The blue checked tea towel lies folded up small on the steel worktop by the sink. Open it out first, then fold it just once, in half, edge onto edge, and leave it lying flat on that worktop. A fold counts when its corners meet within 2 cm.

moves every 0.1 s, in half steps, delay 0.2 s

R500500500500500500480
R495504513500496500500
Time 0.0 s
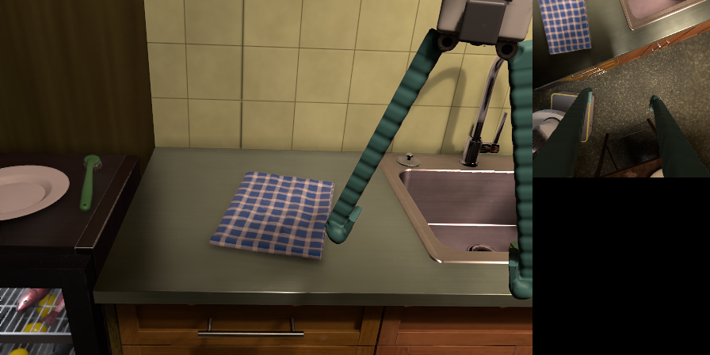C528 R554589369500600500590500457190e431510340

R487508534500490500500
R477516561500484500500
R468524585500476500500
R464526600500472500500
R463528602502472499500
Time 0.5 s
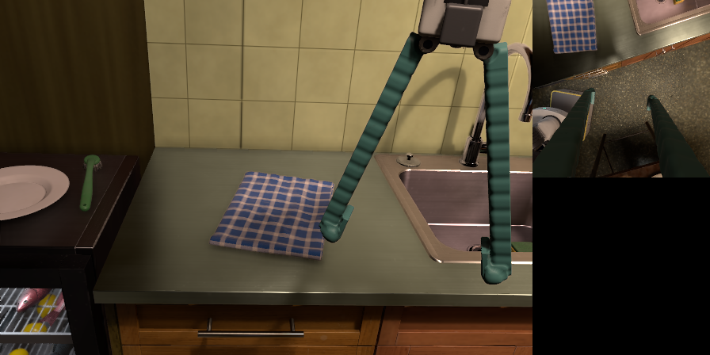C528 R549592380500600500595500468170e428510344

R465528601502472499500
R462528600503472501500
R464528604503472501500
R465528601503472501500
R465528601503472501500
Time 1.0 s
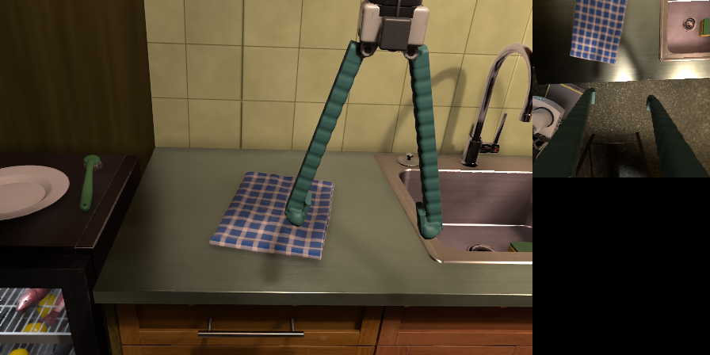C528 R538601410501600498600499496170e423509354

R465528601505472502500
R463528602505472502500
R462528600503472501500
R462530600503470501500
R465530601503470501500
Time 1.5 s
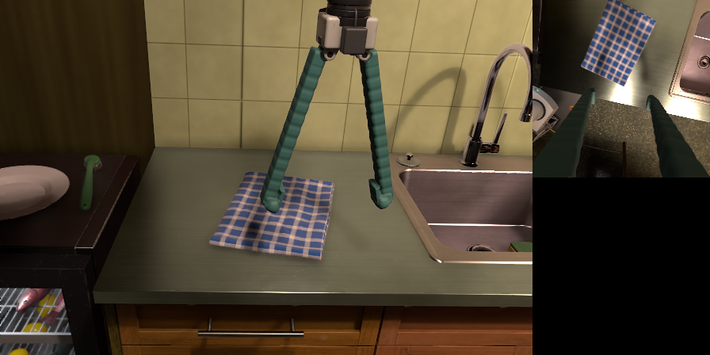C528 R528608437500600498598500522170e422511366

R465528601504472500500
R463528602504472500500
R464530600503472503500
R465534601503472503500
R471540586503476501500
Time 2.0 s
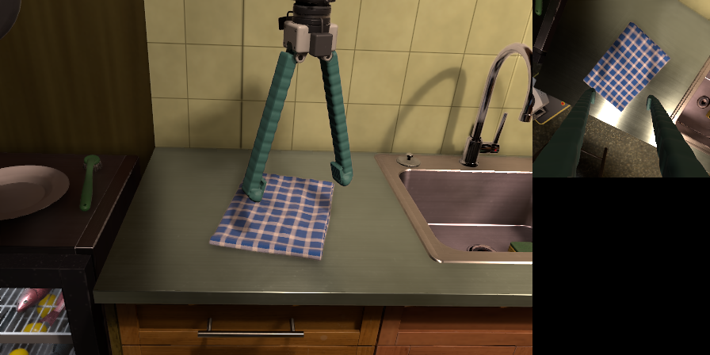C528 R520615461500600499589500545170e422515379

R477552561503484501500
R489566534503490501500
R495568513
R499560503504500500500
R500546500
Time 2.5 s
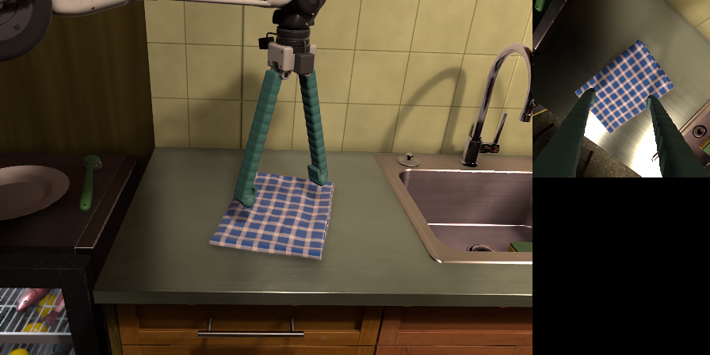C528 R515632476500600499582501557170e422519387

R500526500
hold
hold
hold
hold
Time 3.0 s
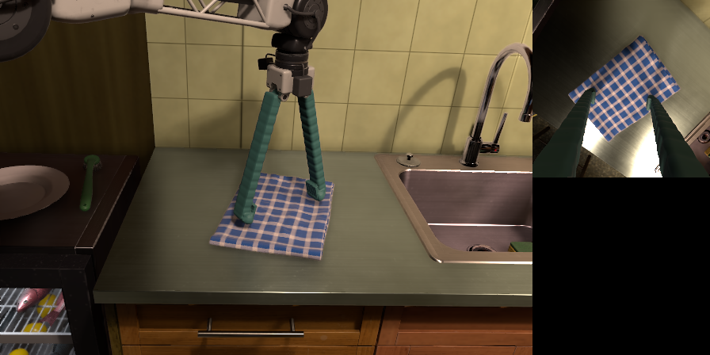C528 R515637476500600500583500556170e422519387

R499502498
R499506498
R500508500
R500510500
R500512500
R500512500
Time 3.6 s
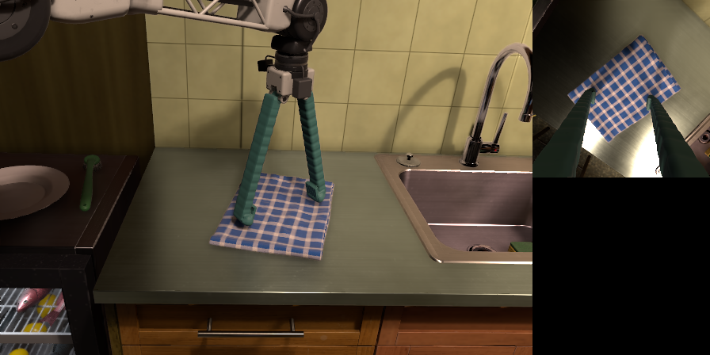C528 R515639475500600500583500556170e422519386

R500512500
R500512500
R500512500
R500500500
hold
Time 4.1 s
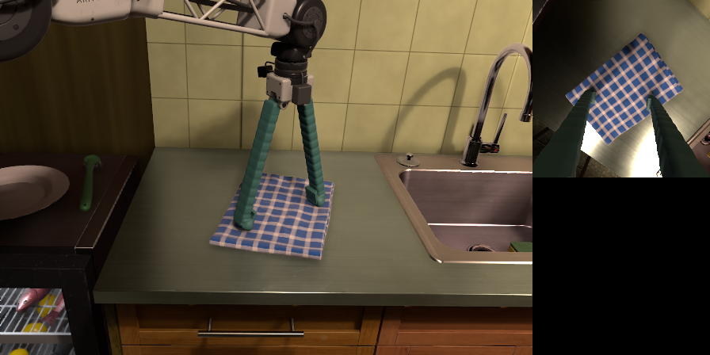C528 R515641475500600500583500556170e422519387

hold
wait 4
R503502497500506500500
R507502492500514500500
R515502484500524500500
R519502478500532500500
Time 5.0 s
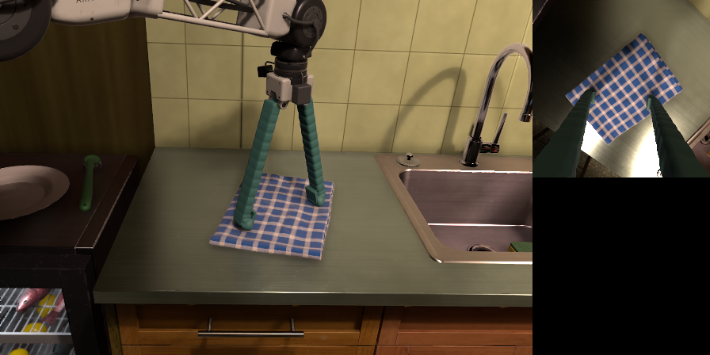C528 R515641475500600500585500553170e423519386

R522504475500536500500
R522504475500536500500
R522504477500538500500
R524504476498538501500
R523504474498538501500
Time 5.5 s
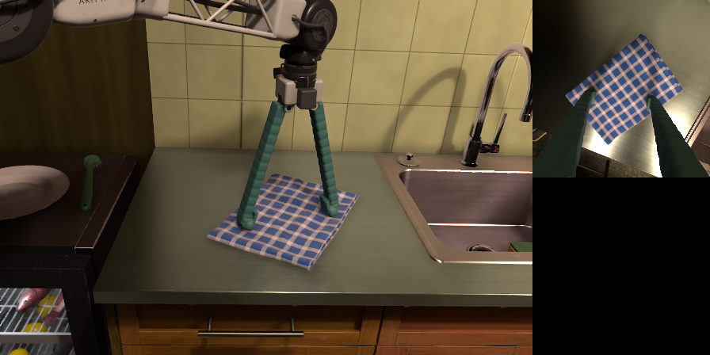C528 R520641470500600501596500528170e425519384

R522504475500538500500
R522504475500538500500
R523504474498538501500
R523504474498538501500
R522504477500536500500
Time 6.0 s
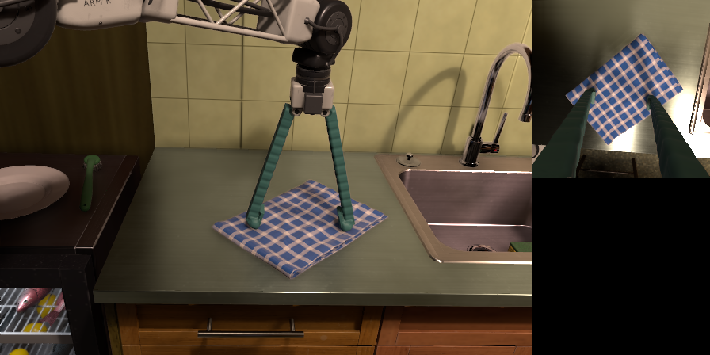C528 R526641463500600500600500491170e428519381

R522504477500536500500
R523504474500538500500
R523504474498538501500
R522504475498538501500
R522506477500538500500
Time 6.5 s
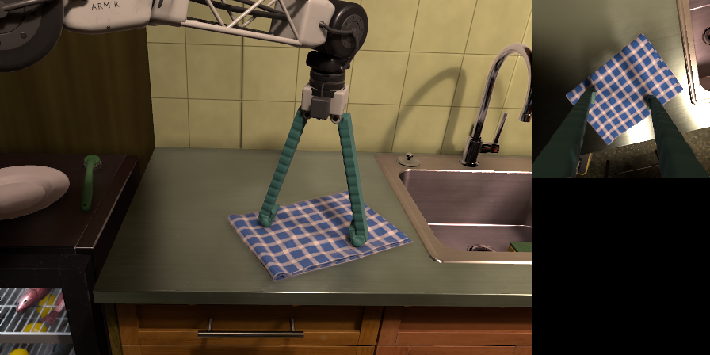C528 R532641456500600500591500460170e430519379

R522504475500538500500
R519504478500532500500
R515504484500524500500
R508504490500514500500
hold
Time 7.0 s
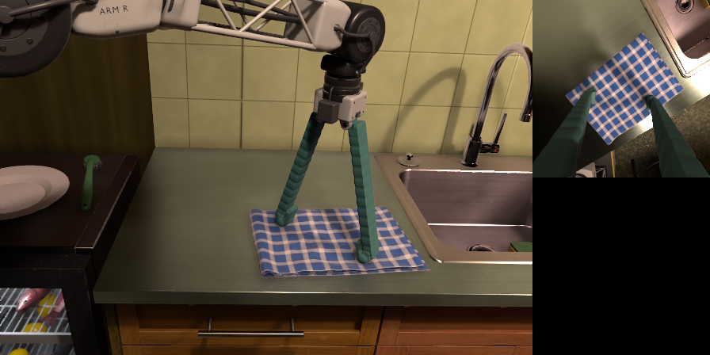C528 R537641451500600500577500437170e433520377

hold
R503480501500502500460
R510464502500500500490
R528466503500486500460
R546484504500470500460
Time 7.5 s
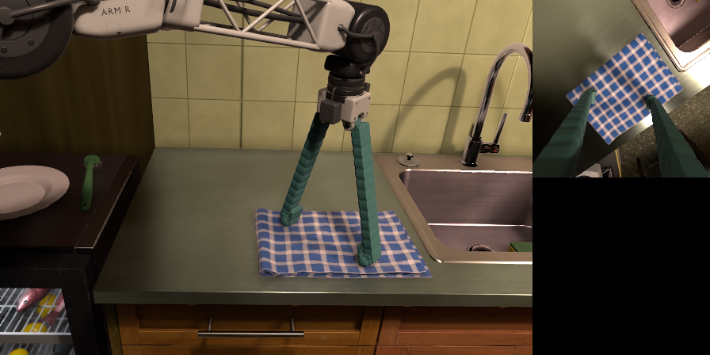C528 R538638451500600500575500433170e433520377

R560496506500462500460
R564498506499462498460
R564500506499462498460
R562498507499462498460
R562498507499464498460
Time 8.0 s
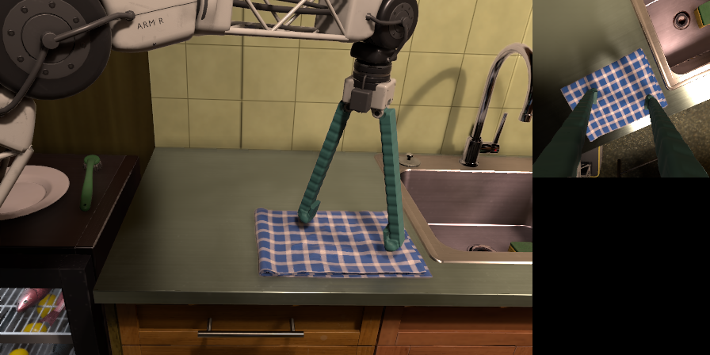C528 R553634452500600500592500460146e446529381

R562498507499464498460
R564498506500462496460
R562500505500464496460
R551498506501470497460
R537502505499478498460
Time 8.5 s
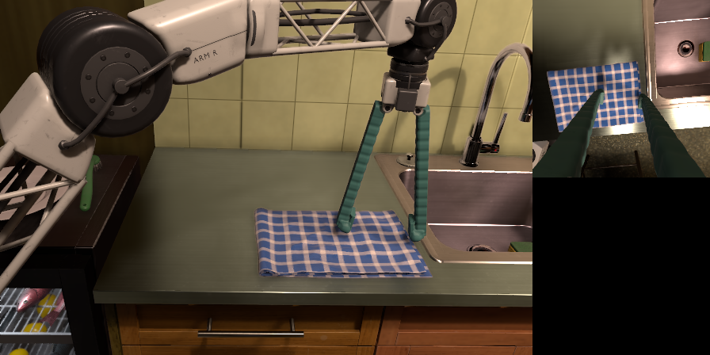C528 R568634454501600500600499490106e459541387

R519498503499488498468
R504498500
hold
hold
hold
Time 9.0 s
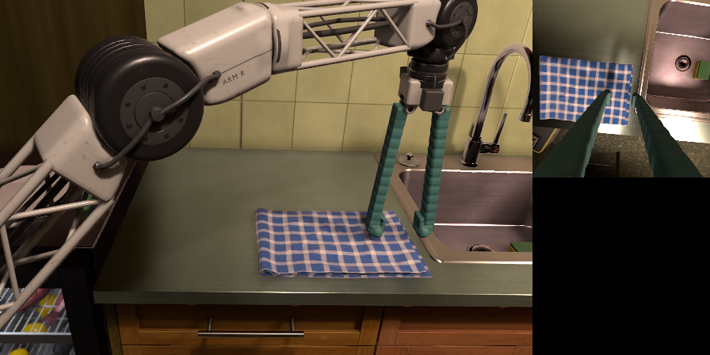C528 R575634455502600500600498504061e464546388

R500508500
R500518500
R500520500
R500512500
R500506500
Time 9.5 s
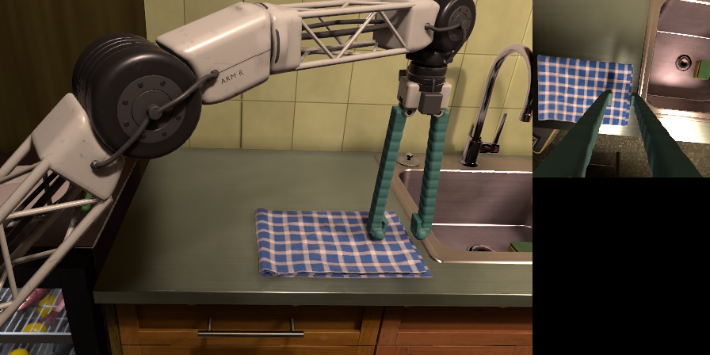C528 R575636455502600500600498504060e464545388

hold
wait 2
R500500500
R500504500
R500506500
R500506500
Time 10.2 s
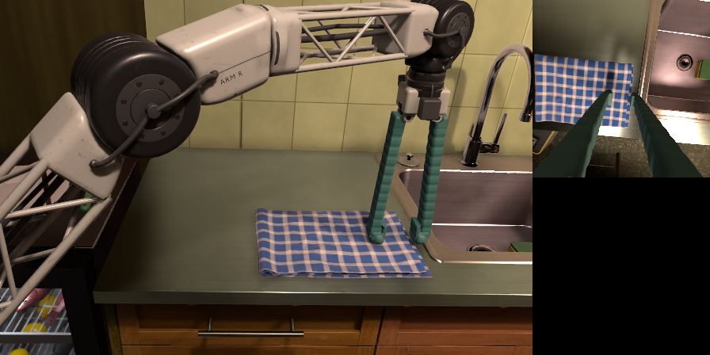C528 R575638455502600500600498504060e463545388

R500508500
R500500500
hold
hold
hold
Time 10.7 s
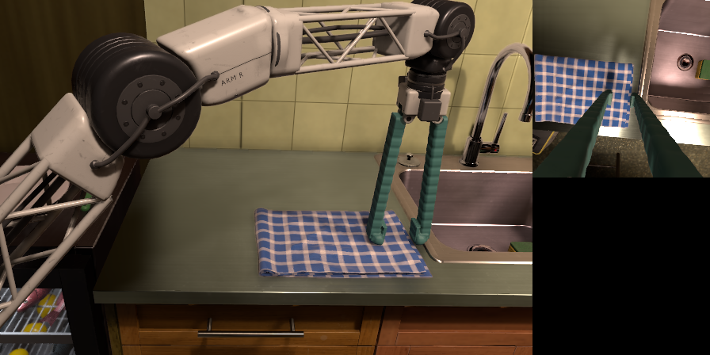C528 R575638455502600500600498504060e464546388

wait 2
R496500500500500500471
R491502500
R489502500
R489502500
R489502500
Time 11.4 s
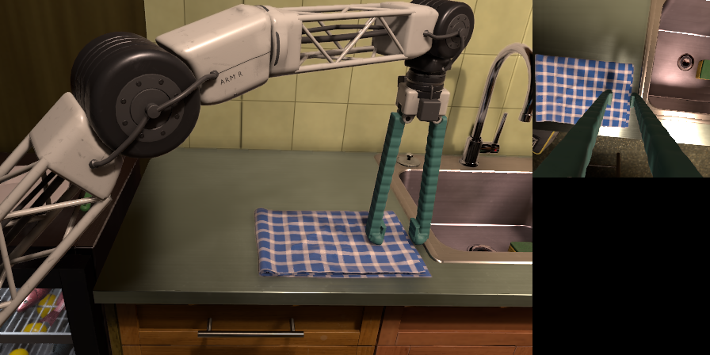C528 R574638454502600500600498504052e463544388

R489502500
hold
hold
hold
R494502501500500500490
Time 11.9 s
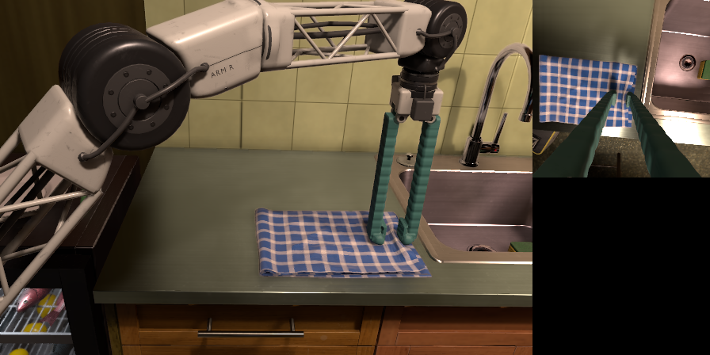C528 R572638454502600500600498504032e461542387

R491502500500500500490
R487502499500500500490
R487500499
R487500499
R489500500500500500490
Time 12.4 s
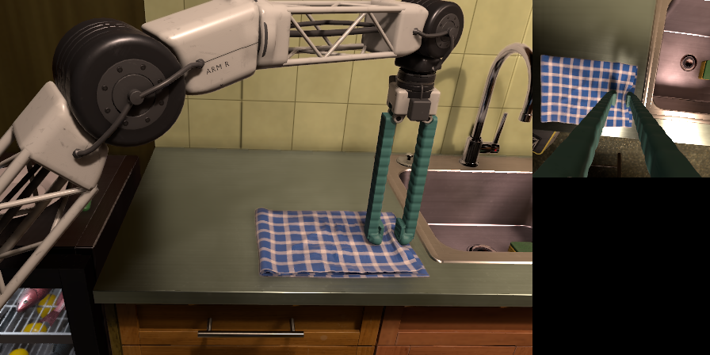C528 R569638454502600500600498504025e458540386

R492502501500500500490
R496504502500500500491
R500502500500500500493
R500502500500500500495
R500502500
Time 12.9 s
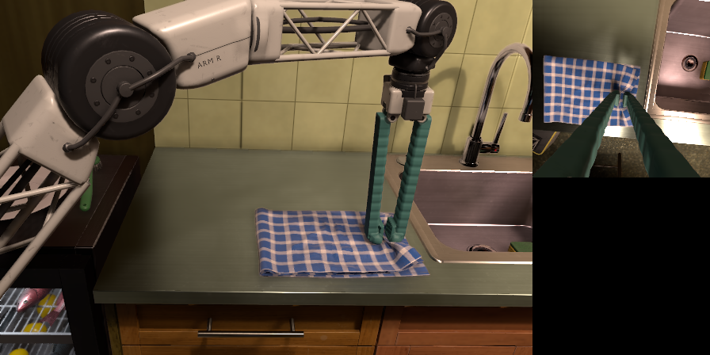C528 R568638454502600500600498504006e457539386

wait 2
R500502500
R500500500500500500490
R500492500
R498484501
R500472500
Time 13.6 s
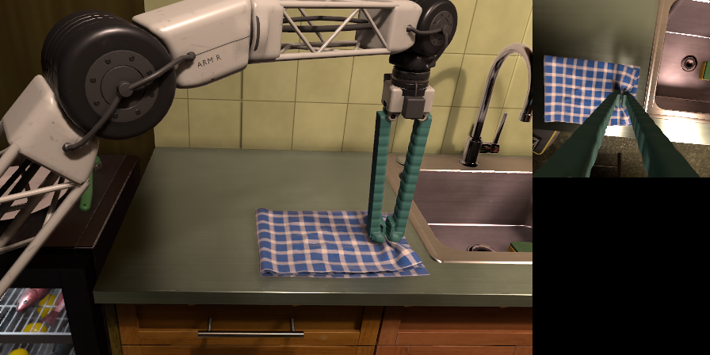C528 R568636454502600500600498504002e457539386

R500458500
R500448500
R500448500
R500466500
hold
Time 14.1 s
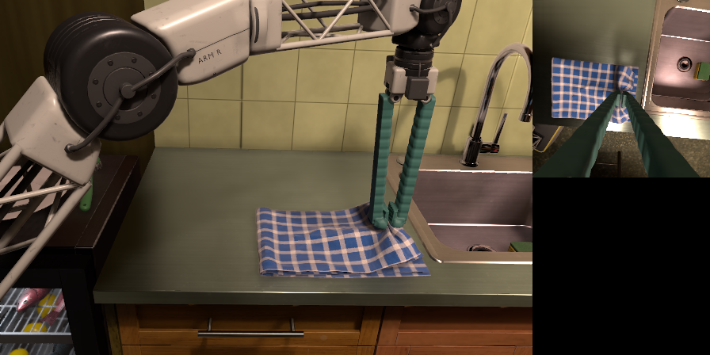C528 R568626454503600500600497504002e457540386

hold
hold
hold
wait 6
R473464499
R445430499501500502500
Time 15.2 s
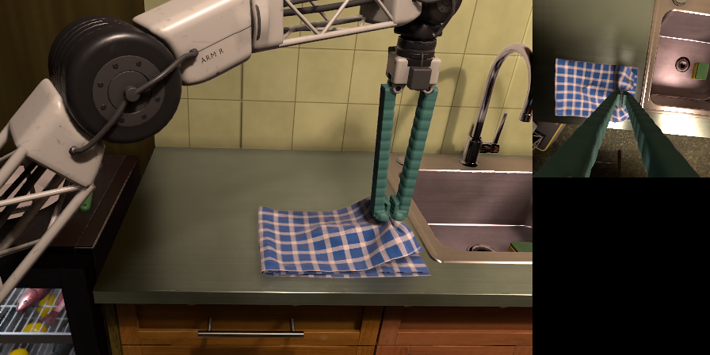C528 R568625454502600500600498504002e458540387

R429412497
R429422497499502503500
R424426497500502504500
R419432499500500504500
R411442498
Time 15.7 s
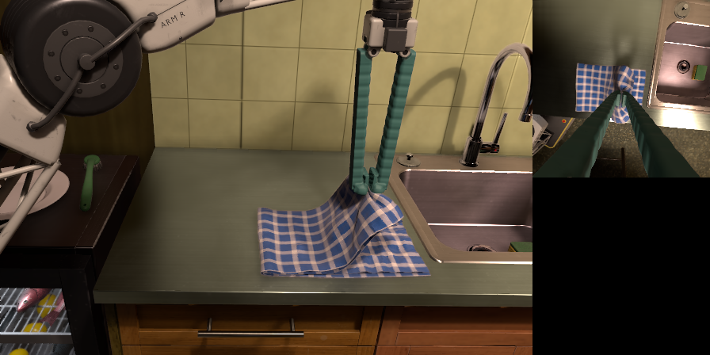C528 R549603454502600500600498503002e445529383

R407452498
R402460496
R400466497
R397472496
R395476497
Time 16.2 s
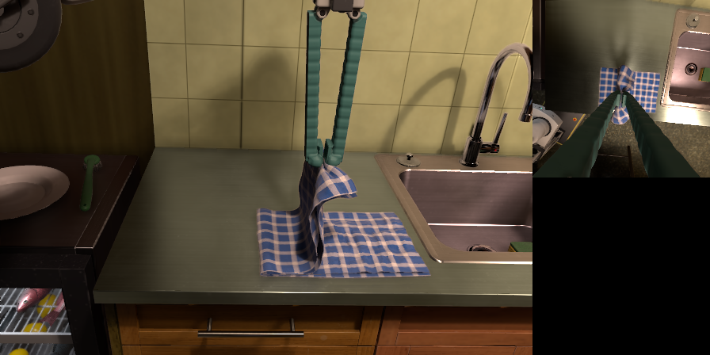C528 R524592453502600500600498504002e425516376

R395484497
R396496498
R395510497
R398522498
R400532497
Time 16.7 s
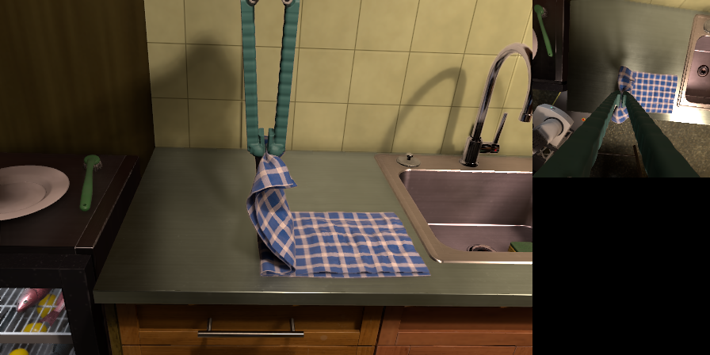C528 R496592452502600500600498504002e403505366

R403540498
R404542497
R404542497
R406546496
R409550497
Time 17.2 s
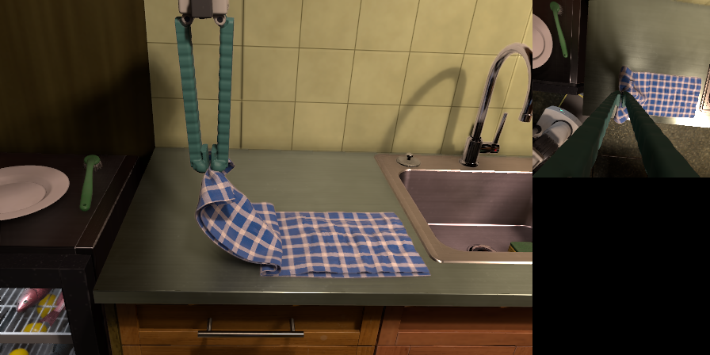C528 R470603451502600500600498503003e385498355

R420554499
R433554497
R446556498
R453554499
R461558500
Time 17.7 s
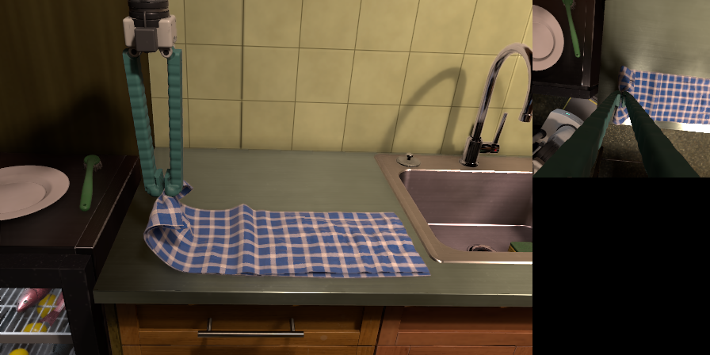C528 R453616450501600500600499504003e375496348

R462560499
R464560499
R467556500501500502500
R473546499
R480534500
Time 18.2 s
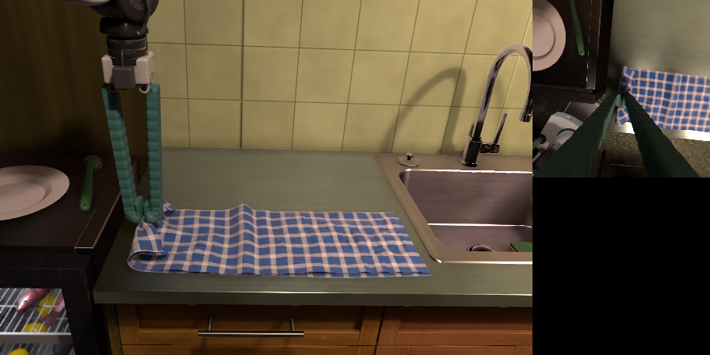C528 R442633450501600500600499503003e372495347

R488518499
hold
hold
hold
R500500500500500500540
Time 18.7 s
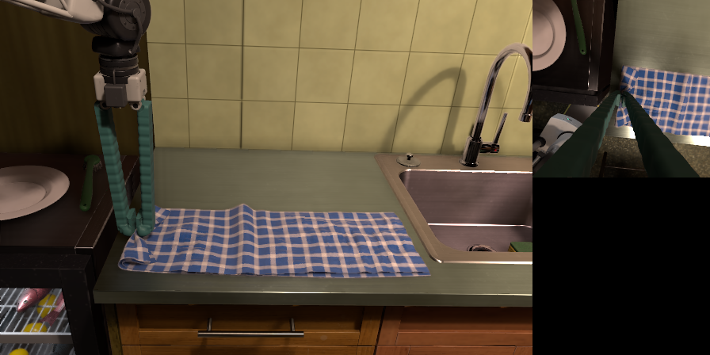C528 R440636450500600500600500504003e372495347

R500500500500500500540
R500500500500500500540
R500500500500500500540
R500500500500500500540
R500500500500500500540
R500500500500500500535
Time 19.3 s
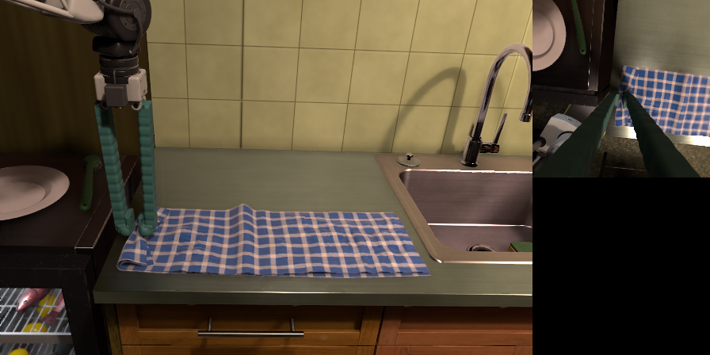C528 R440636450500600500600500503020e372495347

hold
hold
hold
hold
hold
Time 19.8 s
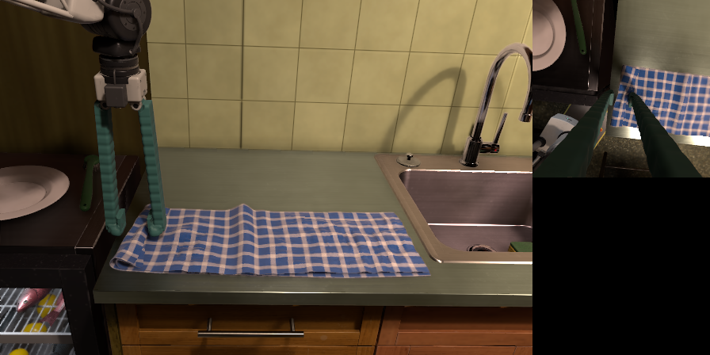C528 R440636450500600500600500503059e372495347

hold
R500506500
R497512499
R478512499
R455506498
R445502499
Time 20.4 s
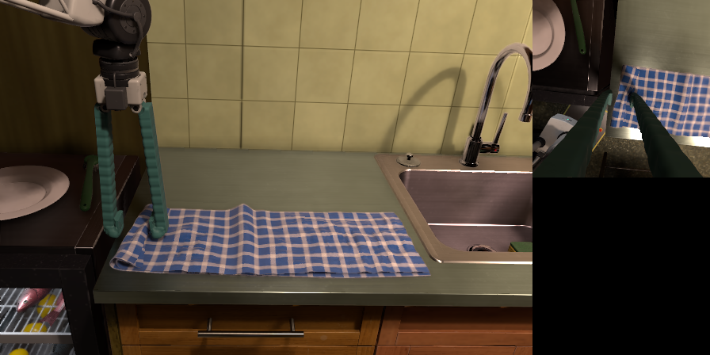C528 R437638450500600500600500503060e371495347

R445500499
R445500499
R446498498
R453486499
R462472499
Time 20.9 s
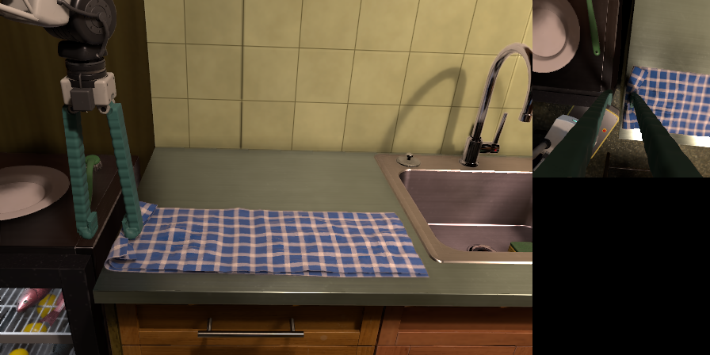C528 R424638449501600500600499504060e365494341

R473458499
R481454497
R489470500
R496490500
hold
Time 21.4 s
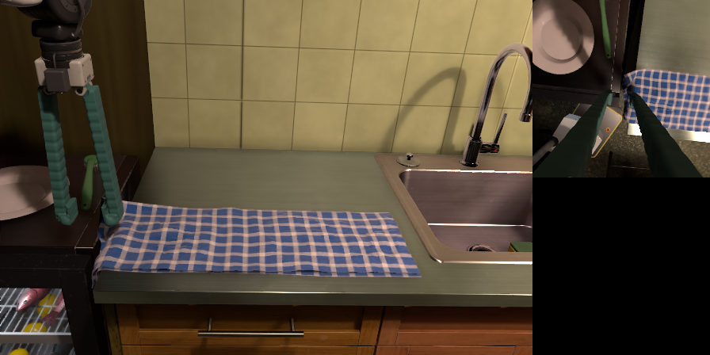C528 R417629449501600500600499504060e362493336

hold
hold
hold
hold
hold
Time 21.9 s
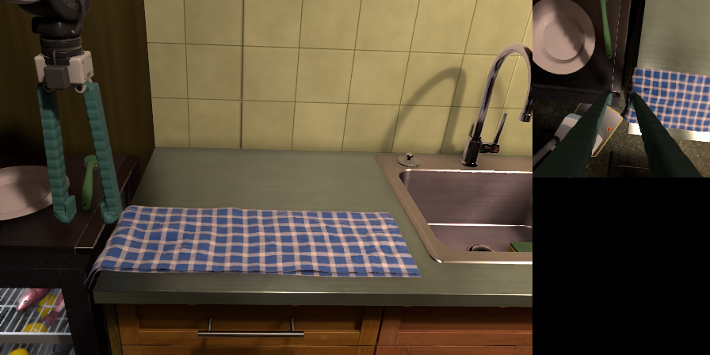C528 R417629449500600500600500503060e363493336

hold
hold
R522498501500504500540
R547494503500510500540
R576490503500516500540
R596486503500518500540
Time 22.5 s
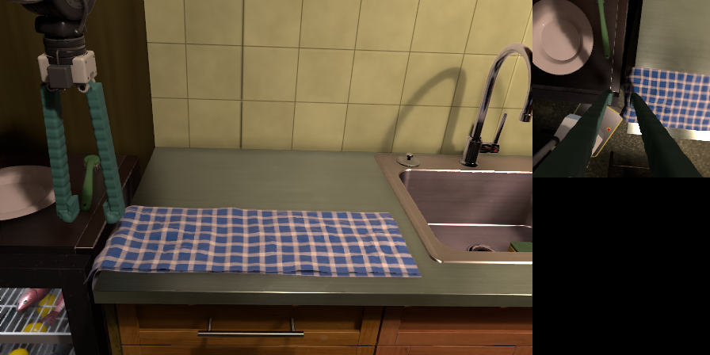C528 R424628450500600500600500499061e364494338

R606486503499520498540
R606488503499522498540
R605488503498522496536
R605492503498524496500
R601496505498530496500
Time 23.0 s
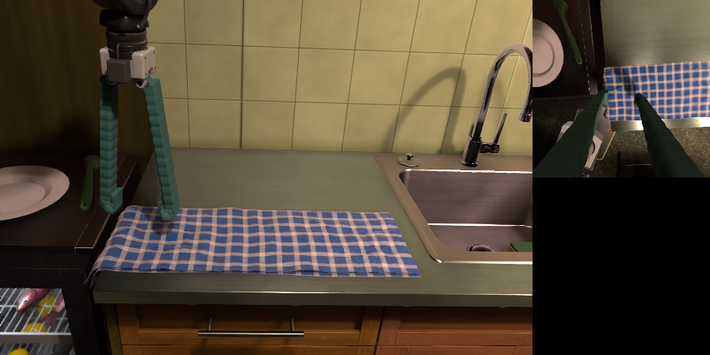C528 R448625450498600501598502482098e375496348

R600500503498534496500
R598502504498536495500
R596502505499538494500
R595504506500538496500
R596504503501536497500
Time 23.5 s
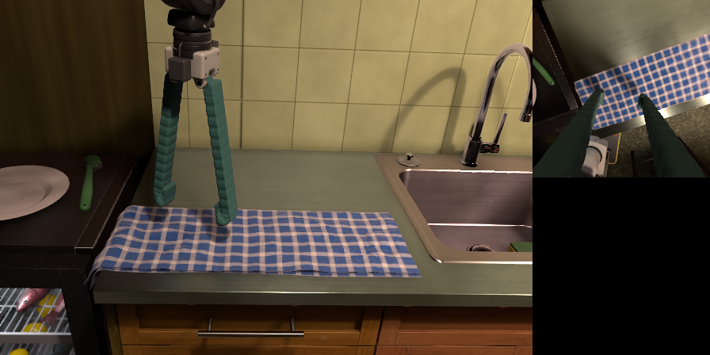C528 R475625452499600500588501452116e389500359

R596504503498536496500
R596502503498536496500
R596504505498536496500
R598504504501538497500
R596504505501538497500
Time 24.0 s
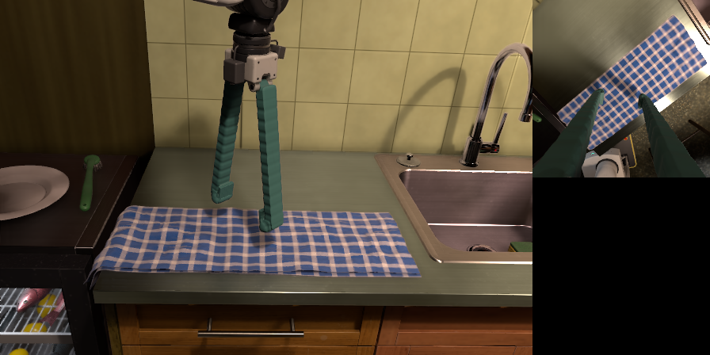C528 R500626453499600500567501426116e406506368

R596504503500536496500
R594504504498536496500
R594502504499536498500
R596504505501538497500
R596504505501538497500
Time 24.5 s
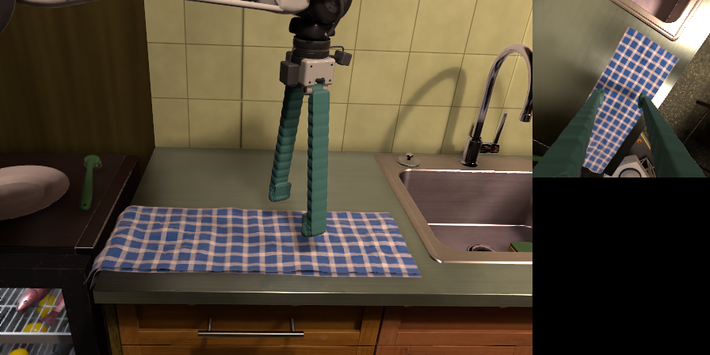C528 R528626454499600500535501406116e425516376

R596506505499534498500
R598510504499530498500
R600514503500520496500
R602520502
R596530503
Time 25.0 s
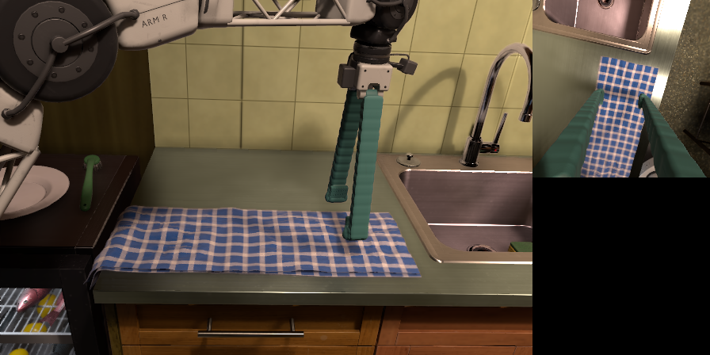C528 R554629455499600500510500400116e446530383

R583536504499498498500
R549536502
R518534501
R498524501
R498520501
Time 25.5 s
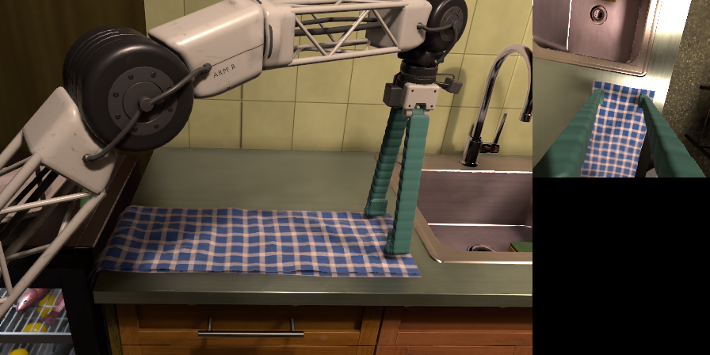C528 R569637456499600500510500401116e461543388

R498512501
R500504500
hold
hold
R508502499
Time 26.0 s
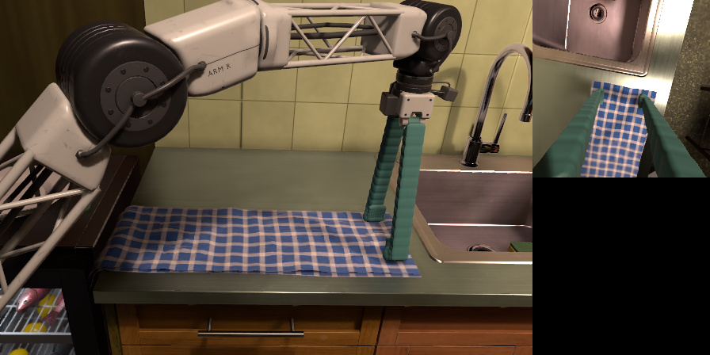C528 R568640456500600500511500401116e460542388

R516502497
R527504497
R531504497
R531502495
R522502495
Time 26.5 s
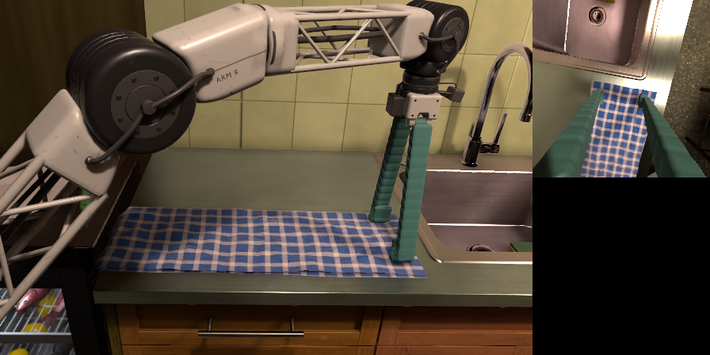C528 R573640455500600500510500401116e464546388

R512504497
hold
hold
R502502499
hold
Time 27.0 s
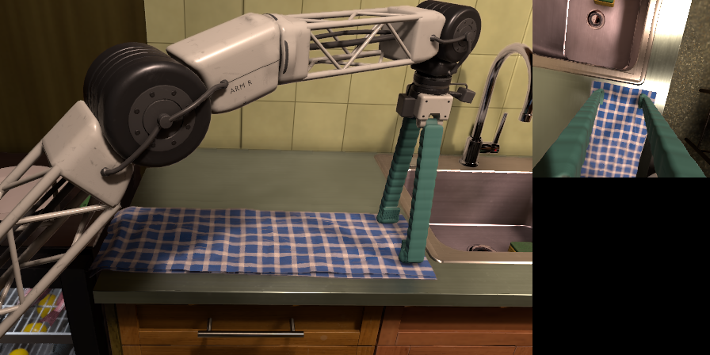C528 R576640455500600500511500401116e466548389

R502502499500500500490
R502488495500500500490
R504474489500500500490
R509474467500496500460
R517486444500494500460
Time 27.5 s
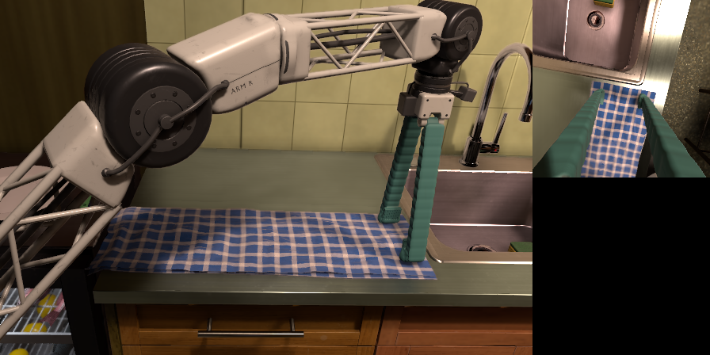C528 R577636453500600500511500401106e467549389

R521492429500494500460
R519494430500494500460
R518494442500494500460
R512494458500494500460
R506498475498498501468
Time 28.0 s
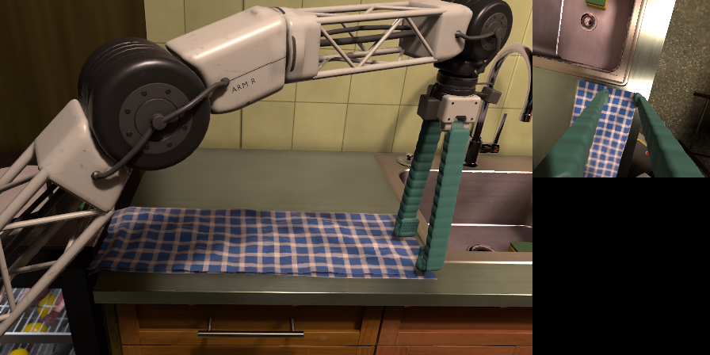C528 R582635438500600501516501401076e468545379

hold
hold
R498498501
hold
hold
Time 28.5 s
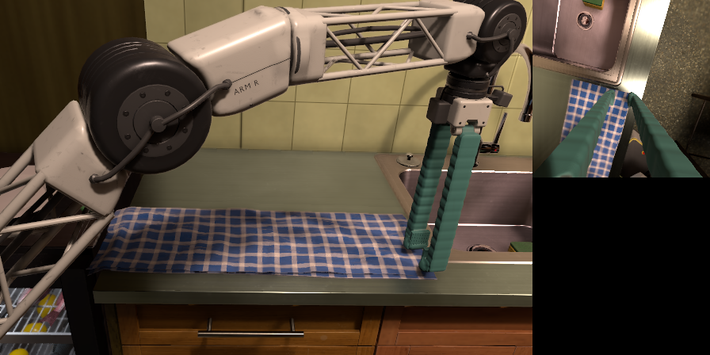C528 R582634435500600500517500401044e468545378

R502504499502504499500
R505508496502510499500
R506510493502514499500
R505510496500514500500
R503512497
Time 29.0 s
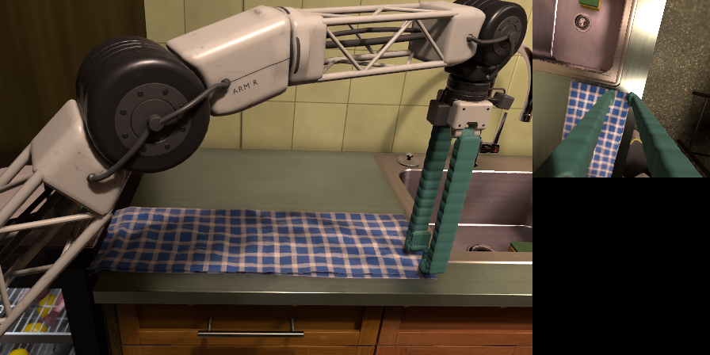C528 R583636434500600501509501400044e468544377

R502516499500504500500
R500514500
R500510500
R499506498
hold
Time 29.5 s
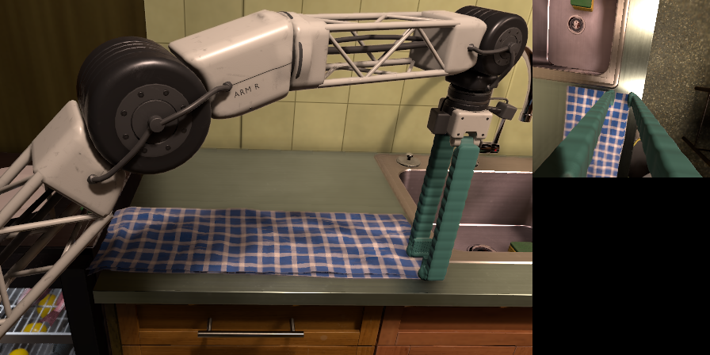C528 R584639434500600501507501400044e468544377

hold
R500506500
hold
R500506500500500500536
R499506503
R499506507
R500506509
R500506511
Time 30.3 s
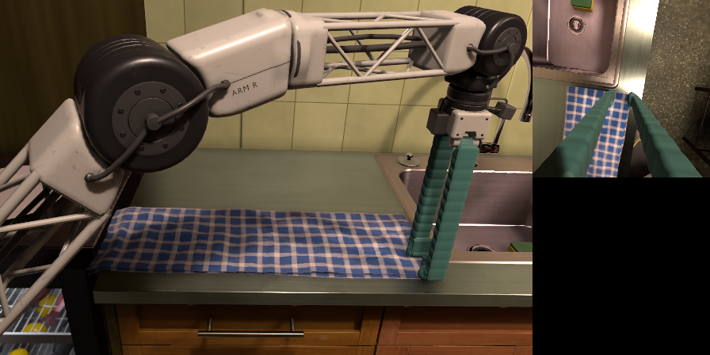C528 R583639434500600501506501400045e468544377

R499506513
R498506516
R498504516
R499504512
hold
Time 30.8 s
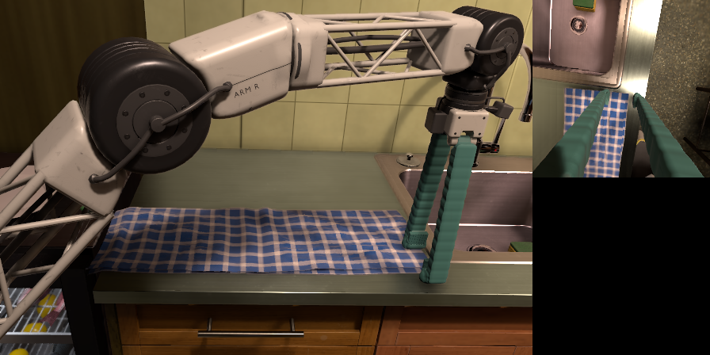C528 R583639437500600502506502400080e468545378

R499504503
hold
hold
R499502503496500500460
R499500507494500501460
R499500512496500500460
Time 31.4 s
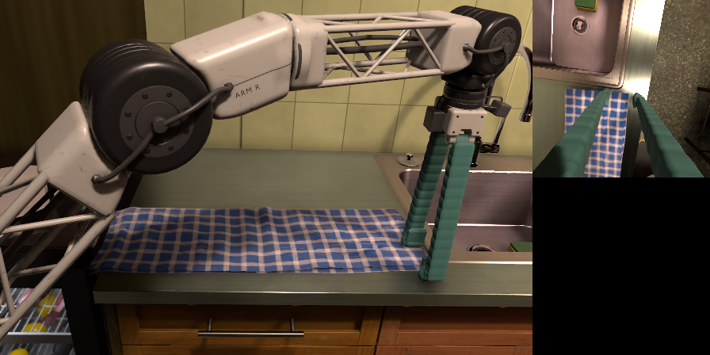C528 R583639438500600501506501400080e469546379

R499500513
R498500516498498501460
R497502519498498501460
R497502519500500500460
R498502516500500500464
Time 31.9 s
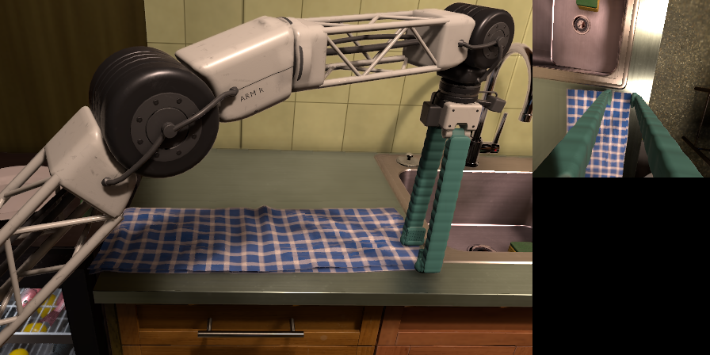C528 R583639442500600499507499400050e470549383

R498502516
R497502519
hold
hold
hold
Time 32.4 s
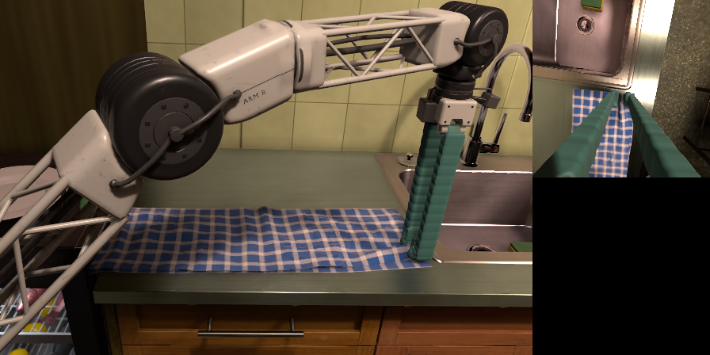C528 R583639446500600499507499400018e471551385

hold
R500502504497500499491
R499500507497500499491
R500500509500500500491
R501500506
R501498506
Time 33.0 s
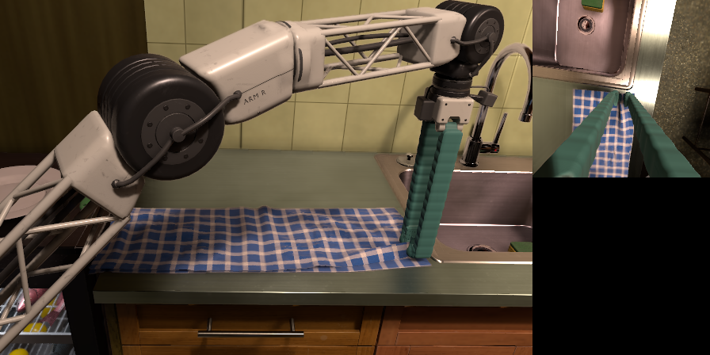C528 R583638447500600499507499400016e471551387

R500498504500500500493
hold
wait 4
R500498500
R500496500
R500492500
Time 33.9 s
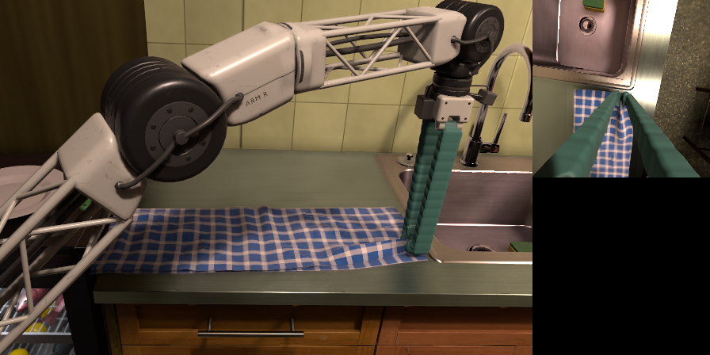C528 R583638448500600499507499400003e471552387

R500484500
R500474500
R500466500
R497458499
R500456500
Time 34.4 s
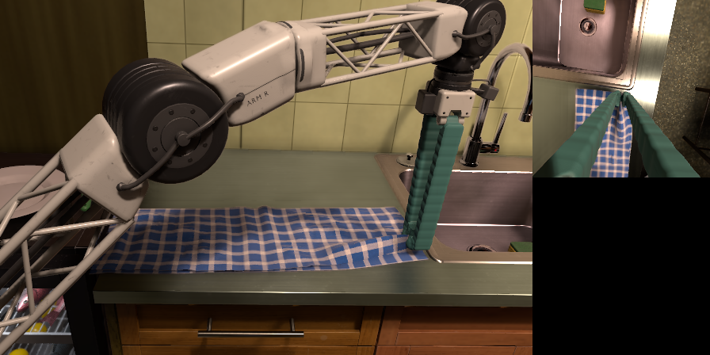C528 R583634448500600499507499400003e472553388

R500472500
R500492500
hold
hold
hold
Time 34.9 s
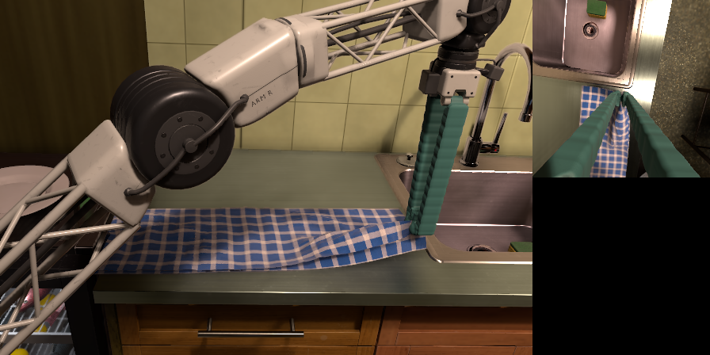C528 R583627448500600499507499400003e474556388

hold
R499512503
R498524505503500501500
R498532514
R499532522
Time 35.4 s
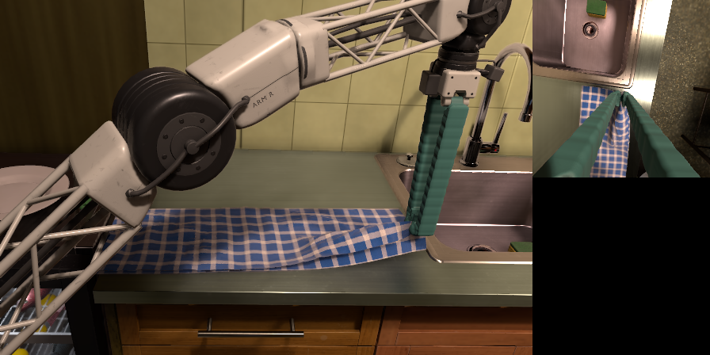C528 R582630449500600499507499400003e474555388

R498534529
R498530525
R497522519
R500522511
R501520497
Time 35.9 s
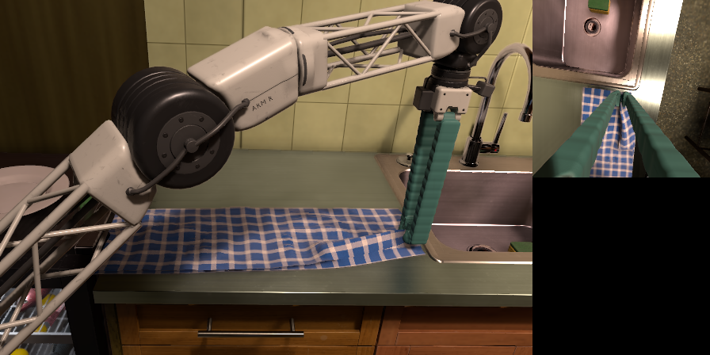C528 R582636454500600500507500400004e473556391

R499508487
R499510474
R501508464
R503506457
R503506459
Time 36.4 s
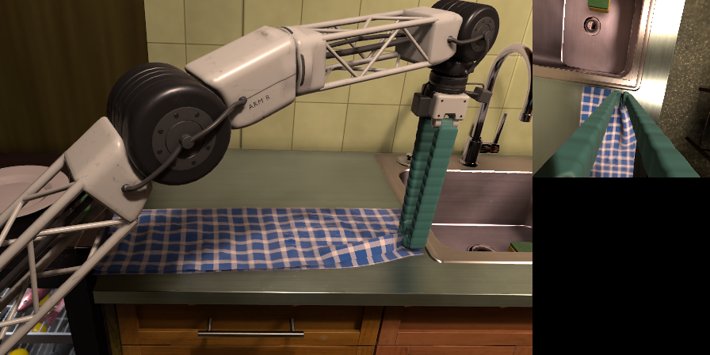C528 R582639450500600500507500400004e472553388

R503506472
R500506489
hold
R499506498
hold
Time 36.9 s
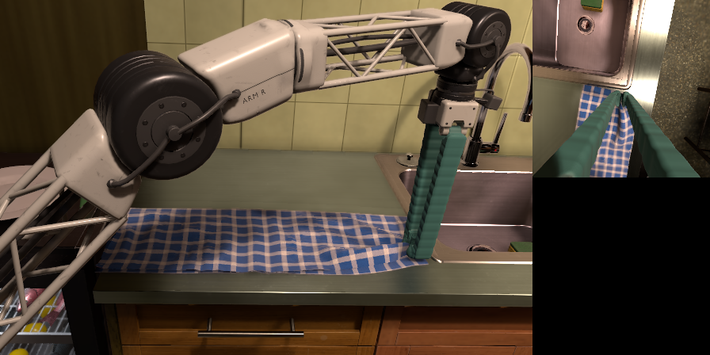C528 R583639445500600501507501400004e470550384

R500506496500500500526
R499506494504500498500
R500506491
R501506488
R502504486498500501500
R502504484
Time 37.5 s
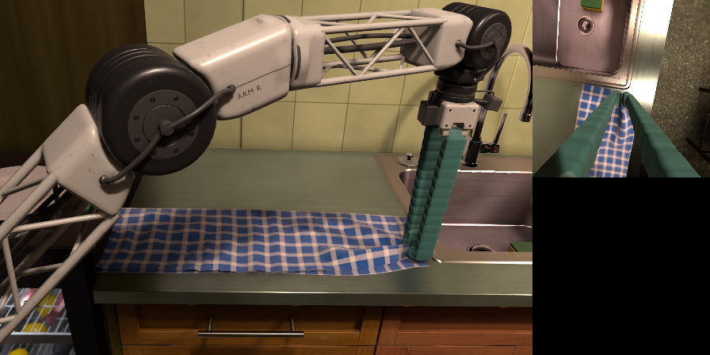C528 R583639443501600502507502400018e469547382

R501504487
hold
hold
hold
R500506496498500501520
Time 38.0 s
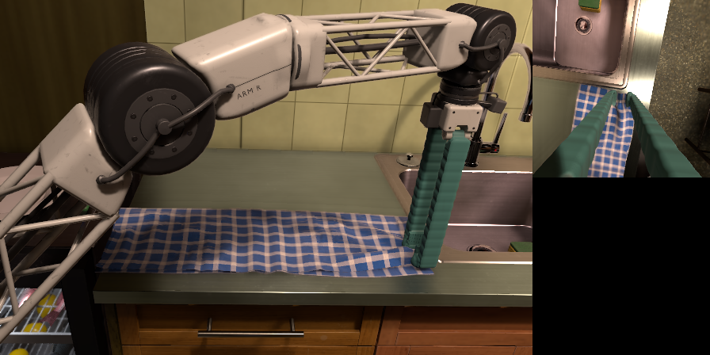C528 R583639441500600502507502400030e469547381

R499506494
R500504491
R501506488
R501506488
R500506491
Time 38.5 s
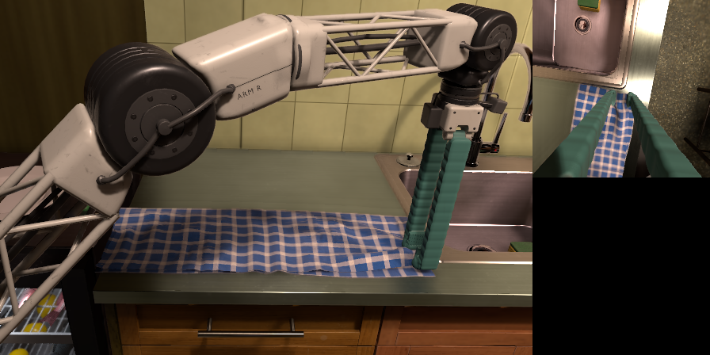C528 R583639440500600501507501400043e469546380

R499504494
hold
hold
hold
R501504497496502500500
R499502498
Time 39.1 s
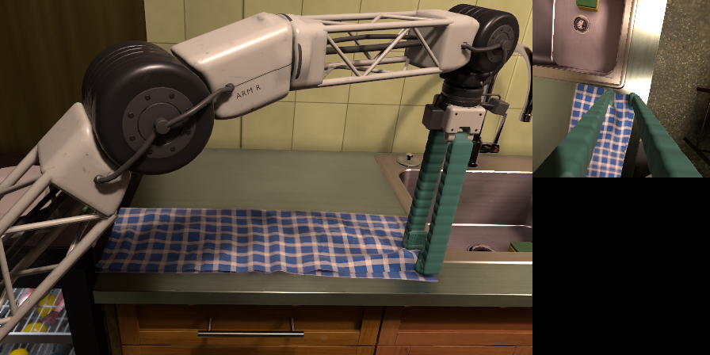C528 R583639439500600501507501400050e469546380

R500502500496500500500
hold
hold
hold
R500504500498500501472
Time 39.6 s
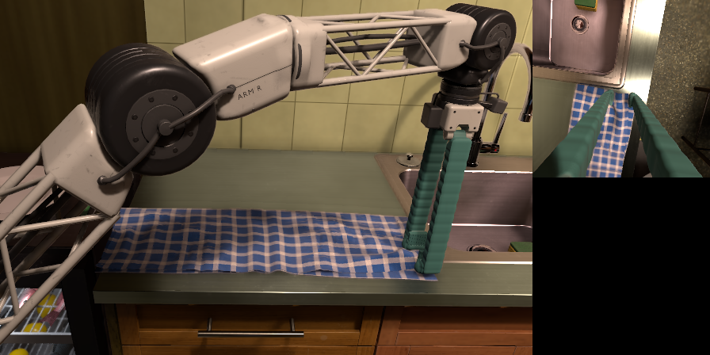C528 R583639439500600499507499400050e469547381

R499504503
R499504507
R499504512
R499504513497500499500
R499504513
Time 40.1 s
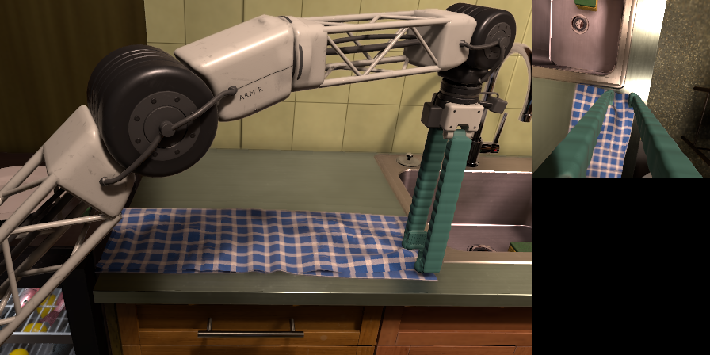C528 R583639440500600499507499400041e470548382

R500504509
hold
hold
R500500500500500500500
hold
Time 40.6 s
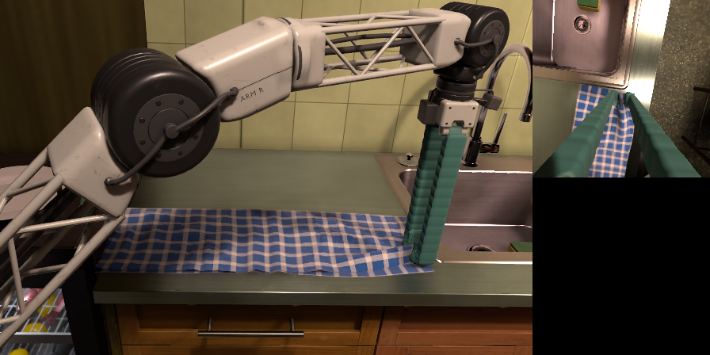C528 R583639442500600498507498400022e470549384

hold
hold
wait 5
R499500498496500500513
R499502498491500500500
R499502494491500500500
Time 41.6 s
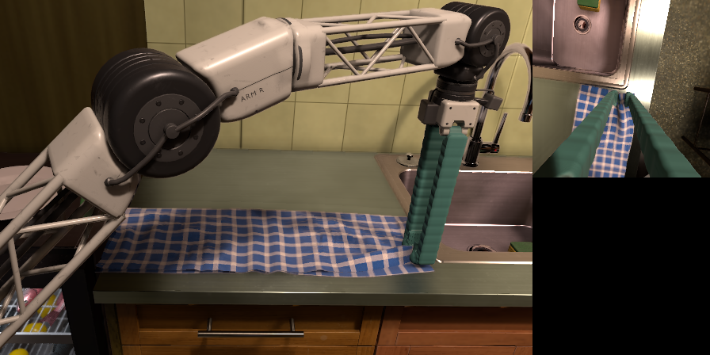C528 R583638442500600498507498400022e470549384

R501502488
R501504488
hold
hold
hold
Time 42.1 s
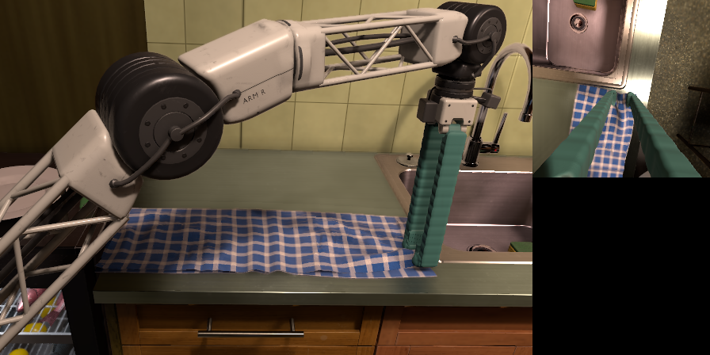C528 R583638441501600494507494400035e471550385

R500504500
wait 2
R499504498500500500527
R500504496
R500504491
R501504487500500500500
R501504487
R500504489500500500500
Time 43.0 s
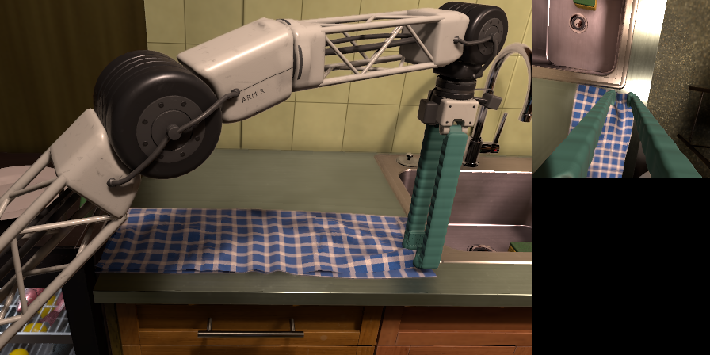C528 R583638439501600495507495400045e470549384

R499504494
hold
hold
R499506498504500500500
R499508498509500500500
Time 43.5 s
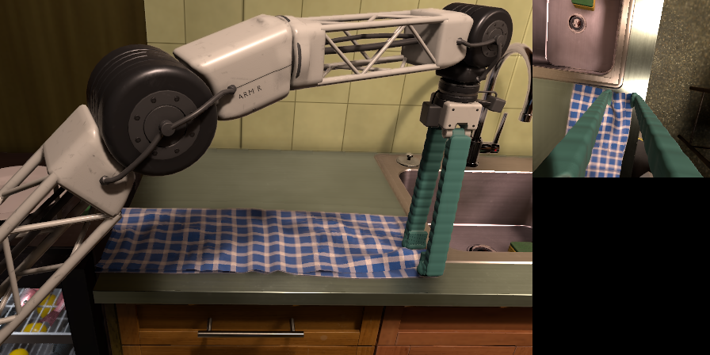C528 R583638438501600496507496400062e469548382

R500506496507500501500
hold
hold
hold
R499504498498500501508
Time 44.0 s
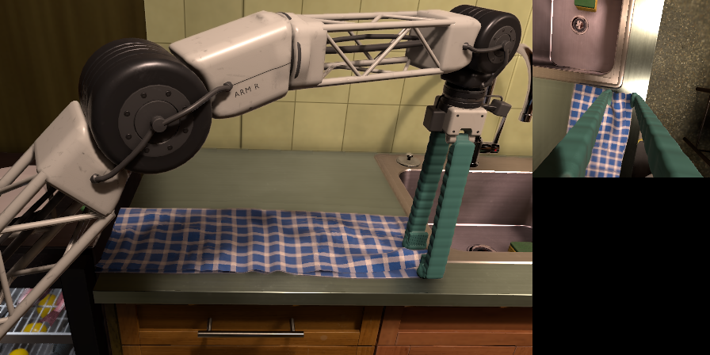C528 R583639437500600501507501400062e468545379

R498504496
R499504494
hold
R499502498496500500500
R499502498493500499500
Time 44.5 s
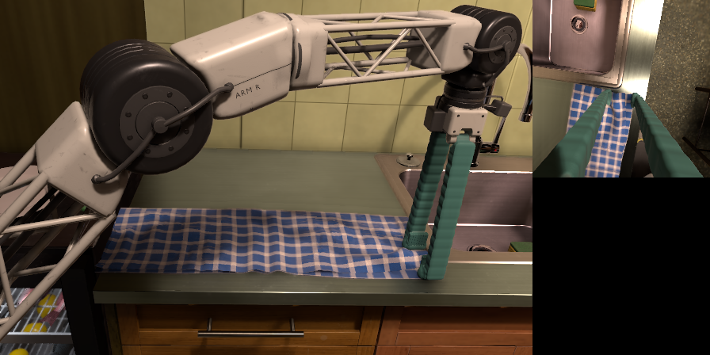C528 R583639436500600501507501400070e469545378

R500502500493500499500
R500502500
hold
hold
R500504500498500501460
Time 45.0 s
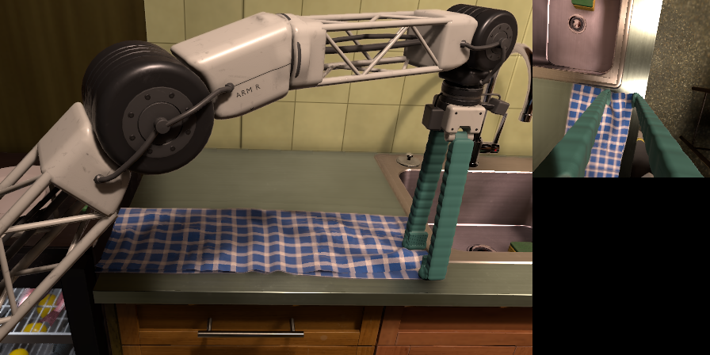C528 R583639436501600498507498400070e469546380

R500504504498500501460
R500502509497500499460
R499502513496500500500
R498502516496500500460
R497504519496500502461
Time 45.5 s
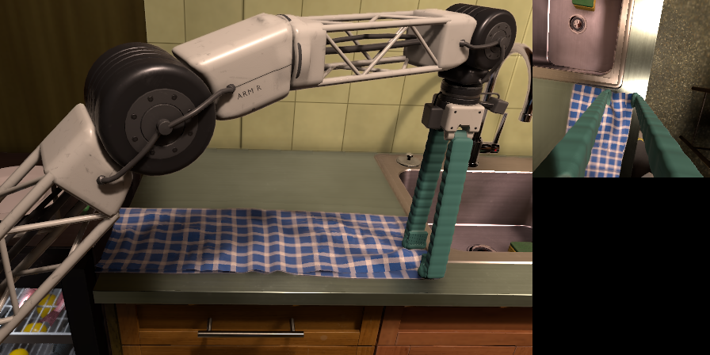C528 R583638439500600497507497400057e469547382

R497504519
R499504518496500500500
R498504510
hold
hold
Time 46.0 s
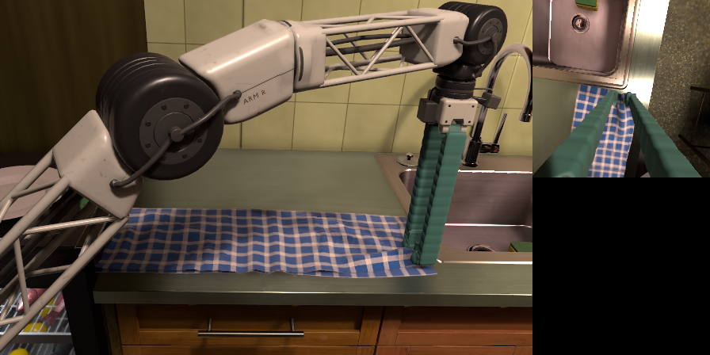C528 R583638443501600495507495400022e471551386

hold
R501504497498500501540
R500504496497500499540
R501504488498500501540
R501502482500500500540
R497490479503494501540
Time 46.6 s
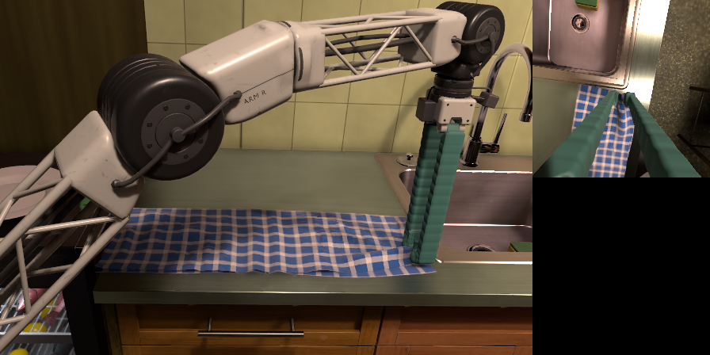C528 R583638442501600495507495400024e471551386

R494478481504484500540
R492478488503474501536
R489488496503468501500
R489500500503464501500
R490496498503464501500
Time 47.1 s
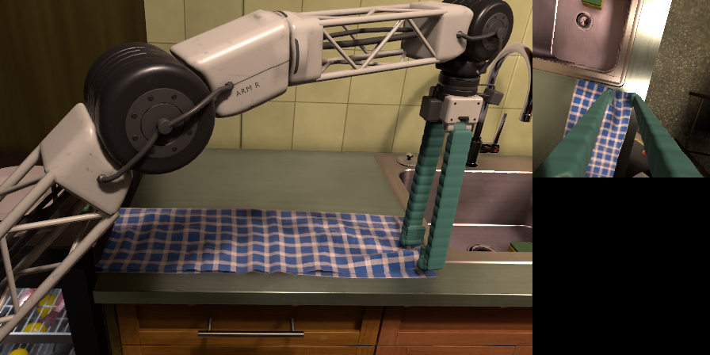C528 R582635438501600497521497402066e468546381

R488498499503464501500
R488502499503464501500
R487498499503464501500
R489502500503466501500
R491500500503472501500
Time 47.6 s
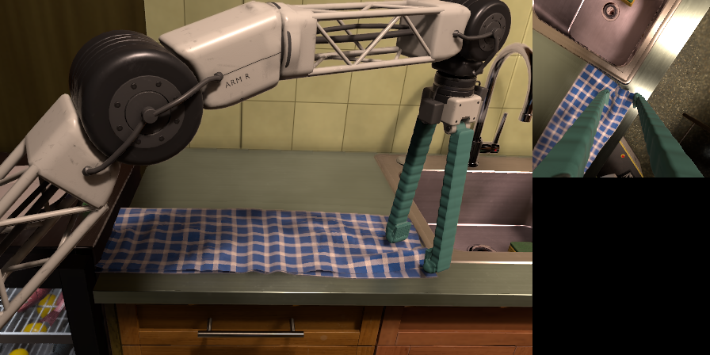C528 R579635438500600500552500414080e465542379

R491498500501480502500
R496500500500490500500
R498500501
R499498498500500500500
hold
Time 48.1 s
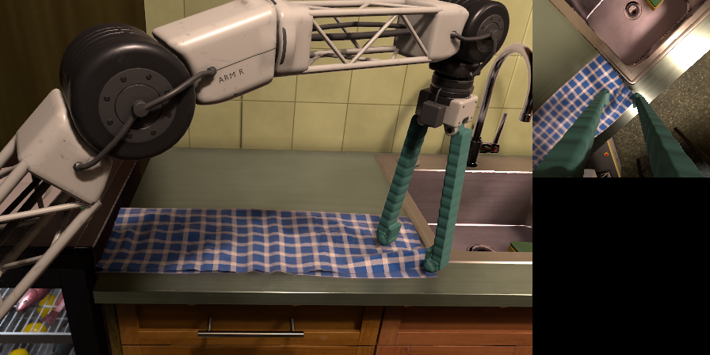C528 R577635438499600501567501426080e463541378

hold
R499508503
R498514505
R500518504
R501514502
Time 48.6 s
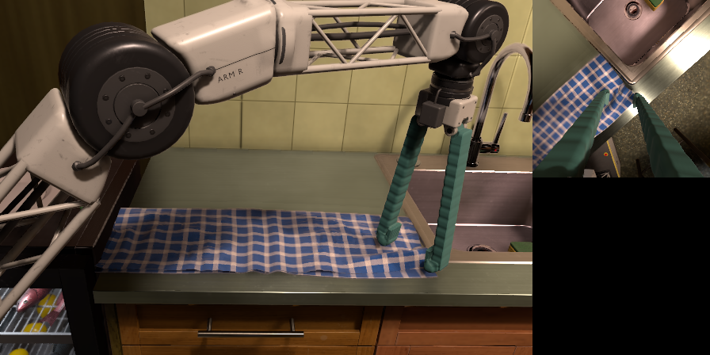C528 R577636438499600501567501426080e464541378

R501514502
R498510501
R500508500
R500508500
hold
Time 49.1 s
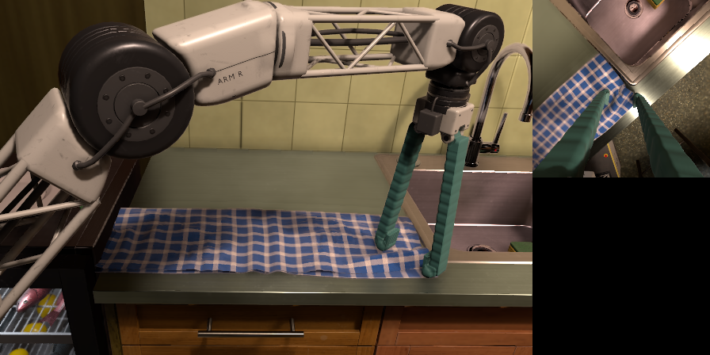C528 R577639439500600501567501426080e463541379

hold
R498508501501500502540
R497508503501500502540
R493508508501500502540
R490510511501500502540
R490510511503500501540
R488510512503500501540
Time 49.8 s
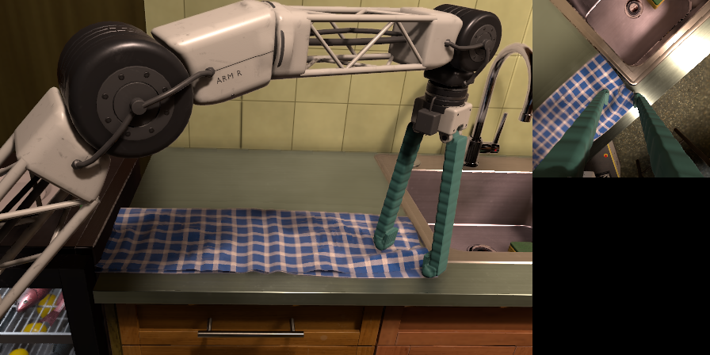C528 R576639440500600500567500425095e463540379

R487510515501500502540
R487510515501500502540
R487510515501500502540
R487512515501500502540
R487512515501500502538
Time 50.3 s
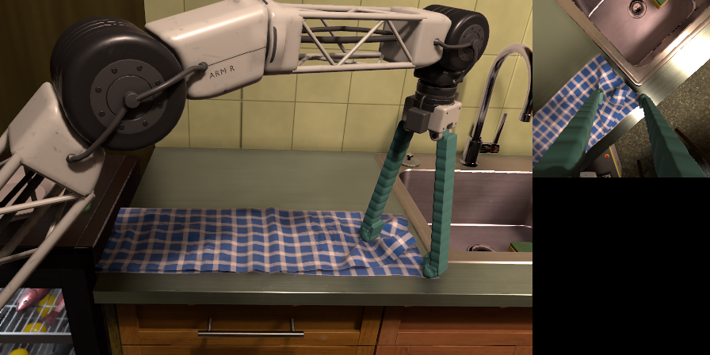C528 R573640443500600500567500425132e460539380

R487512515
R487512515
R489510514
hold
R495508504
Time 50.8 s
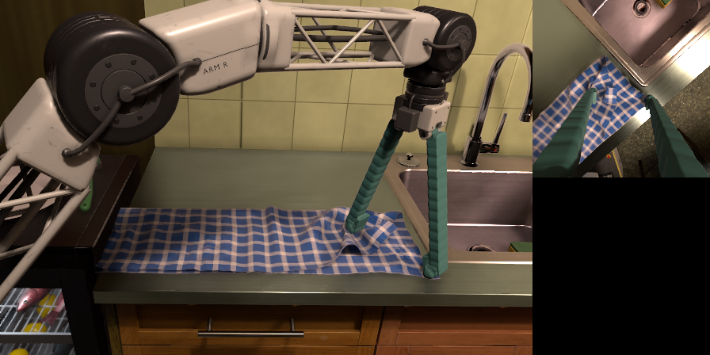C528 R570641447500600500567500425170e459538382

hold
hold
R497494503
R497478503
R498458501503500501500
R500448500
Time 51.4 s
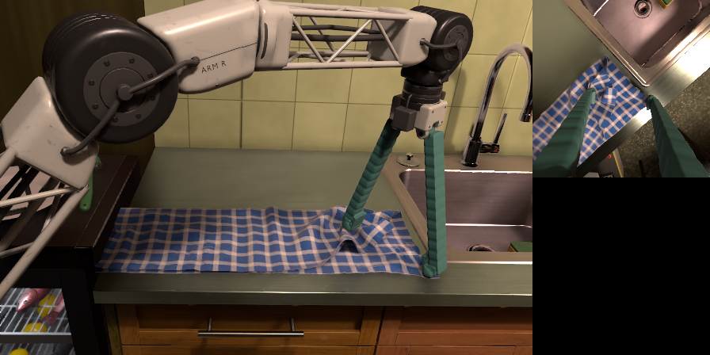C528 R569640447500600500567501426170e459539382

R499464498
hold
hold
hold
hold
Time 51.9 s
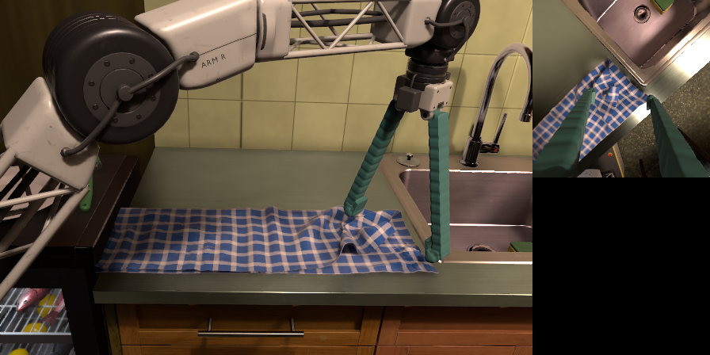C528 R569632447499600502567502425170e459538382

R501496506500500500460
R501494513500502500460
R501492522498504501460
R503490525498506501500
R502488528499506498500
R503486527499506498460
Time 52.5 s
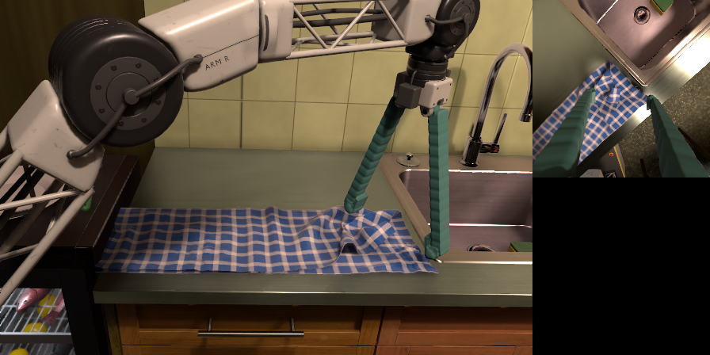C528 R570631450499600501565501424167e461542385

R502486528500506500460
R503494527500506500460
R501490522500504500460
R501492517500502500460
R501498508500502500460
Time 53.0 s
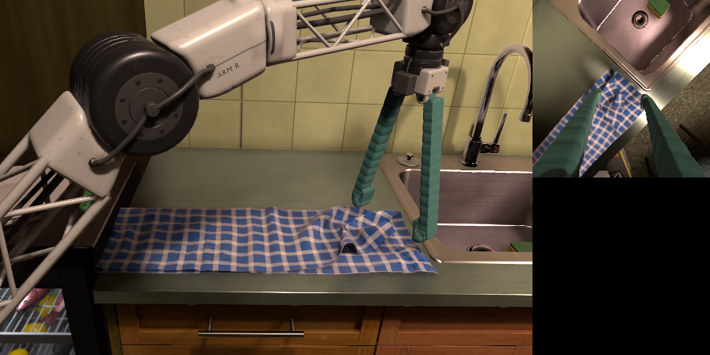C528 R570628457500600500561500421123e463546390

R499498503500502500460
hold
hold
hold
hold
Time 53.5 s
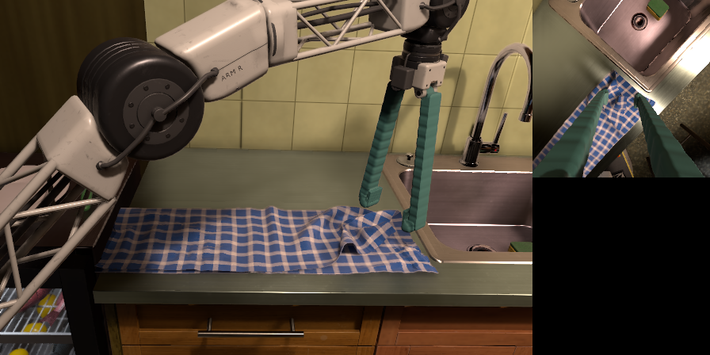C528 R570627459500600500560500420074e464547391

R500516496500506500496
R499532492500512500500
R498540490500516500500
R499538492502516499500
R500530496502510499500
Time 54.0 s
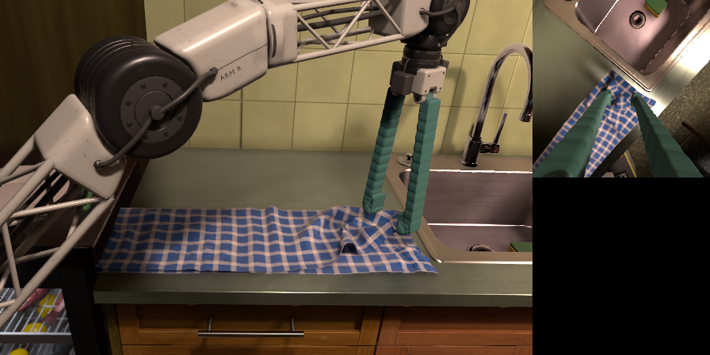C528 R570632458500600500555500417066e463546390

R499520498
R500512500
hold
hold
hold
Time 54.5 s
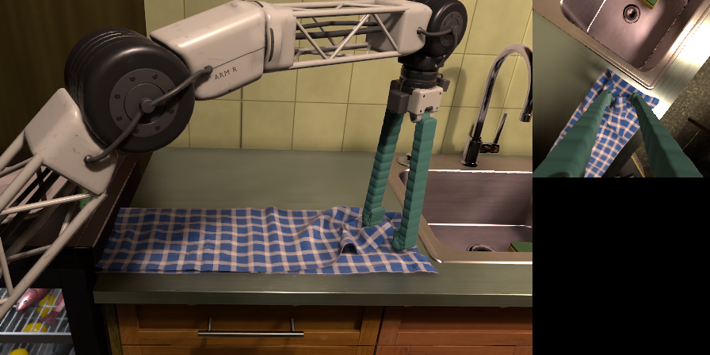C528 R570638457500600501550500413066e461544388

R498500501500500500460
R498500501500500500460
R500498500500500500460
R500498500
hold
R500500500500500500460
R500500500500500500460
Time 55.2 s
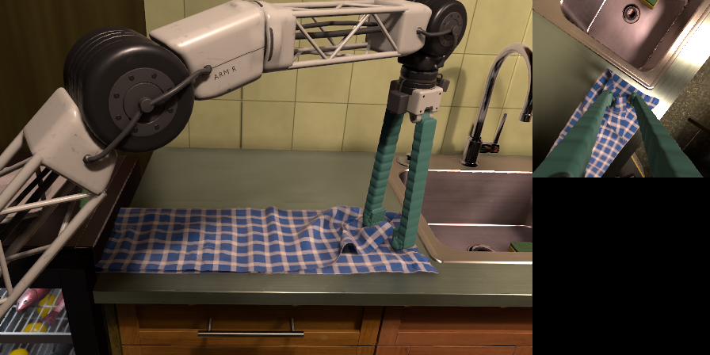C528 R570638457500600501550501413049e461544388

R500500500500500500460
R500500500500500500490
R500500500500500500490
R498500501500500500491
R498498501500500500495
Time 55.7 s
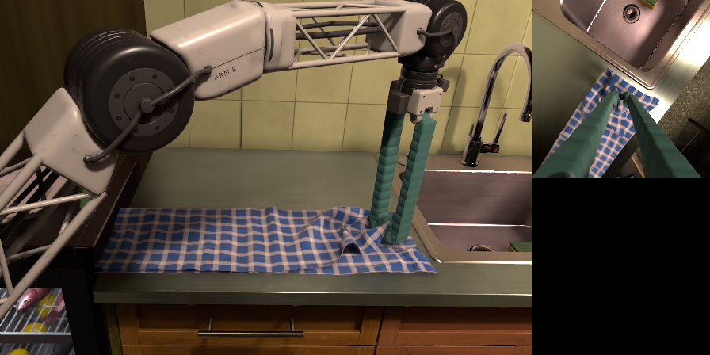C528 R570638457500600501550501413009e462544388

hold
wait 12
R499496498
R500490500
R500482500
R500476500
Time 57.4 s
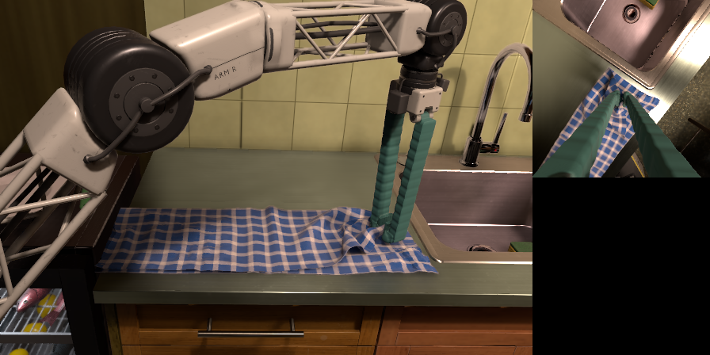C528 R570637457500600501550501413007e461544388

R500466500
R500458500
R500456500
R499472498
R500490500
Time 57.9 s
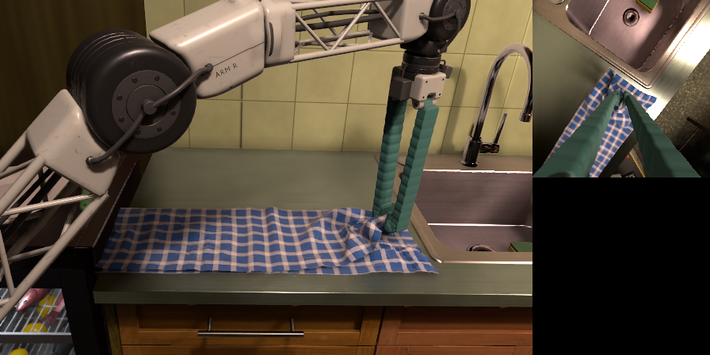C528 R570629457500600501550501413007e463545389

R498500501498500501500
hold
hold
hold
R503470531505506496500
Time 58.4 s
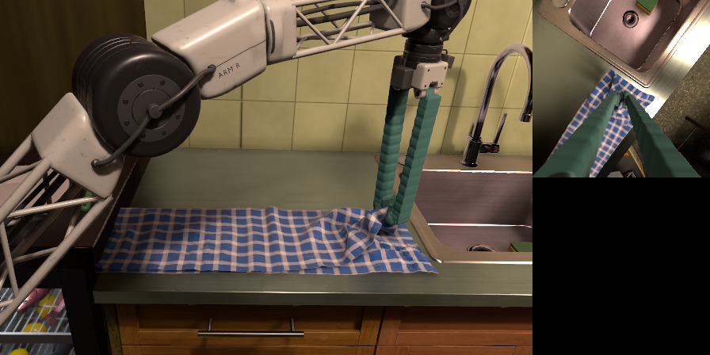C528 R570626457500600500550500413007e463546390

R505444564509512491500
R501438585513518490500
R503454589515522489500
R504466597518524487500
R506476600520526487500
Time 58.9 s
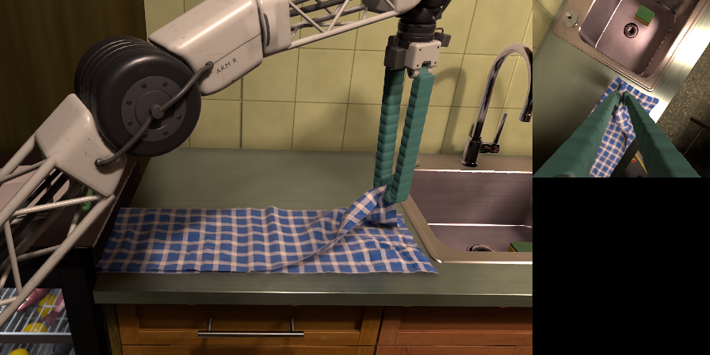C528 R571616470506600506541503409008e462548395

R506496600520524487500
R504516601521522488500
R504534597521520488500
R503544591521520488500
R503550580520516491500
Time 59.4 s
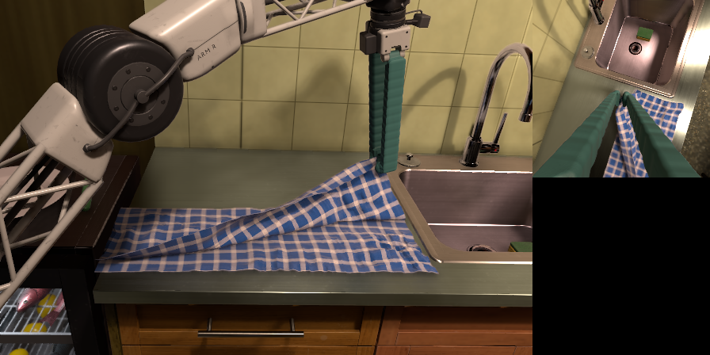C528 R572617499519596519520516403008e453544400

R502554567516512493500
R503556551511508495500
R502556539
R502548528504502498500
R500534520
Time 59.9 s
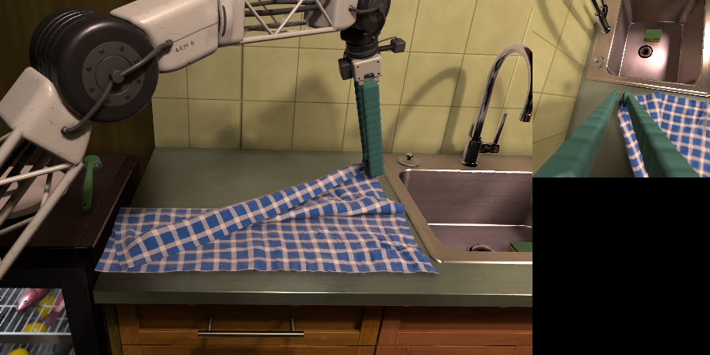C528 R572631515527592527511525404008e447541402

R500514509
hold
hold
hold
hold
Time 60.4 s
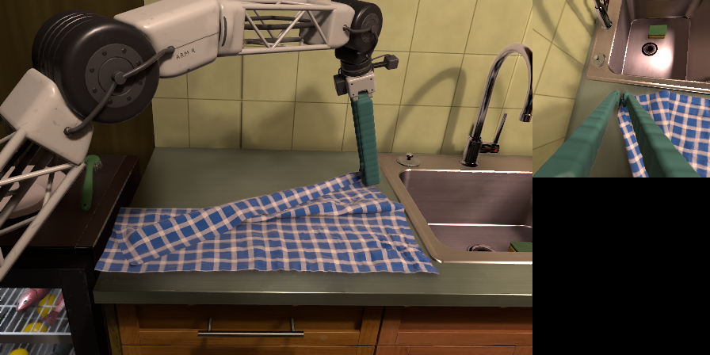C528 R572635518527592528511526404008e447541403

R500502515502500499500
R499502531504500498500
R499502538505500498500
R501500537505500496500
R501500530505500496500
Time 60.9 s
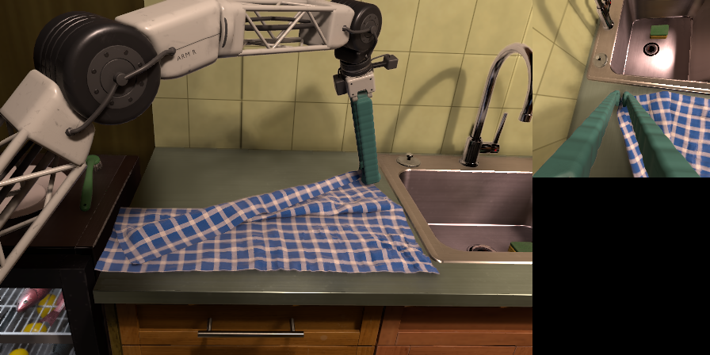C528 R572636523528591529511528404008e447543405

R498502525505500496500
R499498513
R500498504
hold
hold
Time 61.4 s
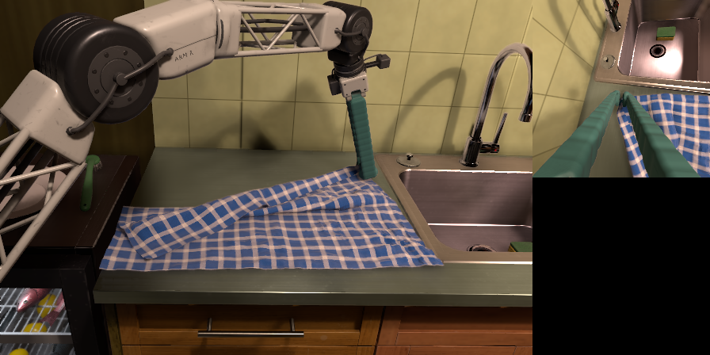C528 R572636528531590532511530405008e446543407

hold
R498500501500500500536
hold
hold
hold
hold
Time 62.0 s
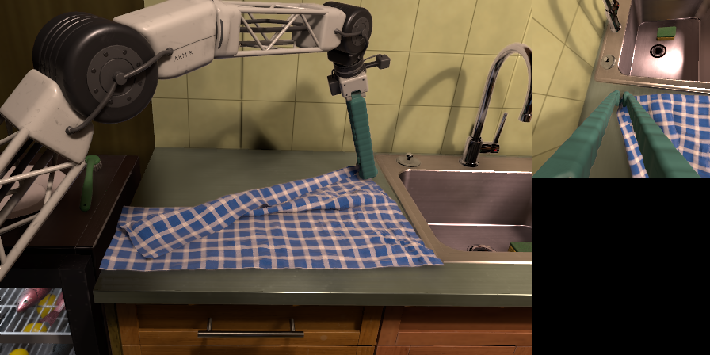C528 R572636528531590532512530405008e446543407

hold
hold
hold
hold
hold
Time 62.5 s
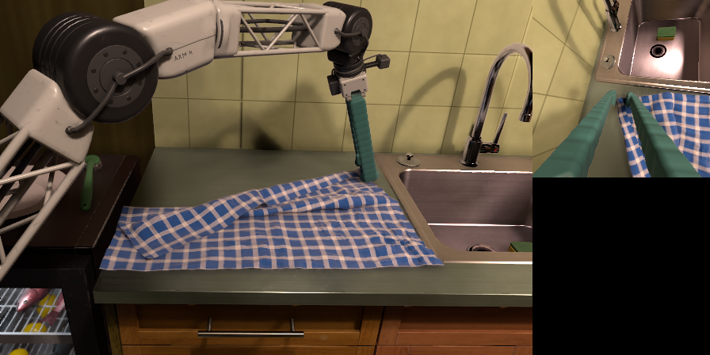C528 R572635528531590532512530405043e446543407

R500500500
R501496502
R501494517
R500498539
R499502557
R499502562
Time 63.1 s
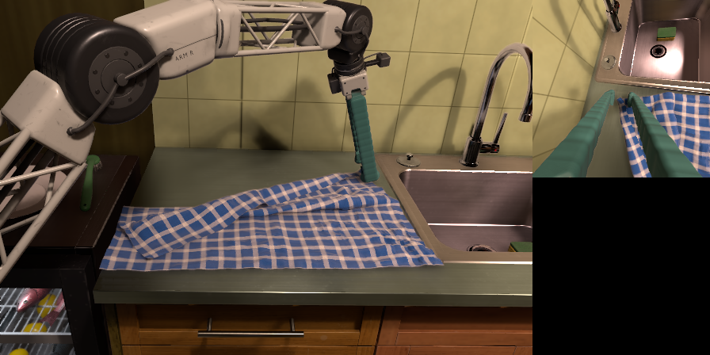C528 R572634531530590532512530405044e447546410

R498492560
R499484555
R500468544
R499454531
R499454518
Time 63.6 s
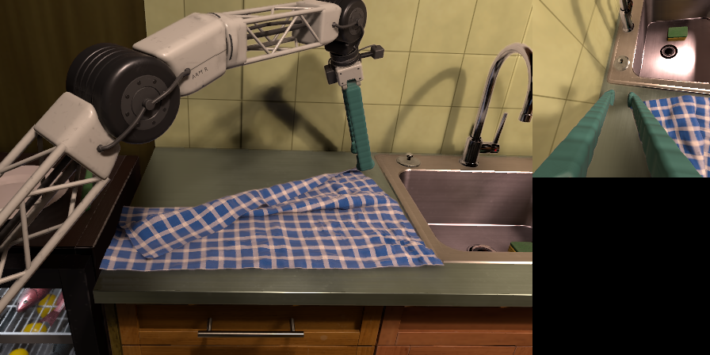C528 R572633545530590531511529405044e452559422

R500476509
hold
hold
hold
R500498500
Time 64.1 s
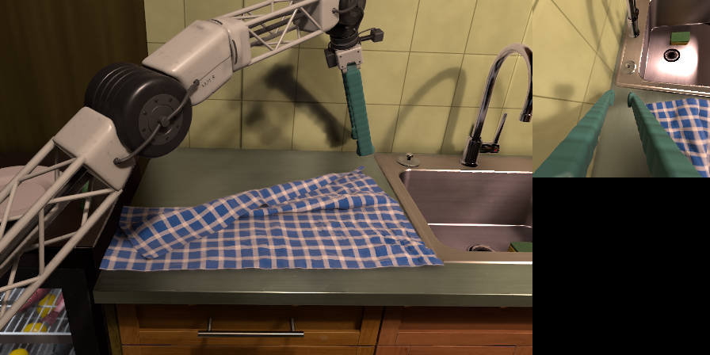C528 R572626549530590532511530405044e454563425

R493498494501500502506
R478498479499500503500
R459496462495500504500
R435492444494502505500
R423496432493504508500
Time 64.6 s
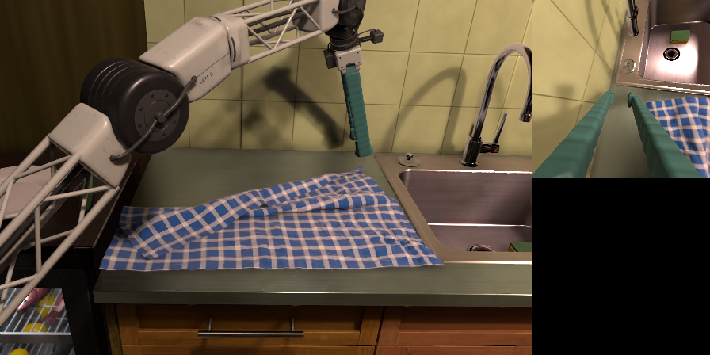C528 R569626546529590532511530405045e450556421

R418492425493502508500
R421498428491502509500
R420496429492502510500
R420494429492502510500
R422496425490504511500
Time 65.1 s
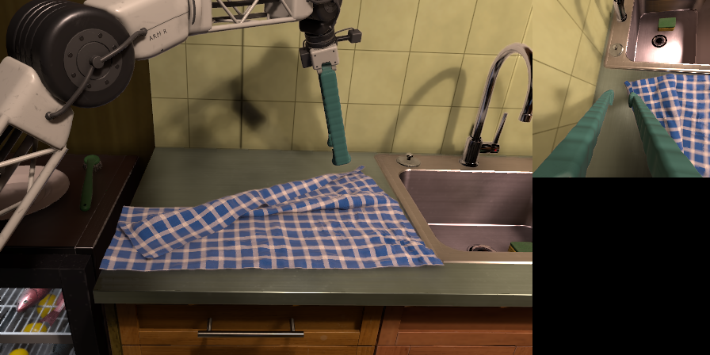C528 R549625528526593526508525404050e433533405

R421496428490504511500
R421498428490502511500
R419494427490502511500
R421496428489502509500
R421496428491502509500
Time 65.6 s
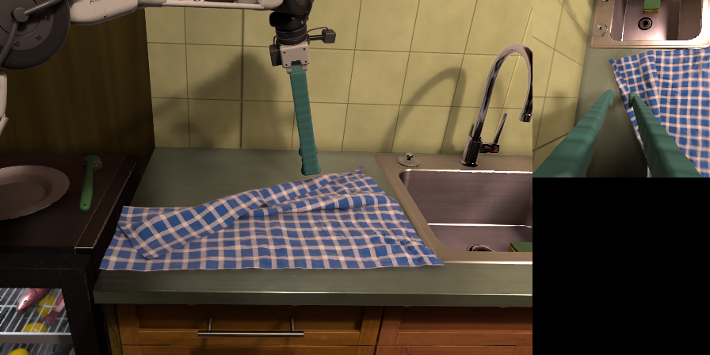C528 R528624509520596520504520402050e419520392

R420496429492502510500
R420496429490502511500
R420496429490504511500
R420496429490504511500
R421496428490502511500
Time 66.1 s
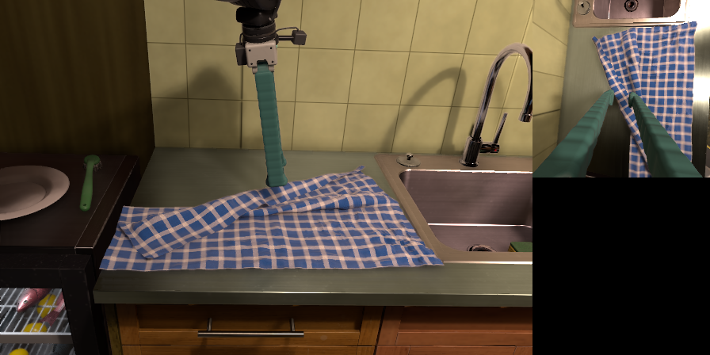C528 R505623488513598513500513401050e406509378

R422498430490502511500
R421496428492502510500
R420496429492502510500
R420496429491502509500
R422500430489502509500
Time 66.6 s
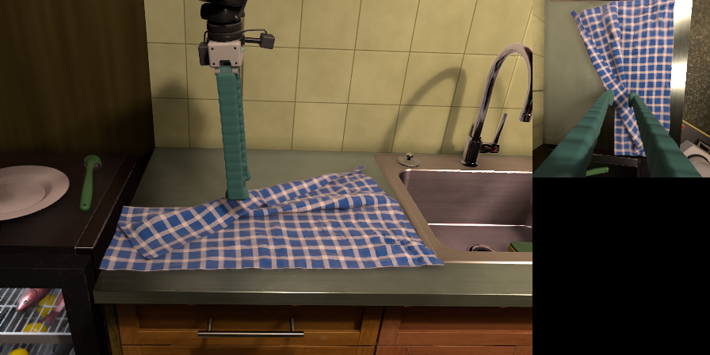C528 R484622469506600507497507400050e393502365

R421502428490504511500
R424512433492504510500
R429520440
R436528445
R439534448
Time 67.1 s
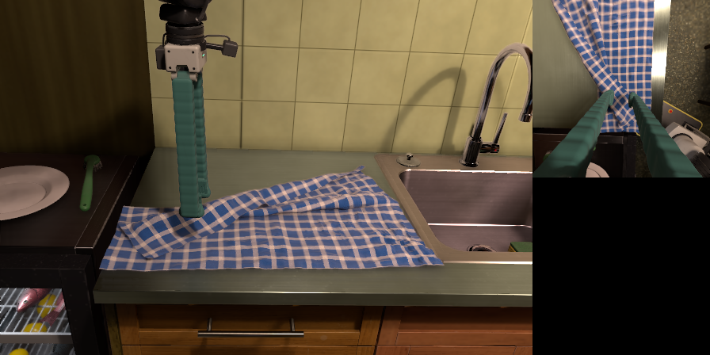C528 R466624452501600501494501400050e381497353

R445534455496500502500
R458528464
R474518477
R488508488
hold
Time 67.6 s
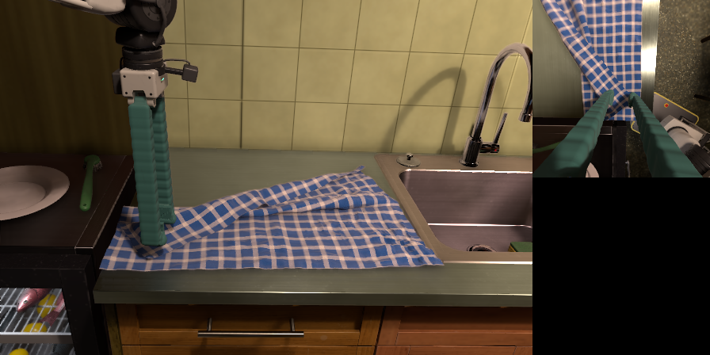C528 R452632440501600500494500400050e372495343

hold
hold
R499512492501496502500
R498524486500492500500
R499526487500494500500
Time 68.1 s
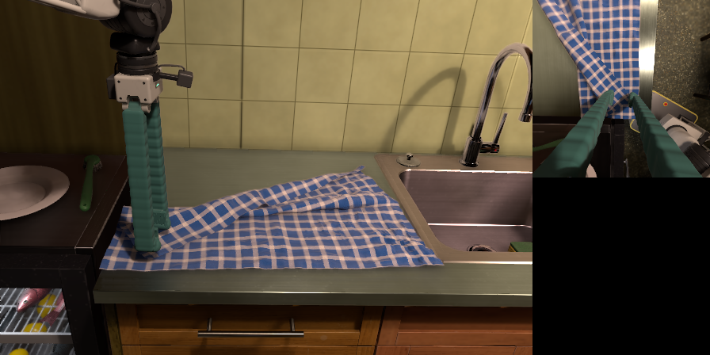C528 R451633439500600500495500400050e373495343

R500520496
R502516499
R500512500
hold
hold
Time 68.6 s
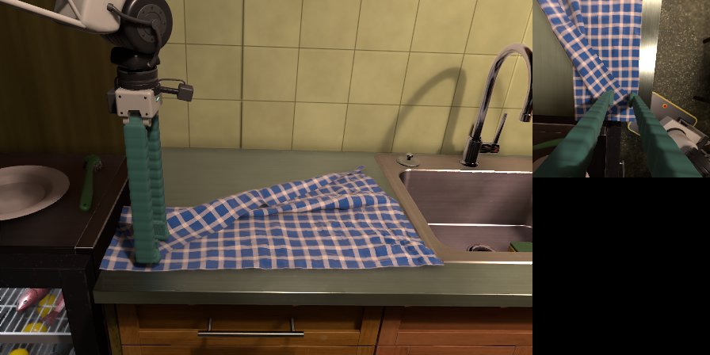C528 R451638437500600500498500400050e373495343

hold
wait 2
R499502503498500501490
R501502506498500501490
R500502509498500501490
R500502509
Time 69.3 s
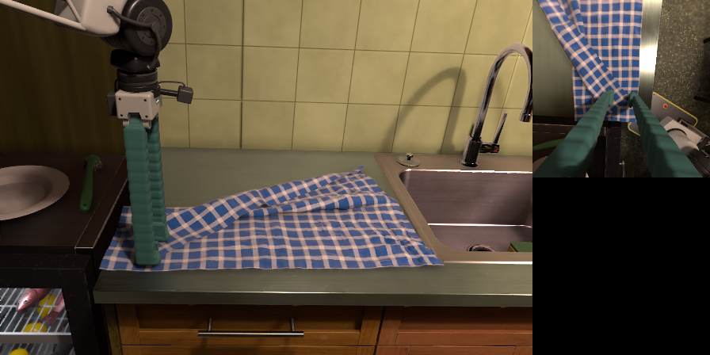C528 R451639438500600499498499400050e373495344

R501502513500500500490
R499502513500500500490
R500502509500500500490
R499502503500500500490
hold
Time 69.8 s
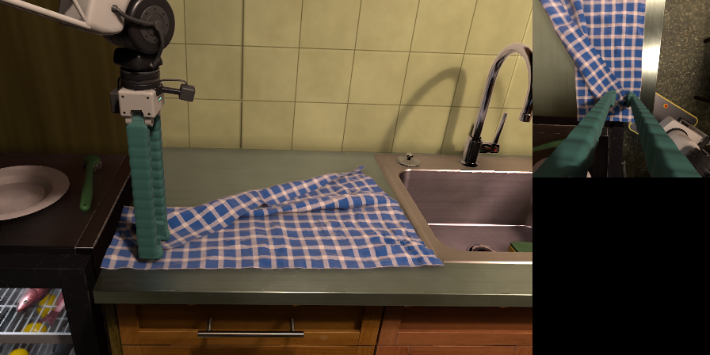C528 R451639441500600499498499400030e374495345

hold
R500502500
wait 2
R500500504497500499490
R500500509497500499490
R499500512500500500490
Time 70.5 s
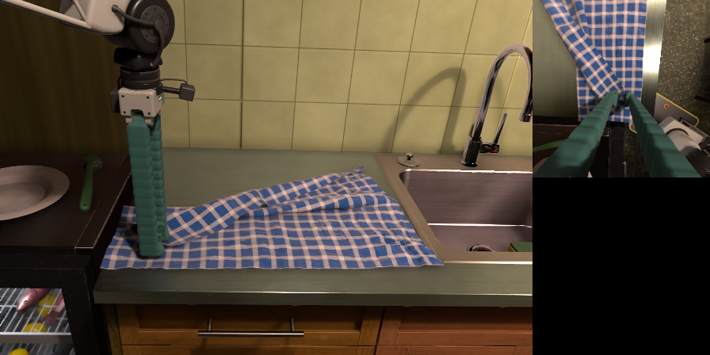C528 R451639441500600500498500400023e374495346

R500498509500500500490
R501498508500500500493
R501498506500500500493
R501498502500500500494
R500500500500500500494
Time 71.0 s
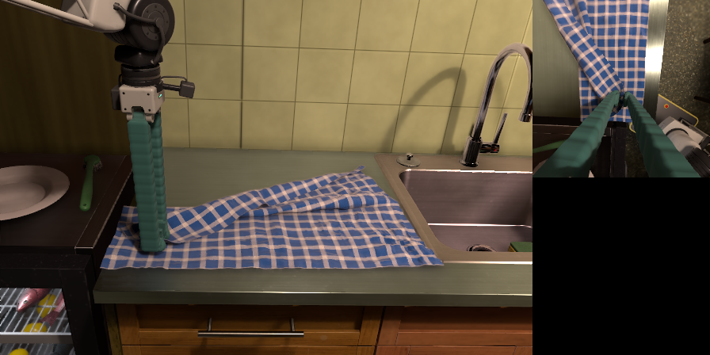C528 R451638443500600499498499400011e375496347

R500500500500500500495
hold
hold
hold
hold
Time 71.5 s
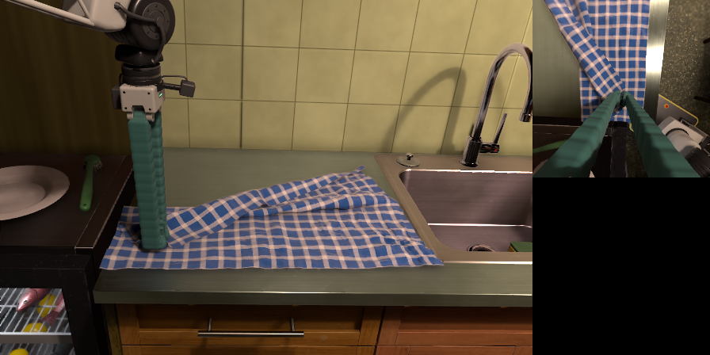C528 R451638443500600499498499400003e375496348

R500498500
R500496500
R500490500
R500484500
R500476500
R500468500
R499458498
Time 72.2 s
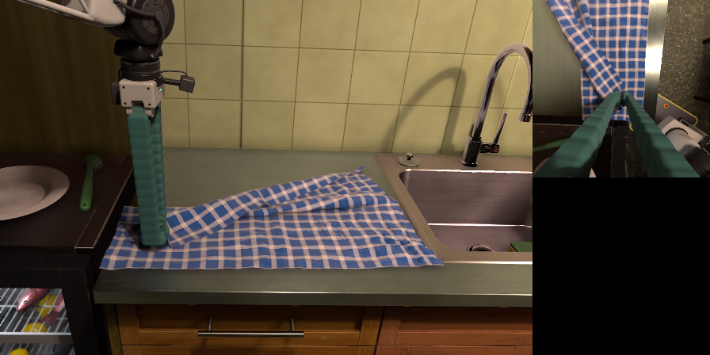C528 R451635444500600499498499400003e375495347

R500456500
R500472500
hold
hold
hold
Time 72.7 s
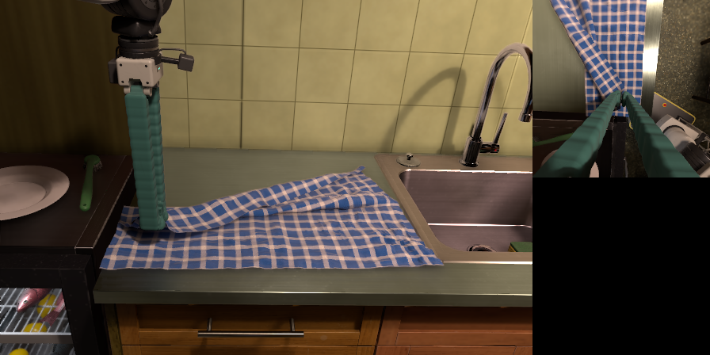C528 R451627444500600499498499400003e373495345

R494472531501490502500
R489446562503482501500
R485442584502476499500
R483450589502472499500
R483460593501468502500
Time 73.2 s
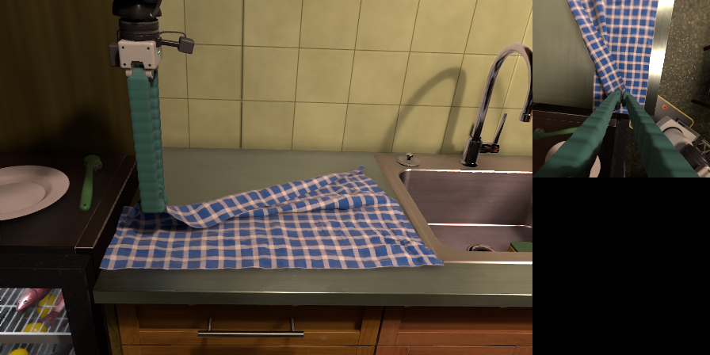C528 R449618454501600500509499400003e375496350

R482468596501466502500
R482482600503464501500
R482490600503464501500
R481502599503466503500
R481516599502468504500
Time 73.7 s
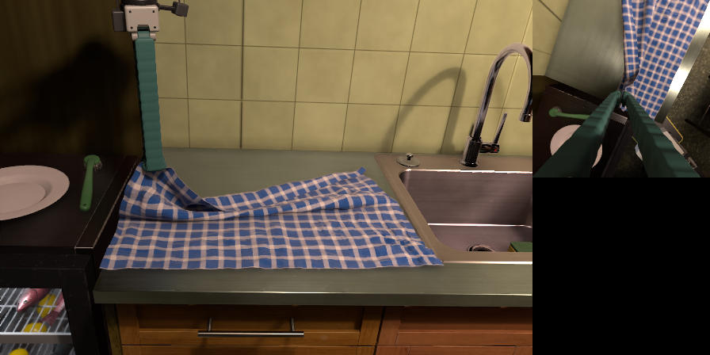C528 R444611482501600499542499409003e381500368

R483526598503468501500
R482536596503470501500
R482540591503470501500
R485546588503472501500
R487548574504480500500
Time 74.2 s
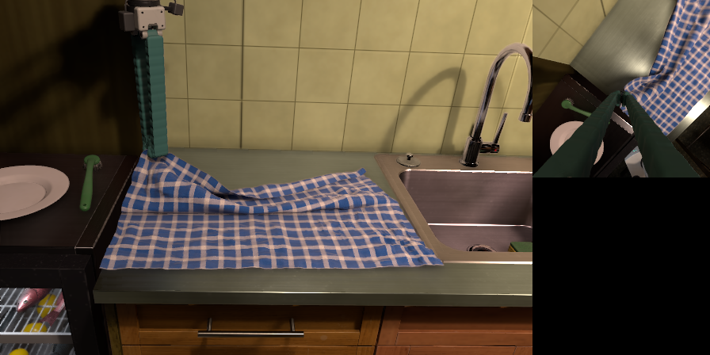C528 R439619507500600498565499424003e386508389

R489550558504488500500
R492552545503492501500
R493554538503494501500
R494544531
R494530520503498501500
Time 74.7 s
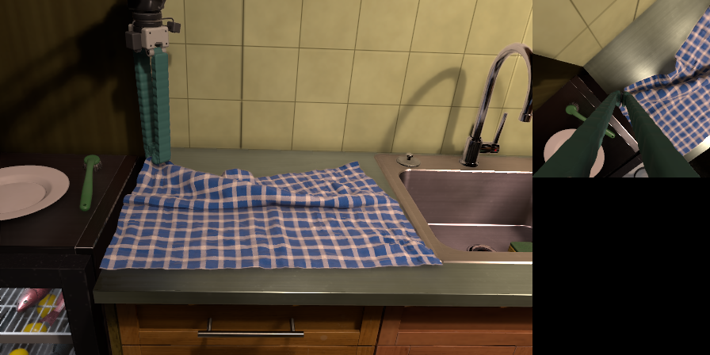C528 R436633521500600499573499431003e388515402

R499516512
hold
R500500500502500499500
hold
hold
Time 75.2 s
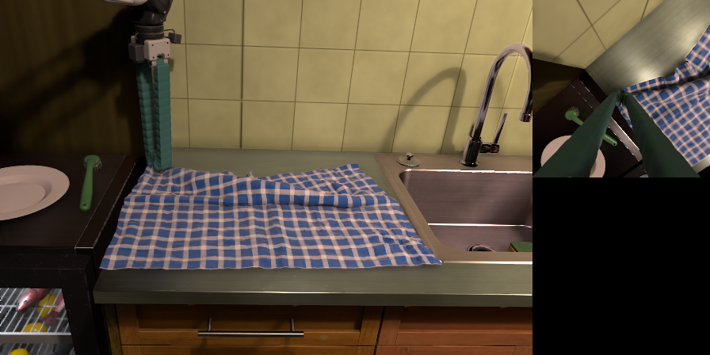C528 R436636523500600500573500432003e388516404

R500500500500500500540
R500500500500500500540
R500500500500500500540
R499500498500500500540
R499500498500500500537
hold
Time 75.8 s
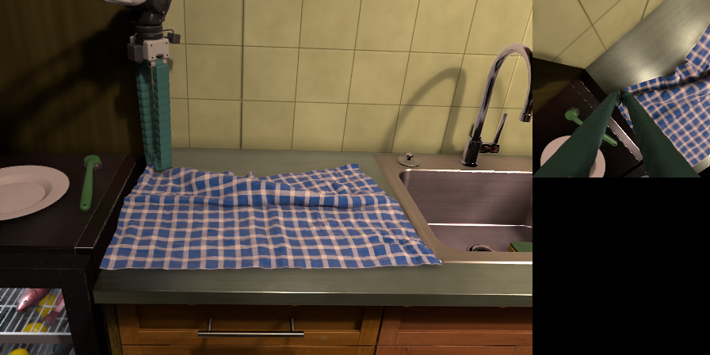C528 R435636523500600500573500432019e388516404

hold
hold
hold
hold
hold
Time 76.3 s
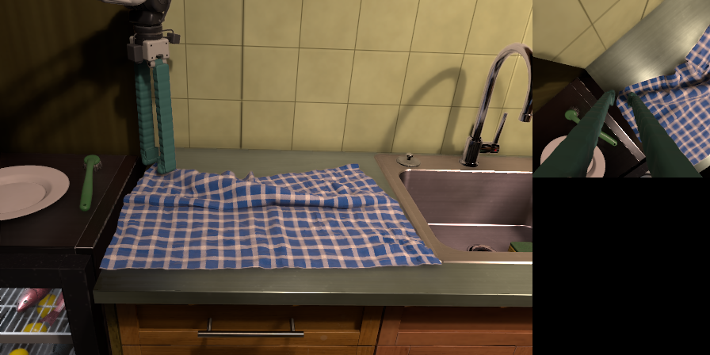C528 R435636523500600500573500432044e388516404

R499506498
R495512498
R482510514
R468504532
R462502541
R462500543
R467488539
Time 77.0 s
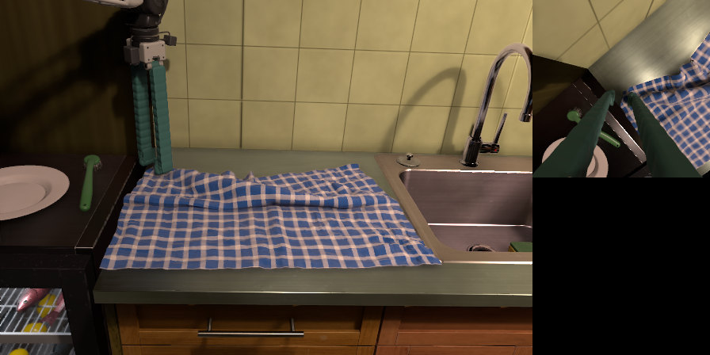C528 R430638528500600500573500432044e386518408

R473476532
R478460523
R485454516
R493464508
hold
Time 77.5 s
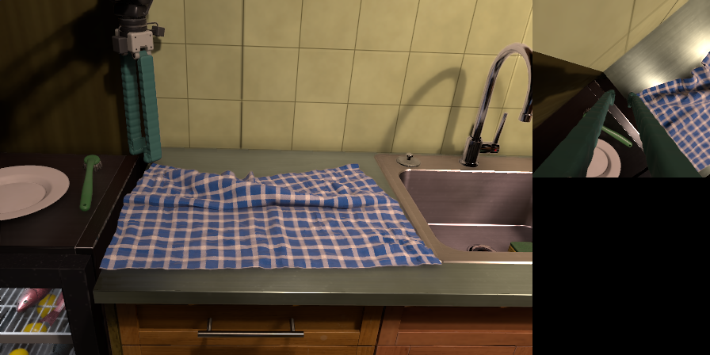C528 R423632535501600500573499432044e384520413

hold
hold
R521498488500506500540
R543498474500514500540
R569496458501522502540
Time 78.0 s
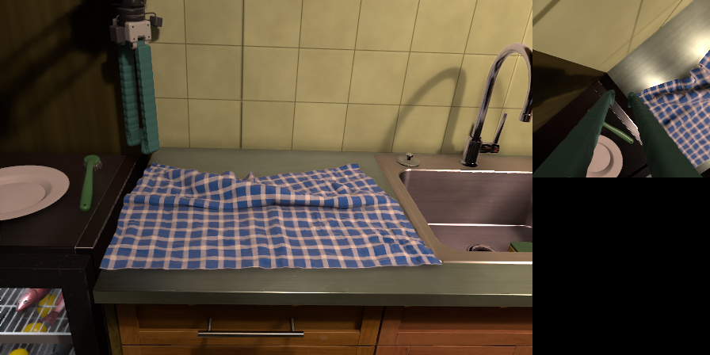C528 R424629535500600500572500431044e385520413

R584496449501528502540
R595498442500530500540
R596498441499532498540
R596496441499532498535
R595496444499532498500
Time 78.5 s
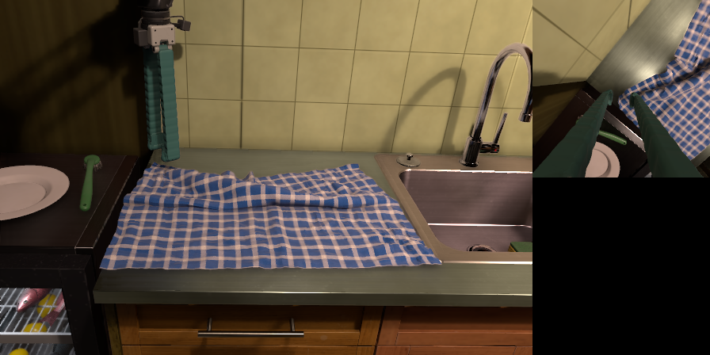C528 R446628522499600501553501415072e394518405

R595496444498530496500
R595498444497530497500
R595496442497532497500
R596498441498532496500
R595496442498530496500
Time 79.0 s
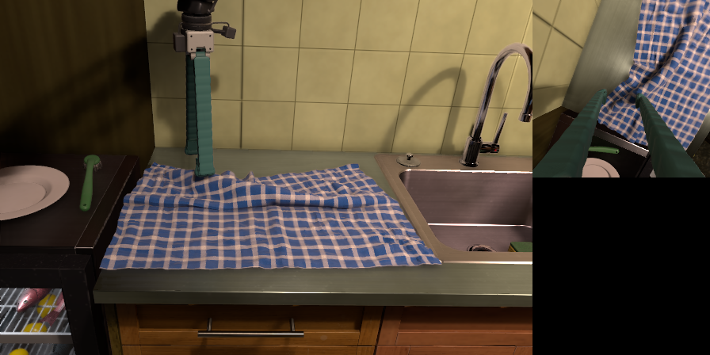C528 R471628508499600501526501403098e404517398

R595498444499530498500
R595500444499532498500
R591502444498530496500
R565522460497522497500
R540546477497512497500
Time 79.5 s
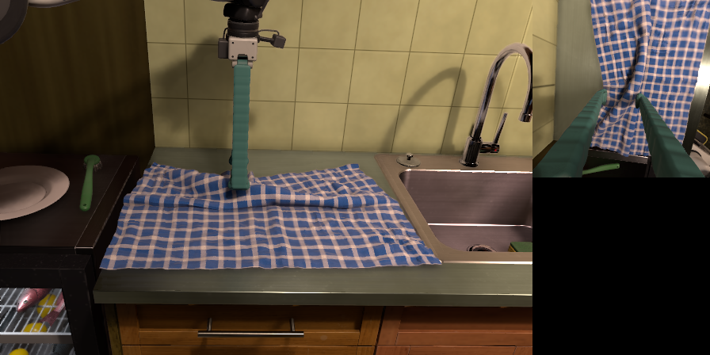C528 R496627492499600501498501400098e415518393

R516550493498506496500
R505540496
R497526499
R498522501
R498516501
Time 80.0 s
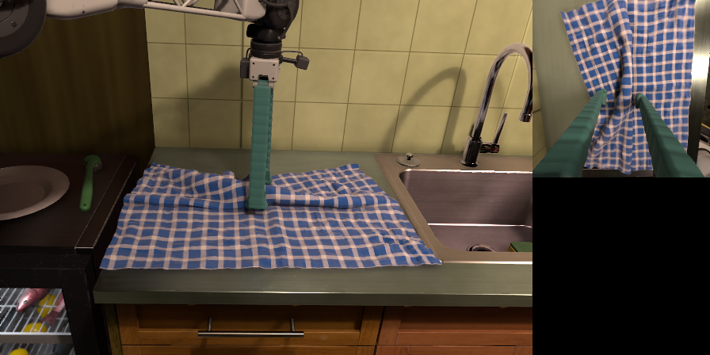C528 R502638489500600500492500400098e417519393

R500512500
hold
hold
hold
R501506502501500502540
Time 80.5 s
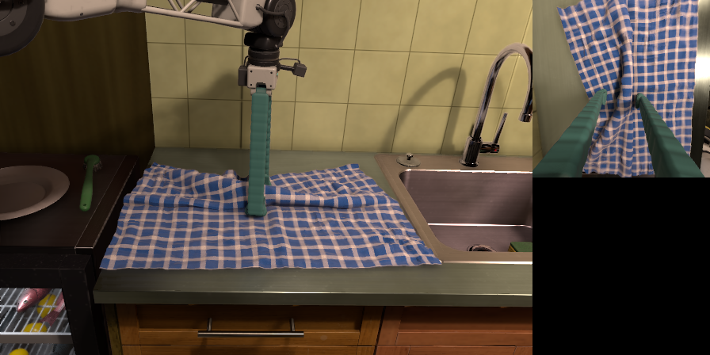C528 R502639489500600500492500400098e417519393

R502506504501502502540
R504506509500504500540
R504508514500506500540
R505508515500506500540
R505508515500506500540
R503508516500506500540
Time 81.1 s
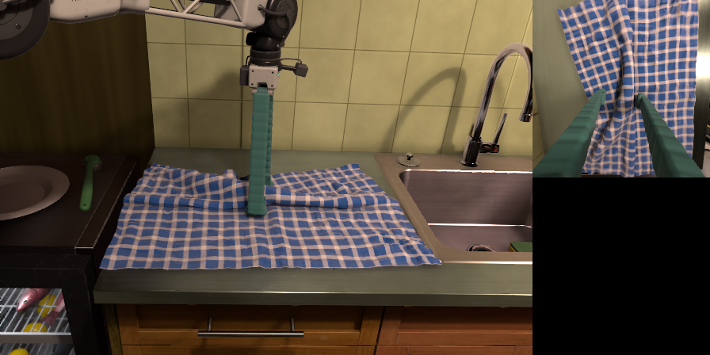C528 R503640492500600500488500401115e419521395

R505508515500506500540
R505510515500506500540
R506508517500504500540
R504508518500504500535
R503508516500504500500
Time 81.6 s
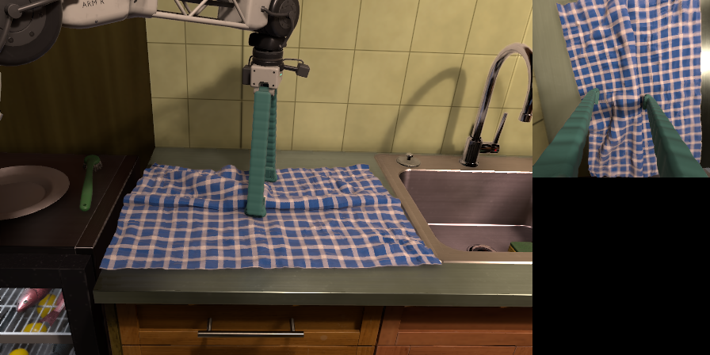C528 R504641496500600500483500401160e421524399

R503508516500504500500
R504508518500504500500
hold
hold
hold
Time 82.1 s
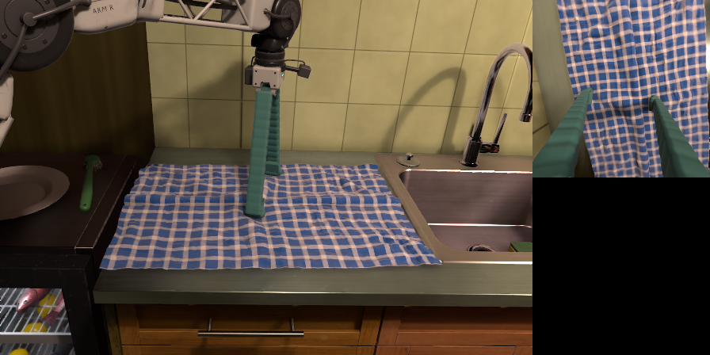C528 R505642500500600500480500402187e422526401

R501506502
hold
R501504502500500500490
R499486503500500500490
R496464502500498500490
R475450509500490500500
R448454517500478500460
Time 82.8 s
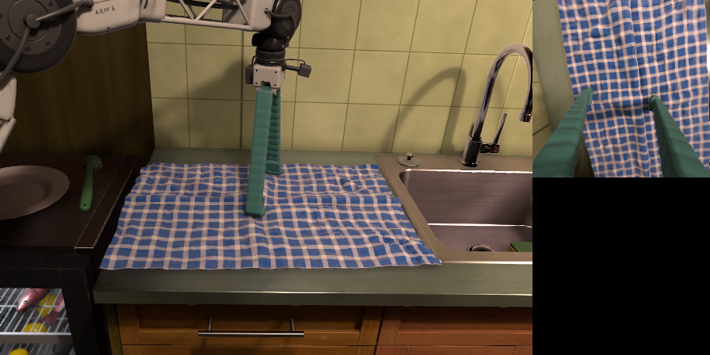C528 R505640500500600500480500402184e422526401

R428468526500468500460
R418480528500464500460
R413486530501462502460
R413488530501462502460
R415488530501462502460
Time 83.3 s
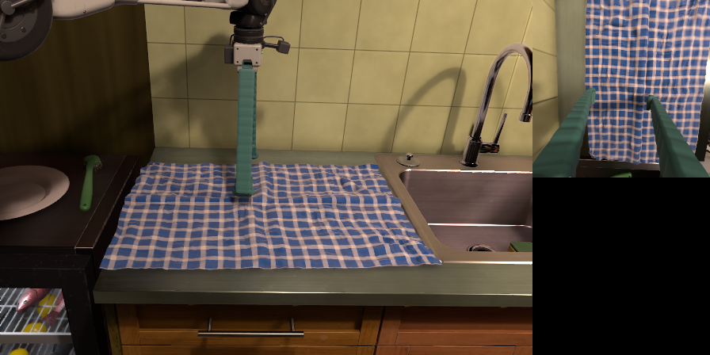C528 R489631505501600500505500400162e411521401

R413488530499462503460
R415490530499462503460
R415490530501462502460
R415488530501462502460
R415492530501462502460
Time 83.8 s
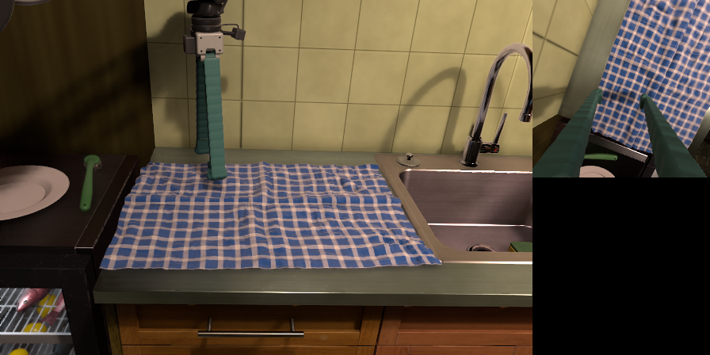C528 R464628514501600500542499409113e400518402

R417502531499468503460
R418504528502472504460
R421514529502476504466
R426516527501480502500
R438518523501484502500
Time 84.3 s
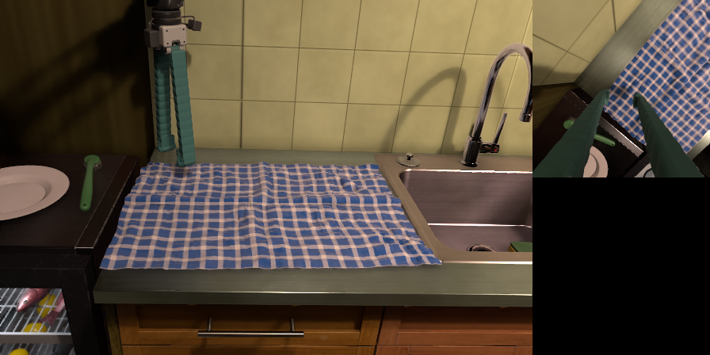C528 R444628521501600500565499424073e390516403

R455510516501488502500
R477504508502492504500
hold
hold
hold
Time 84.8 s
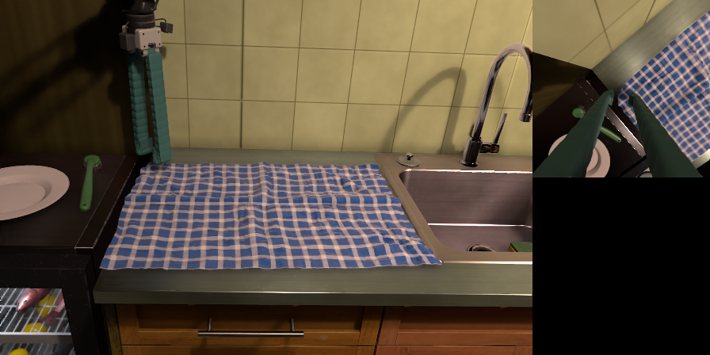C528 R432631525500600500573500432052e386516405

R502502499500508500497
R505504498500518500500
R509508496500528500500
R511508495500534500500
R514510496500538500500
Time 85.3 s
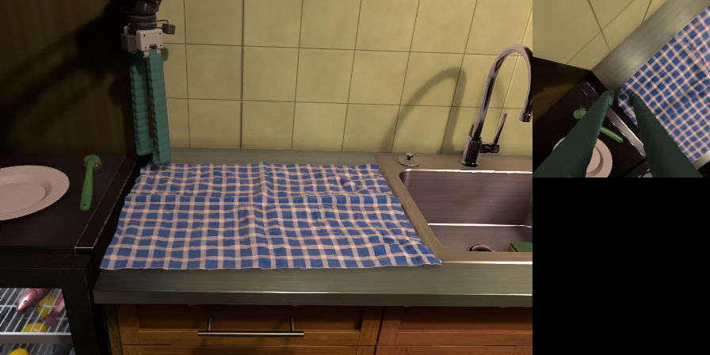C528 R432631525500600500567500426050e387516405

R514510496500540500500
R514510496500540500500
R513508494500538500500
R515510493500538500500
R513510494500538500500
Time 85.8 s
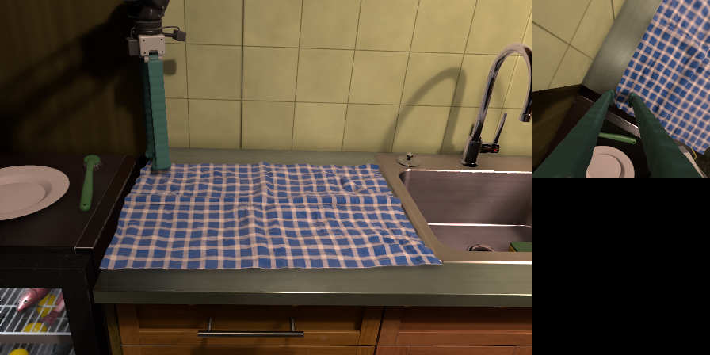C528 R436634524500600500534500406049e389516405

R513510494500538500500
R511510495500536500500
R507512497500522500500
R502516499500508500500
R500514500
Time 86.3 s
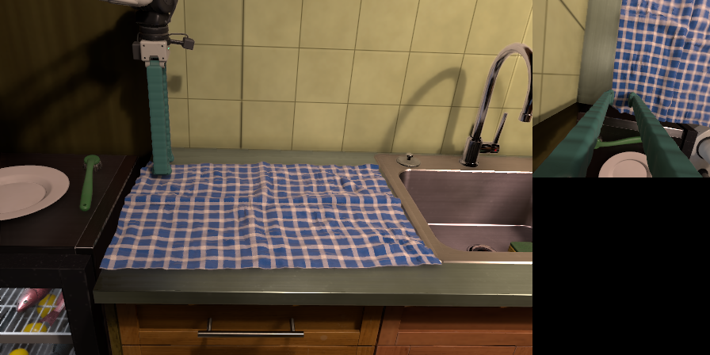C528 R439637523500600500504500400049e390517405

R500510500
hold
hold
R501506497500500500460
R501506493499500498490
R501506487497500499490
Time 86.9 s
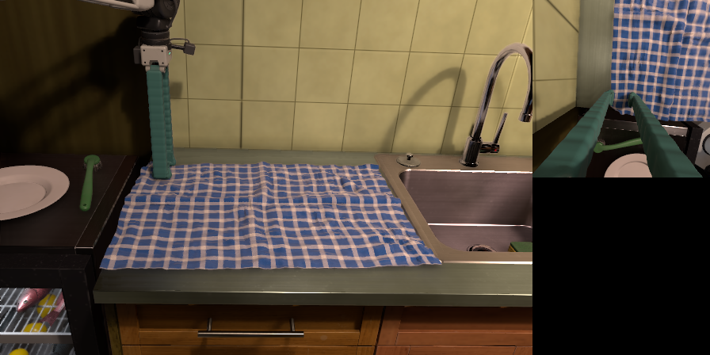C528 R439639523500600500503500400049e390517404

R501506482498500501490
R502506479
R502504479498500501490
R501504482500498500490
R501504487500498500490
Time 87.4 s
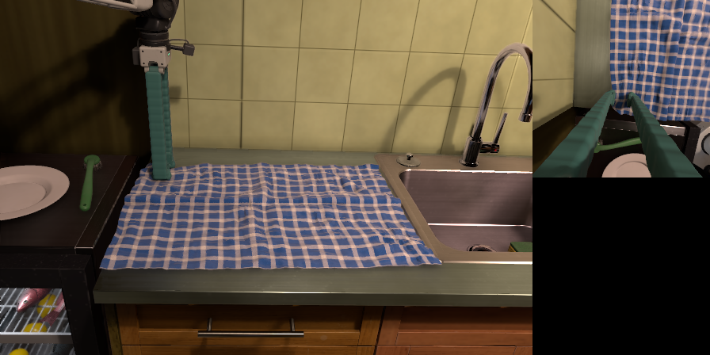C528 R439639519500600500503500400039e390515401

R500502491500500500490
R500500496498500501490
R499500498500500500490
R500500500500500500490
R500500500500500500490
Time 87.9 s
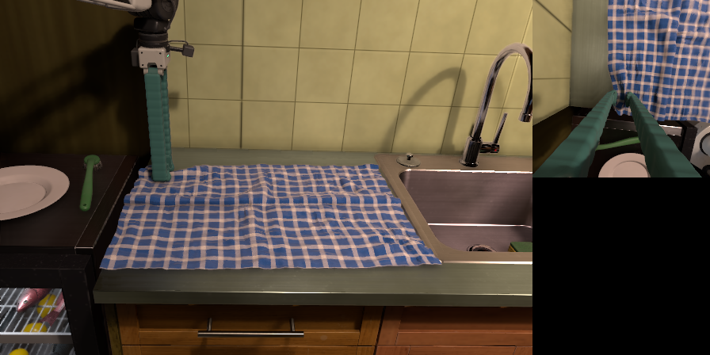C528 R440639517500600500504500400026e389514399

R500502500500500500491
R499500498500500500493
hold
R500500500500500500495
hold
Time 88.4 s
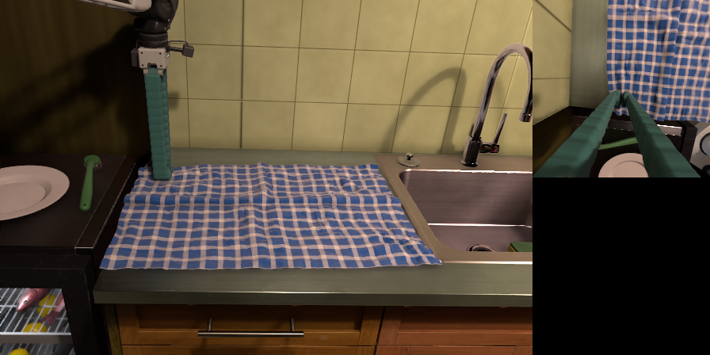C528 R439639517500600501503501400004e389514399

hold
hold
R500500500
R500498500
R500492500
R500486500
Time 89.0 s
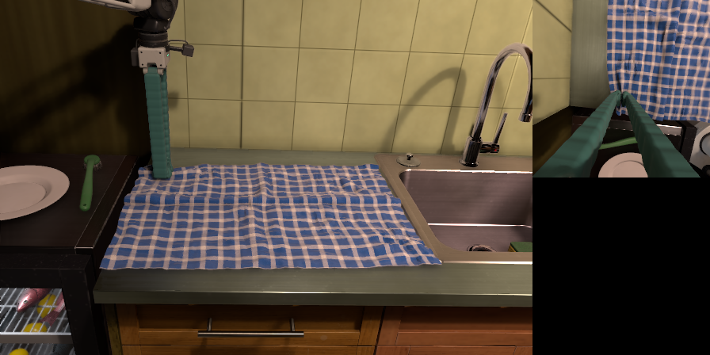C528 R439638517500600501503501400001e389514399

R500474500
R500466500
R500458500
R500458500
R500472500
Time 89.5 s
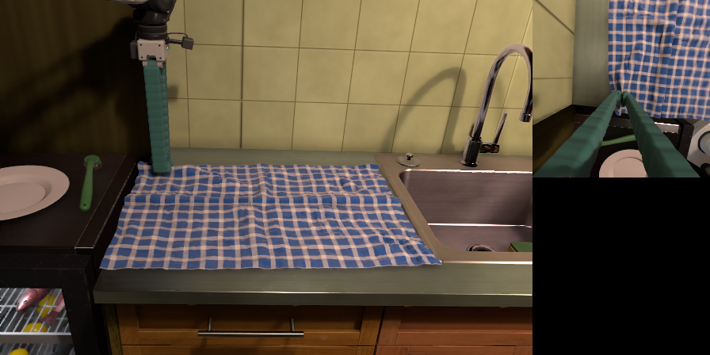C528 R439631517500600501503501400001e389513398

hold
R500500500
hold
hold
hold
R502470471
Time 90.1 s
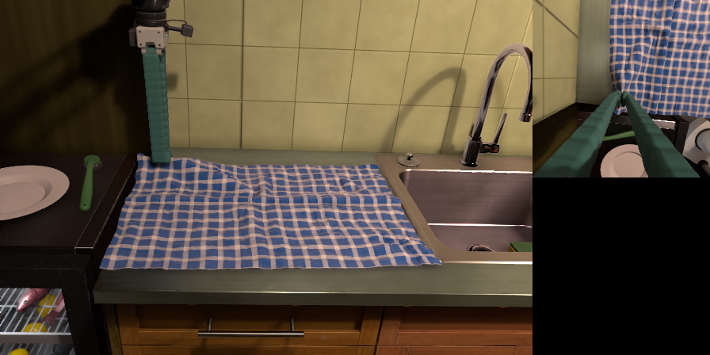C528 R439628517500600501503501400001e389513398

R504440441
R504426421500500500500
R503442420
R504454411
R505464404
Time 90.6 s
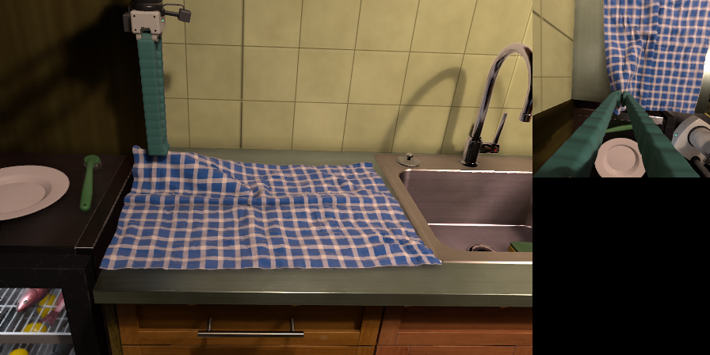C528 R440615502500600501504501400001e385507385

R504476402
R506486401
R506502401
R506516401
R505530404
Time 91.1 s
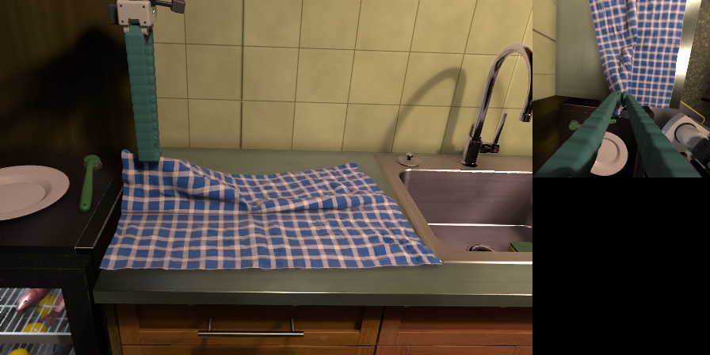C528 R442610476499600502504502400001e379499363

R504538406
R504546412
R504550417
R503552433
R501552449
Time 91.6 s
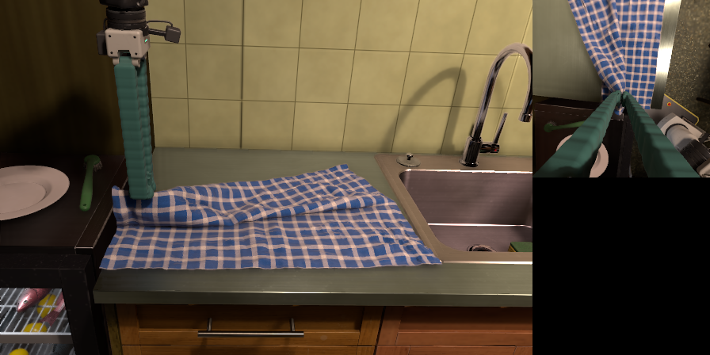C528 R443621452499600502504502400001e372495346

R502554462
R502554466
R501546473
R500532480
R500516491
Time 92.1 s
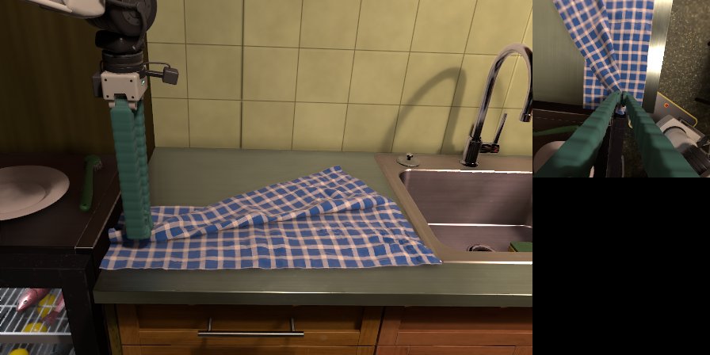C528 R444635442499600501503501400001e370494342

hold
R500500500
hold
hold
R500500500500500500539
hold
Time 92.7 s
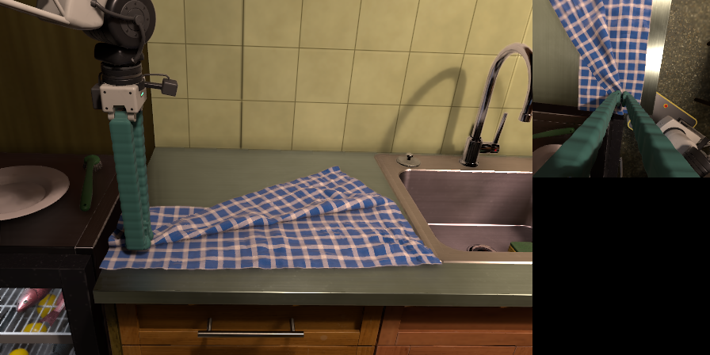C528 R444637441500600500504500400001e370494342

hold
hold
hold
hold
hold
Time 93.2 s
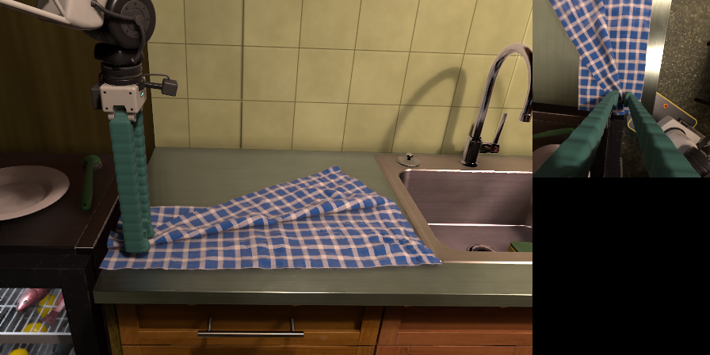C528 R444637441500600500504500400033e370494342

hold
hold
R502504499
R504508498
R502508490
R501504478
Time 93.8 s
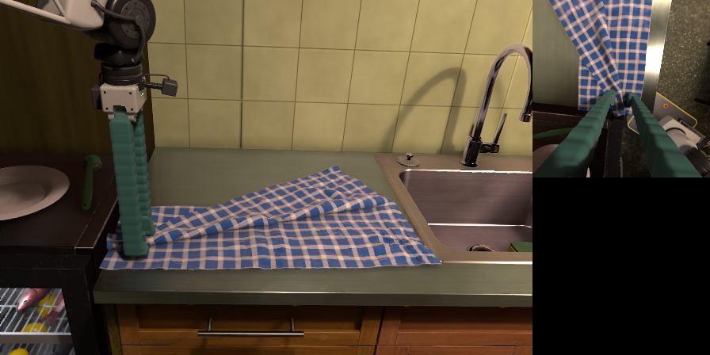C528 R444637440500600500504500400040e370494342

R498500461
R499500450
R497500444
R498500446
R498500461
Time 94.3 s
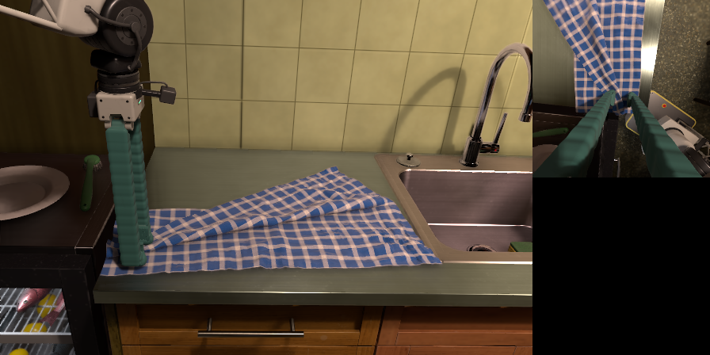C528 R444638430500600501504501400041e366493335

hold
hold
hold
hold
R500490500
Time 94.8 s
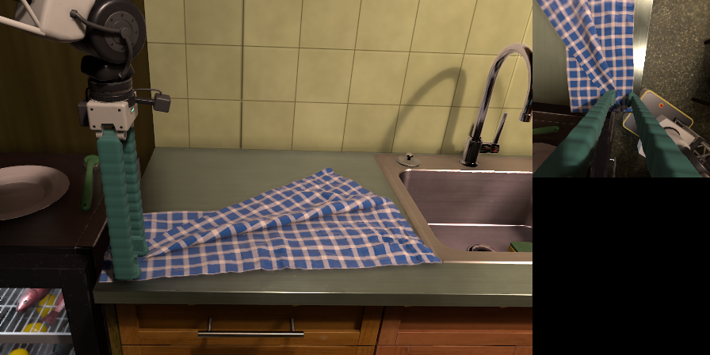C528 R444638426500600501504501400041e364493332

R500476500
R500454500
R500440500
R500456500
hold
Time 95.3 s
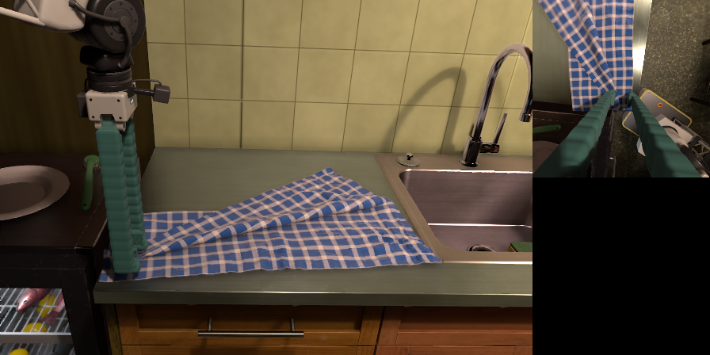C528 R444630426500600501504501400040e362493330

hold
hold
hold
R516498515499498498510
R533496535501496497500
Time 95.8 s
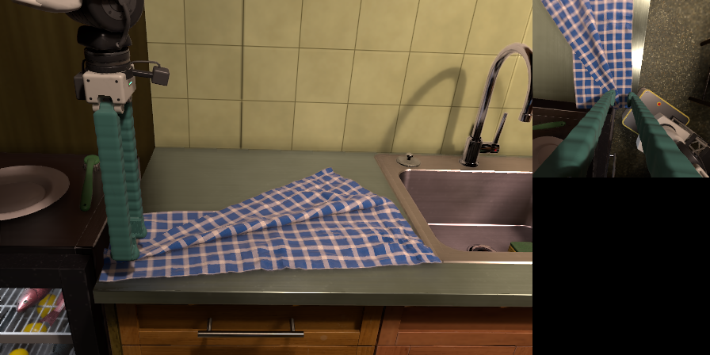C528 R444628426500600500504500400040e362493330

R552496558501494497500
R566494569503494497500
R575496578503494497500
R575494578505492496500
R573494579504492494500
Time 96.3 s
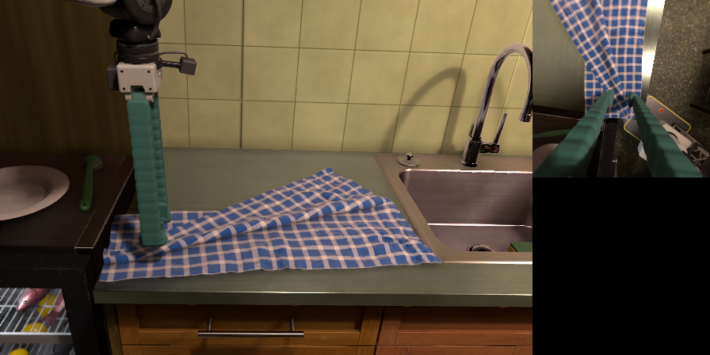C528 R458626440502600501508501400050e374495344

R574492576504492494500
R575494578506492493500
R575494578506492495500
R573492579506492493500
R576494580504492494500
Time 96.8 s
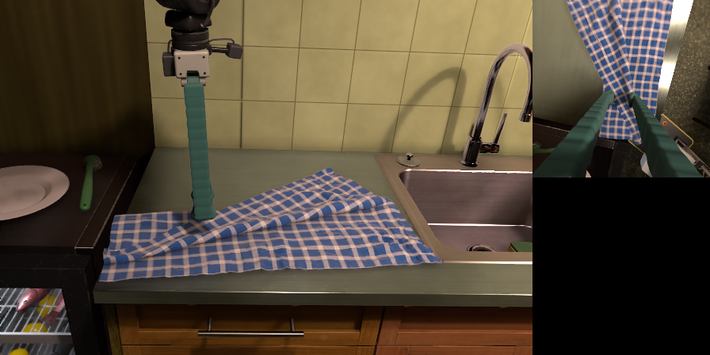C528 R477624461504600504516503401050e389500361

R575492578504492494500
R577496577506492493500
R575494578506492493500
R574494576506494493500
R576498576506494493500
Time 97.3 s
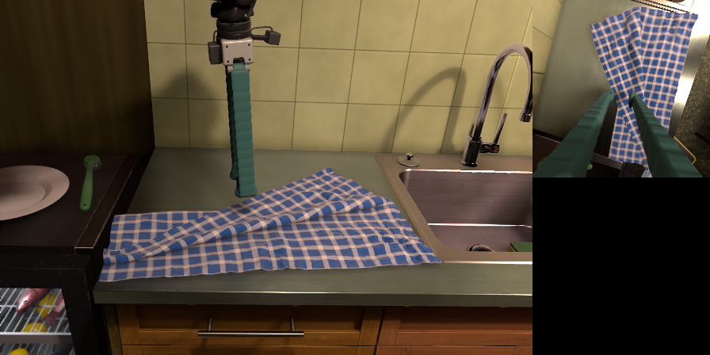C528 R499623484508599506524504403050e405509379

R577498573506492493500
R577504568504492494500
R573508559501492493500
R571512556501494493500
R570514554503494492500
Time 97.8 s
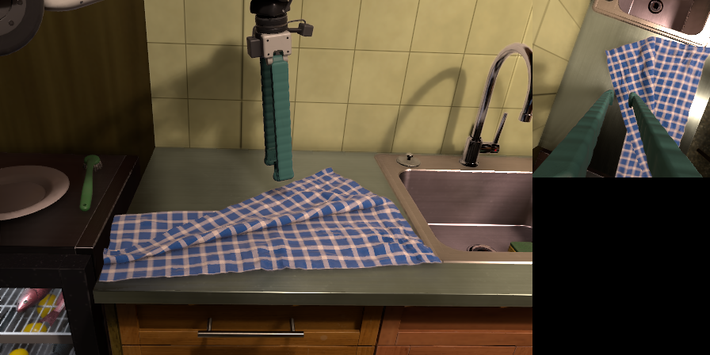C528 R518623502511599508531504405050e420522396

R572516553502494490500
R571514551500494491500
R572516553500494491500
R572516553500492491500
R570514554500492491500
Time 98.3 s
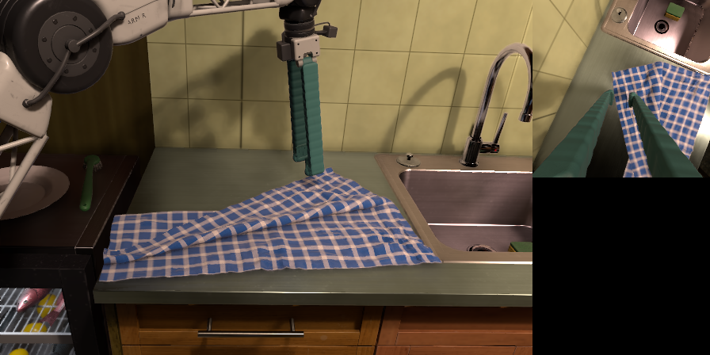C528 R535627515515598508535503406050e434537410

R569516550501494493500
R558514542501496493500
R544508529499496494500
R523502516
R507502506
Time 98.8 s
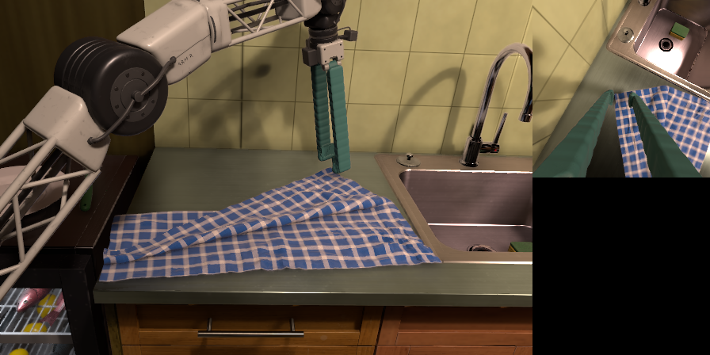C528 R552630527520598509541500409050e447557424

hold
hold
hold
R499502498502506499496
R499506494502514499500
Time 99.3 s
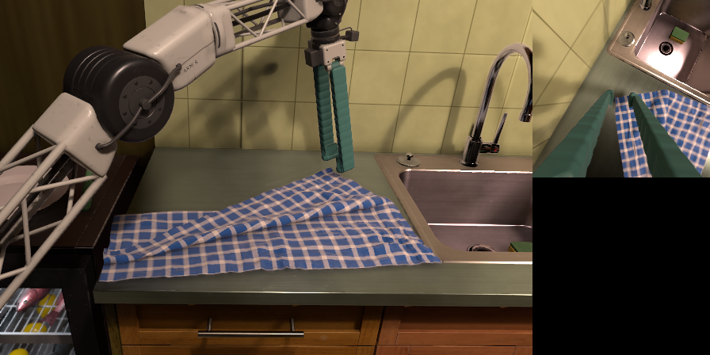C528 R552631527521597509540500408050e447557424

R500510489501522497500
R501516488500526496500
R501516487500530496500
R501516488501528497500
R500518491501518497500
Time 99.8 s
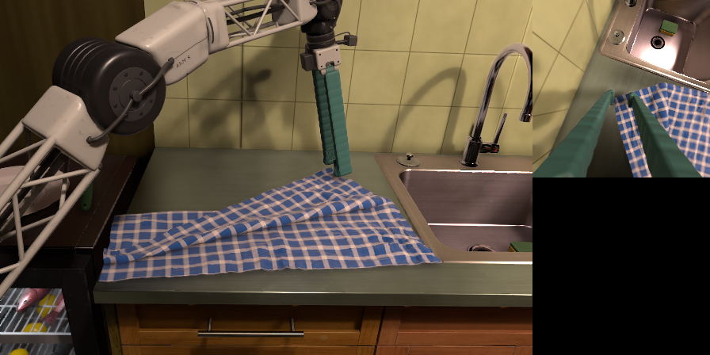C528 R552634525524597506522500402046e443553423

R498520496
R497518499
R500516500
R500510500
hold
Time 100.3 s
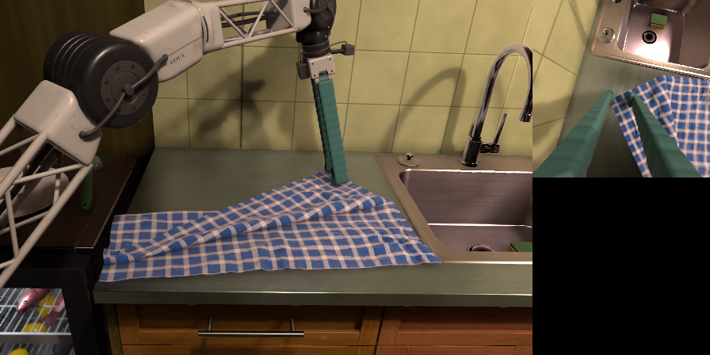C528 R552638524526597504514500401046e442552423

hold
R501506497500500500460
R504506494498500501490
R503506488498500501490
R504506485500500500490
R503506481
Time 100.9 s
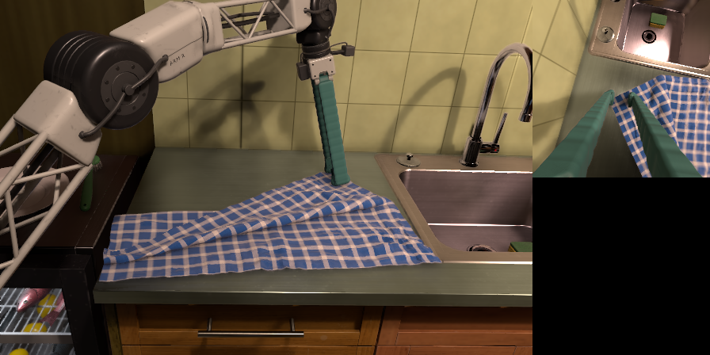C528 R552638522525597504514500401044e442552422

R503506483499500498490
R504506485500500500490
R502504486500500500490
R502502490500500500490
hold
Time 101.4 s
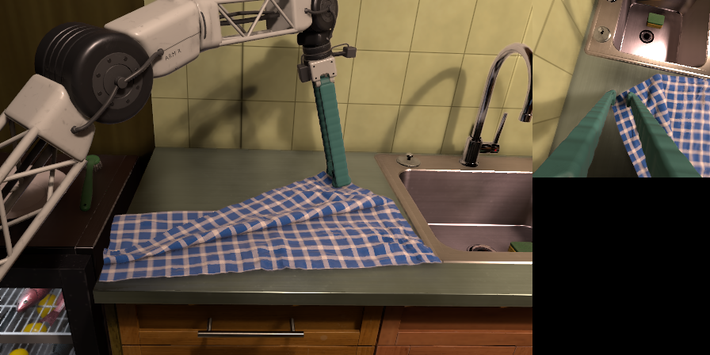C528 R553638519526597504514500401036e441548419

R502502499
hold
R500500500500500500490
R500502500500500500490
R500502500500500500490
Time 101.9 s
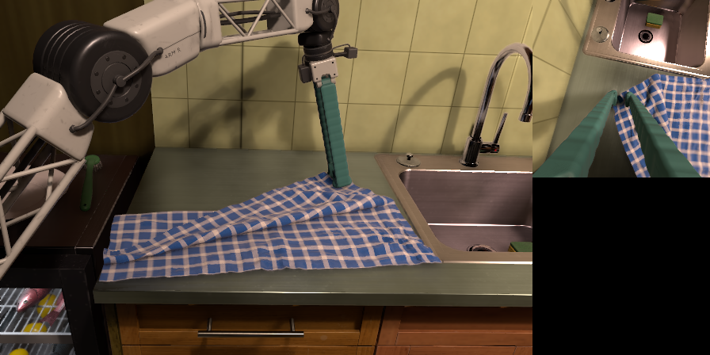C528 R553638518526597504514500401024e441547418

R500500500500500500490
R500500500500498500493
R500502500500498500495
R500500500500500500500
hold
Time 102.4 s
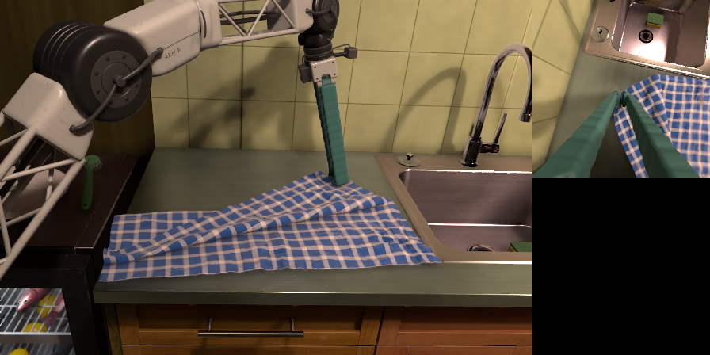C528 R553638518526597504514500401003e441547418

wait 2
R500496500
R500490500
R500484500
R500474500
R500466500
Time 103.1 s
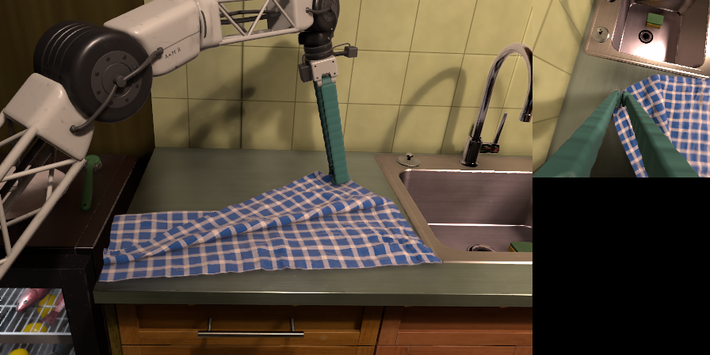C528 R553636518526597504514501401003e441547418

R500458500
R499458498
R500472500
R500490500
hold
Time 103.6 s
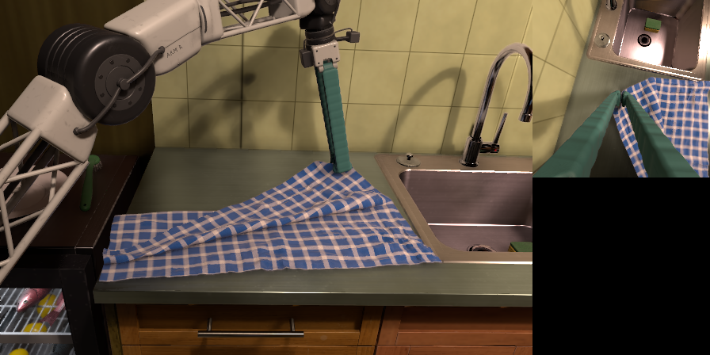C528 R553627518526597504514501401003e442549419

hold
hold
R509466476503494501500
R519434450505486502500
R527420429508482503500
R528436426504482505500
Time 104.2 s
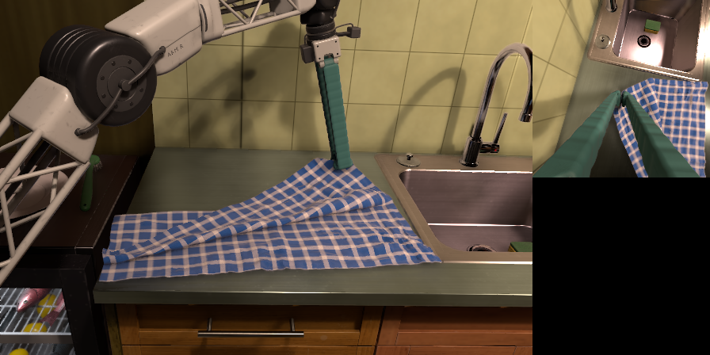C528 R554623515525597506517501401003e442546415

R531446418497478503500
R534458415490474502500
R538472408487472501500
R537486407486472502500
R537502407485474505500
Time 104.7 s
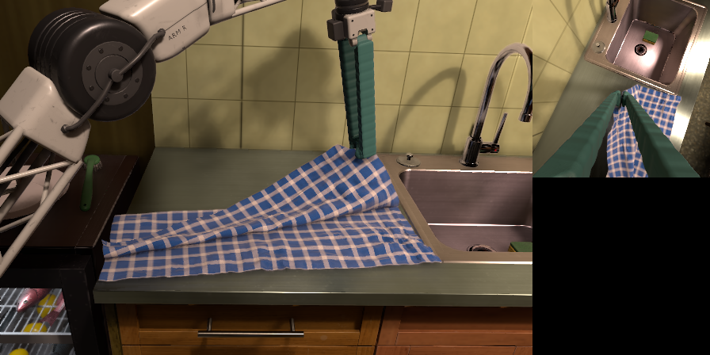C528 R563608494521597510537501407003e448541402

R538520408484476507500
R537538411484476509500
R536546414484478509500
R533556422484478509500
R528560430486480508500
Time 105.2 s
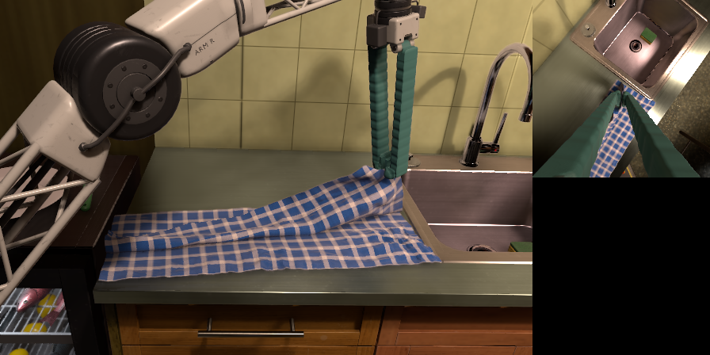C528 R573612470514599503558494419003e459546395

R523560444489488505500
R516556458492494501500
R512558468492496501500
R513556470
R510550478496498502500
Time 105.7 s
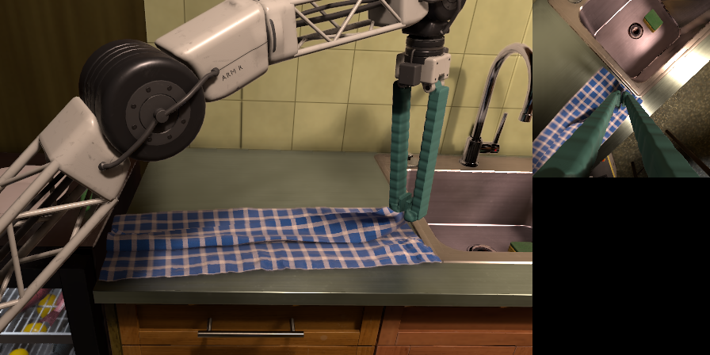C528 R579627455508600495568491427003e464548392

R506530484
R501520493
hold
hold
hold
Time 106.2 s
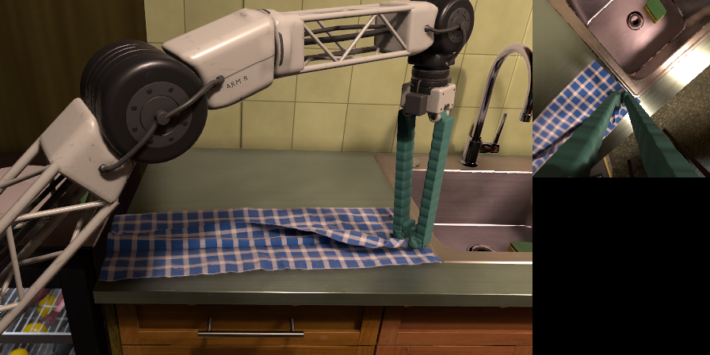C528 R581637450507600493569490428003e465547390

hold
hold
hold
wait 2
R500500500498500501533
hold
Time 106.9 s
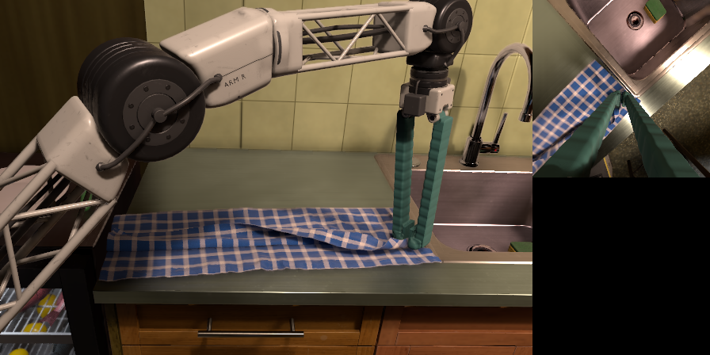C528 R581637450507599493569490428003e464547390

R501500502500500500500
hold
hold
hold
hold
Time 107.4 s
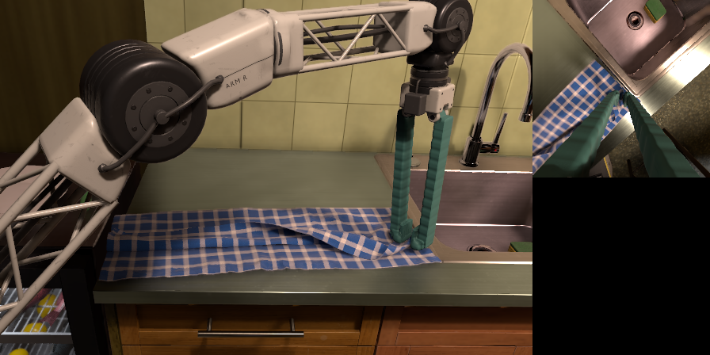C528 R581637450507599493569490428028e465548390

hold
hold
R499500498
hold
R510502489
R526502475
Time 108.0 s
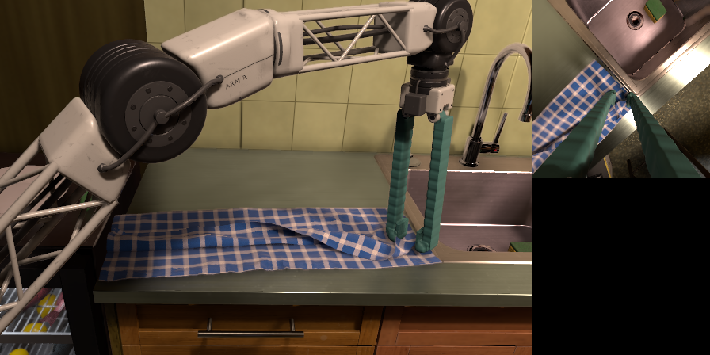C528 R581637450507599493569490429036e465548390

R536504462
R537500459
R534490463
R528478470
R522464477
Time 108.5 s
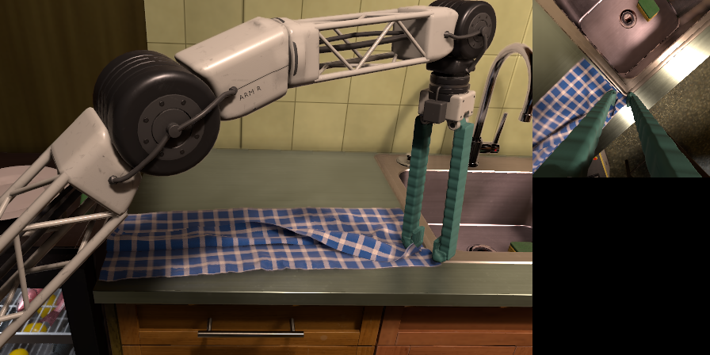C528 R589637442507600493569490428036e471551387

R517454484
R507462492
R503482497
hold
hold
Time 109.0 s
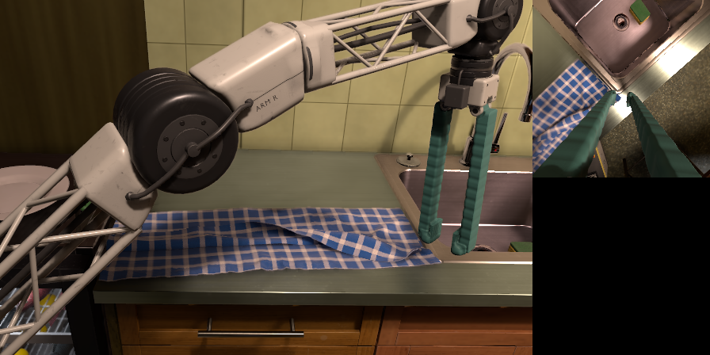C528 R593628438507599493569490428036e475556386

R498500501
hold
R498500501500500500538
R485498507501502502500
R468496517503506501500
R442492528503510503500
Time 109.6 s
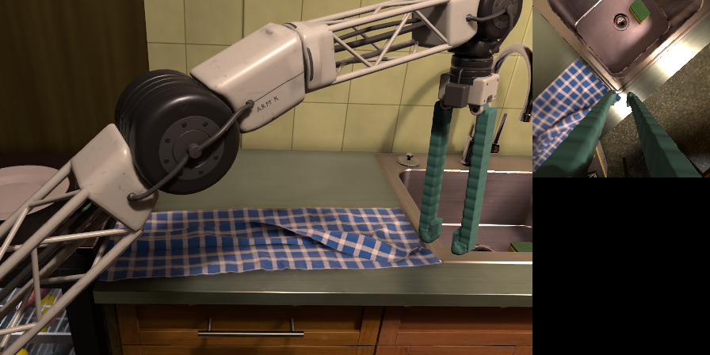C528 R593628438507599493569490428036e475555387

R421488538506514504500
R412488544507516506500
R408486544507516506500
R406492544507518506500
R406492540507518506500
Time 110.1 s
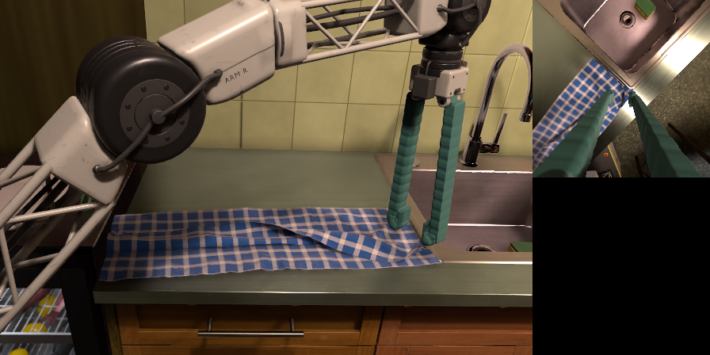C528 R572626448503600497560495420064e460542386

R407496537506520504500
R409500532503522503500
R409502528501522502500
R411506527499524503500
R410508525499524503500
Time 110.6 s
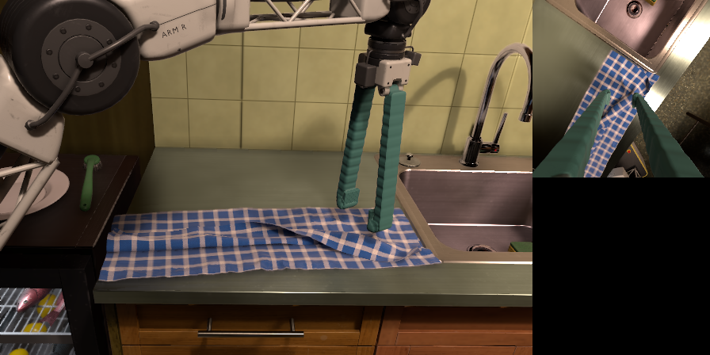C528 R548626457501600499543499410074e442528384

R410508525499524503500
R410508525500524500500
R413506526500524500500
R422504522499520503500
R442506517499514503500
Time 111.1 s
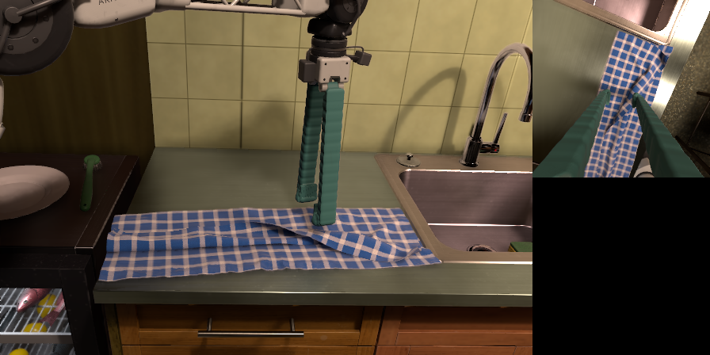C528 R524628464502600497522497403074e425518382

R467504508501508502500
R486500502
hold
hold
R517512499501502502506
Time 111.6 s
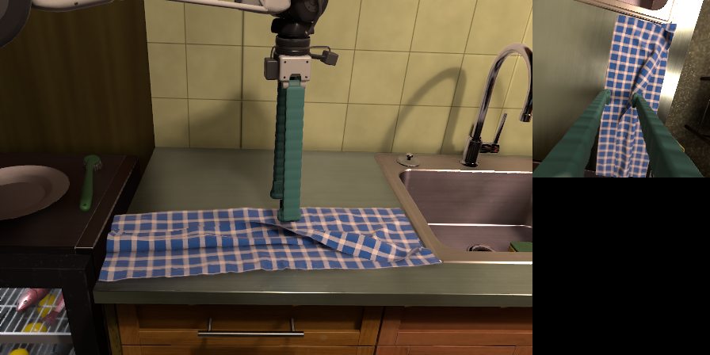C528 R516629466502600497515497401074e420516382

R528526498
R523536498
R510532498
R503526497
R499520498
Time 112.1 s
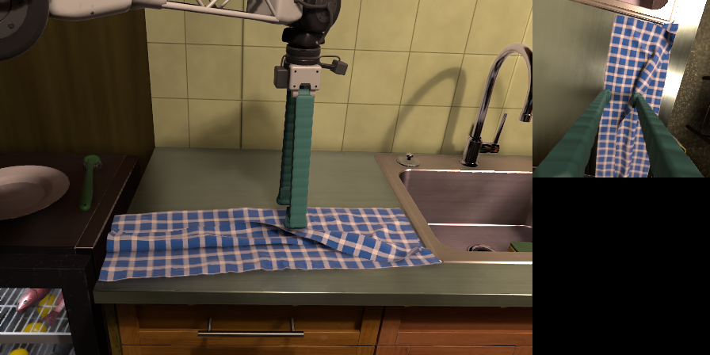C528 R520634466500600497514497401078e424518383

R500514500
R500512500
R500508500
hold
hold
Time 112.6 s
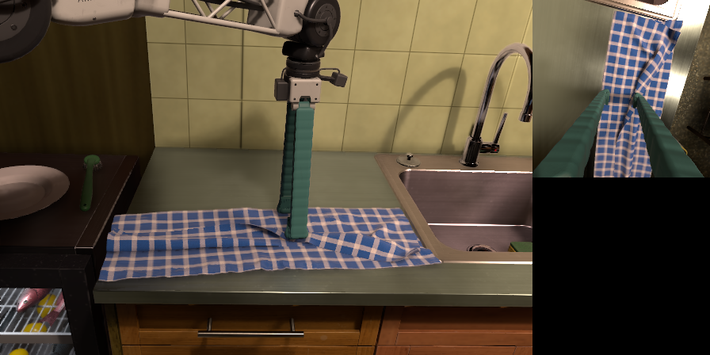C528 R520639466501600498514498401080e424518383

hold
R499504498500500500540
R500504496500500500540
R501504493500500500540
R501506488500500500540
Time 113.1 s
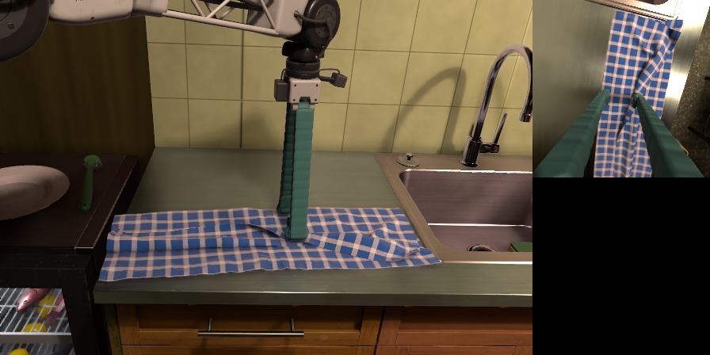C528 R520639465500600498514498401084e424518383

R502506486500500500540
R502506484503500501540
R502506484503500501540
R503506483500500500540
R503506483498500501540
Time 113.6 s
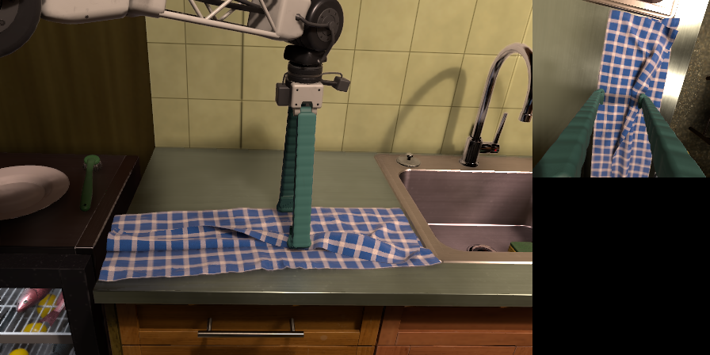C528 R521640461500600500514500401124e423516379

R503504481498500501532
R501504482
R502504484
R502504484
R502502486
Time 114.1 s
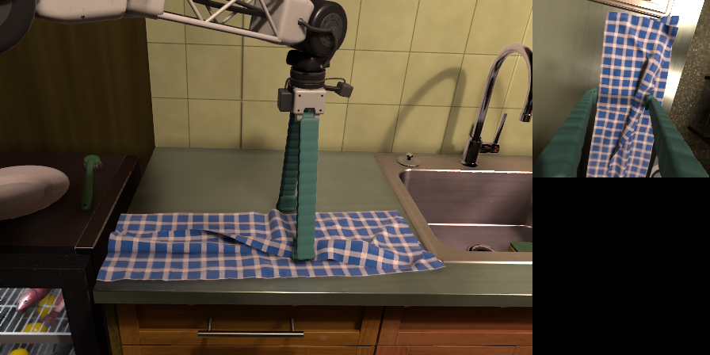C528 R521641457500600499514499401165e423516378

R502500490
hold
hold
hold
hold
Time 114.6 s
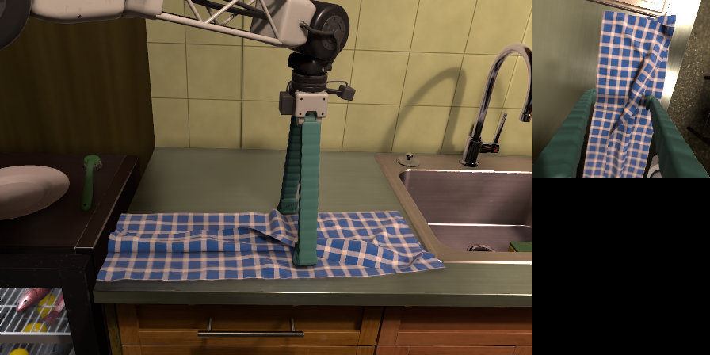C528 R522641455500600499514499401165e423515376

hold
R500490500500498500490
R500476500500498500490
R500458500500500500460
R500452500500502500460
R503464503499502498460
R507482506497504499460
R510494508498506501460
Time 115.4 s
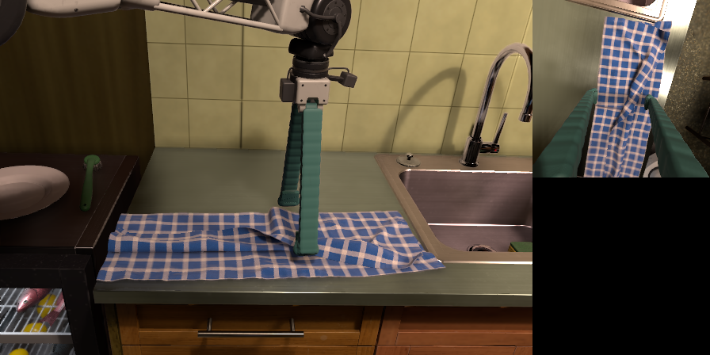C528 R522633455500600499514499401149e422514376

R512496508498506501468
R510494508497504499500
R509496509497504499500
R507496506
hold
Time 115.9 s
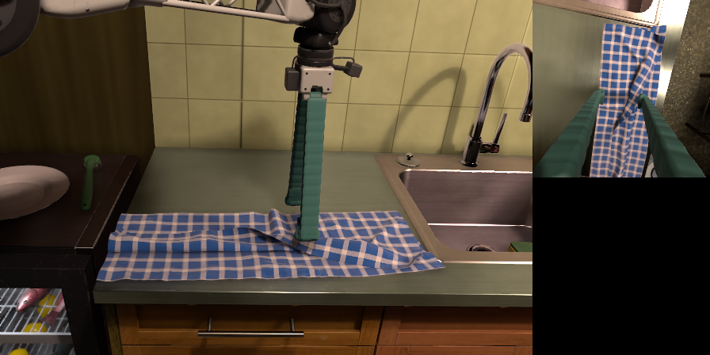C528 R525631458500600497510497401104e425517379

hold
hold
R497520499
R497538499
R499542498
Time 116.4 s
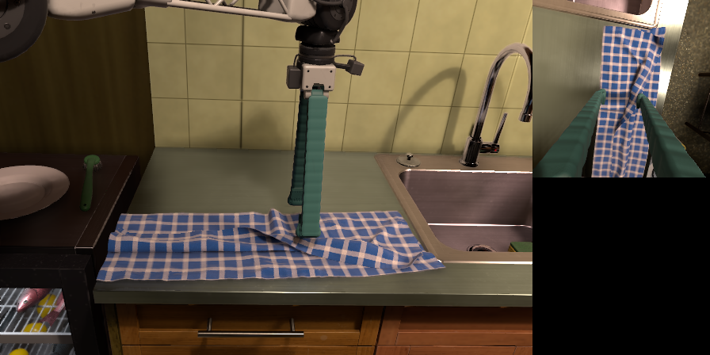C528 R525633457500600497509497400104e425517379

R499530498
R500524500
R500518500
R500512500
hold
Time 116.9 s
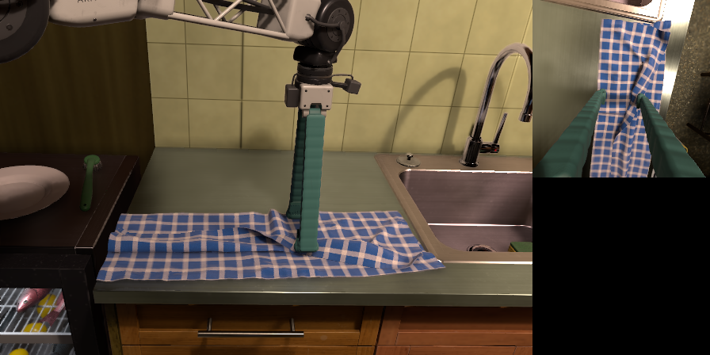C528 R525639457500600498509498400104e426517379

hold
hold
R499512498496500500528
R500514496
R501516493
R501516488
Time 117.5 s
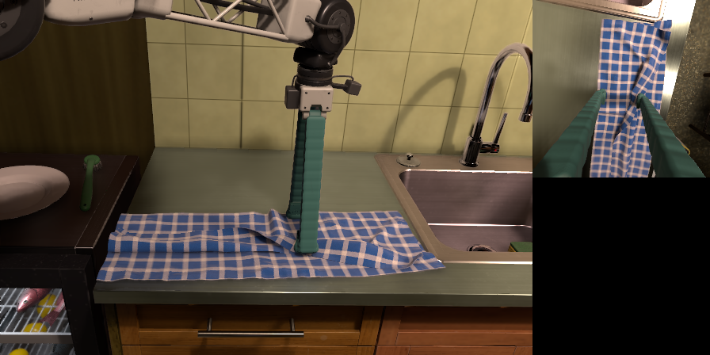C528 R525639457500600499509499400104e425517378

R500518485
R500516485
R500516491
R500514496
hold
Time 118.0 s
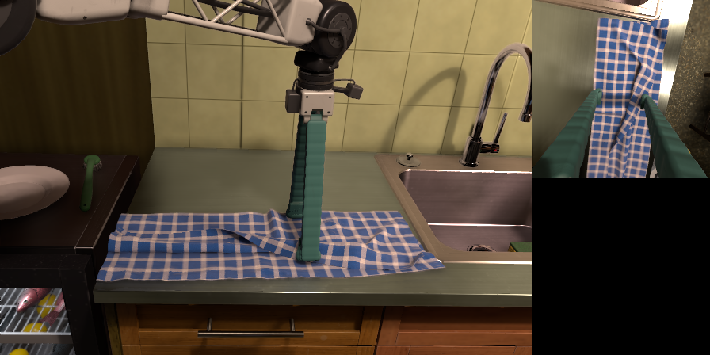C528 R525640454501600500509500400132e425516376

hold
R500514496494500501540
R499516494494500501540
R501516488494500501540
R502518484494500501540
R501518482494500501536
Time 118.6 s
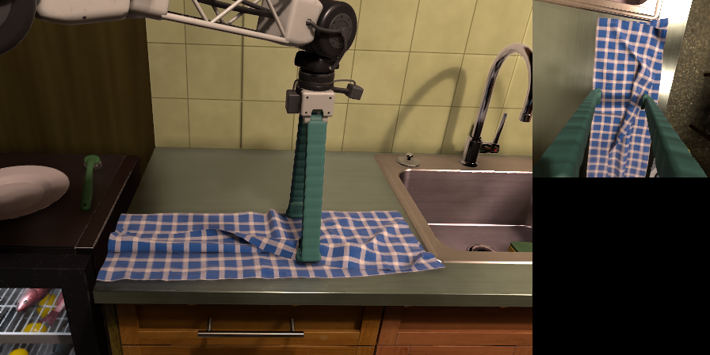C528 R525640453500600500509500400140e425516376

R501518482493500499500
R501518482
R502518484
R500516491
hold
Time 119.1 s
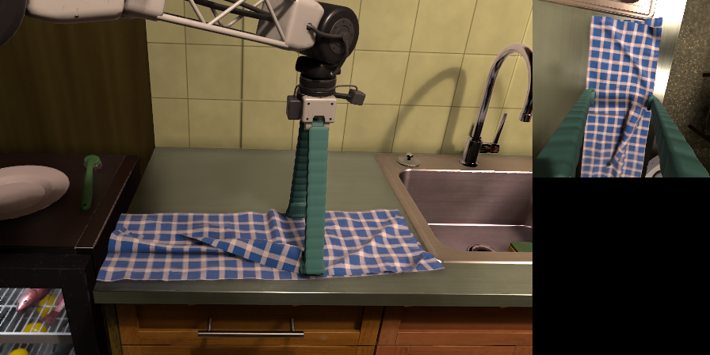C528 R526641449501600500509500400177e424514373

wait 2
R500502496
R500490496
R499490498
hold
R500498500
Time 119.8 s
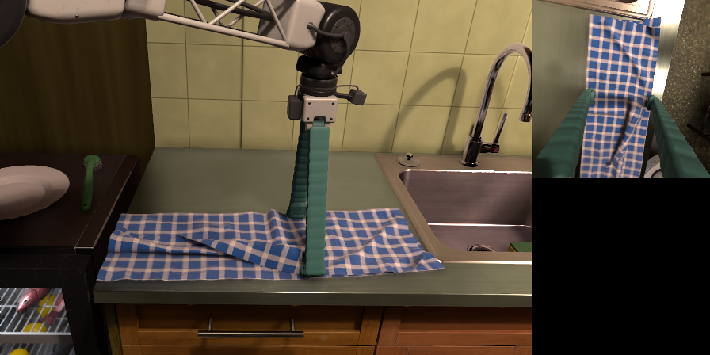C528 R526640448500600498509498400176e424515374

hold
hold
hold
R486470502500500500460
R469446505500500500460
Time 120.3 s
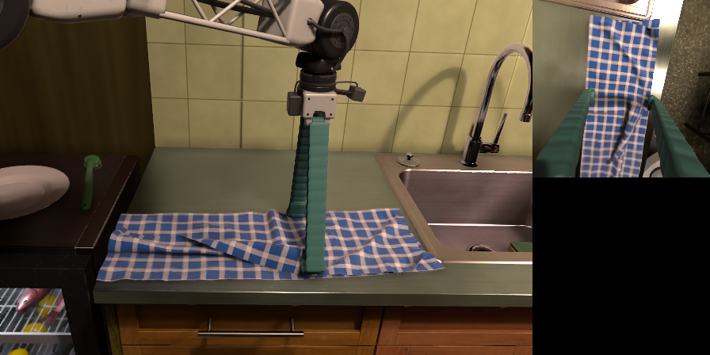C528 R526640448501600497509497400176e424515374

R448452506500502500460
R433484508
R425496509499502503460
R423496510499502503460
R425498509501502502460
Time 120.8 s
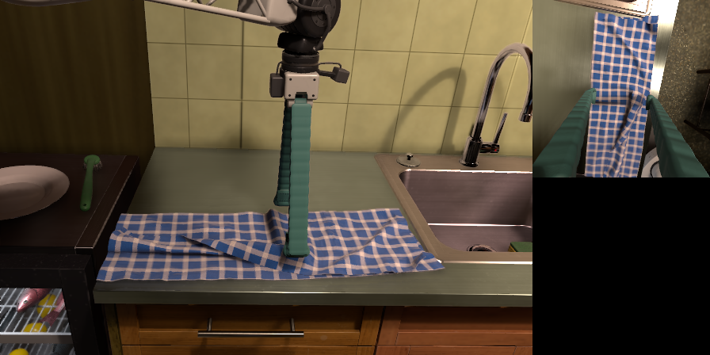C528 R514632450501600497508496400158e413510371

R425496509501502502461
R425496509501502502500
R425496509501502502500
R425496509501502502500
R428498510
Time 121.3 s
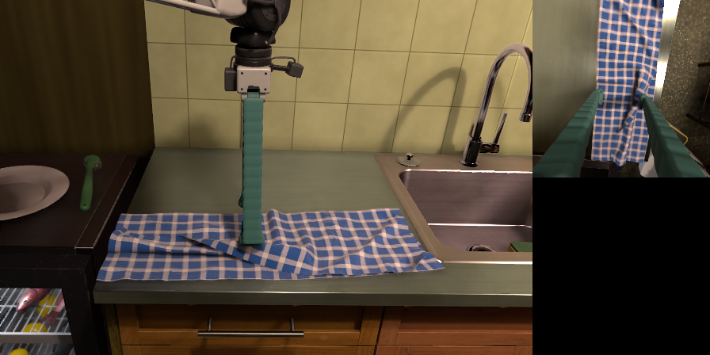C528 R492631452502600496506496400108e400504367

R441498509500502504500
R457496506
R479500503
R491498500501502502500
hold
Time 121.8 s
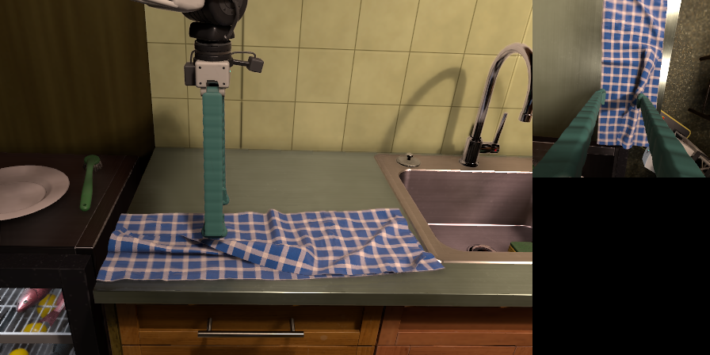C528 R478630454501600496505496400105e393502364

R500500500
hold
R507510501500500500497
R518526501
R522538501
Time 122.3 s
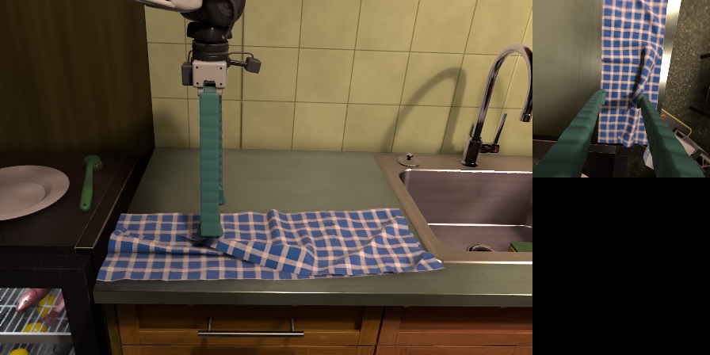C528 R479631454500600496504496400105e394502364

R513538501
R504532500
R499526498
R500518500
R500516500
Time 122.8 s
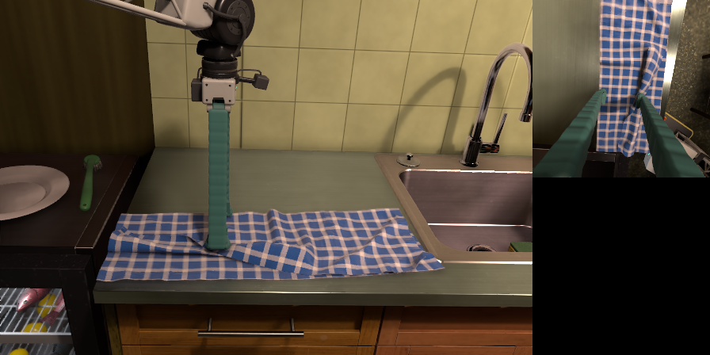C528 R482639454500600496504496400102e397503366

hold
hold
hold
R499514498496498500537
R500516496
R500516491494500501500
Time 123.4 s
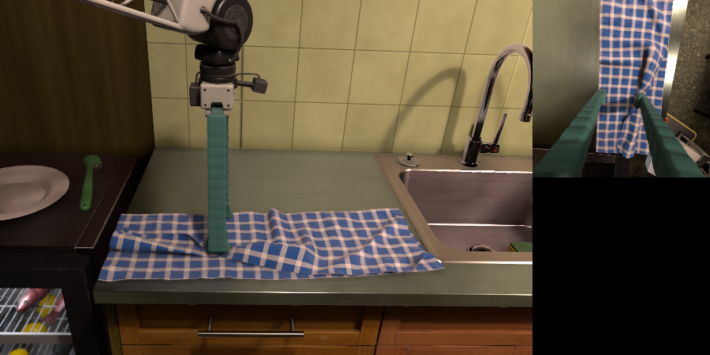C528 R482639454500600498504498400102e396503365

R499518487
R500518485496500500500
R500520485
R501518487
R499518487
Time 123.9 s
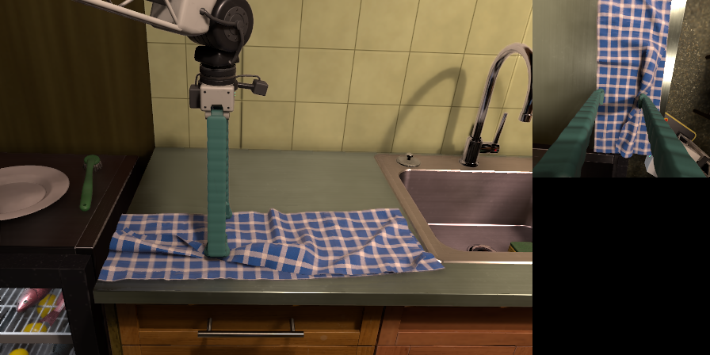C528 R482640451500600499504499400128e395502363

R499516492494500501500
hold
hold
R498516495494500501538
R499516492
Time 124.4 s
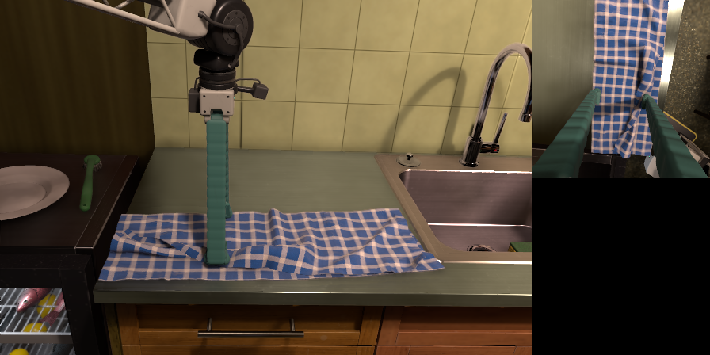C528 R482640450500600500504500400139e395502362

R499516487
R500518485
R499518483491500500500
R500518485
R500518485
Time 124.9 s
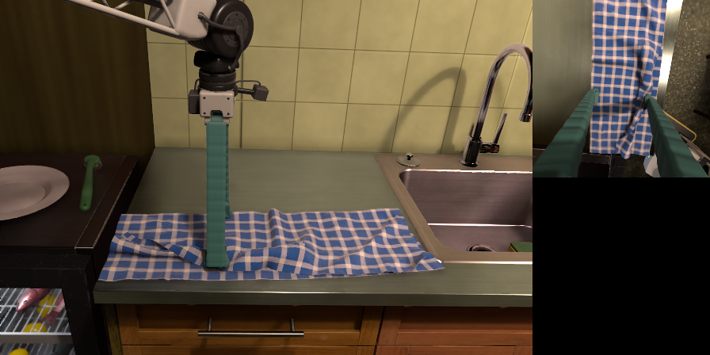C528 R482641448500600500504500400157e394501361

R499518487
R499516492
R499516494491500500497
hold
R498516496
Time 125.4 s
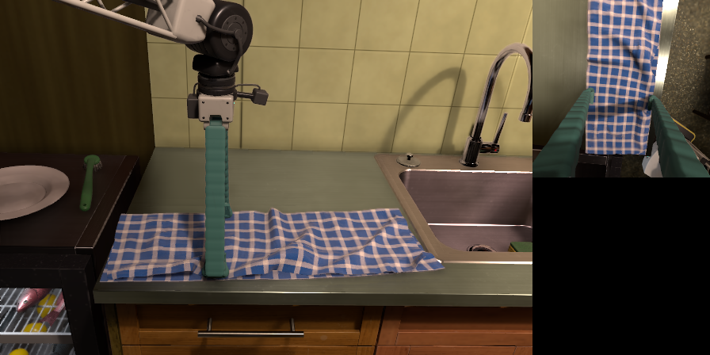C528 R482641446501600500504500400179e393501359

R498516496492500501508
R498516496492500501490
R498516496491500500490
R498516496491500500490
hold
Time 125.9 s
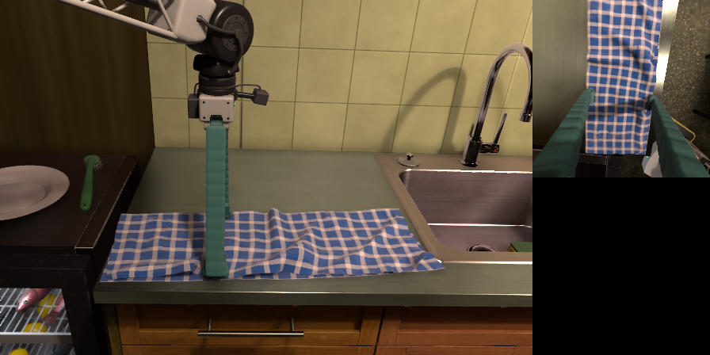C528 R482641445500600500504500400177e394501359

hold
R498502496491500500510
R498488496491500500506
R499460498
R500438500
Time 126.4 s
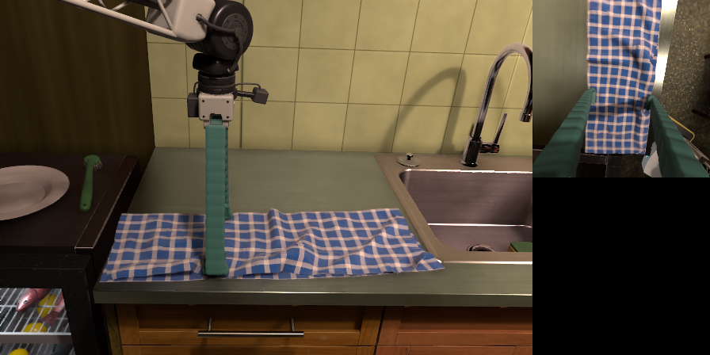C528 R482639445500600497504497400167e393501360

R500456500
R500486500
hold
hold
R523498496500494500460
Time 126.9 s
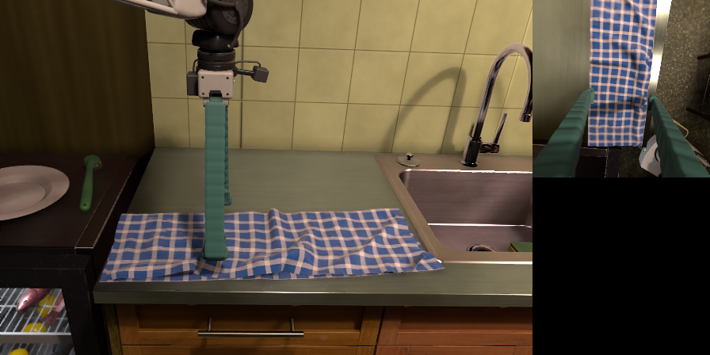C528 R482632445501600496504496400177e393501360

R549496496500488500460
R578496493503482501460
R596496490503478501460
R608494487502474499460
R610494490499474498460
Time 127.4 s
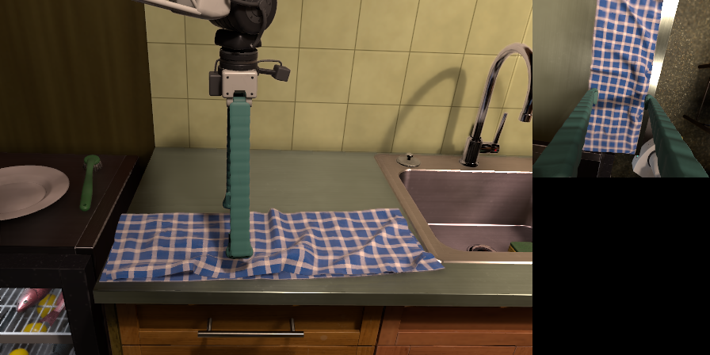C528 R497630444500600497516497401147e402504363

R609492488499474498460
R610494490501474497460
R609494488501474497460
R610494490501474497460
R610496490501474497460
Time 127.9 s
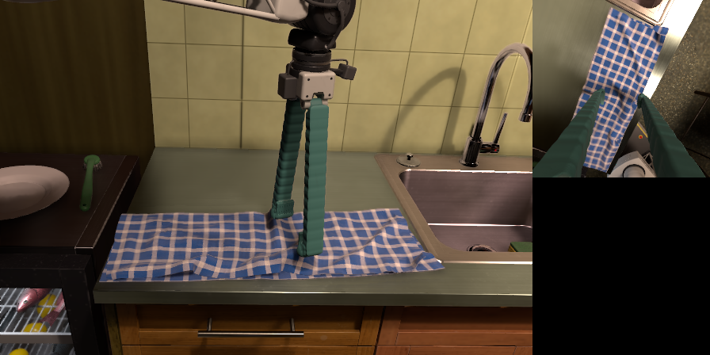C528 R529628441499600499542499409097e422512369

R609494488501474497463
R607494489501474497500
R608496491501474497500
R603498491501478497500
R599502491501480497500
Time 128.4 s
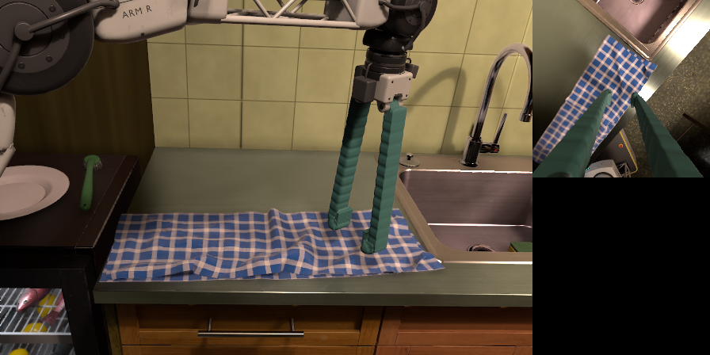C528 R558627438499600500562501422056e445526374

R593506491501484497500
R589508493498486496500
R572508494498488496500
R551506497499492498500
R526500499501496497500
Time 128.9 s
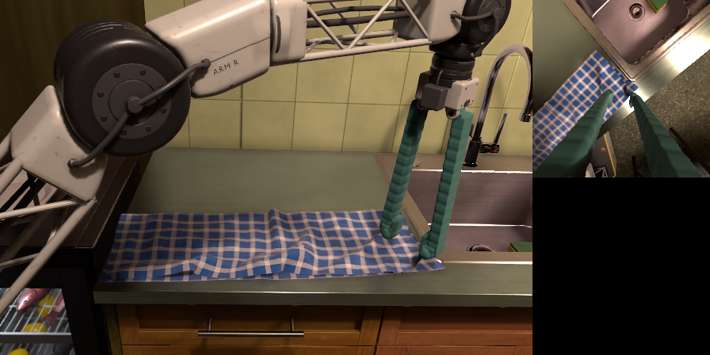C528 R578628436499600500572501431056e466543378

hold
R498496501
hold
hold
R499512498500488500486
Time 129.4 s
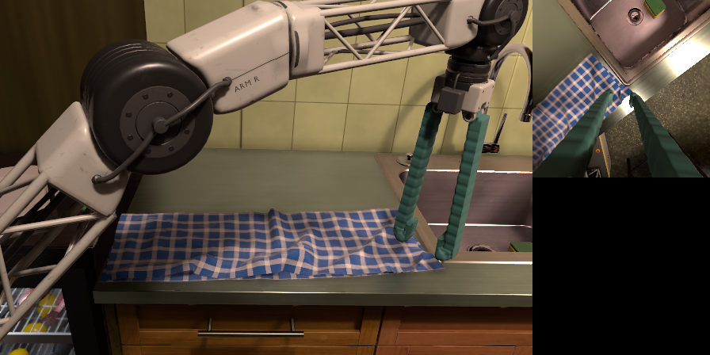C528 R582629436500600500573500432056e469545379

R498526495500478500500
R497534493500476500500
R497532493500480500500
R498530496
R499522498500496500500
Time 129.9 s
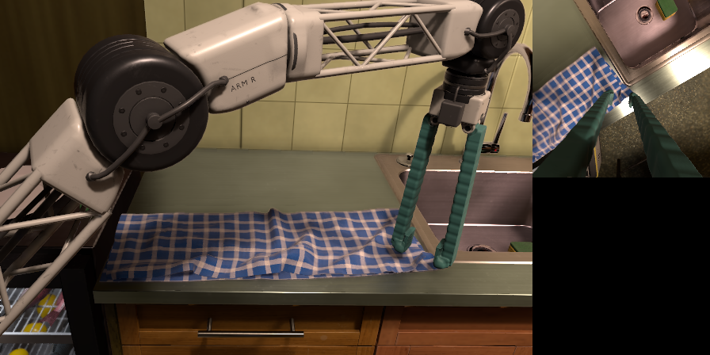C528 R581636434500600500583500445042e467544377

R500510500
hold
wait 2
R498500501499500498460
R498500501500500500460
R498498501500500500460
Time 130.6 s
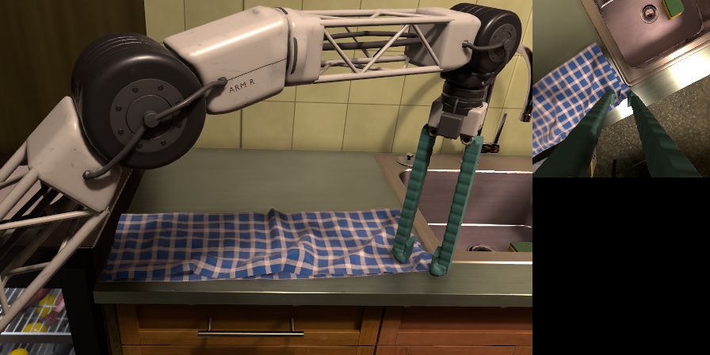C528 R582638434500600500584500446042e466543377

hold
R500498500500500500464
hold
hold
hold
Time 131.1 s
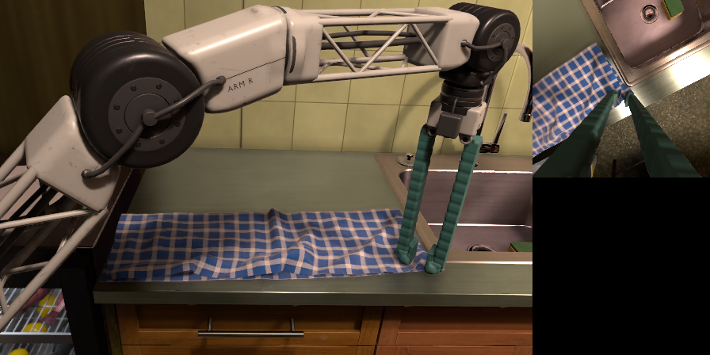C528 R581638434500600500584500446015e467543377

hold
hold
hold
hold
hold
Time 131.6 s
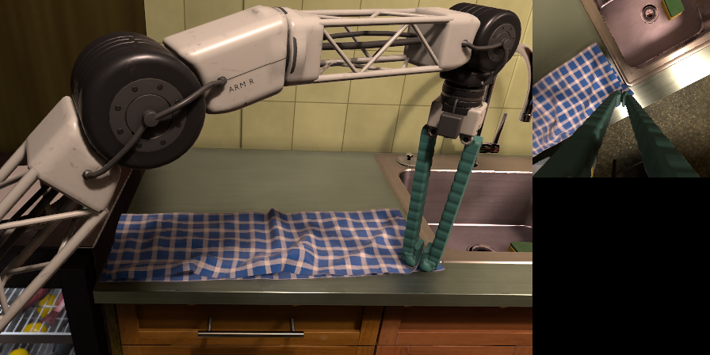C528 R581638434500600500584500446001e467543377

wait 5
R506496499
R513492501
R521494502
R523500503
R521504502
R518508501
hold
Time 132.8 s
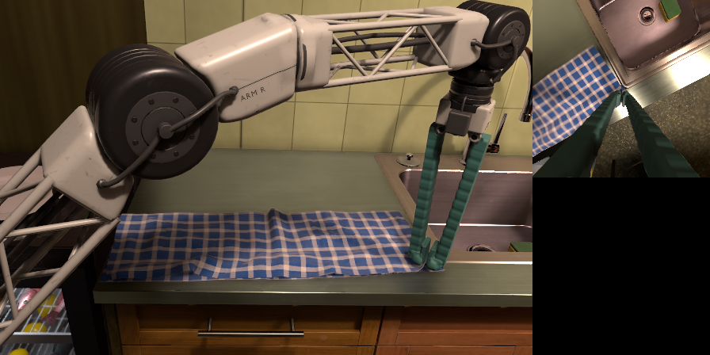C528 R586637435499600500584500446001e472549379

R504500500
hold
hold
hold
R498500501500500500522
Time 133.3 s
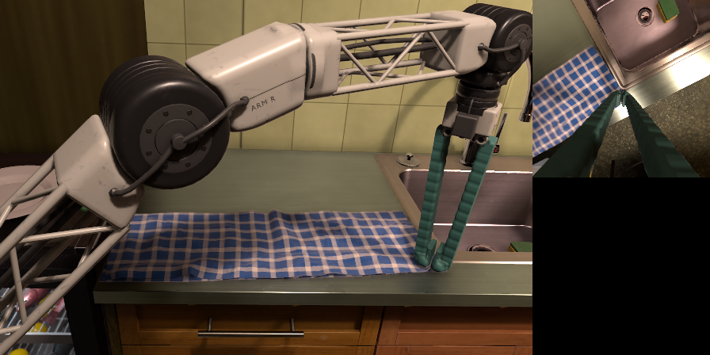C528 R588638435500600500584500446001e473550379

hold
hold
hold
hold
hold
R500500500499500498500
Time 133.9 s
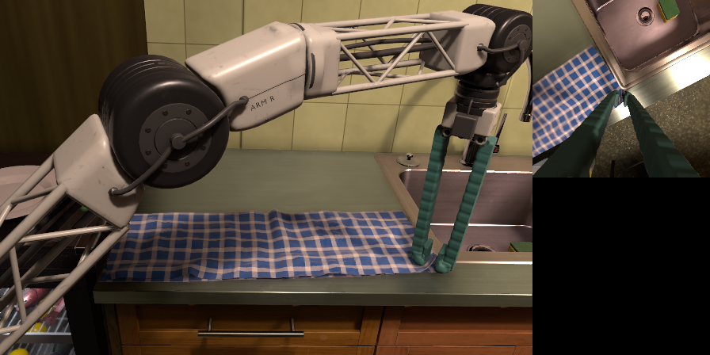C528 R588638435500600500584500446024e473550379

R500498500498500495500
R500496500494500492500
R509496491495500494500
R524502485
R532502479
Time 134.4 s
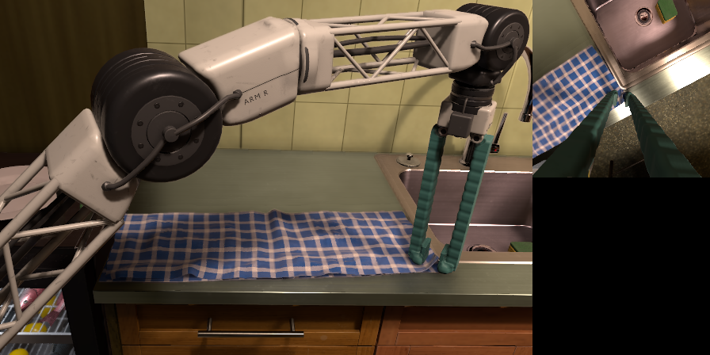C528 R588638435503600498584496446024e470547380

R531502482
R526500484
R518504487
R510502493499500498500
R503506497
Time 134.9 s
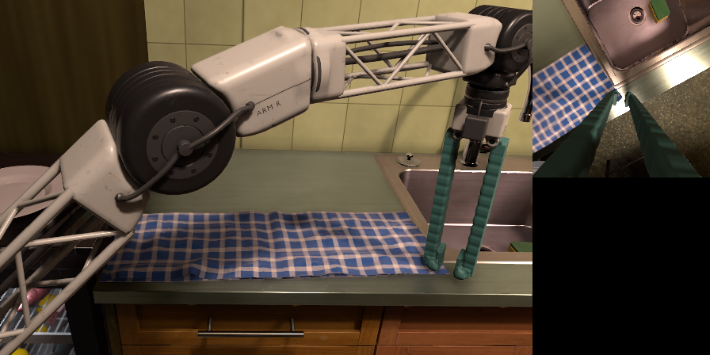C528 R595638430504600497584496446024e476553379

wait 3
R500504500
hold
R500502500
R500496500
R500486500
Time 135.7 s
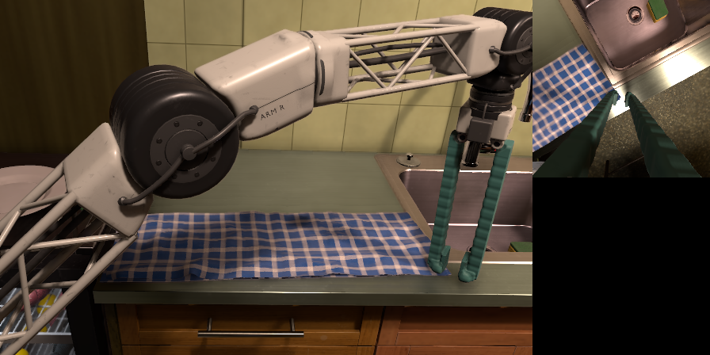C528 R596638430504600497584495446024e476553378

R498466501
R498448501
R498458501
R500482500
hold
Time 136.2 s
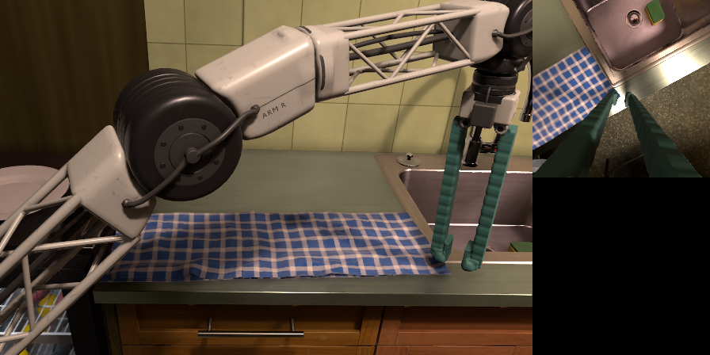C528 R596630430505600497584495446024e477554379

hold
hold
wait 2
R484498503501506502536
R468496506501512502500
R448490510503518501500
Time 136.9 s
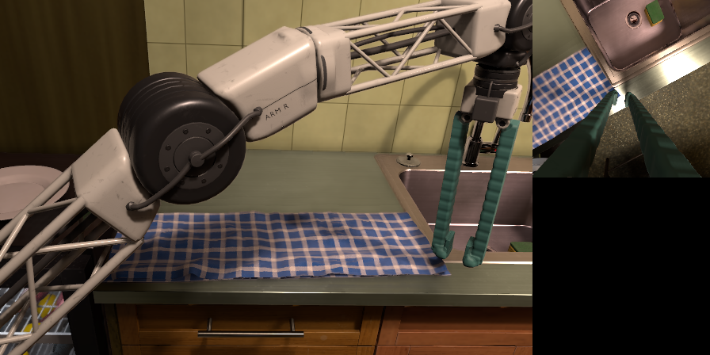C528 R596630430504600497584495445024e477554379

R436486513503524503500
R428486515503528503500
R430490516504526505500
R440488514503520503500
R460492509502516504500
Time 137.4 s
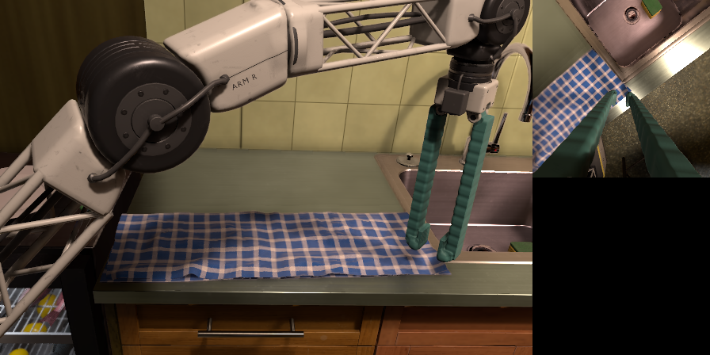C528 R578627433502600499570498428043e463540377

R476494504
hold
hold
hold
hold
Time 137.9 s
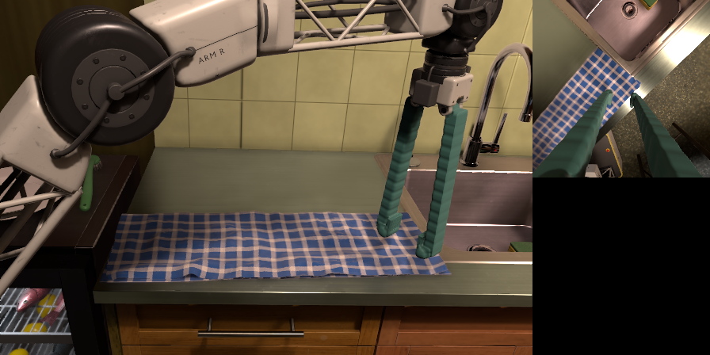C528 R573626434500600500564500424060e459536376

R477500504500504500540
R450502507500508500540
R419498510502512499540
R401500514502516499540
R388498515500518500540
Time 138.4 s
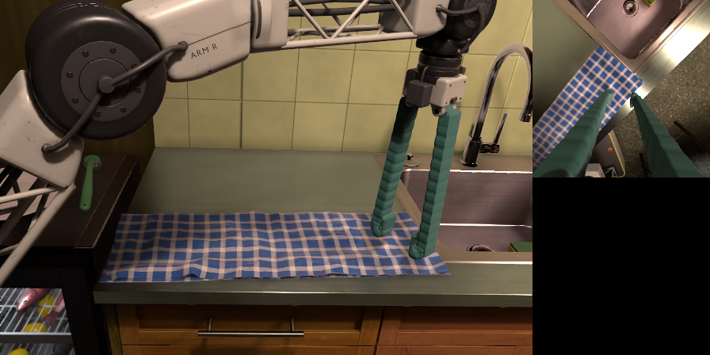C528 R566627435500600500561500421063e451529374

R388500515500518500535
R390500514501518502500
R389500512501518502500
R389502512501516502500
R389500512502516504500
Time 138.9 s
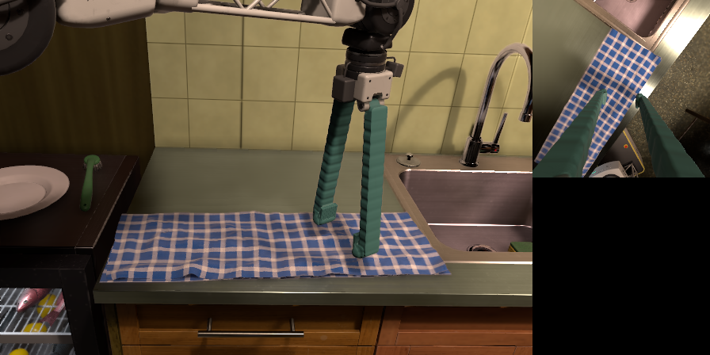C528 R537627439501600500548499412106e426514368

R390500514500518504500
R390502514500518504500
R388500515502518504500
R389500512502518504500
R390502514502516504500
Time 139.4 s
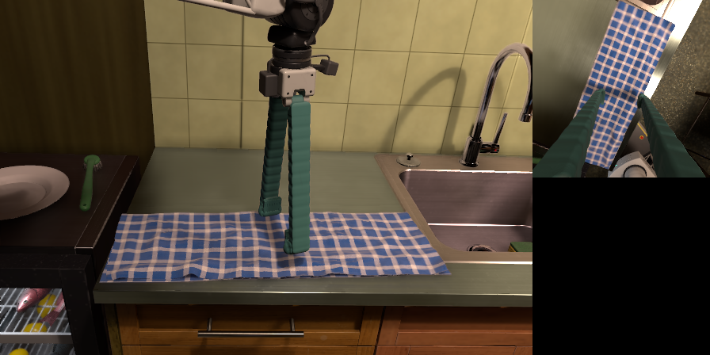C528 R508628442501600500533499406110e405504362

R389502512500516504500
R389502512500518504500
R390504514502518504500
R390508510502514504500
R391514507502510504500
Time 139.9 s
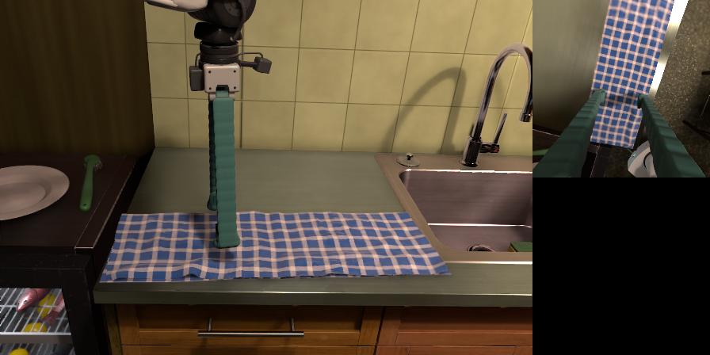C528 R476629446502600500516499401110e387498355

R400524506502508504500
R411530503500506504500
R446534502
R481534502
R500528500502500504500
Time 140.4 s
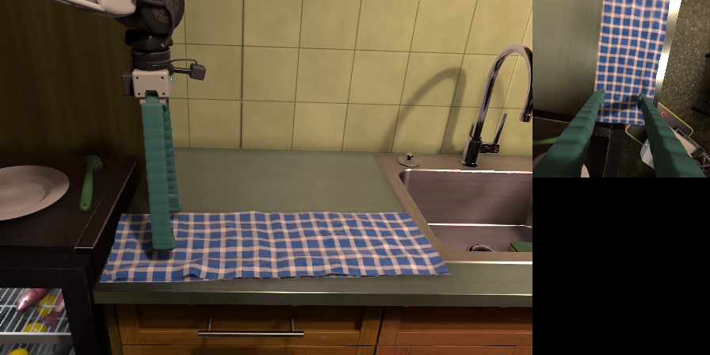C528 R453634447502600499509499400110e376496349

R500520500
R499512498
R500508500
hold
hold
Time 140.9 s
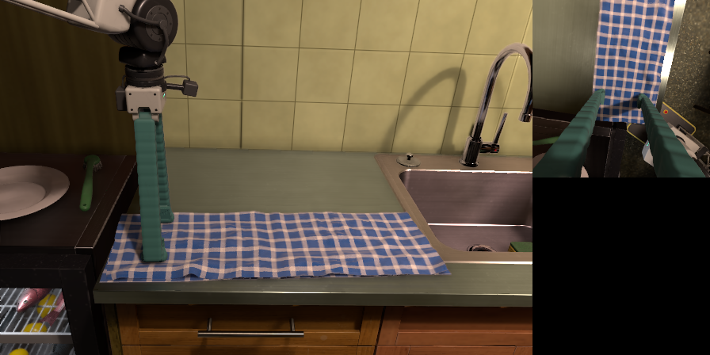C528 R452639447500600500509500400110e377496349

R491506500
R482506499
R476506500
R476506500
R483506501
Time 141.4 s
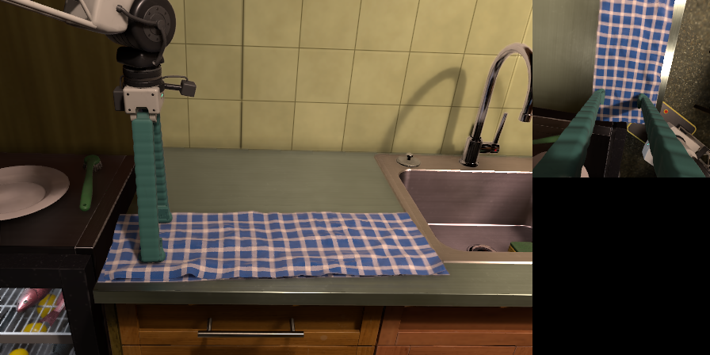C528 R450640447500600500509500400110e375496348

hold
hold
hold
R498492501
R498476501
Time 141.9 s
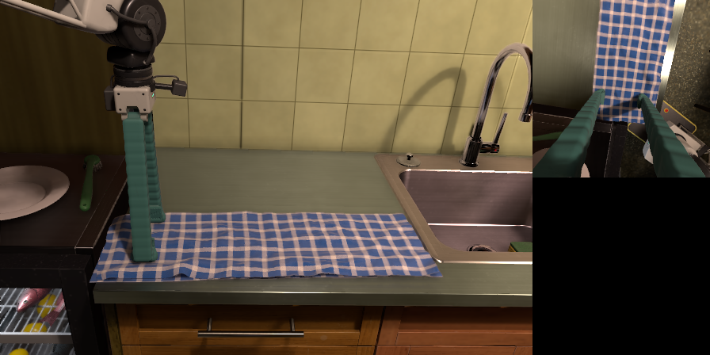C528 R447639447500600500509500400110e374496348

R498450501
R500434500
R500452500
R500482500
hold
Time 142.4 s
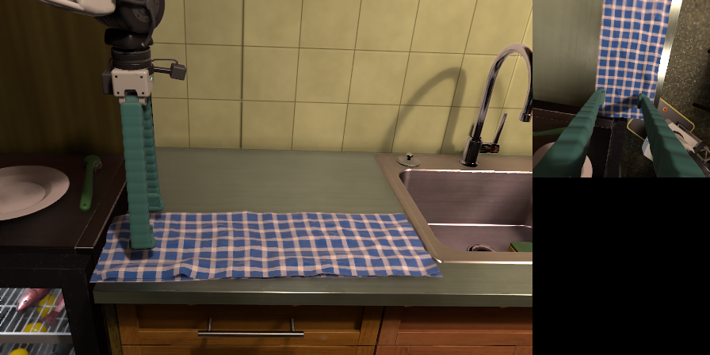C528 R447629447500600500509500400110e372495345

hold
hold
R516490493
R535476484
R555462475
R567454468
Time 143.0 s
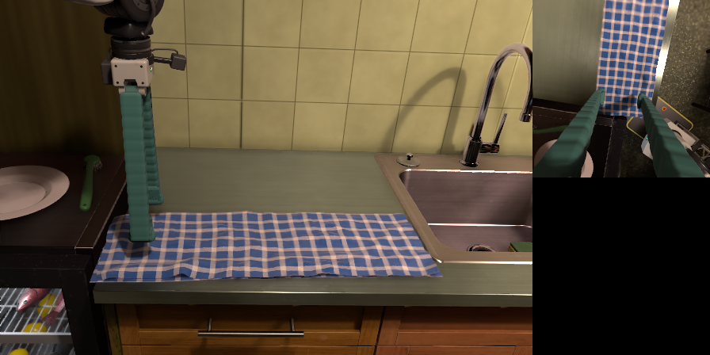C528 R450626445500600500509500400110e373495345

R576452464
R579456462
R581464461
R583470460
R585474460
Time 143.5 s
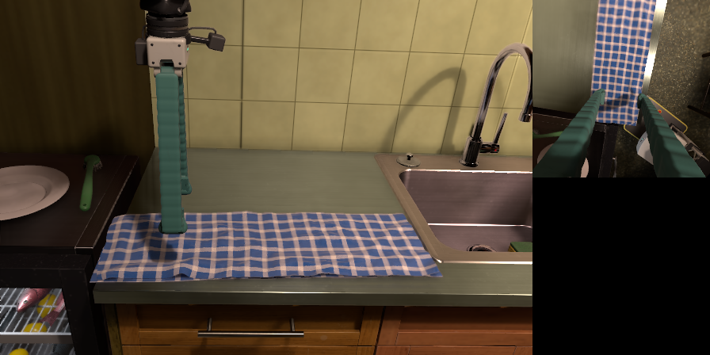C528 R470614436499600501509501400110e380496346

R588478461
R587482459
R587482459
R587480459
R584482462
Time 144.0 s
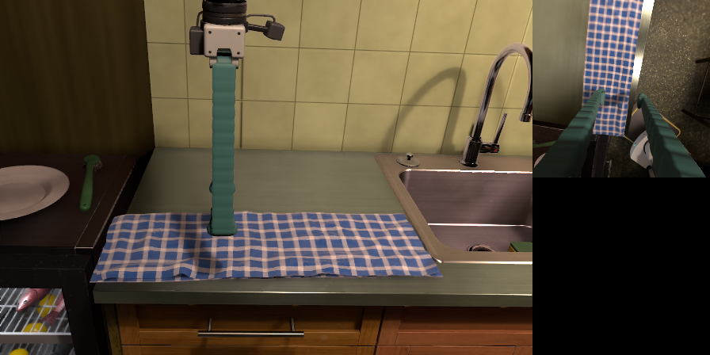C528 R490609427499600501509501400110e391498348

R569486469
R551490477
R527494488
hold
hold
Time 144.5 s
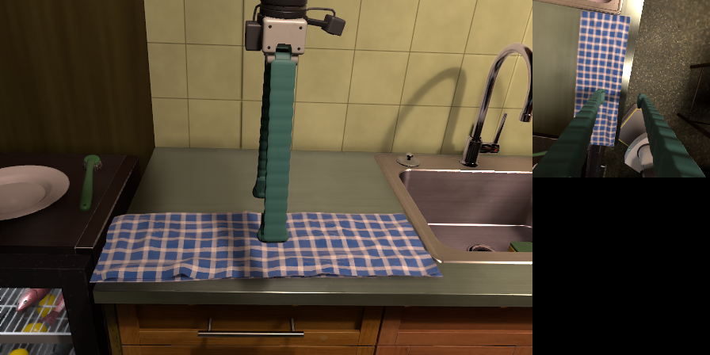C528 R509605418499600501509501400110e400501350

hold
hold
hold
hold
hold
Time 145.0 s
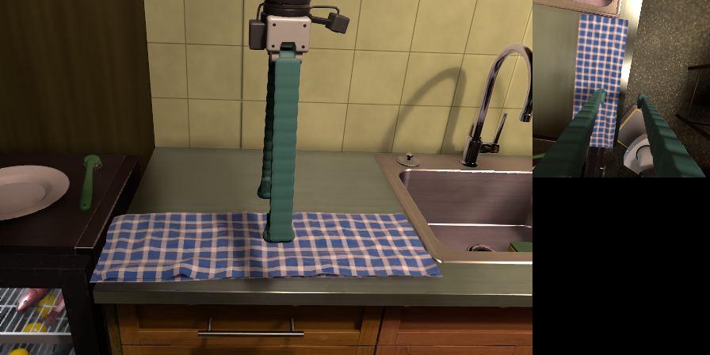C528 R509605418500600500509500400110e400500350

hold
hold
hold
hold
hold
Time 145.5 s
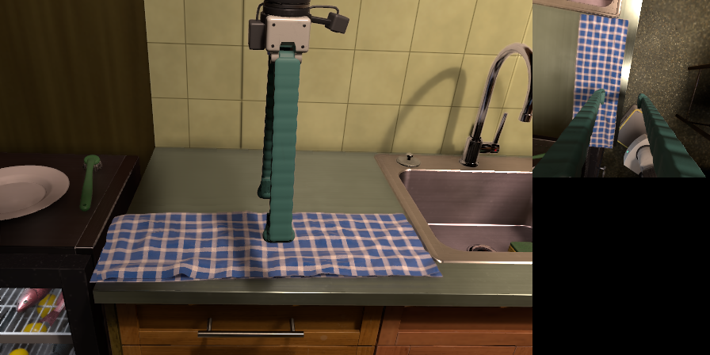C528 R509605418500600500509500400110e400500350

hold
hold
hold
hold
hold
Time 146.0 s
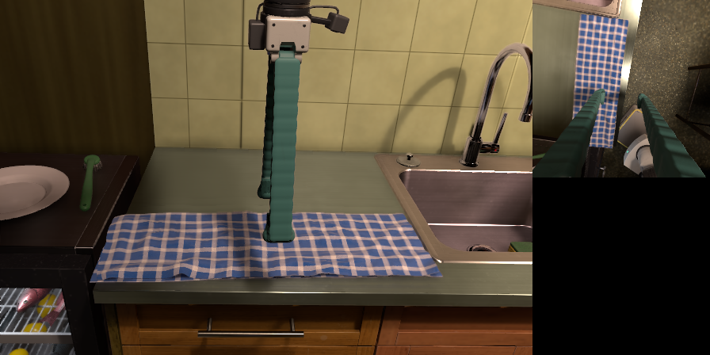C528 R509605418500600500509500400110e400500350

done
